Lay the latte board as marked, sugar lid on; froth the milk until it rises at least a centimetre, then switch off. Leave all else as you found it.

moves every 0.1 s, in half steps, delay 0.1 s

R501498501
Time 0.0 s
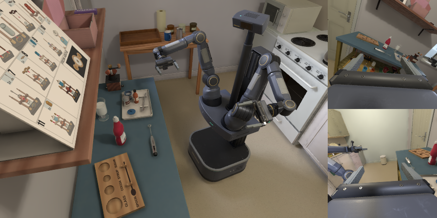C543 R502676529535507407407508465110e554654608 L592681432402507482480463591110e648654518

R501496501 L501496501
R501488499e500490500 L503488500e500490500
R501478499e500476500 L503478500e500476500
R503468500e500466500 L501468499e501466499
R501460501e500462500 L500460500e500462500
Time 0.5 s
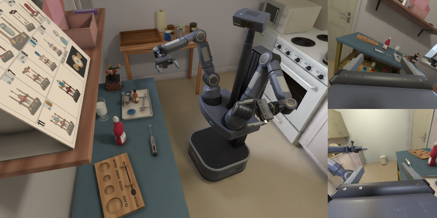C543 R502672529535507407407508465110e554652608 L592677432402507482480463591110e648652518

R501448501e501458501 L500450500e500460503
R500448500e503458500 L501450501e500460503
R500456500e500460500 L501456501e499460501
R503460500e500460500 L503460500e500460500
R503460500e500460500 L501460499e500460500
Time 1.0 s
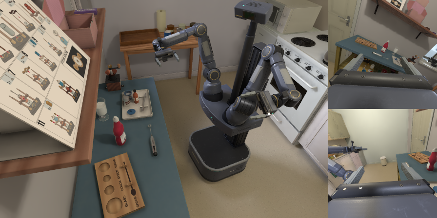C543 R502660529535507407407508465110e554640608 L592665432402507482480463591110e648641518

R503460500e500460500 L500462500e500460500
R500460500e500460500 L500460500e500460500
R500462500e499460499 L503460500e500460500
R500458500e500458500 L503458500e500458500
R501456501e500458500 L501458501e500458500
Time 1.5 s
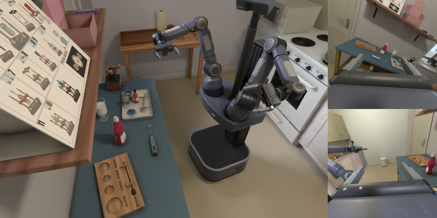C543 R502649529535507407407508465110e554629608 L592653432402507482480463591110e648630518

R501456501e500458500 L501458501e500458500
R503458500e500460500 L500460500e500460500
R501460499e500460500 L501460499e500460500
R501462499e500460500 L503462500e500460500
R501460501e500460500 L501460501e500460500
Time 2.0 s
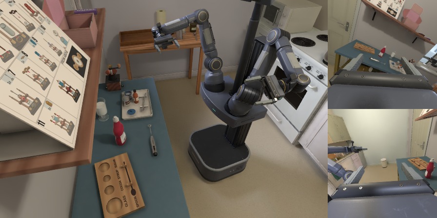C543 R502637529535507407407508465110e554618608 L592642432402507481480463591110e648619518

R501460501e500460500 L500462500e500460500
R501458501e500458500 L500458500e500458500
R503460500e500460500 L503460500e500458500
R501466499e499460501 L503464500e501460499
R500472500e497464500 L503474500e501462496
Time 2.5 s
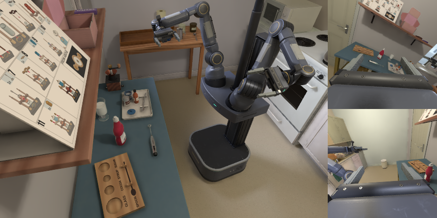C543 R502626529535507407407508465110e554607608 L592631432402507482480463591110e648607518

R501484501e497478500 L500486500e500476497
L500494500
hold
hold
hold
hold
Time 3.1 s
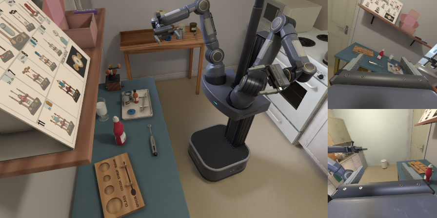C543 R502624529535507407407508465110e554602608 L592629432402507482480463591110e648602518

B501501500
B504505498
B509512496
B515520495
B520526493
B524532491
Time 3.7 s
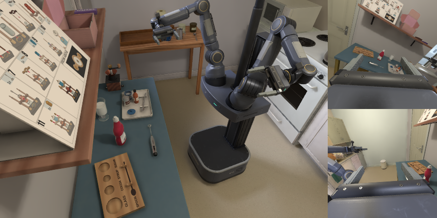C543 R500623523534507406406508466110e552602599 L589628425402507483481463591110e645602507

B529538489
B533542488
B536546486
B538549486
B541553485
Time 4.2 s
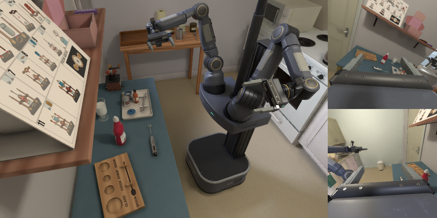C543 R492624503530507405405508470110e548602579 L577629402401507487485463592110e637602484

B541553484
R500500497 B541553484
B542554485
B541552485
B539550485
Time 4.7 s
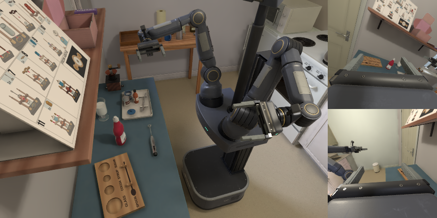C543 R480624475525507403403508476110e539602547 L558629368401507493491463592110e623602447

B536546486
B533543488
B530539489
B525533490
B520527492
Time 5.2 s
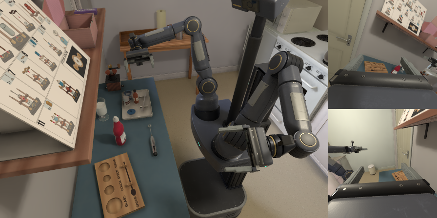C543 R467624451520507402402508481110e531602521 L540629341400507498495463593110e609602416

B516521494
B510513496
B505506498
hold
hold
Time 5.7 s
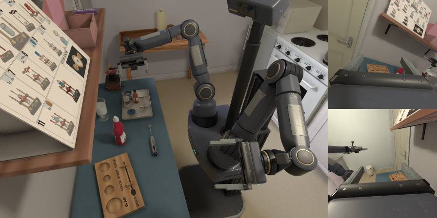C543 R462624442518507402402508483110e527602511 L533629330400507500497463593110e604602405

hold
hold
hold
E488509
E462529
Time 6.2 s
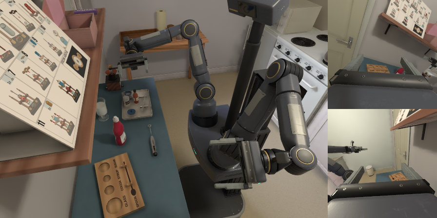C543 R462624442518507402402508483110e527602511 L533629331400507500497463593110e604602405

E429555
E401576
E389585
E396580
E420562
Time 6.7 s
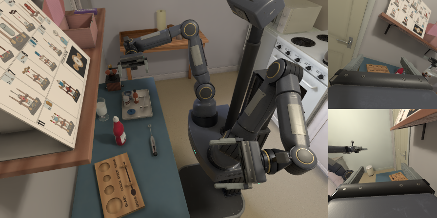C543 R462624442518507402402508483110e527602511 L533629331400507500497463593110e604602405

hold
hold
hold
hold
hold
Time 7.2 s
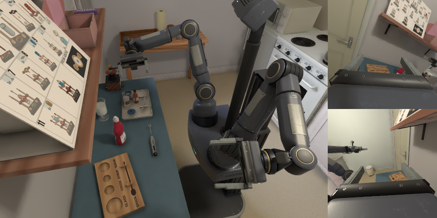C543 R462624442518507402402508483110e527602511 L533629331400507500497463593110e604602405

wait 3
R498500500500502500500
R488502499498506500500
R478504495496512500500
R468508496496518498500e499504510
R460512496496524498500e499506516
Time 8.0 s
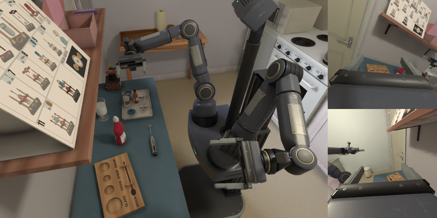C543 R458624442511505401401508489110e527602511 L533629331400507500497463593110e604602405

R448514501494528498500e497506514
R440518503494532498500e497508514
R434522510496538496500e499508518
R429528518498542492500e501508522
R427534526499546490500e501510522
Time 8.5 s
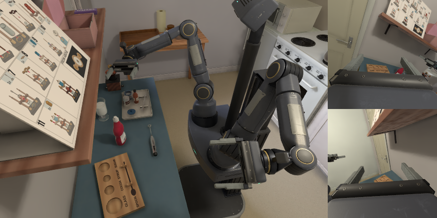C543 R442630443481501402403511519110e526604515 L533629331400507500497463593110e604602405

R428542536501548490500e503510524
R430552546503550488500e505512526
R435560558505552484500e508512528
R446566567509552479500e512512529
R460572572513550477500e514510529
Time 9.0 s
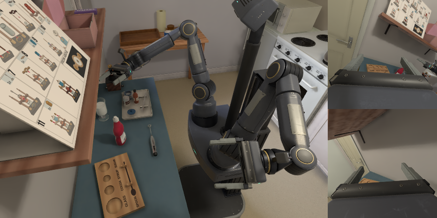C543 R423644455439508421424522561110e527607522 L533629331400507500497463593110e604602405

R474578580515548475500e518512529
R489582583517546473500e520512527
R505584586518544469500e521510525
R521584585520540467500e523510525
R535582584522538467500e526512527
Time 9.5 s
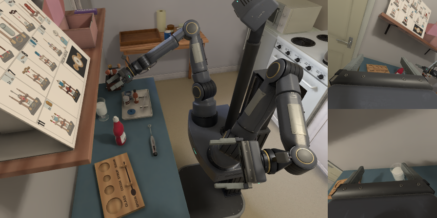C543 R419666478418537456463525590110e531610530 L533628331400507500497463593110e604602405

R545576582522534469500e525512525
R552570575520528467500e525512523
R556560571518524469500e525514525
R560552565516520471500e525516525
R557542559515516473500e525514521
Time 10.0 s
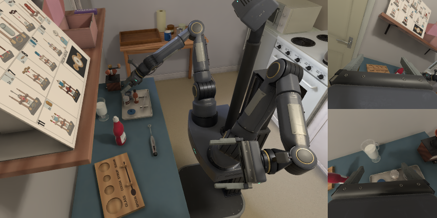C543 R432685499426566489496512599110e539614537 L533629331400507500497463593110e604602405

R555534551513514475500e523512517
R548526541511512479500e519510515
R542520534509508483500e517510513
R531514524507506488500e513508509
R521508515504504492500
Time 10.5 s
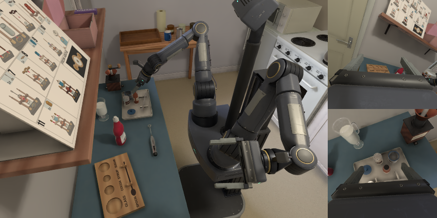C543 R446693511440580504508501600110e545617542 L533629331400507500497463593110e604602405

R510502507502502494500
hold
hold
R500500498500500500494
hold
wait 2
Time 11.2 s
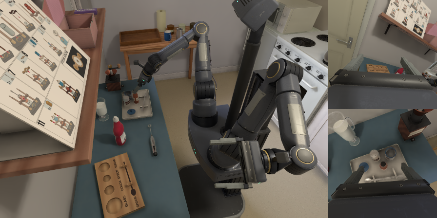C543 R448694513443582506510500600110e546618542 L533629331400507500497463593110e604602405

hold
R502498500500500502494
hold
R500498500500500500494
hold
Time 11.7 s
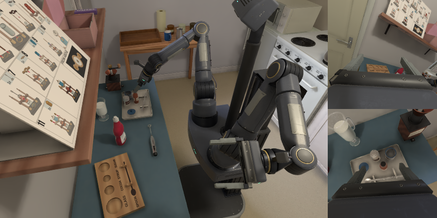C543 R448694513442581505510500600098e547617542 L533629331400507500497463593110e604602405

R500500500500500500494
hold
R502500498500500500494
hold
R500498500500500500494
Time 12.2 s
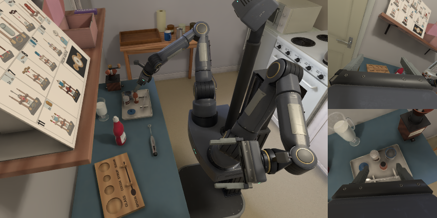C543 R448694513442582505510500600080e546617542 L533629331400507500497463593110e604602405

R500498500
R502500500500500500494
hold
R500498498500500500494
R500498498
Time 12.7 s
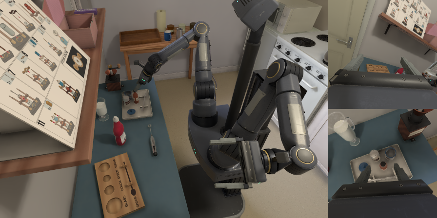C543 R448694513442582505510500600068e547618542 L533629331400507500497463593110e604602405

R500498500500500500494
hold
R502500500500500500494
hold
R500500498500500500497
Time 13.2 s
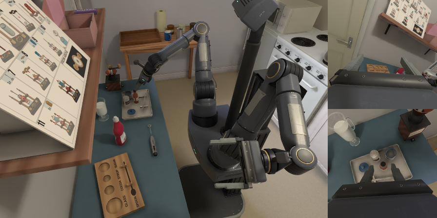C543 R448694513442582505509500600050e547618542 L533629331400507500497463593110e604602405

hold
R498508500
R496520500
R494530500
R492536502
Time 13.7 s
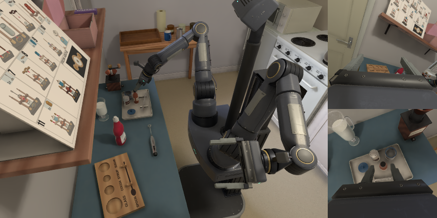C543 R447696513443582505510500600047e545618543 L533629331400507500497463593110e604602405

R492540502
R492540502
R492540502
R492540502
R492540502
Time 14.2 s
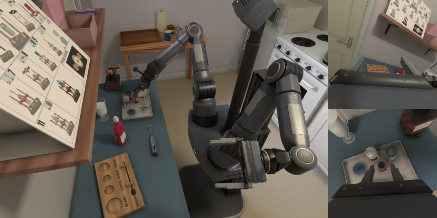C543 R445708514443582505509500600047e538623546 L533629331400507500497463593110e604602405

R492536502
R492532500e479534519
R492526500
R496514500
hold
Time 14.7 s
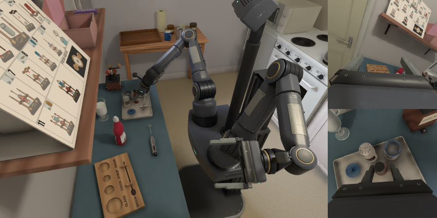C543 R442717515443582505509500600047e532631551 L533629331400507500497463593110e604602405

hold
R502500500502500500494
hold
R500498498
R500498498500500500494
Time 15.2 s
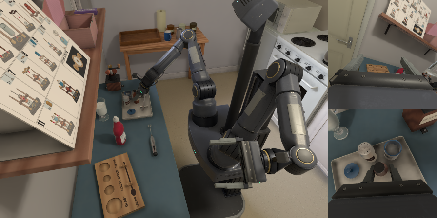C543 R442718515443582506509500600041e531632551 L533629331400507500497463593110e604602405

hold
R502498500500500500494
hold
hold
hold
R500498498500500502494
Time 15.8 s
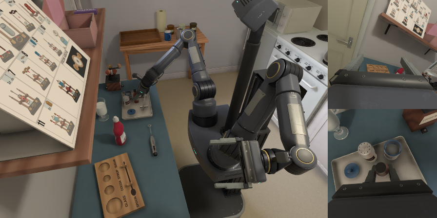C543 R442718515443582506509500600033e531631551 L533629331400507500497463593110e604602405

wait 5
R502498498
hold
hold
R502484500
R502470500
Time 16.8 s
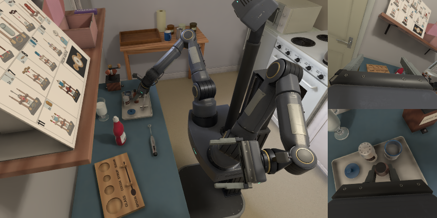C543 R442718515442581506509500600033e531632551 L533629331400507500497463593110e604602405

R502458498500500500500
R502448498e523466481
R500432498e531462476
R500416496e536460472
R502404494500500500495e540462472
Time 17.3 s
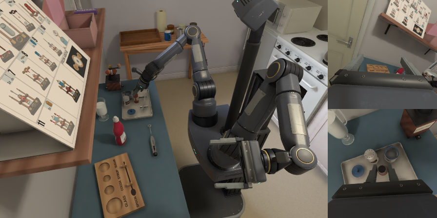C543 R442705514442581506510500600027e537623546 L533628331400507500497463593110e604602405

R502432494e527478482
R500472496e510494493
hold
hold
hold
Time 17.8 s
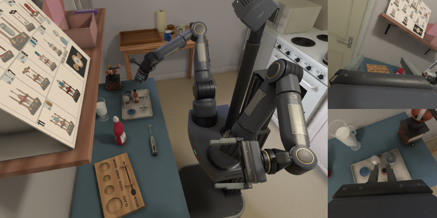C543 R442691514442581506510500600022e543617542 L533629331400507500497463593110e604602405

R502498498500500500525
hold
hold
R500500500
hold
hold
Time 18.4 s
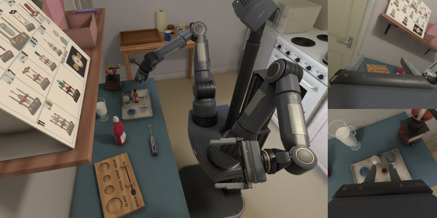C543 R442691513442581506510500600044e543617542 L533629331400507500497463593110e604602405

hold
hold
R502506500
R502518500
R502536500
R502554502
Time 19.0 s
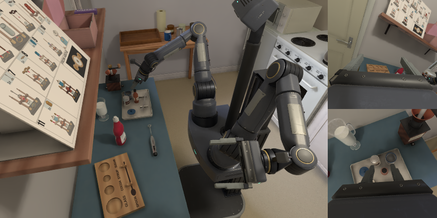C543 R442693514442581506510500600047e542618542 L533629331400507500497463593110e604602405

R502564502
R502568502e469532524
R500564502
R498552502
R496540500
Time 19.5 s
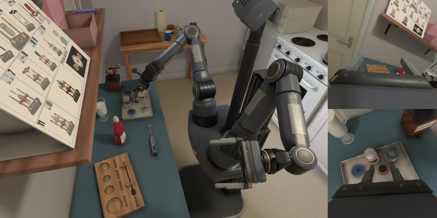C543 R442712514442581505510500600047e533626548 L533628331400507500497463593110e604602405

R494530500
R496520500
hold
hold
hold
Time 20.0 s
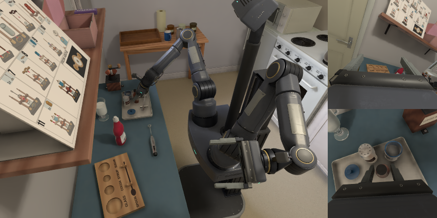C543 R441718515442581505510500600047e530630550 L533629331400507500497463593110e604602405

R500498500500500500494
hold
hold
R502498498500500500494
hold
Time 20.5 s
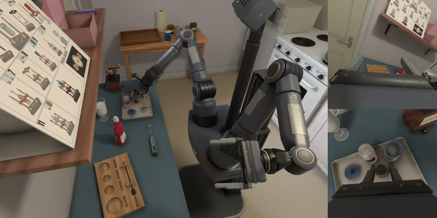C543 R441718515442581505510500600035e530630550 L533629331400507500497463593110e604602405

R500498500500500500494
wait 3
R502500498500500500494
hold
hold
R502486500
R502472500
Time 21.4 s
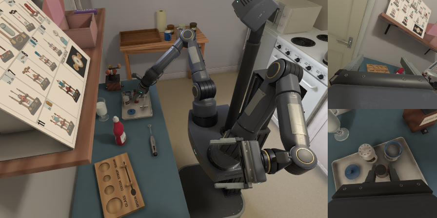C543 R441718515442581505510500600033e530630550 L533629331400507500497463593110e604602405

R500458498e517474485
R500446496e523470481
R502430496e530460472
R502414496e538456468
R500402496e540462472
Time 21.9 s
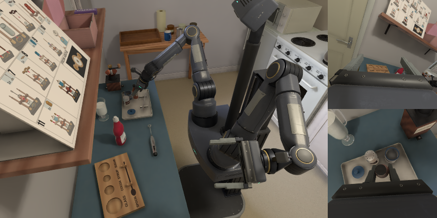C543 R441706514442582505510500600033e536622545 L533629331400507500497463593110e604602405

R500394492500498500500e539470478
R499394484500496500500e531480484
R499400474500496500500e517488489
R497406454500492500500
R496420432502488500500
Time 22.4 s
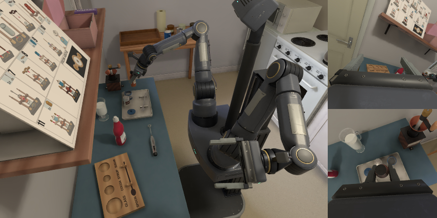C543 R441675510443582504507500600033e545614538 L533628331400507500497463593110e604602405

R493444412500486500500
R492462400500484500500
R492478394500482502500
R494488392500482502500
R494492390500482500500
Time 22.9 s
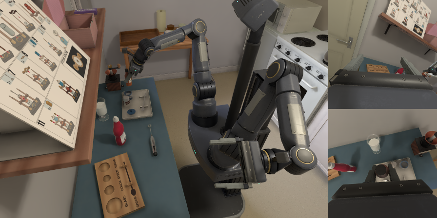C543 R439664487442582497494499600033e538610531 L533629331400507500497463593110e604602405

R494492388498482500500
R494494388498480500500
R494496388500480500500
R494496388500480500500
R494496388500480502500
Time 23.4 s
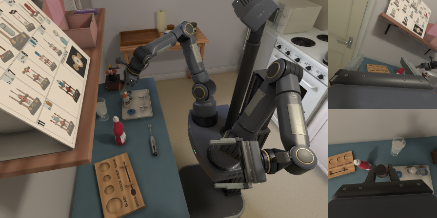C543 R437663458444582487477500597033e520612525 L533629331400507500497463593110e604602405

R496496390498480502500e421528456
R496498392498482500500
R496500394500482500500
R496500392500482500500
R496500394498482502500
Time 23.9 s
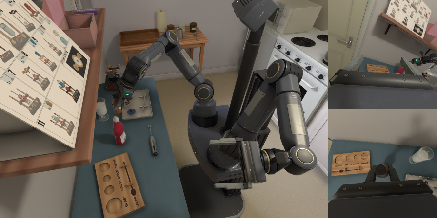C543 R435663427448582477459500591033e498619511 L533629331400507500497463593110e604602405

R496502394498482502500
R498502392500480500500
R496504396500480500500
R496508396498482502500e465534418
R496514400498484502500
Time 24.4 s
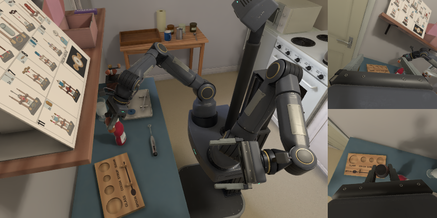C543 R433665397453582468444500583033e485626489 L533629331400507500497463593110e604602405

R497536408498484500500
R498560424498486500500
R500580456498492502500
R501596480498496502500
R502602496500498500500
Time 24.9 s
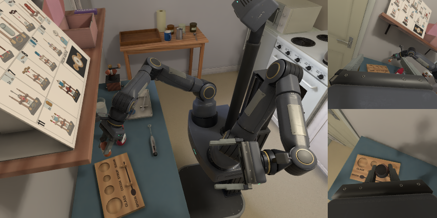C543 R432678374457582462434500575033e479636472 L533629330400507500497463593110e604602405

R500602502
R502592502
R502578504
R502552504
R502534502e492522500
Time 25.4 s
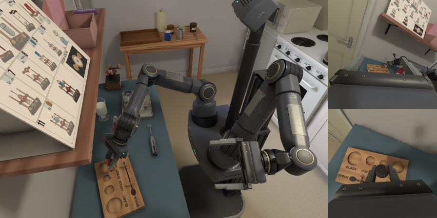C543 R432704374457582462433500574033e474645472 L533629330400507500497463593110e604602405

R502516502
hold
hold
R502496502
hold
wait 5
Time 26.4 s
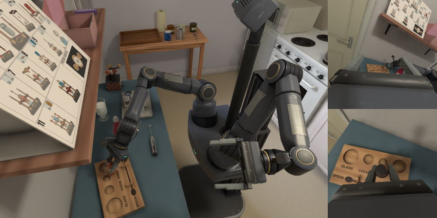C543 R432709374457582462433500574033e473648472 L533629330400507500497463593110e604603405

hold
R502498504
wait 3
R494500496
R485506489
R477510479
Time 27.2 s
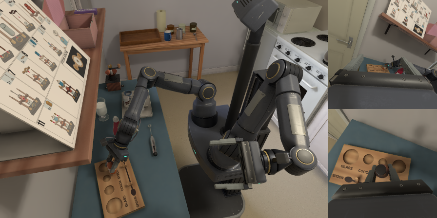C543 R431709374457582462433500574033e473649472 L533629331400507500497463593110e604603405

R473510475498500500500
R477512479
R485512487
R494512494
R498512500
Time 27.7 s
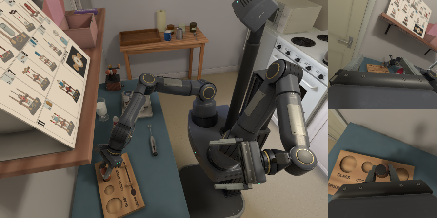C543 R425713368457582461433500574033e473654465 L533629330400507500497463593110e604603405

R500510502
R502510502
hold
R502500502
hold
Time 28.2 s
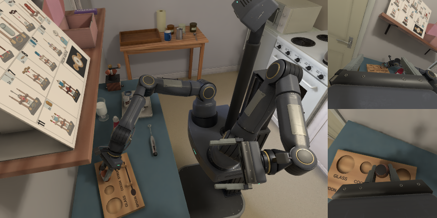C543 R425717368457582461433500574033e472656464 L533629330400507500497463593110e604603405

hold
R502500502500500500510
R502500502500500500509
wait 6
R504486504
R506470508
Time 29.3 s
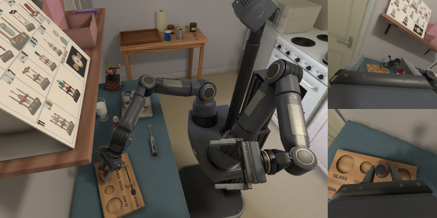C543 R425717368457582461433500574042e472656465 L533629330400507500497463593110e604603405

R511452511
R515436513
R519418517
R519406521
R518408535500504500500
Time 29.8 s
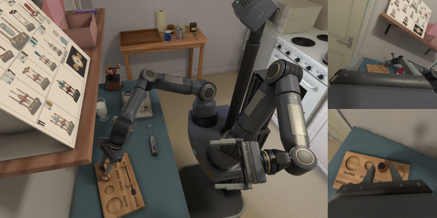C543 R427702371457581461433500574042e474648469 L533629330400507500497463593110e604603405

R513412551500508500500
R506420570500512502500
R501430582498516502500
R501444588498518502500e522462571
R501456596498518502513
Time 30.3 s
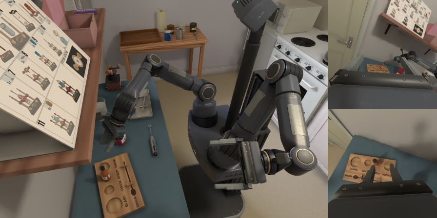C543 R430678388452580465441500581042e481632486 L533629331400507500497463593110e604602405

R502468602498520502500
R502480606500522502500
R502486606500522502500
R502490604500520500500
R502492608500520502500e548478569
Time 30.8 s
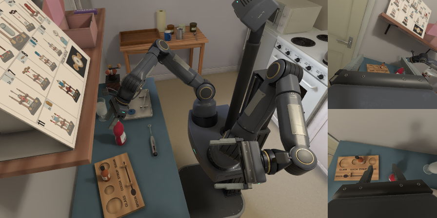C543 R430672413445579473456500590055e489624502 L533629331400507500497463593110e604602405

R502494608500522502500
R502496610498522502500
R502496606498520502500
R502500606500522502500
R502502604500522502500
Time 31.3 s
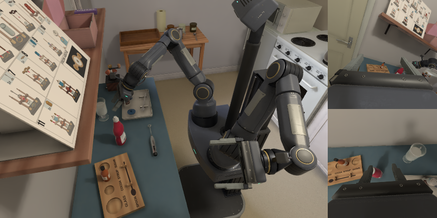C543 R430671443439578484475501597055e506617519 L533629331400507500497463593110e604602405

R502502608500522502500
R502504608500520502500e567480520
R502506606502520502500e563480515
R502506606502522504500e560478503
R504508604500522504500
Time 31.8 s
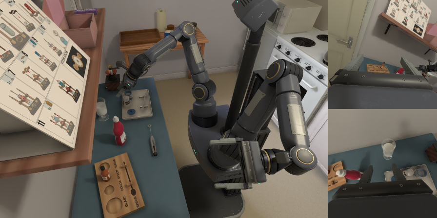C543 R430672473435576497495500600055e525610526 L533629331400507500497463593110e604602405

R504516604500520502500
R503534592500518502500
R503558582500516502500
R501578558500512502500
R500590536500508500500e462532534
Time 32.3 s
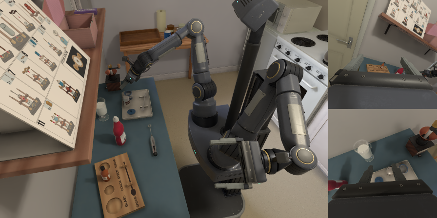C543 R431680499434575508513501599055e535607525 L533629331400507500497463593110e604602405

R501584518500504500500e458536536
R503574514e462536530
R502552506500502502500
R502536504
R500514502
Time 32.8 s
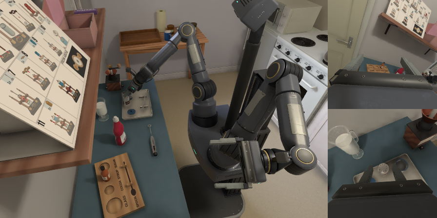C543 R431702505434574511518501598055e525615533 L533629331400507500497463593110e604602405

hold
R502498498
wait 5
R500498498
hold
hold
hold
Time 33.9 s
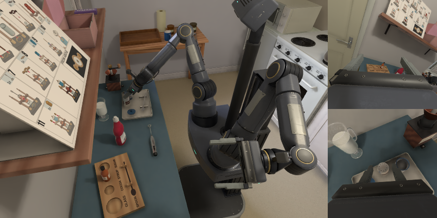C543 R431704506434574511518501598055e524616534 L533629331400507500497463593110e604602405

R498510500502500500500
R494524500
R490540501
R486548503
R486546503
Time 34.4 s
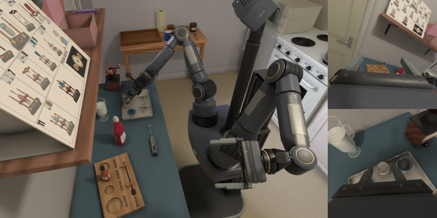C543 R429710506434574512518500598055e520621537 L533629331400507500497463593110e604602405

R488538503
R490532501
R494524500502500498500
R498512500
R500502500500500500500
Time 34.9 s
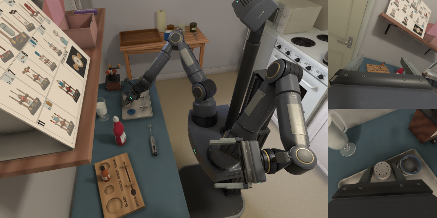C543 R426720506435575513518499598055e512629540 L533629331400507500497463593110e604602405

hold
R502498500500500500494
hold
R502498498500500500494
R500498498500500500494
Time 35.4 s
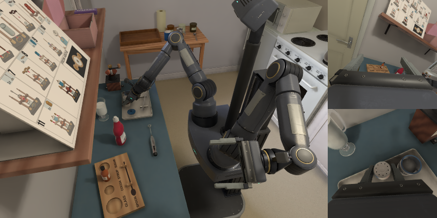C543 R426720506435575512518499598049e512630540 L533629331400507500497463593110e604602405

hold
R502498500500500502494
hold
R502498500500500500494
hold
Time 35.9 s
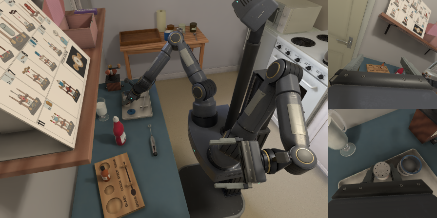C543 R426720506434574512518500598041e512630541 L533629331400507500497463593110e604602405

R500498500500500500494
hold
hold
R502486498
R502470498e514482495
R502456498e521472489
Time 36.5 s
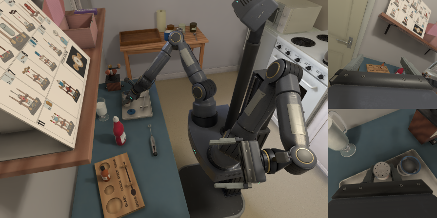C543 R426717506434574512518500598041e513628540 L533628331400507500497463593110e604602405

R502444498e527462480
R502424496e536450472
R502410494e544446467
R502398494e550448467
R502392492500498500500
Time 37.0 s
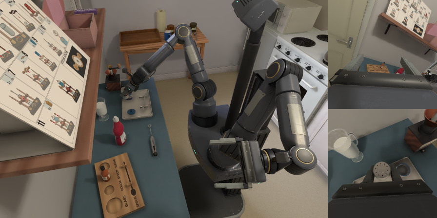C543 R426699505434574512518500598041e521618534 L533629331400507500497463593110e604602405

R501392482
R502400468500496500500
R505410444500492500500
R508424423500490500500
R509448405500490500500
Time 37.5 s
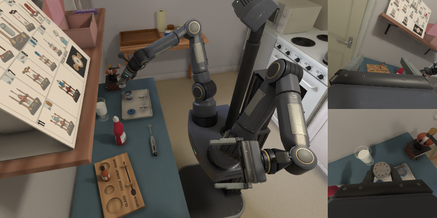C543 R427670493434574509512499599041e532607524 L533629331400507500497463593110e604602405

R508472397500488500500e462512500
R508486391500486500500
R508492389500486500500
R510494387500486500500
R510494387498486500500
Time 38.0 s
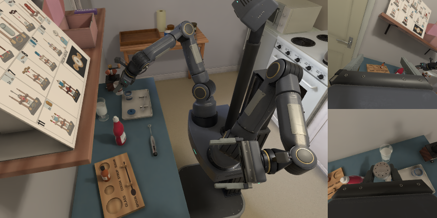C543 R429665467433575501501499600041e522610523 L533629331400507500497463593110e604602405

R510494389498484500500
R512496389500484500500e432522460
R512496387500486500500e433524452
R510498387498486500500e437522441
R510500389500486502500e444520437
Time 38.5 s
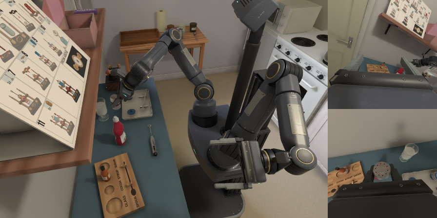C543 R431665436434575492488500599041e504615513 L533629331400507500497463593110e604602405

R512500391500486502500
R512500389498486500500
R512502391498486500500
R512504391500484500500
R512502391500484500500
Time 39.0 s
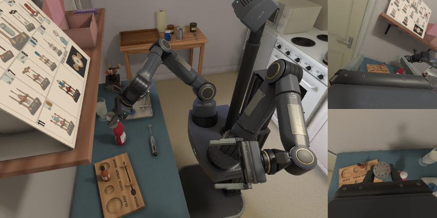C543 R434666405436575483474500597041e491621493 L533629331400507500497463593110e604603405

R512502393498486502500
R512504391498486502500e481530413
R512506391500486500500
R512514393500486500500
R513532401498488502500
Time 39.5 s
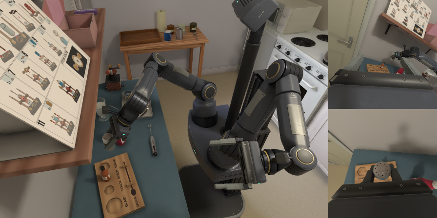C543 R436667374439575475462499592041e485628469 L533629330400507500497463593110e604602405

R509554417498488502500
R507578448
R505598474498496500500
R504604492
R502604502
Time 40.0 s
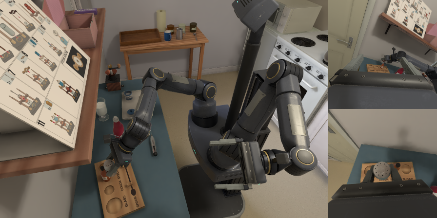C543 R438688358440574470455500589041e483638453 L533629330400507500497463593110e604602405

R502596504
R502582504e484540495
R502556504
R502538504
R502514502
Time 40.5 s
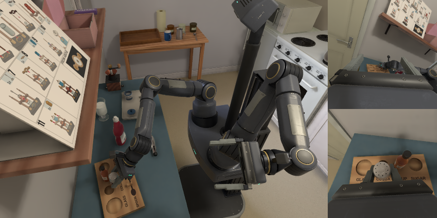C543 R438711358440574470455500589041e479649452 L533629330400507500497463593110e604602405

R502502502
hold
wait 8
R502498504
R502498506
hold
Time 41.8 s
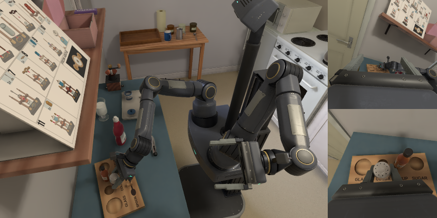C543 R438712358440574470455500589041e479649452 L533629330400507500497463593110e604602405

R502496502
hold
R502498500
R494502498
R484504493
R473506487
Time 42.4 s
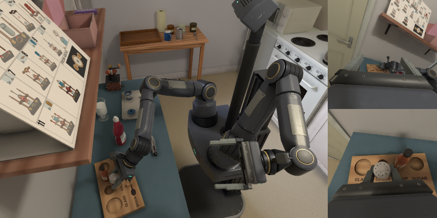C543 R437712358440575470455500589041e479650451 L533629330400507500497463593110e604602405

R467508486
R473512487
R481512491
R492512496
R498512502500498502500
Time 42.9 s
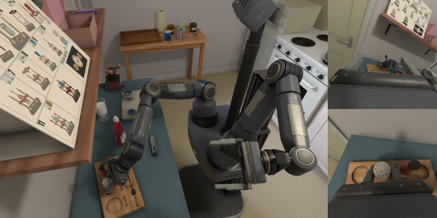C543 R430715354440575470455500589041e479655447 L533629330400507500497463593110e604602405

R502512502
R502510502500500500500
hold
hold
hold
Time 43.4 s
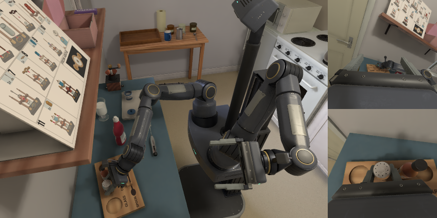C543 R430718354440574470455500589041e479657447 L533629330400507500497463593110e604602405

R502498502500500500510
R502498502500500500509
hold
hold
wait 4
R504486506
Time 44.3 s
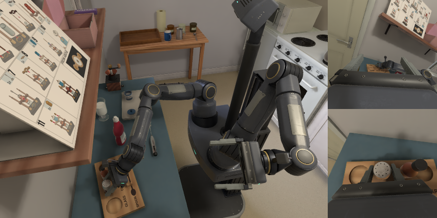C543 R430718354440574470455499589050e479657446 L533629330400507500497463593110e604602405

R508470508
R517450509
R523434511
R525414519
R524404527500502500500
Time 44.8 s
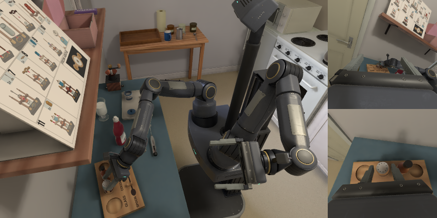C543 R433706356440574470455500589050e480650449 L533629330400507500497463593110e604602405

R514402541500504500500
R505406556500508500500
R500414566500510500500
R498416574500510500515
R499432584500510498500e508462568
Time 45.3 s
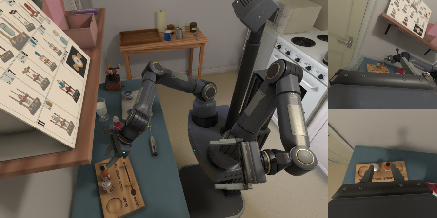C543 R436681370438574473460500592050e483635461 L533629330400507500497463593110e604602405

R497448596500514498500e508466576
R496466606500516500500
R498478610500514500500
R498488612502514500500
R496492614502516500500
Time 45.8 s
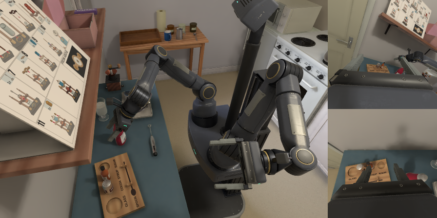C543 R435670400436574482473500596065e488623487 L533629331400507500497463593110e604602405

R498494612500516498500
R498492612500516498500e536480578
R498494612500516500500
R498496610500516500500
R498496610502516498500
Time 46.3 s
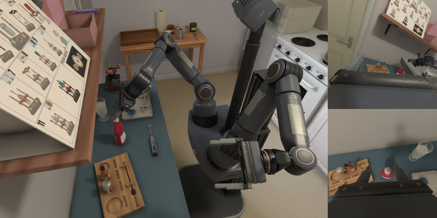C543 R434669428434575491486500599065e497617505 L533629331400507500497463593110e604602405

R498498612502516498500
R498498610500514500500e563480551
R498498608500514500500e567482544
R498500610500516500500
R498502608500516500500
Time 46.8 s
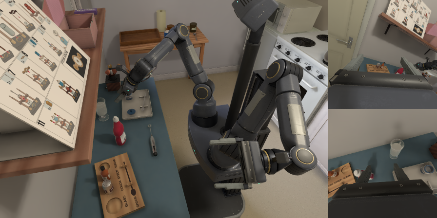C543 R433668458434575500501500600065e515611520 L533629331400507500497463593110e604602405

R498504610500516498500
R498504612500516498500
R498504612502516500500
R498504610502514500500
R498504610500514500500
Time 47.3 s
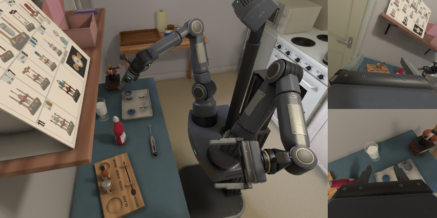C543 R432670492435576511517500599065e536604520 L533629331400507500497463593110e604602405

R498504612500516500500
R500514606500516500500e514498501
R498528602500514500500
R499554584500512500500
R499580560502510500500
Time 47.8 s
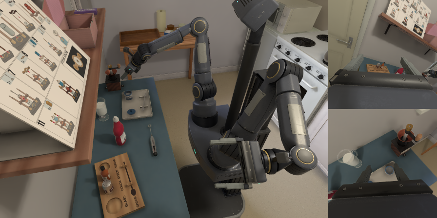C543 R431675518437576519529500596065e540603520 L533629331400507500497463593110e604602405

R502596532
R501602512
R500592500
R502584496e458540536
R502558498500500500500
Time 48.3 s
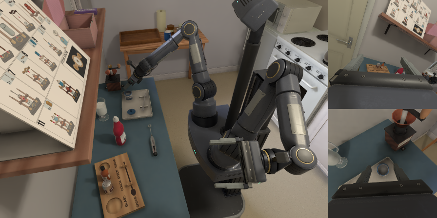C543 R431701524438576521532500595065e530611530 L533629331400507500497463593110e604602405

R502536500
R502516500
hold
hold
hold
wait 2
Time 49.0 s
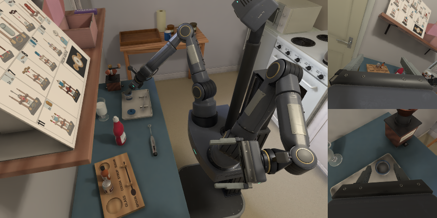C543 R431708524438576521532500595065e525616535 L533629331400507500497463593110e604602405

R500500498
hold
R500500498
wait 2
R498506500
R494518500
R490530503
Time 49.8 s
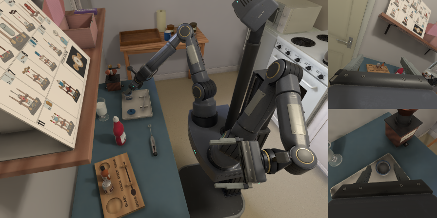C543 R431710524438576521532500595065e524618536 L533629331400507500497463593110e604602405

R488538505
R488538505
R490532503
R492524502
R494518502
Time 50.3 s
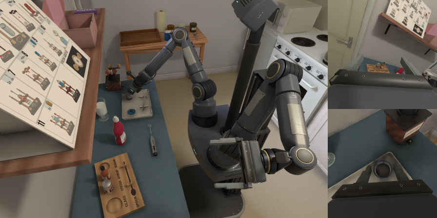C543 R428718525438576521532500595065e518625540 L533629331400507500497463593110e604602405

R496510500
hold
hold
R502498498498500500494
hold
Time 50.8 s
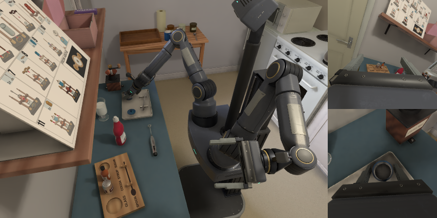C543 R426721526438576521532500595065e516627541 L533629331400507500497463593110e604602405

R502498500500500500494
R502498500502500500494
hold
R502498500500500502494
R502498500500500502494
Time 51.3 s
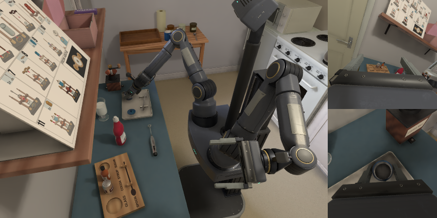C543 R426721526438576521532500595053e517627541 L533629331400507500497463593110e604602405

R502498498500500500500
hold
hold
R500498500500500500494
hold
hold
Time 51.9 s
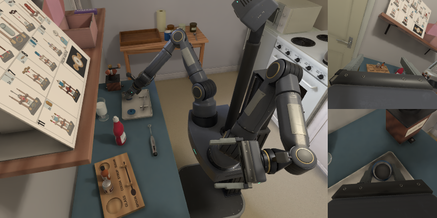C543 R426721526438576521532500595052e517627541 L533629331400507500497463593110e604602405

R502486500
R502470500
R502454498e519474487
R502444496
R502428500
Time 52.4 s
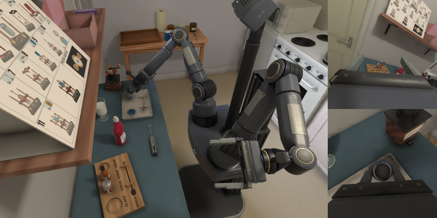C543 R426716526438576521532500595052e519623539 L533628331400507500497463593110e604602405

R500410498
R500398498
R502392498
R502392494e544466471
R501392484500496500500
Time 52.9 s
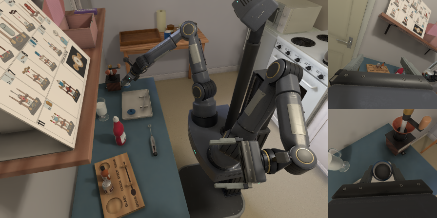C543 R427691526438576521532500595052e530611530 L533629331400507500497463593110e604602405

R500400464500492500500
R499412440500488500500
R497432416500484500500
R497458402500482500500
R494474392500478500500
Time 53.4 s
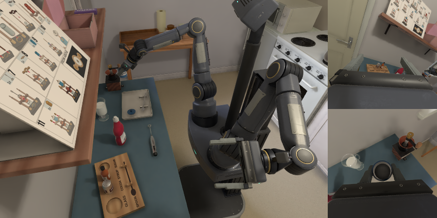C543 R426667513437576516524500597052e537605523 L533629331400507500497463593110e604602405

R496488392500478500500
R496492390498478500500
R496494384498478500500e449522511
R496494386500478502500e442524505
R498494390500478502500
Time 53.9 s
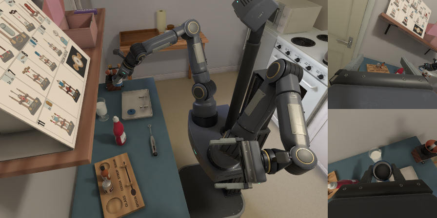C543 R425663482435576502503500600052e527608524 L533629331400507500497463593110e604602405

R500494388500476500500
R498496386500476500500
R498498390498478500500
R498500388498478500500
R498502390500478500500
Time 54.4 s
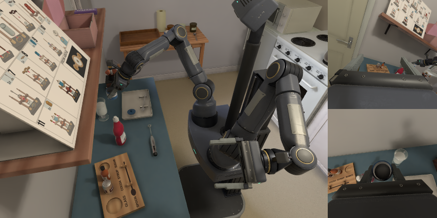C543 R424662452436576488482500598052e510614519 L533629331400507500497463593110e604602405

R500502388500478502500e433528454
R500500388500478502500
R500502392500478500500
R500504392498478500500
R500504392498478500500
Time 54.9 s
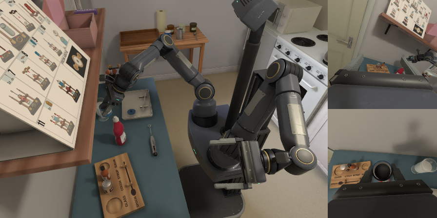C543 R423663420440576475461500592052e493621505 L533629331400507500497463593110e604602405

R500508392500478502500
R502520394500478502500
R501546414498482500500
R500570434498486500500
R500590460498492502500
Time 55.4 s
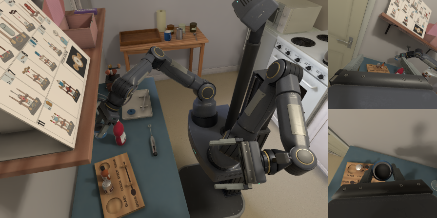C543 R422670392446576464444500583052e482630486 L533629330400507500497463593110e604602405

R503600484500496502500e476542493
R504604500500498500500e478542501
R502604502
R502596504
R502578502
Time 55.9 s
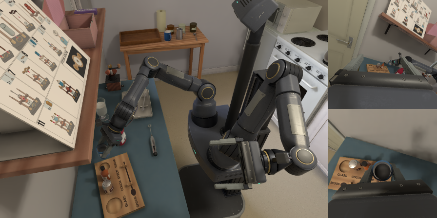C543 R422698386447576461440500580052e476641483 L533629331400507500497463593110e604603405

R502556502
R502534502
R502514504
R502502502
hold
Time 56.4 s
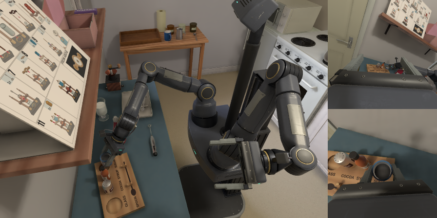C543 R422712386447576461440500580052e474646481 L533629331400507500497463593110e604603405

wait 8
R502498504
hold
hold
hold
R494504494
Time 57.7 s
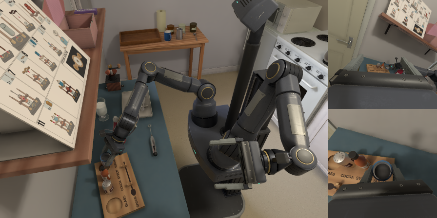C543 R422712386447576461440500580052e474646482 L533629331400507500497463593110e604603405

R485512489
R481518487
R481520487
R490518493
R498514498
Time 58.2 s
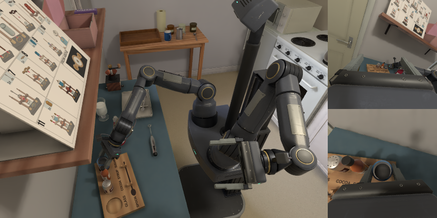C543 R418717383448576461440500580052e472650478 L533629330400507500497463593110e604603405

R502512502
R502512502
hold
hold
hold
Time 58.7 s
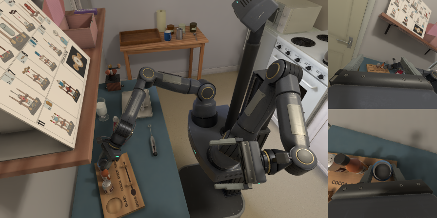C543 R418720383447576461440500580052e471652477 L533629331400507500497463593110e604603405

R502500502500500500510
R502500502500500500509
hold
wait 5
R504484504
R508468508
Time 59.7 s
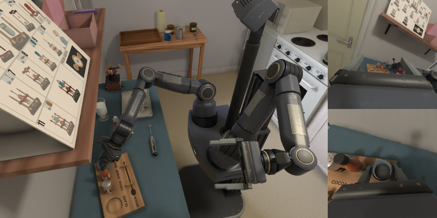C543 R418720383447576461440500580061e471652477 L533629331400507500497463593110e604603405

R515448511
R519432513
R519412519500502500500e516458527
R517400523
R512394527500504500500
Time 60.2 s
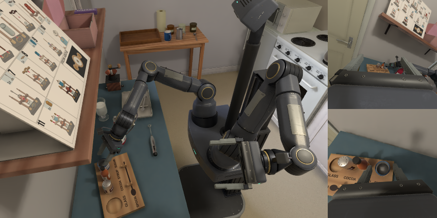C543 R422702387447576461441500581061e476641484 L533629331400507500497463593110e604602405

R510396532500506500500
R510400541500508500500
R511412555500510500494
R516428577500514500500
R519448595500518500494
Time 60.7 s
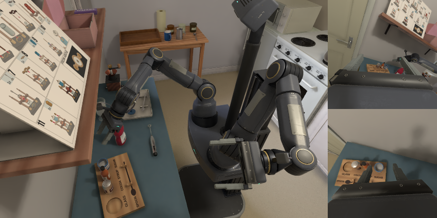C543 R424678396445575465446500584061e483630491 L533629330400507500497463593110e604602405

R524468605500520500500e550462571
R524484609500522498500e554468571
R522492613500522498494
R524494611500522500500
R524498609502522500494
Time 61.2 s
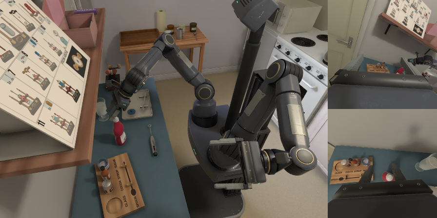C543 R430669425439576475463501593055e498619510 L533629331400507500497463593110e604603405

R524500611502522500494
R524502609500520500500
R524504609500520498494e592468527
R524506609500520498500e595466513
R524508609500522500495e602462490
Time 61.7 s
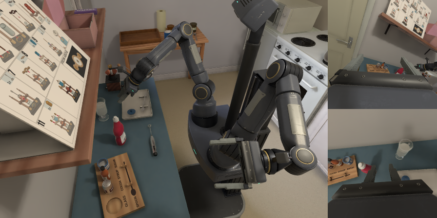C543 R436670455436576488482500598037e522609521 L533629331400507500497463593110e604602405

R524518609502522500500
R524532601502520500500
R519556581500516500500
R513580561500512500500
R506596536500506498500
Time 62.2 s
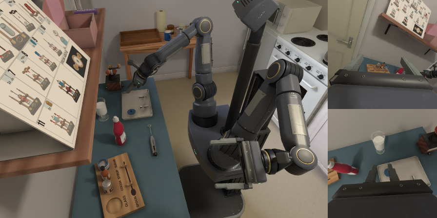C543 R442678482434575500501500600032e543600514 L533629331400507500497463593110e604602405

R503604514
R500596502e419554561
R500582498e427554552
R500558498
R502536498500500502500
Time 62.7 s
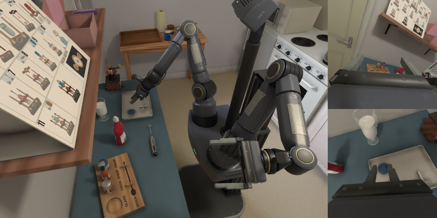C543 R443704487435576502503500600032e526612529 L533629331400507500497463593110e604602405

R502518500
hold
hold
hold
hold
R496506500
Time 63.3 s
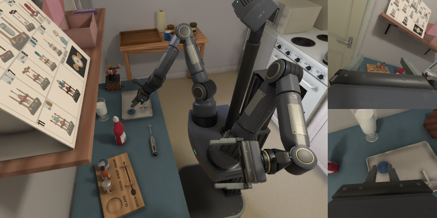C543 R443709487435576502503500600032e521616531 L533629331400507500497463593110e604602405

R492518500
R488530503
R484536503
R484534501
R488530501502500500500
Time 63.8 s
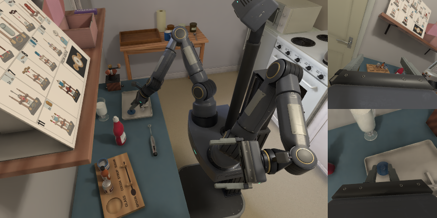C543 R440715487435576502503500600032e515621535 L533629331400507500497463593110e604602405

R490524501
R494520500
R498510500
hold
hold
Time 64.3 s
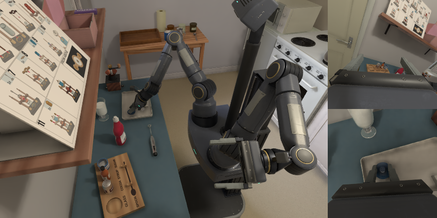C543 R438722488435576503503499600032e509628537 L533629331400507500497463593110e604602405

R502498498500500500492
hold
hold
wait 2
R500500500500500500492
hold
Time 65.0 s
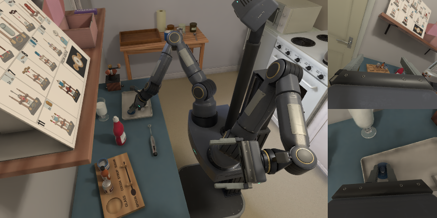C543 R438721487435576503503499600017e509628537 L533629331400507500497463593110e604602405

R502498500500500500493
R502498500
hold
hold
R502498500500500500494
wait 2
R500486500
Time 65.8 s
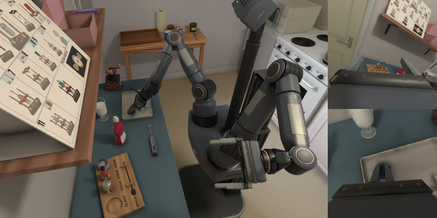C543 R438721488435576503503499600014e509628537 L533629331400507500497463593110e604602405

R500472500
R502458498e527470488
R502448498
R500432498
R500418496
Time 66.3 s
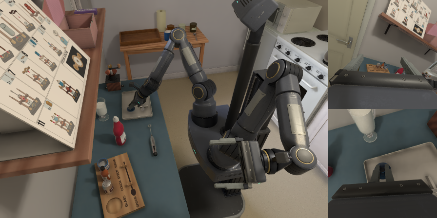C543 R438713487435576503503499600014e515621534 L533629331400507500497463593110e604603405

R500406496
R500398494
R499396488500498500500e564458466
R499398478500496500500e552468471
R496408458500492500500e529482480
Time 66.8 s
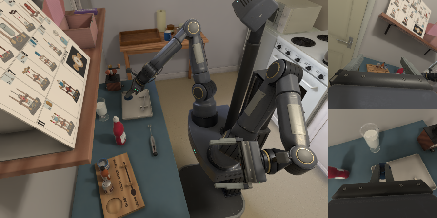C543 R437688486435576502503499600014e532606523 L533629331400507500497463593110e604603405

R493420438500488500500
R490440420498484500500
R487458407498480500500
R486474397500480500500
R486488397500480500500
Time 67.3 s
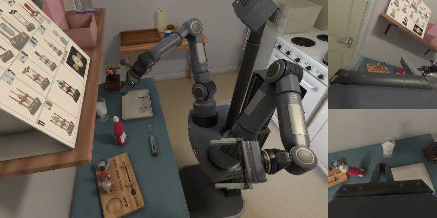C543 R434667465435576492488500599014e525608522 L533629331400507500497463593110e604602405

R486494393500480500500
R486496393500480500500
R486496393500478502500
R488498395498478502500e426532458
R488502396498480500500e427534452
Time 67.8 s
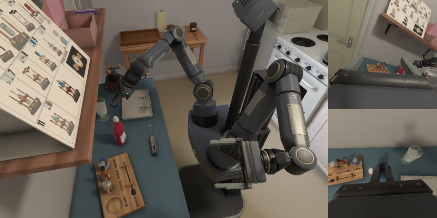C543 R431666438438576482471499596014e506615516 L533629331400507500497463593110e604602405

R488504395500480500500e433534442
R488504395500480502500
R490506394498478502500
R490516396498478500500
R489528404500480500500
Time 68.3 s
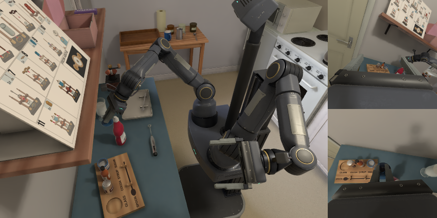C543 R427668409443576469452500588014e489624500 L533629331400507500497463593110e604602405

R492552420500484500500
R495574442498490502500
R498590468498494502500
R501596484498496500500
R502586496e478538497
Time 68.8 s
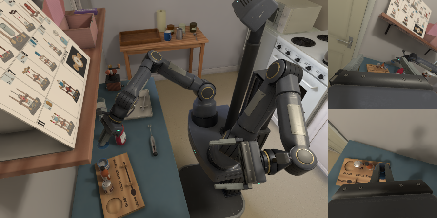C543 R424685389447576463442499581014e479634486 L533629330400507500497463593110e604602405

R502574500500498500500
R502556500
R502532500
R502516502
R502504502
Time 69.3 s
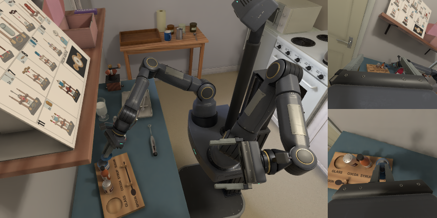C543 R424703388448576461440500580014e475642484 L533629331400507500497463593110e604602405

hold
hold
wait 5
R492502494
R481506487
R477510481
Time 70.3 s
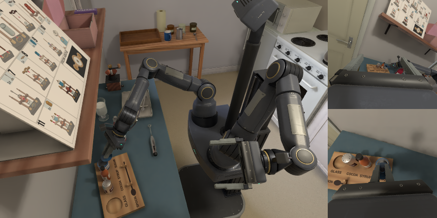C543 R423705387448576462440500580014e474643482 L533629331400507500497463593110e604602405

R477512481
R485514489
R496514496
R502514502
R502512502
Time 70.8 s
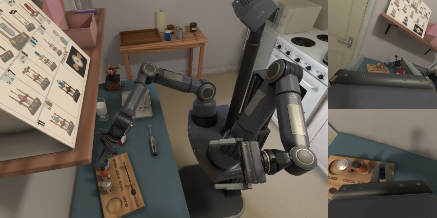C543 R418708384448576462440500580014e473647479 L533629330400507500497463593110e604602405

R502508502498500500500
hold
hold
R502504502500502500513
hold
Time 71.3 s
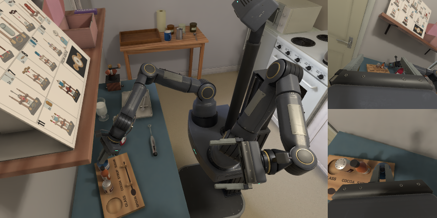C543 R418710384447575461440500580014e473647479 L533629331400507500497463593110e604602405

R502504502500500498500
hold
hold
hold
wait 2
R506486504
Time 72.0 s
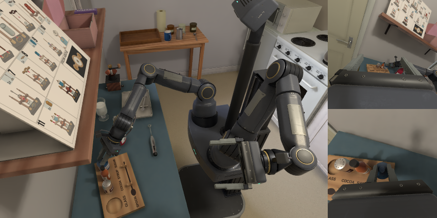C543 R419710384448576461441500581027e473648479 L533629331400507500497463593110e604602405

R510470507
R515448511
R517434515
R520420527502496500500
R520410541502492498500
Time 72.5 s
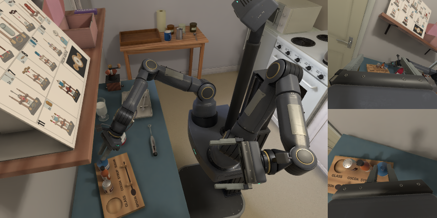C543 R421700386448576461441500581027e475642482 L533629331400507500497463593110e604602405

R519408553502490498500
R519410559502488498500e526470563
R522422571504486496500e526478571
R525440583504484496500
R527460593504482496500
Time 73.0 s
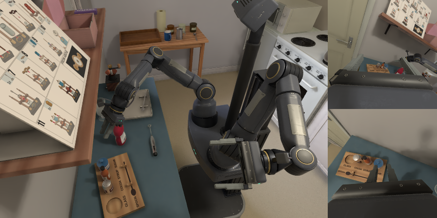C543 R427675403454578458432500573027e484631503 L533629331400507500497463593110e604602405

R532476600506480496500
R532488602506478496500
R532492606506478496500
R532496604506478496500e543516582
R532496604506478496500e542522576
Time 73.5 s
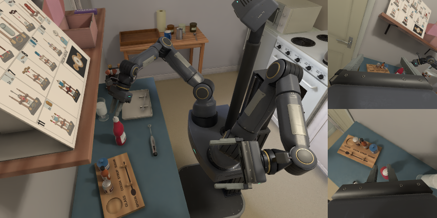C543 R435670428464581454420499560027e494630522 L533629331400507500497463593110e604602405

R530498604506480496500e544522570
R532500604506480496500
R532502606506478496500
R530504604508478496500
R530504606508480496500
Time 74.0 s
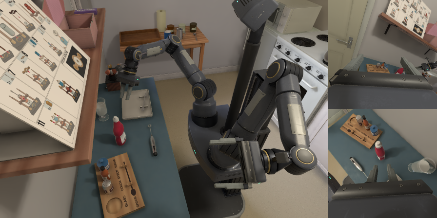C543 R443670456476585452410499543027e507636542 L533629331400507500497463593110e604602405

R532506604508480496500
R532508608508478498500
R530508606506478498500
R530508610506480498500
R530510604508480498500
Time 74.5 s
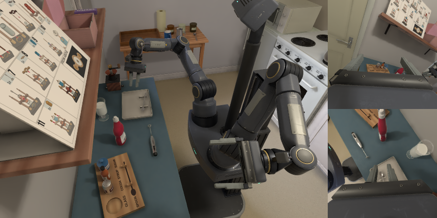C543 R452671488489588454402499522027e522645555 L533629331400507500497463593110e604602405

R530520604508480498500
R528534599508480498500
R523560581506484498500
R517582559504488498500
R510598532
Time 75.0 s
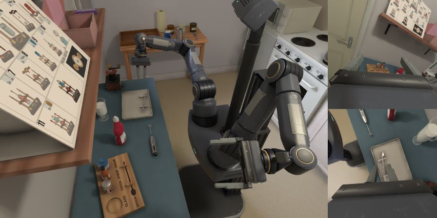C543 R459679512497591458400499506027e530652561 L533628331400507500497463593110e604602405

R503604512
R500594500502500500500
R502582498e505548510
R502556498
R500536498
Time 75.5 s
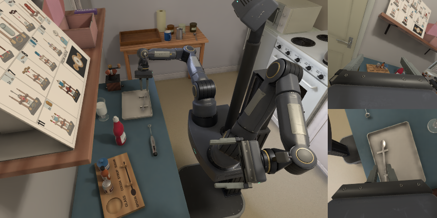C543 R460705516499591459400500503027e533666565 L533628331400507500497463593110e604602405

R502518498
hold
hold
R500498500
hold
hold
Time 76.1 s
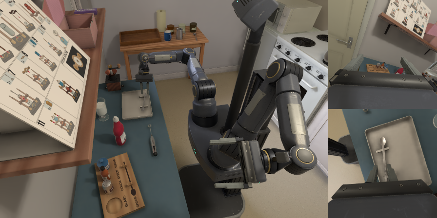C543 R460710516499591459400500503027e534669566 L533628331400507500497463593110e604602405

hold
hold
hold
R500498496
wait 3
R500508494
R497518488
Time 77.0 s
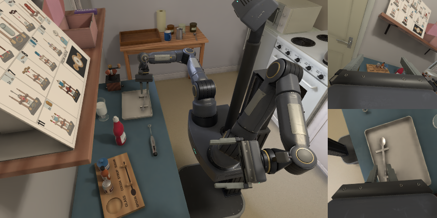C543 R460710516499591459400500503027e533669565 L533628331400507500497463593110e604602405

R495532484
R493540480500498500500
R493538482
R497532486
R500526492
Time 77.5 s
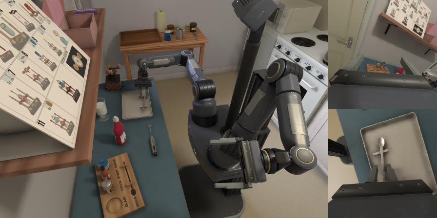C543 R458720512499591459400500502027e530674565 L533629331400507500497463593110e604602405

R500522494
R500512494
hold
hold
R502498500500500500495
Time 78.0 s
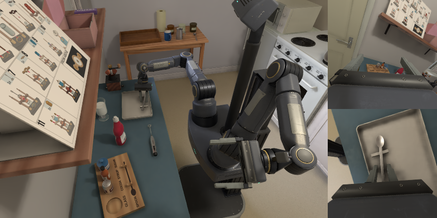C543 R458724510499591459400500502027e530675565 L533628331400507500497463593110e604602405

hold
hold
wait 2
R500498498500500500495
hold
R502498500500500500495
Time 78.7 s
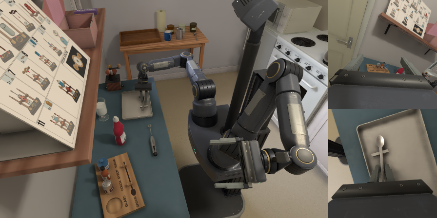C543 R458724511499591459400500502017e530675565 L533628331400507500497463593110e604602405

hold
R502500498502500500497
hold
R500500498500500500497
hold
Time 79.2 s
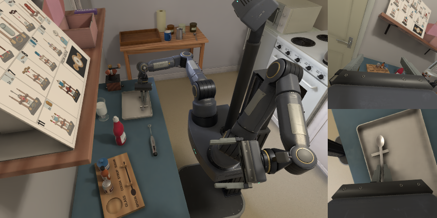C543 R458724511499592460400500502008e530675565 L533628331400507500497463593110e604602405

hold
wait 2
R500486498
R502472498
R502458494
R501446490e494478496
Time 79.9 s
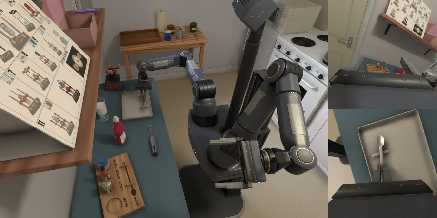C543 R458721511499591460400500502007e530673565 L533628331400507500497463593110e604602405

R499428480500498500500e486470493
R498416472
R500408462500496500500
R501406454
R499414438500494500500
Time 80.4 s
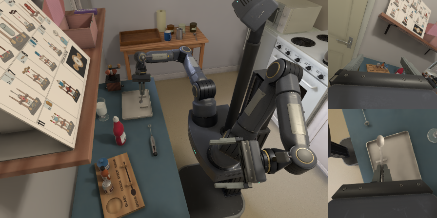C543 R458699503500591460400500500007e525660562 L533628331400507500497463593110e604602405

R498428422500492500500
R497452408500492500500
R498470400498492500500
R498482392498490500500
R496490392500490500500e431492454
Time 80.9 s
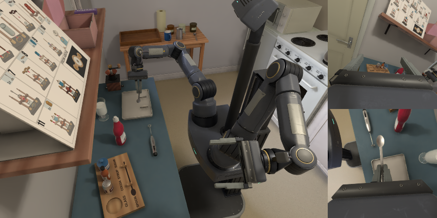C543 R457684480503591460400500493007e509651552 L533629331400507500497463593110e604602405

R496494394500490500500
R498494392498490500500
R498494394498492502500
R496496394500492502500
R496498394500490500500
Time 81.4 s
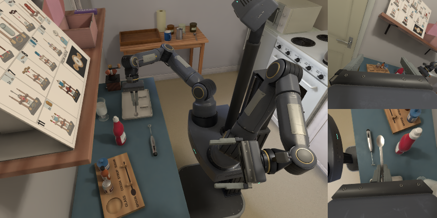C543 R456683453507591460401500484007e495649539 L533629331400507500497463593110e604602405

R498498392498490500500
R498500396498490502500
R498500394500490502500e451506409
R498502392500492500500
R498502392498492500500
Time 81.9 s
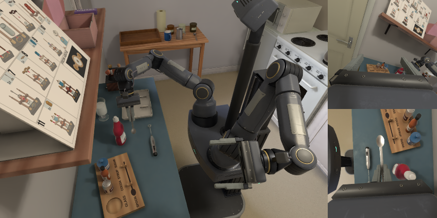C543 R454683424510592461403500475007e479648515 L533629331400507500497463593110e604603405

R498502396498490500500
R496504394500490502500
R496506394500490502500
R498510396498492502500
R499528402498492500500
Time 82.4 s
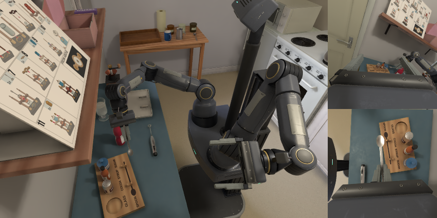C543 R453685394514592462406501466007e472650487 L533629331400507500497463593110e604603405

R497550414498492500500
R496574436500494502500
R497588454500496502500
R498588470
R501574480498498500500
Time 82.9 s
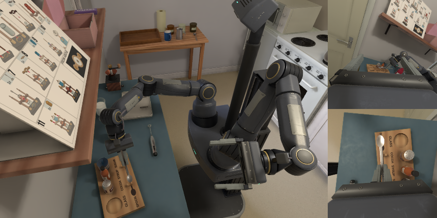C543 R452701372516592464408501460007e471659465 L533629330400507500497463593110e604603405

R501556490
R500536498
R500516502
hold
R502498502
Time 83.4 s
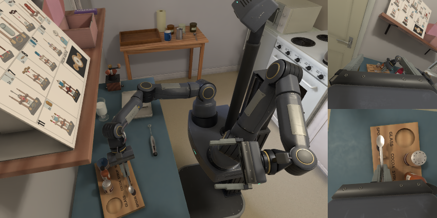C543 R452715369517591463409500459007e470666463 L533629330400507500497463593110e604603405

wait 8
R502498504
R502498506
hold
hold
hold
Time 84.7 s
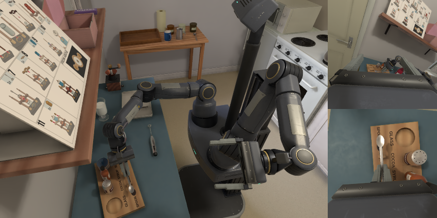C543 R452715369517591463409500459007e470666464 L533629330400507500497463593110e604603405

R500506502
R500514504
R500516504
R500516504
R500514502
R502512502
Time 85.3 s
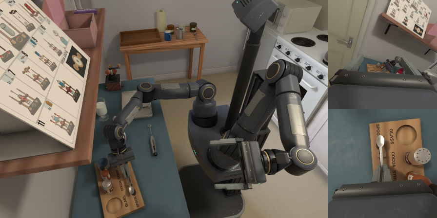C543 R452718370517591463409500459007e470668465 L533629330400507500497463593110e604603405

R502510502
R502510502
hold
hold
hold
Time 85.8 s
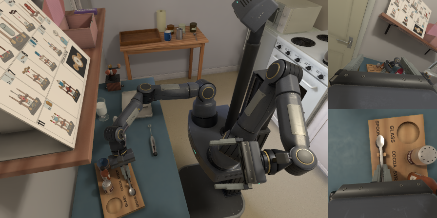C543 R452721370517591463409500459007e470669465 L533629330400507500497463593110e604603405

R500498502498502500513
hold
R502500502500500500500
hold
hold
hold
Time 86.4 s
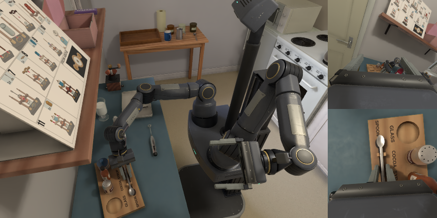C543 R452721370517591463409500460020e469670465 L533629330400507500497463593110e604603405

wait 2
R500484504
R498468506
R499448510
R501436518500502500500
R512426535498510500500
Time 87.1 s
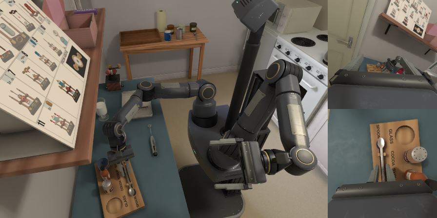C543 R451713371516591463408500460020e470666466 L533629330400507500497463593110e604603405

R527426555494522498500e496460580
R538434570492530498500e500460602
R542444578492534498500e510456612
R541454586492540498500e520456615
R535462594492544498540e535452622
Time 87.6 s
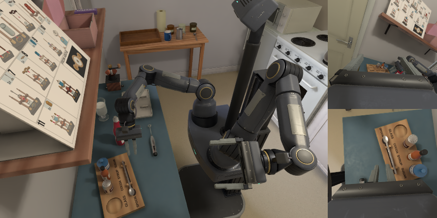C543 R460696388507589454401499484020e470654488 L533629331400507500497463593110e604602405

R526470601490546501540e549450623
R520480603488550501540e563452621
R510486602488550501540
R500488604488552503540
R484490603490552505540
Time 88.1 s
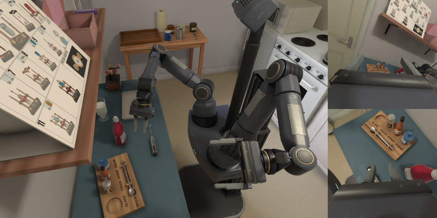C543 R464689416482583448405498530044e486641521 L533629331400507500497463593110e604603405

R466490600490552505534e588462569
R443492591490550505500e571472548
R426494582492548506500e554476527
R414496573494544508500e533482510
R408496567496540508500e514488501
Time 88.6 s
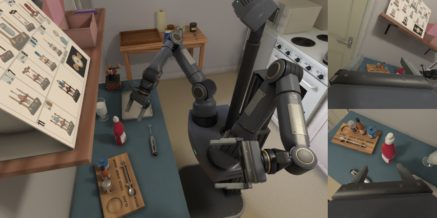C543 R450688441454577456430499571085e507631538 L533629331400507500497463593110e604602405

R405496563496540508500e502492496
R405496563496540508500
R407496563496540508500
R407494565497540510500
R409494563497538510500
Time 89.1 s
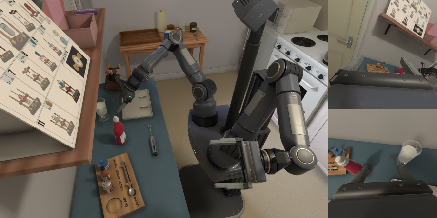C543 R424687459435571474462498592085e508629537 L533629331400507500497463593110e604602405

R411496561496538508500e469520490
R419496559496536508500
R431498550496530506500
R456504533498520504500
R477510515500512504500
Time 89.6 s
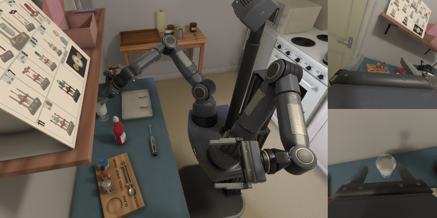C543 R402686475425566494492500600085e501633534 L533629331400507500497463593110e604603405

R492508506
hold
hold
R502498498
hold
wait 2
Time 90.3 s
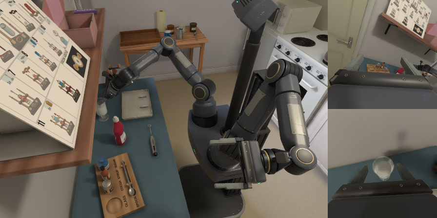C543 R400688476424565497496500600085e498635533 L533629331400507500497463593110e604602405

hold
hold
hold
R502498498
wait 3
R500508500
R496520500498500500500
R490534499
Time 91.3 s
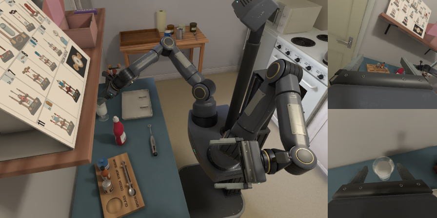C543 R400689476424565497496500600085e498635533 L533629331400507500497463593110e604602405

R486546499
R484552499
R484552501e476538501
R486544501500500500500e478536501
R488536501
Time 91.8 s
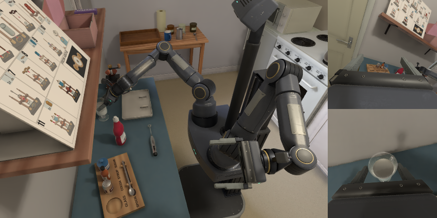C543 R396701476424565496496501600085e493643533 L533629331400507500497463593110e604602405

R490524499
R494518498
R498510500
hold
hold
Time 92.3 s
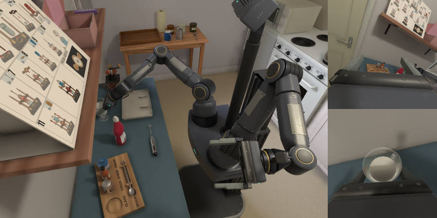C543 R393708476425566496496501600085e489648532 L533629331400507500497463593110e604602405

R502498500500500500493
hold
hold
R502498500500500500493
R502498500500500500493
R502498500500500500493
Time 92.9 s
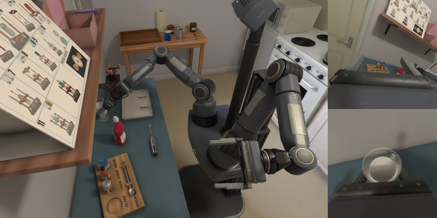C543 R393708476425566496496501600071e489648532 L533629331400507500497463593110e604602405

R502498498500500500493
R502498498500500500493
hold
R502498500500500500493
hold
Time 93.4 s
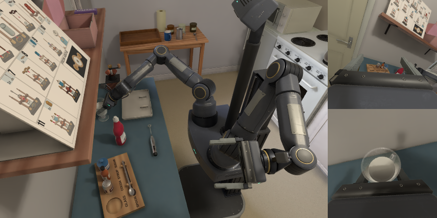C543 R393708476425566496496501600066e489648532 L533629331400507500497463593110e604602405

hold
R502484500
R502470500
R502452498
R504442498
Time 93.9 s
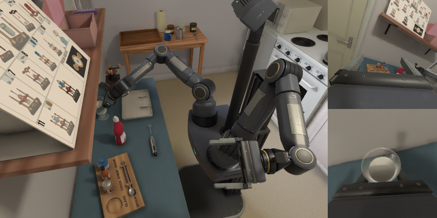C543 R393705476425566496496501600066e490646532 L533629331400507500497463593110e604602405

R504428496
R504418496e516470495
R504410496500498502500
R504408496
R506408494
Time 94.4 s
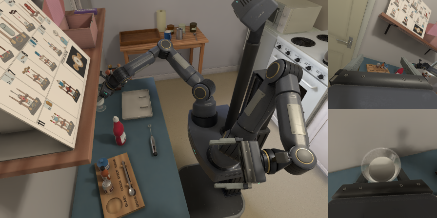C543 R393684475425566496495501600066e494638531 L533629331400507500497463593110e604602405

R507408488500498500500
R511412477500496500500
R514418465500494502500
R523432449500490502500e499486482
R528444436500488502500
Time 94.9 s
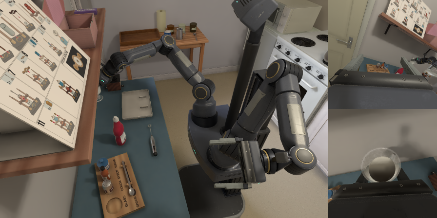C543 R396662469425566493491501600066e497629526 L533629331400507500497463593110e604602405

R532460426500486500500
R536472422500484500500
R537482418500484502500
R537488418500484502500
R537490416500484500500
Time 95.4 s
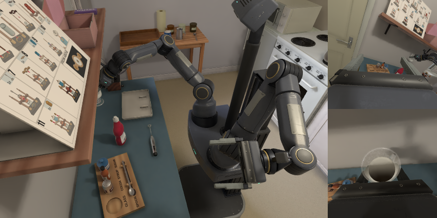C543 R404654448427565482477500597066e496626520 L533629331400507500497463593110e604603405

R537492418500484500500
R539492416500484500500e480504469
R539492416500484500500
R538492420498484500500
R539494418498482500500
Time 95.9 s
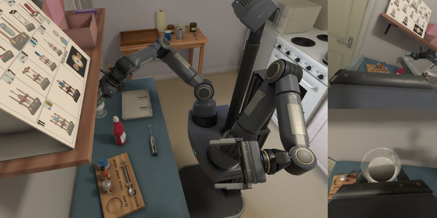C543 R414653425430566472462500593066e491626511 L533629331400507500497463593110e604603405

R539496416500482502500
R537496416500484502500
R537496418500484500500
R539496418500484500500e479510451
R539498418498484500500
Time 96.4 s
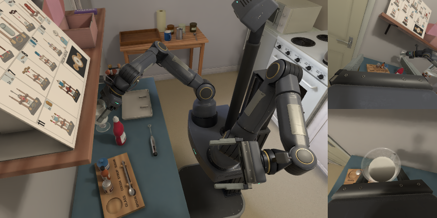C543 R424653401436566461448500585066e486627499 L533629331400507500497463593110e604603405

R539498418498484500500
R539498418500484502500
R539498418500484502500
R538500420500484500500
R538502420498484500500
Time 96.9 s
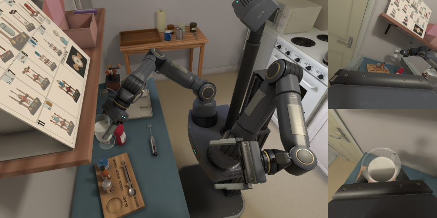C543 R434653378442566452436500577066e483629484 L533629330400507500497463593110e604602405

R539502418498482500500
R540502420500484500500
R538510424500484502500
R538522426498484502500e497526444
R531540440498488500500
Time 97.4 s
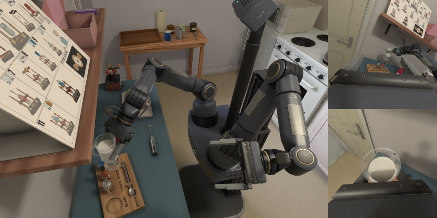C543 R444656355450565443425500566066e482633467 L533629330400507500497463593110e604602405

R523558453500490500500
R515572473
R509580489498498500500
R504582500
R504582504
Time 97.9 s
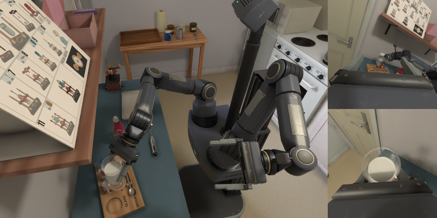C543 R448676346454565440421500561066e480641459 L533629330400507500497463593110e604602405

R502578504
R502570504e486534499
R502550504
R502532504
R502512502
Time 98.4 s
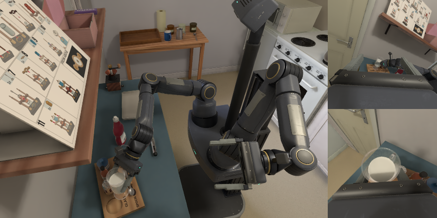C543 R448695346454565440421501561066e476649459 L533629330400507500497463593110e604602405

hold
R502496504
hold
hold
hold
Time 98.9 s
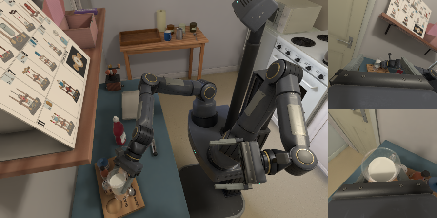C543 R448696346454565440421501561066e476650459 L533629330400507500497463593110e604602405

hold
hold
hold
hold
hold
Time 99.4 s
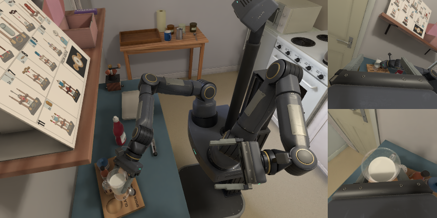C543 R448696346454565440421501561066e476650459 L533629330400507500497463593110e604602405

R502494504
hold
hold
hold
R496502496
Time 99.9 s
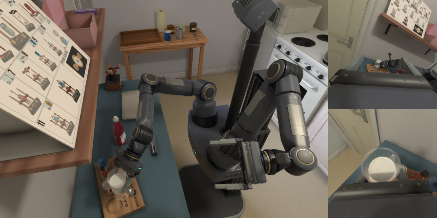C543 R448696346454565440421501561066e476650459 L533629330400507500497463593110e604602405

R489506487
R483510479
R479514475502500500500
R478514473
R480514473
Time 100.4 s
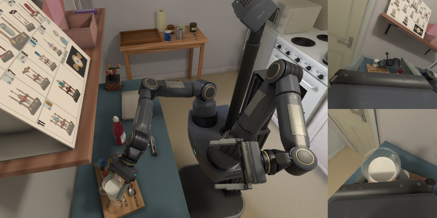C543 R443700340454566440421500561066e476654454 L533629330400507500497463593110e604602405

R485512481
R491512488
R496512498
R500510502
R502510502
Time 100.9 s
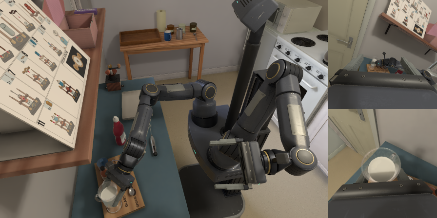C543 R440705336454566440421500561066e477659448 L533629330400507500497463593110e604602405

R502510502
R502504504
hold
hold
hold
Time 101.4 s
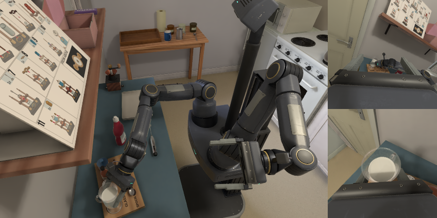C543 R440706336454566440421500561066e477659448 L533629330400507500497463593110e604602405

R502502502500498502515
hold
R500502504502500500500
hold
hold
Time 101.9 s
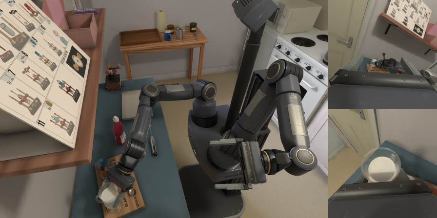C543 R440706336455566440420500561075e477659449 L533629330400507500497463593110e604602405

R502498502
hold
hold
hold
R504486506
R507472510
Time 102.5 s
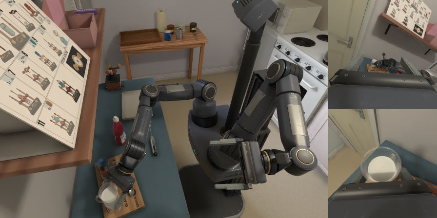C543 R440707336454566440420500561081e477659448 L533629330400507500497463593110e604602405

R511456515
R515440519
R519424525
R524416533500498500500
R531432550508492496500
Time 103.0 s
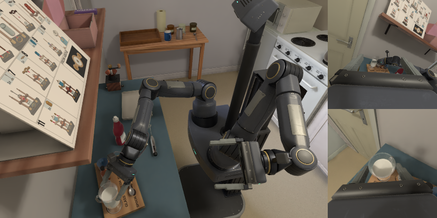C543 R443693340454566440420500561081e477651453 L533629330400507500497463593110e604602405

R540460570518484491500e493474554
R543492586527476488500e487488561
R545518594533470486500
R547530595535470484500
R548530597535470484493
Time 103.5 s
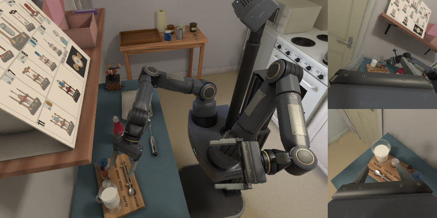C543 R455686362472581449410496543081e475644471 L533629330400507500497463593110e604602405

R548532599535468486500
R546534602535468488500
R546534600537470490500
R544534600538470492493e498502532
R542538598536470496500e498504530
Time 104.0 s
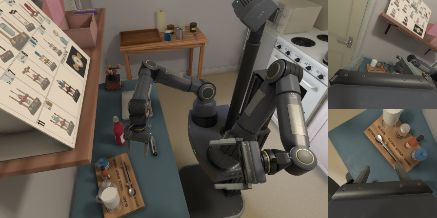C543 R467695388493596474401497515068e474643483 L533629331400507500497463593110e604602405

R540540600538470498493e502500528
R540538598538470498500
R537536596536472498493
R533534588532474500500
R528528571526478501493
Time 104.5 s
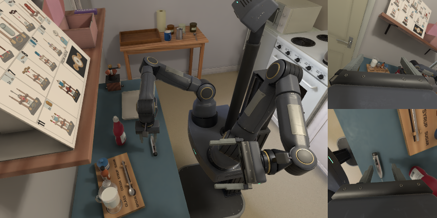C543 R477705415497600506401498486053e476642490 L533629331400507500497463593110e604603405

R519524545518486499500
R509522524510494499494
R505514510504498500500
hold
hold
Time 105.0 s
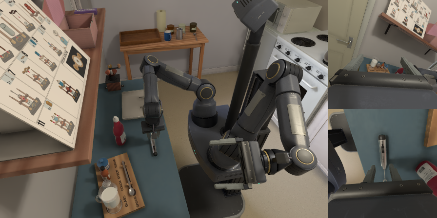C543 R480711423496598517403500477040e475642490 L533629331400507500497463593110e604603405

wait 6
R502500500
hold
hold
hold
R500510504500500500495
R498520506e492516502
R494532508500502500500e490522503
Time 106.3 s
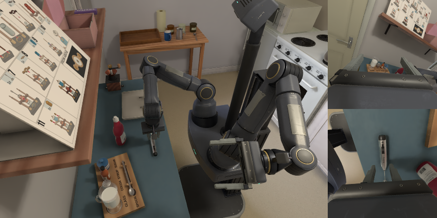C543 R480713424496598517403500477039e475643490 L533629331400507500497463593110e604603405

R494540508e490522505
R496538508500502500500e492520502
R498530506
R498528506
R500524506
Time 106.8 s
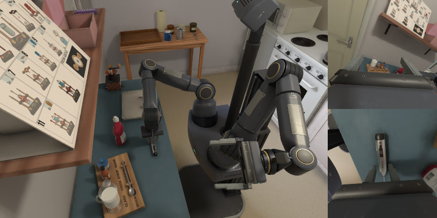C543 R479722425497598517402500478035e473648491 L533629331400507500497463593110e604602405

R500522506
R500520504
R500510502
hold
R502498502
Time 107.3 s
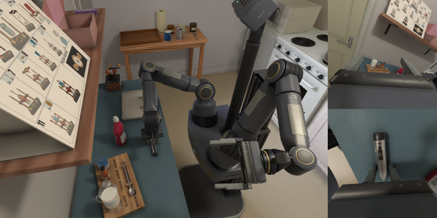C543 R478727426497598517402500478035e472651491 L533629331400507500497463593110e604602405

R502498502500500500465
hold
hold
hold
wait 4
R502486498
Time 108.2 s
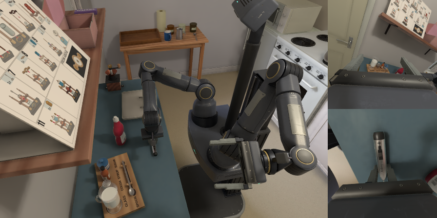C543 R478727426497598517402501478024e472651492 L533629331400507500497463593110e604602405

R502470496
R504456494
R504446494e508480500
R504436494
R502424496498500500500 L500500502498500500460
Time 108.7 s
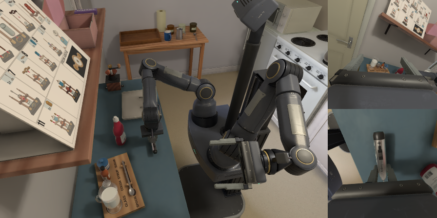C543 R479719425497598517402500478024e473647491 L533629331400507500497463593110e604602405

R500408496 L494502500492502500460
R500398496498502500500e522458503 L482504501486502499460
R500394494498502500500e524458501 L466510500474504497500
R497396488494502498500e534444498 L452514501462506498500
R490398468484504499500e532448496 L438518501452508497460
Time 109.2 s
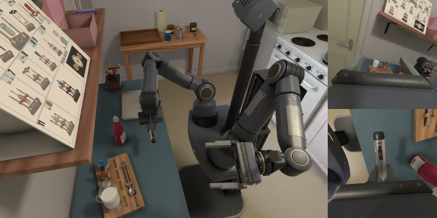C543 R478693423497599515402500479024e479635492 L528630330400508501499474597097e604602403

R483410449474508497500 L430520502446510497460
R472430425464510496500 L426522504444510497460
R465448406454512497500 L424524506444512497466
R460466396448514497500 L424524508444512499500
R460480394444516497500 L426522508444512501500
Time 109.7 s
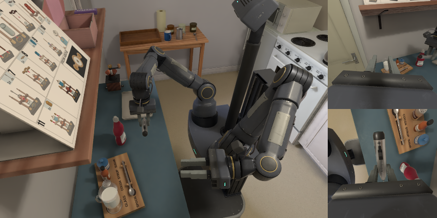C543 R472671406500599488401498487024e483629490 L508636331401513506509524597025e604600390

R458482390442516497500 L424524510442514499500
R458480392444514499500 L427524512444514499500
R456476392444514501500 L427524514444516501500
R456470390442514501500 L425524516444518501500
R456468392442516503500 L425526518444518503500
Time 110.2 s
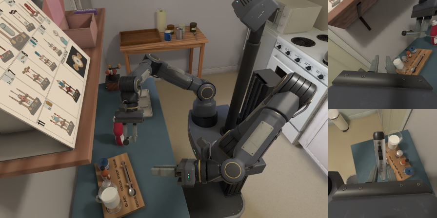C543 R460666377497580441400498502024e477639486 L487643334402517512520570569020e597598374

R456466396442516505500 L425526520444518503500
R456462396442516507500e482550463 L427526524444518503500
R456462402444514509500e485548455 L431524524448518503500
R461464410448514507500 L435522524452518505500
R468472428456512506500 L447518521460518504500
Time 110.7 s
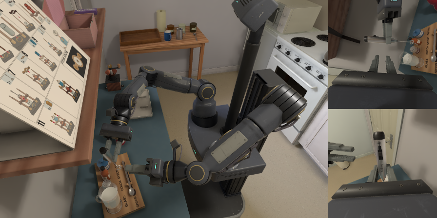C543 R447656348484539409401498517024e472651476 L466651339404523518527594521020e582598360

R481490453470508506500 L463514518470514502500
R493508476484504503500 L477508513480508501500
R500510494 L490502509490504503500
R504504500498500500500
hold
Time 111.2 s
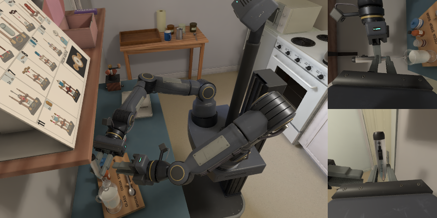C543 R441654336476517404403500524024e472655468 L456655343406526523525597494020e574599354

L502498502
R502498504
hold
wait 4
L504496504
R504496506 L504496506
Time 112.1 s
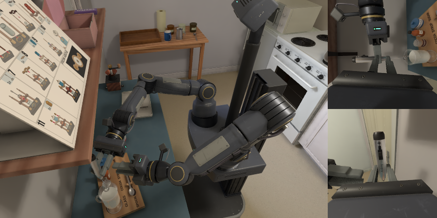C543 R441654336477517404403500524024e472655468 L456655342406525523525597494020e574599354

hold
R502498504 L502496504498500500500
hold
hold
R502506504498500500500
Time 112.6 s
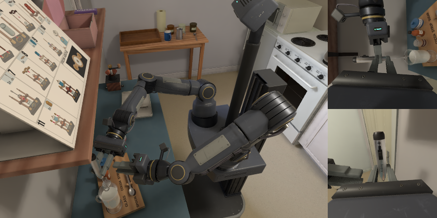C543 R442654336477517404403500524024e472655469 L456654343406526523525597494020e574599354

R502520504
R502538504
R502550502498498502500
R502548502
R502546504 L500500502500500500497
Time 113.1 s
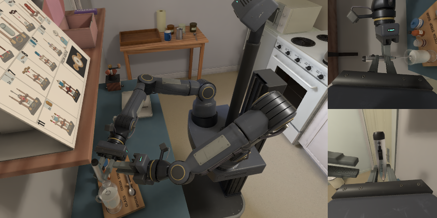C543 R441664336477515404403500523024e471658469 L456654343406526523525597494020e574599354

R504534504 L492502504
R504524502 L480504509
R502512502 L470506510
L464508508
R502498504 L464508508
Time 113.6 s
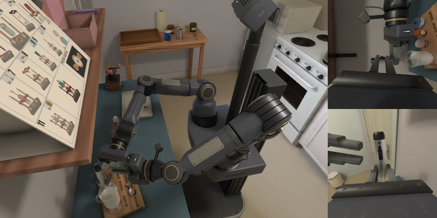C543 R441671336477515404403500523024e470660470 L451656344406526523525597494017e571600353

L468506508
L474504507
L482504505
L486502503
L488500503
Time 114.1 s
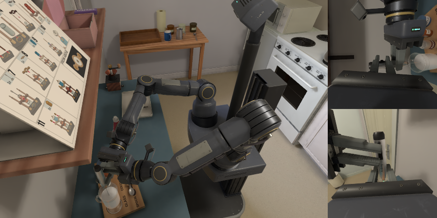C543 R441671336477515404403500523024e470660470 L443658345406526523525597494017e564602349

L494500504
hold
L502498502
hold
hold
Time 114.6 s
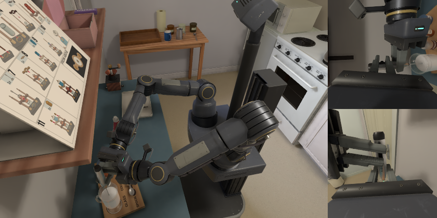C543 R441671336477515404403500523024e470660470 L441658345406526523525597494017e562602349

L502502502
L502508502
L502510502
L502510504
L502508504
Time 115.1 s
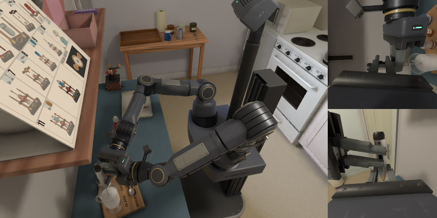C543 R441672336477516404403500523024e470660470 L441660345406525523524597494017e561603348

hold
hold
L502508504
L502510504
L502512504500498496500
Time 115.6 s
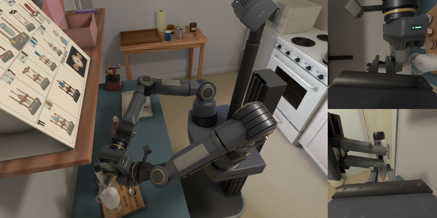C543 R441672336477515404403500523024e470660470 L441660345406525523524597494017e561603348

L502510504
hold
hold
hold
hold
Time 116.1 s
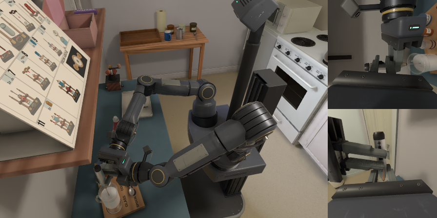C543 R441671336477515404403500523024e470660470 L441661345406525522525597494017e561603348

L502502504
L502498504
L502496504
L502494504
hold
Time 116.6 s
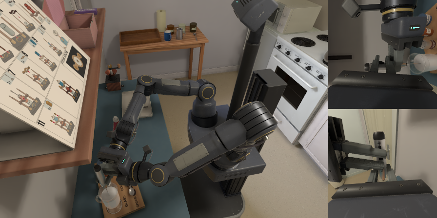C543 R441671336477515404403500523024e470660470 L441660345406526522525597494017e561603348

hold
hold
hold
hold
hold
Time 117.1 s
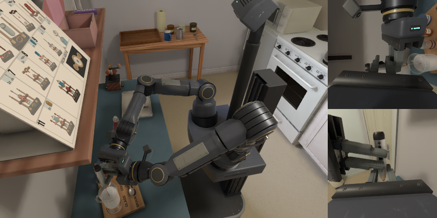C543 R441671336477515404403500523024e470660470 L441660345406526522526596494017e561603348

hold
hold
hold
hold
hold
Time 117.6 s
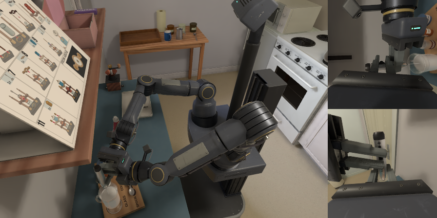C543 R441671336477515404403500523024e470660470 L441660345406526522526596494017e561603348

hold
hold
hold
hold
hold
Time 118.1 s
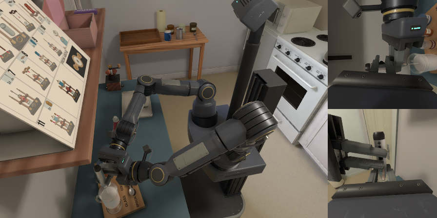C543 R441671336477515404403500523024e470660470 L441660345406526522526596494017e561603348

hold
hold
hold
hold
hold
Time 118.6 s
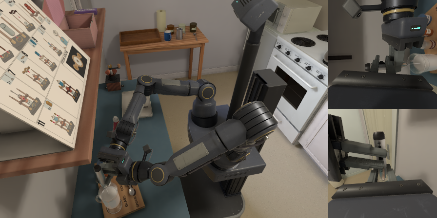C543 R441671336477515404403500523024e470660470 L441660345406526522526596494017e561603348

hold
hold
hold
hold
hold
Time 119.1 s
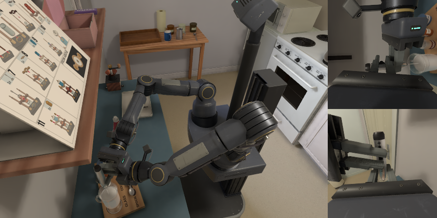C543 R441671336477515404403500523024e470660470 L441660345406526522526596494017e561603348

hold
hold
hold
hold
hold
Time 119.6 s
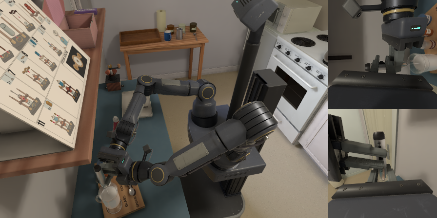C543 R441671336477515404403500523024e470660470 L441660345406526522526596494017e561603348

hold
hold
hold
hold
hold
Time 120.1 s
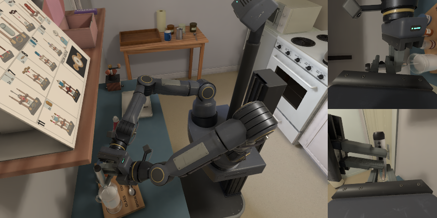C543 R441671336477515404403500523024e470660470 L441660345406526522526596494017e561603348

hold
hold
hold
hold
hold
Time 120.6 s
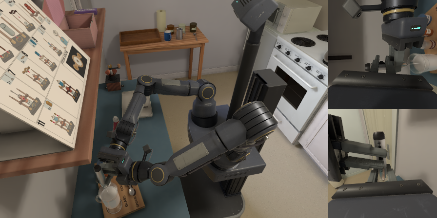C543 R441671336477515404403500523024e470660470 L441660345406526522526596494017e561603348

hold
hold
hold
hold
hold
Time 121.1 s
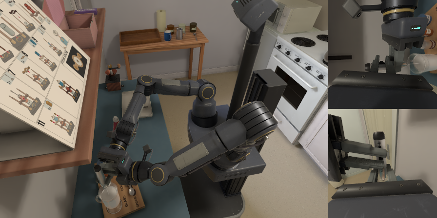C543 R441671336477515404403500523024e470660470 L441660345406526522526596494017e561603348

hold
hold
hold
hold
hold
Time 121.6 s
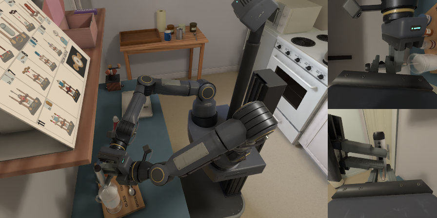C543 R441671336477515404403500523024e470660470 L441660345406526522526596494017e561603348

hold
hold
hold
hold
hold
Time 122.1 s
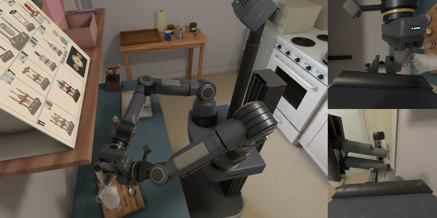C543 R441671336477515404403500523024e470660470 L441660345406526522526596494017e561603348

hold
hold
hold
hold
hold
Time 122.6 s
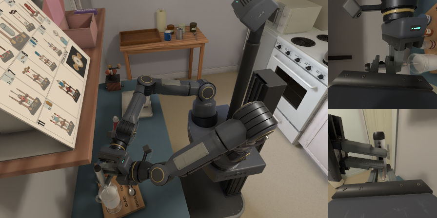C543 R441671336477515404403500523024e470660470 L441660345406526522526596494017e561603348

hold
hold
hold
hold
hold
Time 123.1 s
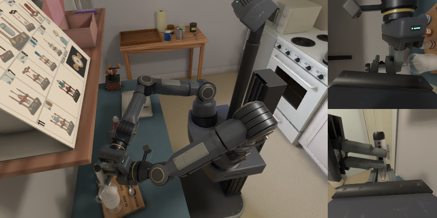C543 R441671336477515404403500523024e470660470 L441660345406526522526596494017e561603348

hold
hold
hold
hold
hold
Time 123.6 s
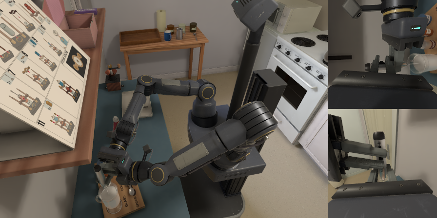C543 R441671336477515404403500523024e470660470 L441660345406526522526596494017e561603348

hold
hold
hold
hold
hold
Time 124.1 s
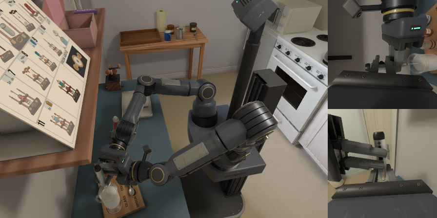C543 R441671336477515404403500523024e470660470 L441660345406526522526596494017e561603348

hold
hold
hold
hold
hold
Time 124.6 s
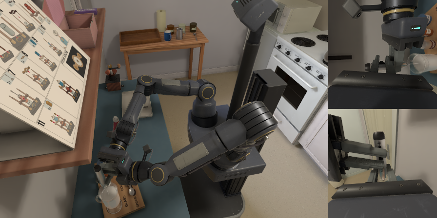C543 R441671336477515404403500523024e470660470 L441660345406526522526596494017e561603348

hold
hold
hold
hold
hold
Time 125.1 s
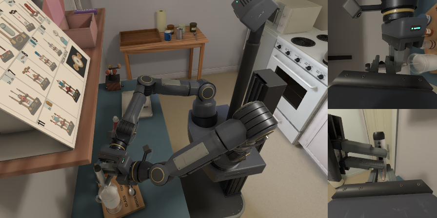C543 R441671336477515404403500523024e470660470 L441660345406526522526596494017e561603348

hold
hold
hold
hold
hold
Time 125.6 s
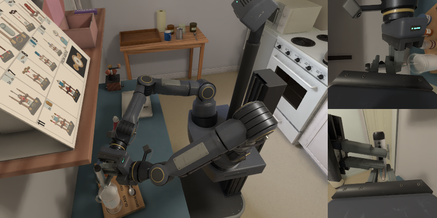C543 R441671336477515404403500523024e470660470 L441660345406526522526596494017e561603348

hold
hold
hold
hold
hold
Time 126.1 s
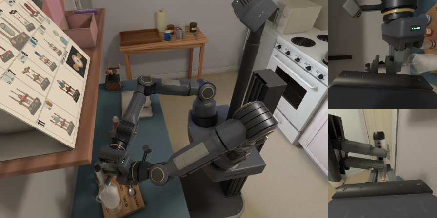C543 R441671336477515404403500523024e470660470 L441660345406526522526596494017e561603348

hold
hold
hold
hold
hold
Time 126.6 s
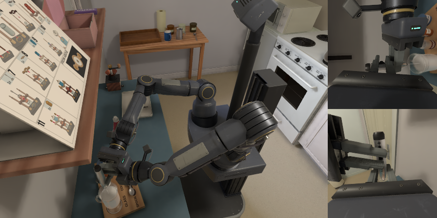C543 R441671336477515404403500523024e470660470 L441660345406526522526596494017e561603348

hold
hold
hold
hold
hold
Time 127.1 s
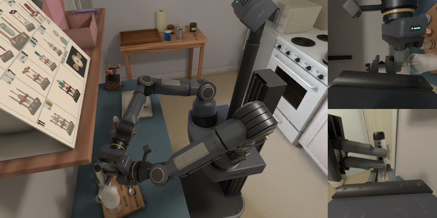C543 R441671336477515404403500523024e470660470 L441660345406526522526596494017e561603348

hold
hold
hold
hold
hold
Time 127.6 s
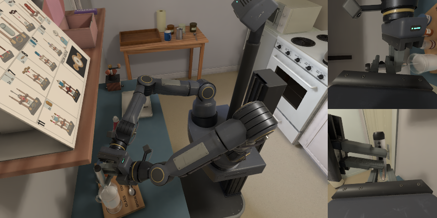C543 R441671336477515404403500523024e470660470 L441660345406526522526596494017e561603348

hold
hold
hold
hold
hold
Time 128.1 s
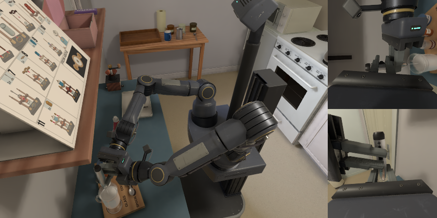C543 R441671336477515404403500523024e470660470 L441660345406526522526596494017e561603348

hold
hold
hold
hold
hold
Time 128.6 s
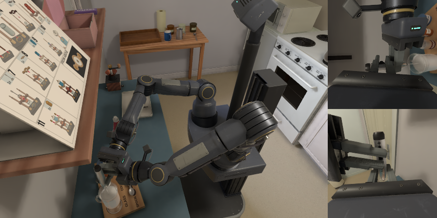C543 R441671336477515404403500523024e470660470 L441660345406526522526596494017e561603348

hold
hold
hold
hold
hold
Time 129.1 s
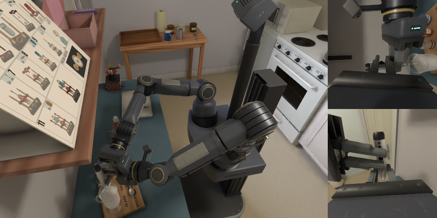C543 R441671336477515404403500523024e470660470 L441660345406526522526596494017e561603348

hold
hold
hold
hold
hold
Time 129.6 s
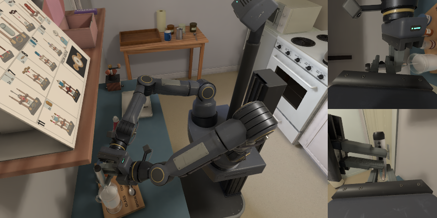C543 R441671336477515404403500523024e470660470 L441660345406526522526596494017e561603348

hold
hold
hold
hold
hold
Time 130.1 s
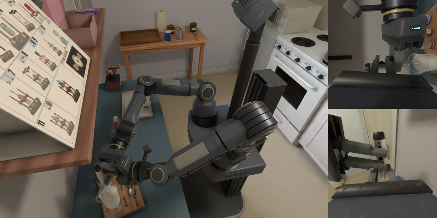C543 R441671336477515404403500523024e470660470 L441660345406526522526596494017e561603348

hold
hold
hold
hold
hold
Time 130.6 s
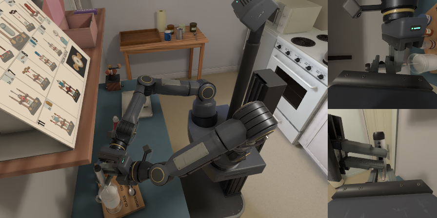C543 R441671336477515404403500523024e470660470 L441660345406526522526596494017e561603348

hold
hold
hold
hold
hold
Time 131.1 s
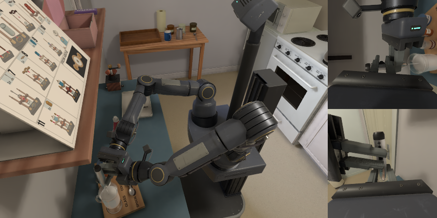C543 R441671336477515404403500523024e470660470 L441660345406526522526596494017e561603348

hold
hold
hold
hold
hold
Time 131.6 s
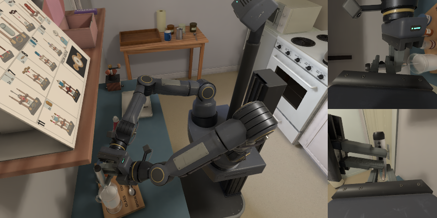C543 R441671336477515404403500523024e470660470 L441660345406526522526596494017e561603348

hold
hold
hold
hold
hold
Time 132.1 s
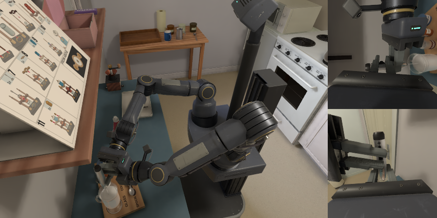C543 R441671336477515404403500523024e470660470 L441660345406526522526596494017e561603348

hold
hold
hold
hold
hold
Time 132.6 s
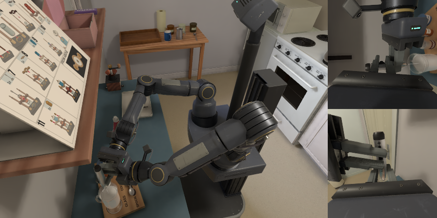C543 R441671336477515404403500523024e470660470 L441660345406526522526596494017e561603348

hold
hold
hold
hold
hold
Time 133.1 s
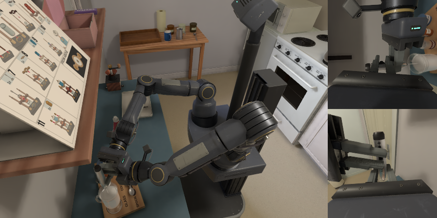C543 R441671336477515404403500523024e470660470 L441660345406526522526596494017e561603348

hold
hold
hold
hold
hold
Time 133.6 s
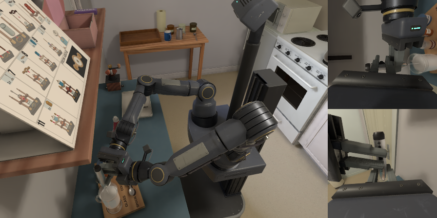C543 R441671336477515404403500523024e470660470 L441660345406526522526596494017e561603348

hold
hold
hold
hold
hold
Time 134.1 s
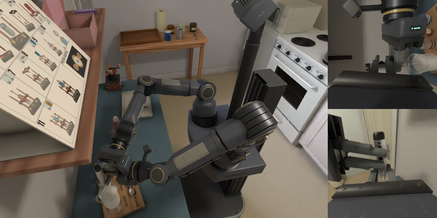C543 R441671336477515404403500523024e470660470 L441660345406526522526596494017e561603348

hold
hold
hold
hold
hold
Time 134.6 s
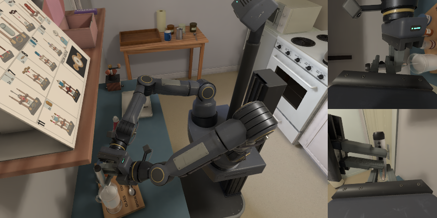C543 R441671336477515404403500523024e470660470 L441660345406526522526596494017e561603348

hold
hold
hold
hold
hold
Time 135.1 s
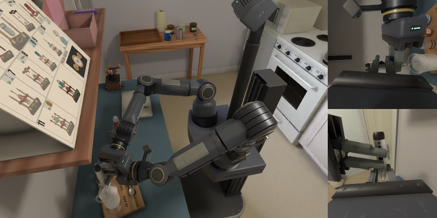C543 R441671336477515404403500523024e470660470 L441660345406526522526596494017e561603348

hold
hold
hold
hold
hold
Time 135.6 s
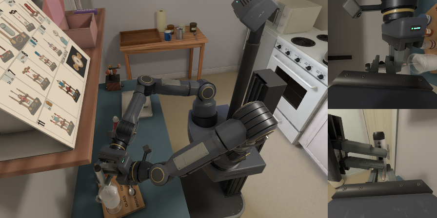C543 R441671336477515404403500523024e470660470 L441660345406526522526596494017e561603348

hold
hold
hold
hold
hold
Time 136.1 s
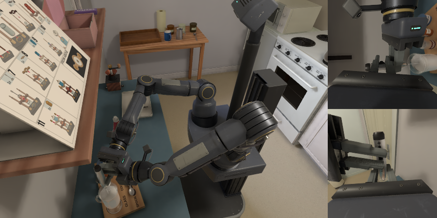C543 R441671336477515404403500523024e470660470 L441660345406526522526596494017e561603348

hold
hold
hold
hold
hold
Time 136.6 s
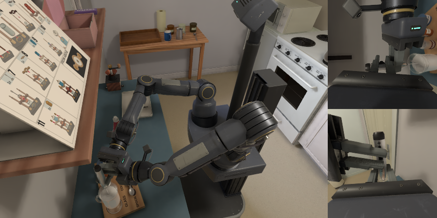C543 R441671336477515404403500523024e470660470 L441660345406526522526596494017e561603348

hold
hold
hold
hold
hold
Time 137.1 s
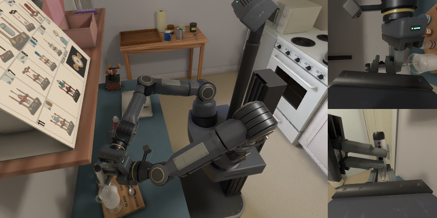C543 R441671336477515404403500523024e470660470 L441660345406526522526596494017e561603348

hold
hold
hold
hold
hold
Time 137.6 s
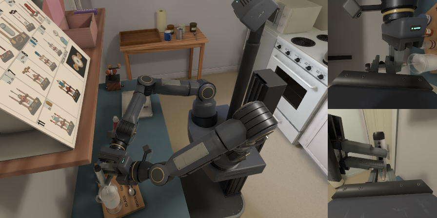C543 R441671336477515404403500523024e470660470 L441660345406526522526596494017e561603348

hold
hold
hold
hold
hold
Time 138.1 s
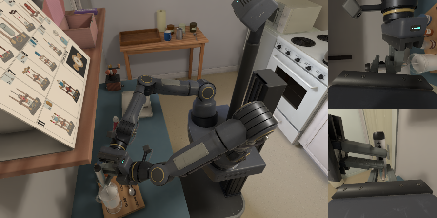C543 R441671336477515404403500523024e470660470 L441660345406526522526596494017e561603348

hold
hold
hold
hold
hold
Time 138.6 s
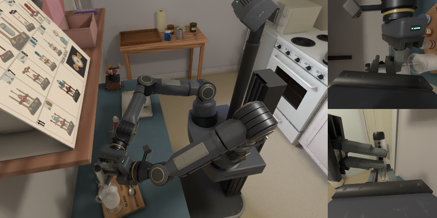C543 R441671336477515404403500523024e470660470 L441660345406526522526596494017e561603348

hold
hold
hold
hold
hold
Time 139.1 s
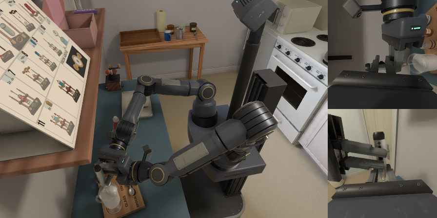C543 R441671336477515404403500523024e470660470 L441660345406526522526596494017e561603348

hold
hold
hold
hold
hold
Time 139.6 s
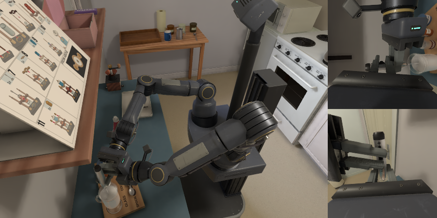C543 R441671336477515404403500523024e470660470 L441660345406526522526596494017e561603348

hold
hold
hold
hold
hold
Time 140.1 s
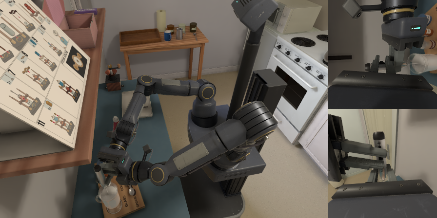C543 R441671336477515404403500523024e470660470 L441660345406526522526596494017e561603348

hold
hold
hold
hold
hold
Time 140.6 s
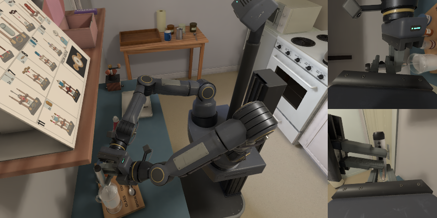C543 R441671336477515404403500523024e470660470 L441660345406526522526596494017e561603348

hold
hold
hold
hold
hold
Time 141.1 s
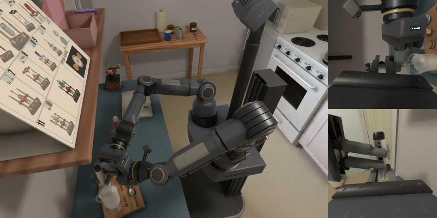C543 R441671336477515404403500523024e470660470 L441660345406526522526596494017e561603348

hold
hold
hold
hold
hold
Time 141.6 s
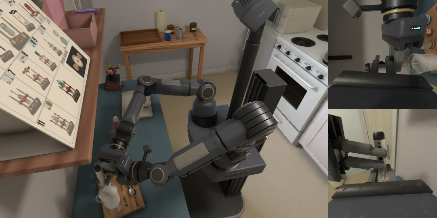C543 R441671336477515404403500523024e470660470 L441660345406526522526596494017e561603348

hold
hold
hold
hold
hold
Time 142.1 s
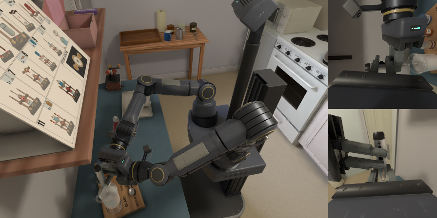C543 R441671336477515404403500523024e470660470 L441660345406526522526596494017e561603348

hold
hold
hold
hold
hold
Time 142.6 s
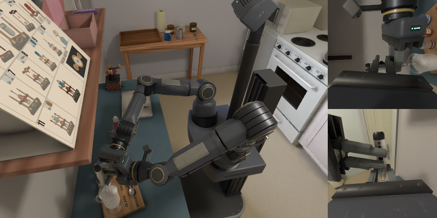C543 R441671336477515404403500523024e470660470 L441660345406526522526596494017e561603348

hold
hold
hold
hold
hold
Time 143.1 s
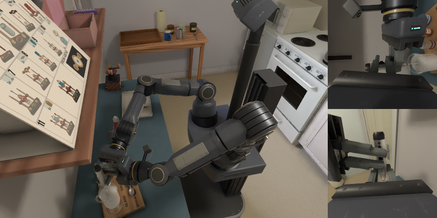C543 R441671336477515404403500523024e470660470 L441660345406526522526596494017e561603348

hold
hold
hold
hold
hold
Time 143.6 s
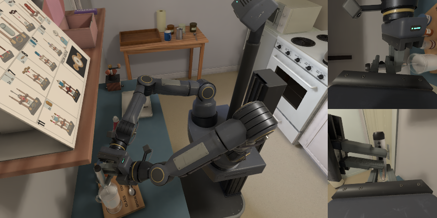C543 R441671336477515404403500523024e470660470 L441660345406526522526596494017e561603348

hold
hold
hold
hold
hold
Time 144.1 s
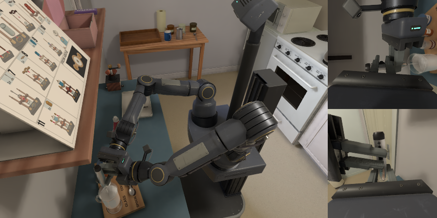C543 R441671336477515404403500523024e470660470 L441660345406526522526596494017e561603348

hold
hold
hold
hold
hold
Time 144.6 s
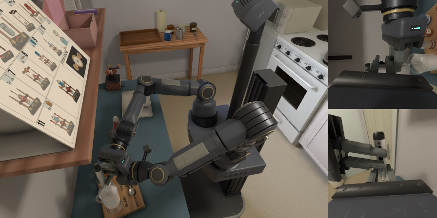C543 R441671336477515404403500523024e470660470 L441660345406526522526596494017e561603348

hold
hold
hold
hold
hold
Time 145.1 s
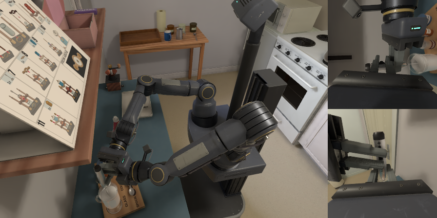C543 R441671336477515404403500523024e470660470 L441660345406526522526596494017e561603348

hold
hold
hold
hold
hold
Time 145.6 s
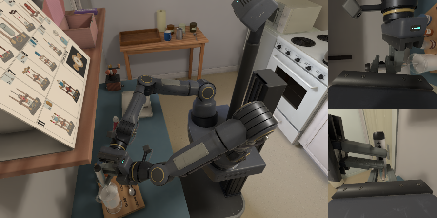C543 R441671336477515404403500523024e470660470 L441660345406526522526596494017e561603348

hold
hold
hold
hold
hold
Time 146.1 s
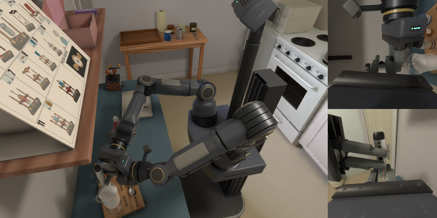C543 R441671336477515404403500523024e470660470 L441660345406526522526596494017e561603348

hold
hold
hold
hold
hold
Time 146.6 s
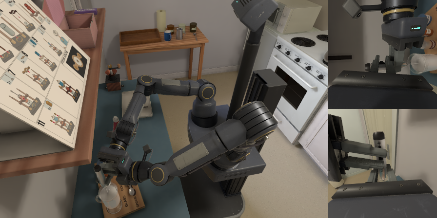C543 R441671336477515404403500523024e470660470 L441660345406526522526596494017e561603348

hold
hold
hold
hold
hold
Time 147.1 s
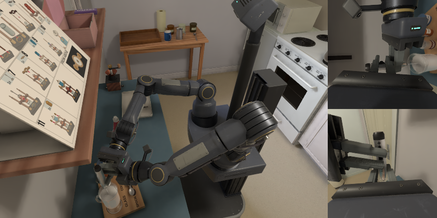C543 R441671336477515404403500523024e470660470 L441660345406526522526596494017e561603348

hold
hold
hold
hold
hold
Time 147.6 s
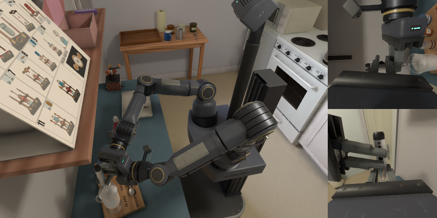C543 R441671336477515404403500523024e470660470 L441660345406526522526596494017e561603348

hold
hold
hold
hold
hold
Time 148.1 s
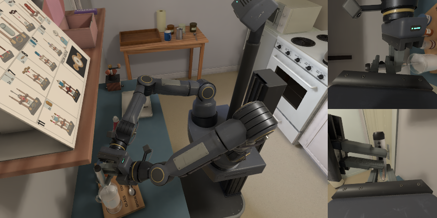C543 R441671336477515404403500523024e470660470 L441660345406526522526596494017e561603348

hold
hold
hold
hold
hold
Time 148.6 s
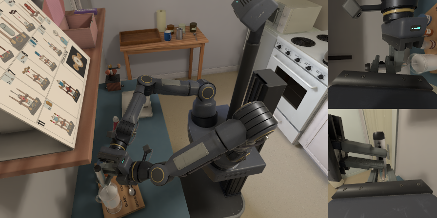C543 R441671336477515404403500523024e470660470 L441660345406526522526596494017e561603348

hold
hold
hold
hold
hold
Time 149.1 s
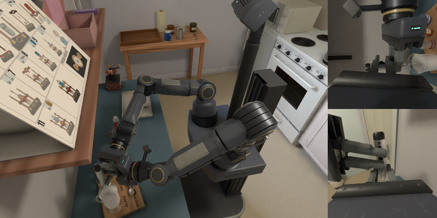C543 R441671336477515404403500523024e470660470 L441660345406526522526596494017e561603348

hold
hold
hold
hold
hold
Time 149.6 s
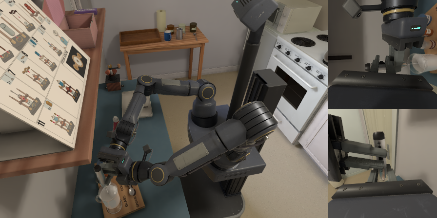C543 R441671336477515404403500523024e470660470 L441660345406526522526596494017e561603348

hold
hold
hold
hold
hold
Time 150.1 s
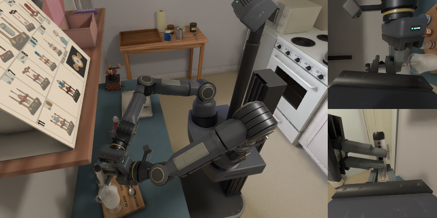C543 R441671336477515404403500523024e470660470 L441660345406526522526596494017e561603348

hold
hold
hold
hold
hold
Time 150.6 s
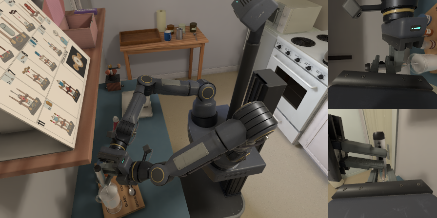C543 R441671336477515404403500523024e470660470 L441660345406526522526596494017e561603348

hold
hold
hold
hold
hold
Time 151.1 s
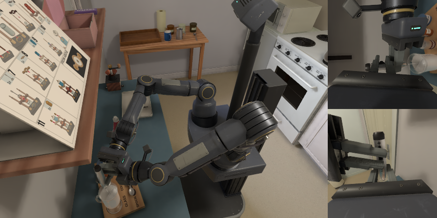C543 R441671336477515404403500523024e470660470 L441660345406526522526596494017e561603348

hold
hold
hold
hold
hold
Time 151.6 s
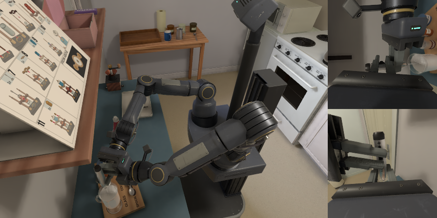C543 R441671336477515404403500523024e470660470 L441660345406526522526596494017e561603348

hold
hold
hold
hold
hold
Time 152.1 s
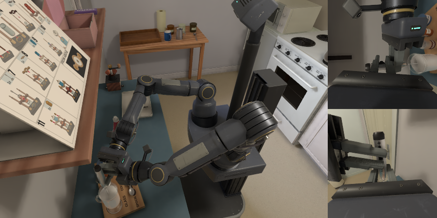C543 R441671336477515404403500523024e470660470 L441660345406526522526596494017e561603348

hold
hold
hold
hold
hold
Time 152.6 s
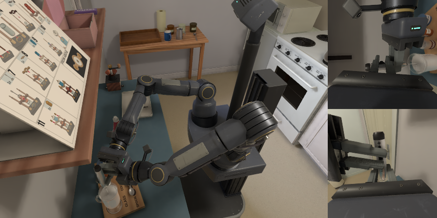C543 R441671336477515404403500523024e470660470 L441660345406526522526596494017e561603348

hold
hold
hold
hold
hold
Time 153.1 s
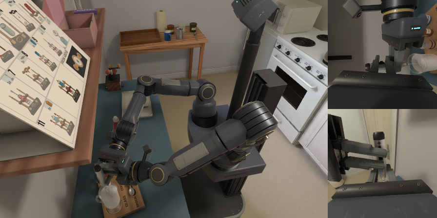C543 R441671336477515404403500523024e470660470 L441660345406526522526596494017e561603348

hold
hold
hold
hold
hold
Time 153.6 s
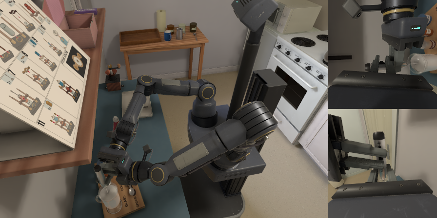C543 R441671336477515404403500523024e470660470 L441660345406526522526596494017e561603348

hold
hold
hold
hold
hold
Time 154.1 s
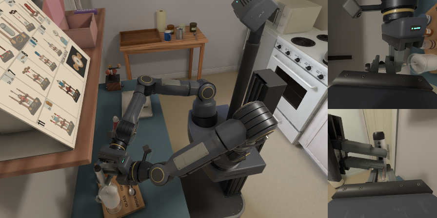C543 R441671336477515404403500523024e470660470 L441660345406526522526596494017e561603348

hold
hold
hold
hold
hold
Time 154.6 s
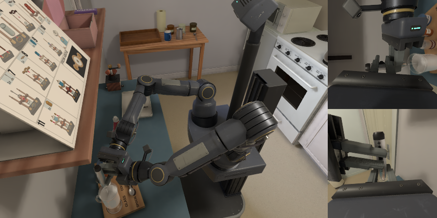C543 R441671336477515404403500523024e470660470 L441660345406526522526596494017e561603348

hold
hold
hold
hold
hold
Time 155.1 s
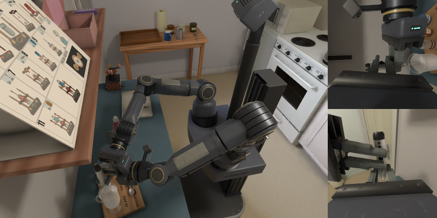C543 R441671336477515404403500523024e470660470 L441660345406526522526596494017e561603348

hold
hold
hold
hold
hold
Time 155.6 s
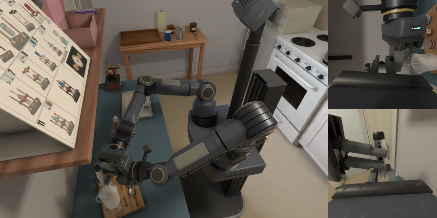C543 R441671336477515404403500523024e470660470 L441660345406526522526596494017e561603348

hold
hold
hold
hold
hold
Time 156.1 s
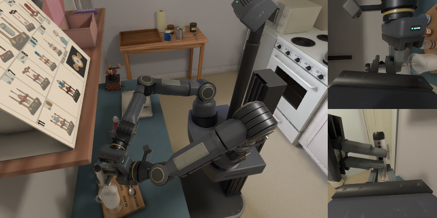C543 R441671336477515404403500523024e470660470 L441660345406526522526596494017e561603348

hold
hold
hold
hold
hold
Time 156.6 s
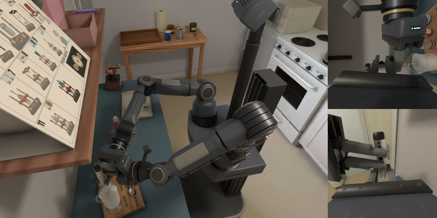C543 R441671336477515404403500523024e470660470 L441660345406526522526596494017e561603348

hold
hold
hold
hold
hold
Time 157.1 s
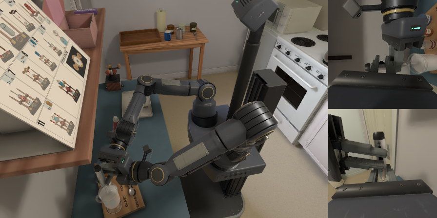C543 R441671336477515404403500523024e470660470 L441660345406526522526596494017e561603348

hold
hold
hold
hold
hold
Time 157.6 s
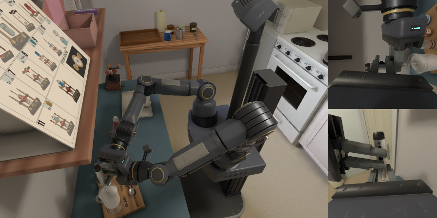C543 R441671336477515404403500523024e470660470 L441660345406526522526596494017e561603348

hold
hold
hold
hold
hold
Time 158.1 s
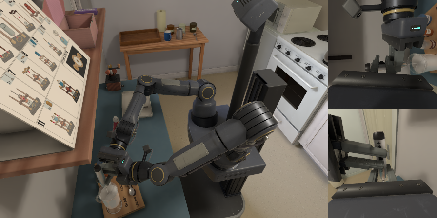C543 R441671336477515404403500523024e470660470 L441660345406526522526596494017e561603348

hold
hold
hold
hold
hold
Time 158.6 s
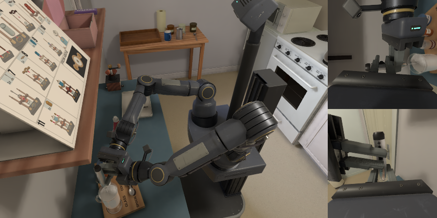C543 R441671336477515404403500523024e470660470 L441660345406526522526596494017e561603348

hold
hold
hold
hold
hold
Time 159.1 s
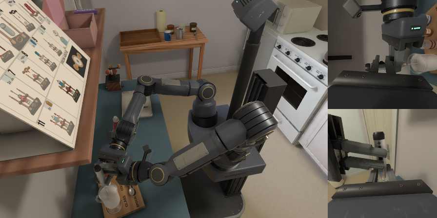C543 R441671336477515404403500523024e470660470 L441660345406526522526596494017e561603348

hold
hold
hold
hold
hold
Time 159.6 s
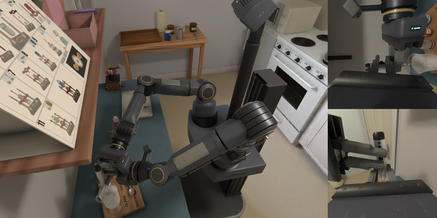C543 R441671336477515404403500523024e470660470 L441660345406526522526596494017e561603348

hold
hold
hold
hold
hold
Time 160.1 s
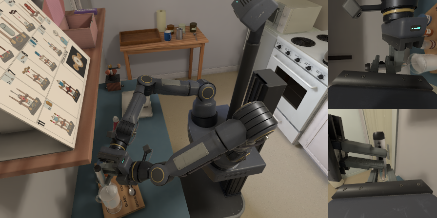C543 R441671336477515404403500523024e470660470 L441660345406526522526596494017e561603348

hold
hold
hold
hold
hold
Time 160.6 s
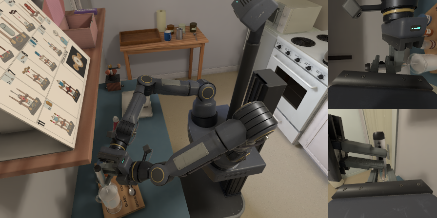C543 R441671336477515404403500523024e470660470 L441660345406526522526596494017e561603348

hold
hold
hold
hold
hold
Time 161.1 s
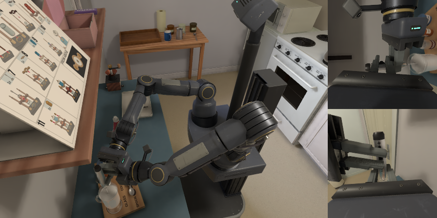C543 R441671336477515404403500523024e470660470 L441660345406526522526596494017e561603348

hold
hold
hold
hold
hold
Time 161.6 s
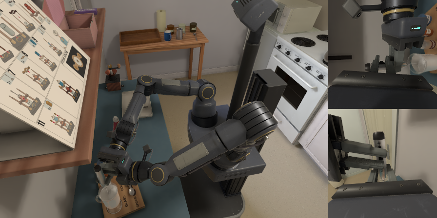C543 R441671336477515404403500523024e470660470 L441660345406526522526596494017e561603348

hold
hold
hold
hold
hold
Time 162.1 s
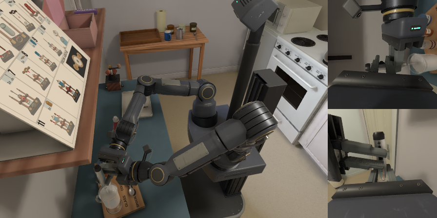C543 R441671336477515404403500523024e470660470 L441660345406526522526596494017e561603348

hold
hold
hold
hold
hold
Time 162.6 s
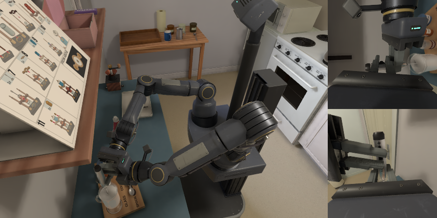C543 R441671336477515404403500523024e470660470 L441660345406526522526596494017e561603348

hold
hold
hold
hold
hold
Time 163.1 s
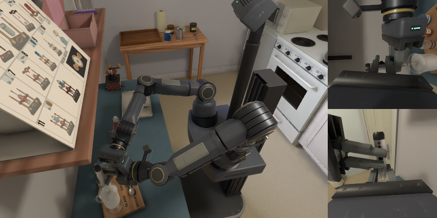C543 R441671336477515404403500523024e470660470 L441660345406526522526596494017e561603348

hold
hold
hold
hold
hold
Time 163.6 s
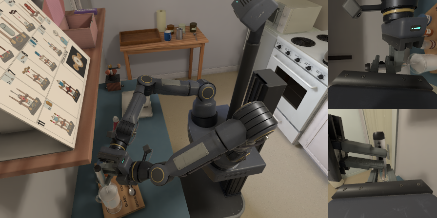C543 R441671336477515404403500523024e470660470 L441660345406526522526596494017e561603348

hold
hold
hold
L502494502
L502490502
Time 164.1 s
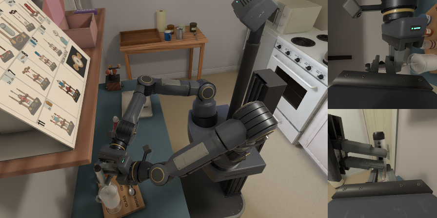C543 R441671336477515404403500523024e470660470 L441660345406526522526596494017e561603348

L502486504
L502484504
L502484502
L502486502
L500488502
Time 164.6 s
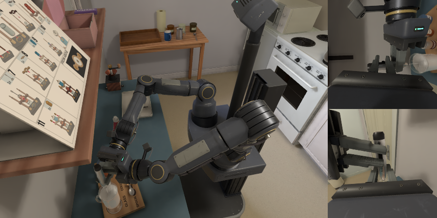C543 R442670336477515404403500523024e470659470 L441658345406527522526596494018e562602349

hold
hold
R504502504500500500500
hold
L502496502
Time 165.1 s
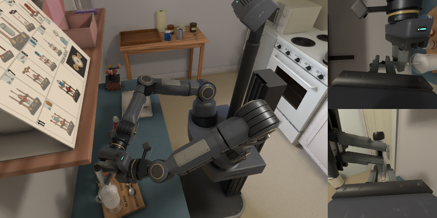C543 R441671336477515404403500523024e470659470 L441657345406527522526596494017e563602349

hold
hold
hold
hold
hold
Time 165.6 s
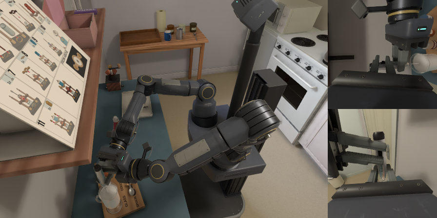C543 R442671336477515404403500523024e470659470 L441657345406527522526596494017e563602349

hold
hold
hold
hold
hold
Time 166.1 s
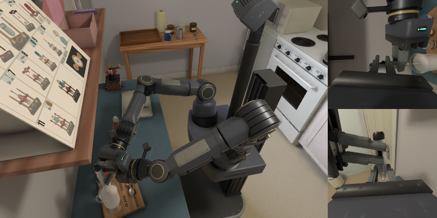C543 R442671336477515404403500523024e470659470 L441657345406527522526596494017e563602349

hold
L510498503
L522496505
L538492504
R502498502 L554488499498500500540
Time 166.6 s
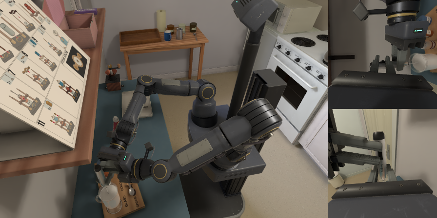C543 R442671336478515404403500523024e470659470 L444657345406526522526596494017e564602350

R502484502 L572482496500500500540
R504468502 L582474495500502500540
R504452504 L586464493500502500536
R502444504 L586458493
R502440504 L584458493500500500500
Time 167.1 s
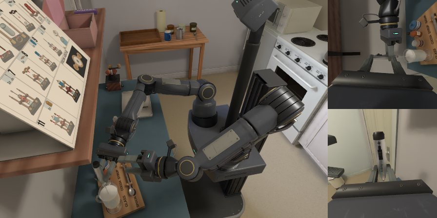C543 R442664336477515404403500523024e471658470 L465650343406526522525597494059e581598358

R504444506502500500500 L582458493
R514462527512498499500 L574462494
R525488553526494497500 L560468499e535502546
R536512578540488496500 L544476500
R545528594550484493500 L526484501
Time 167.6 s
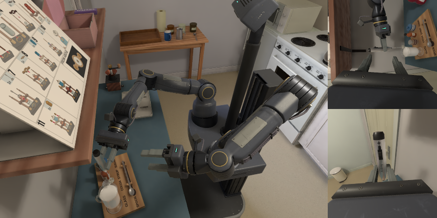C543 R445655344481529406402499520024e472653473 L484640341406526522525597494060e597598373

R548534603556484493500 L514492499
R550534605556484493500
R550534605556484495500
R546530606556484497500
R546526608556486499500
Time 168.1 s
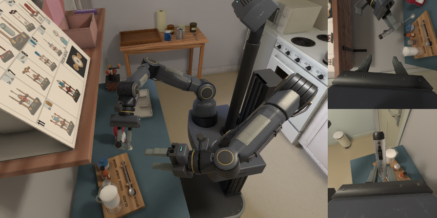C543 R458664372495572431400498504024e475643486 L486639341406526522525597494060e599599375

R548524611556486499500
R546518610556486501500
R544516612556484503500
R544516612556484505500 L502498502
R542520612556486505500
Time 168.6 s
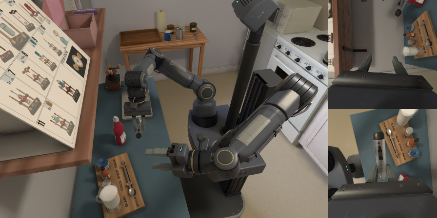C543 R471671405501598482401498487024e483630491 L486639341406526522525597494060e599599375

R538538600550488505500
R531560588544490504500e500500508
R521582559530494502500e486520505
R512600533516496501500
R507604512
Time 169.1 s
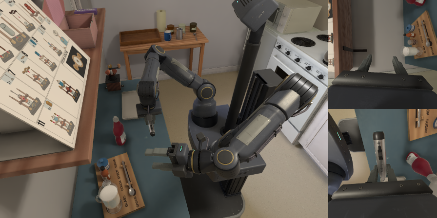C543 R478686424498599514402501479024e483629493 L486639341406526522525597494060e599599375

R504604504
R502602500500500500500
R500598500e471550490
R500584504
R500566508
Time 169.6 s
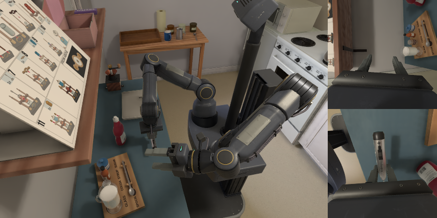C543 R478715424498599516402502478024e476640492 L486639341406526522525597494060e599599375

R502552508
R502540506
R500528504
R500516504
R502506502
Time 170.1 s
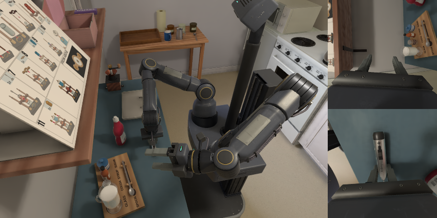C543 R478727426498599516402501478024e473647491 L486639341406526522525597494060e599599375

hold
hold
hold
R502504502498500500511
hold
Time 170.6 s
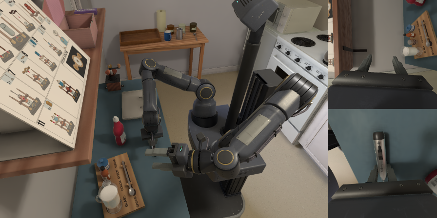C543 R478727426497599516402501478024e473647491 L486639341406526522525597494060e599599375

hold
hold
hold
hold
hold
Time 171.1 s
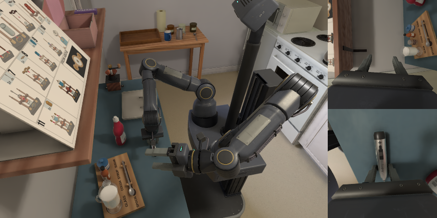C543 R479727426497599515402501478034e473647491 L486639341406526522525597494060e599599375

hold
R500492500
R500478498
R504460496
R508446496500500500535e510480499
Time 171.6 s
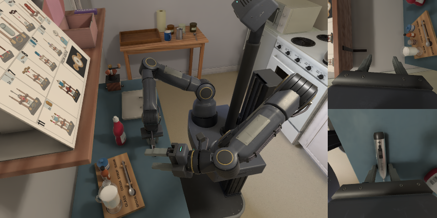C543 R478724425498599515402501478035e474646491 L486639341406526522525597494060e599599375

R520440499
R530440506
R545438514
R555436517
R553442517
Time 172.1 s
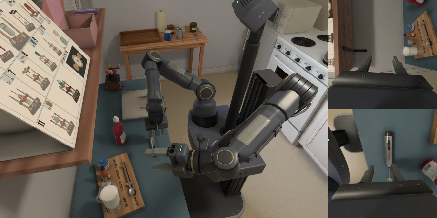C543 R486708427497599515402501478058e479637494 L486639341406526522525597494060e599599375

R545452516e519474511
R531466512
R521478509
R512488503
R506496502
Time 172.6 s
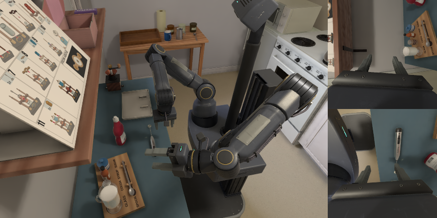C543 R495698429498599515402501478070e484629497 L486639341406526522525597494060e599599375

hold
hold
hold
hold
R500500500
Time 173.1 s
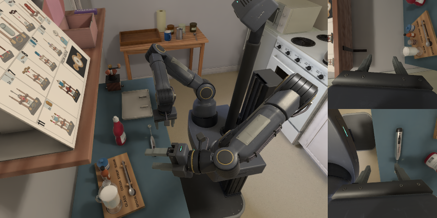C543 R495698430498599515402501478070e484629497 L486639341406526522525597494060e599599375

hold
hold
R502498500
hold
hold
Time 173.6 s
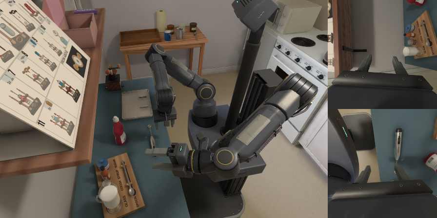C543 R495698429498599515402501478070e484629497 L486639341406526522525597494060e599599375

hold
hold
hold
hold
hold
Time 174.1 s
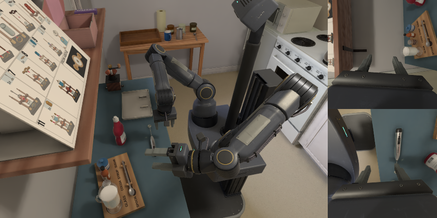C543 R495698429498599515402501478070e484629497 L486639341406526522525597494060e599599375

hold
hold
hold
hold
hold
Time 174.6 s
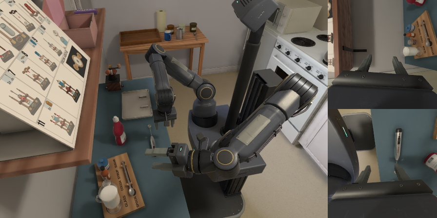C543 R495698429498599515402501478070e484629497 L486639341406526522525597494060e599599375

hold
hold
hold
hold
hold
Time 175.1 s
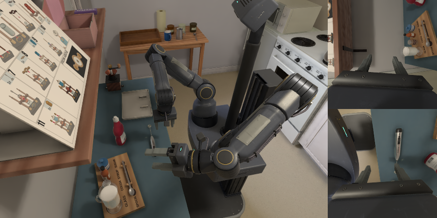C543 R495698429498599515402501478070e484629497 L486639341406526522525597494060e599599375

done
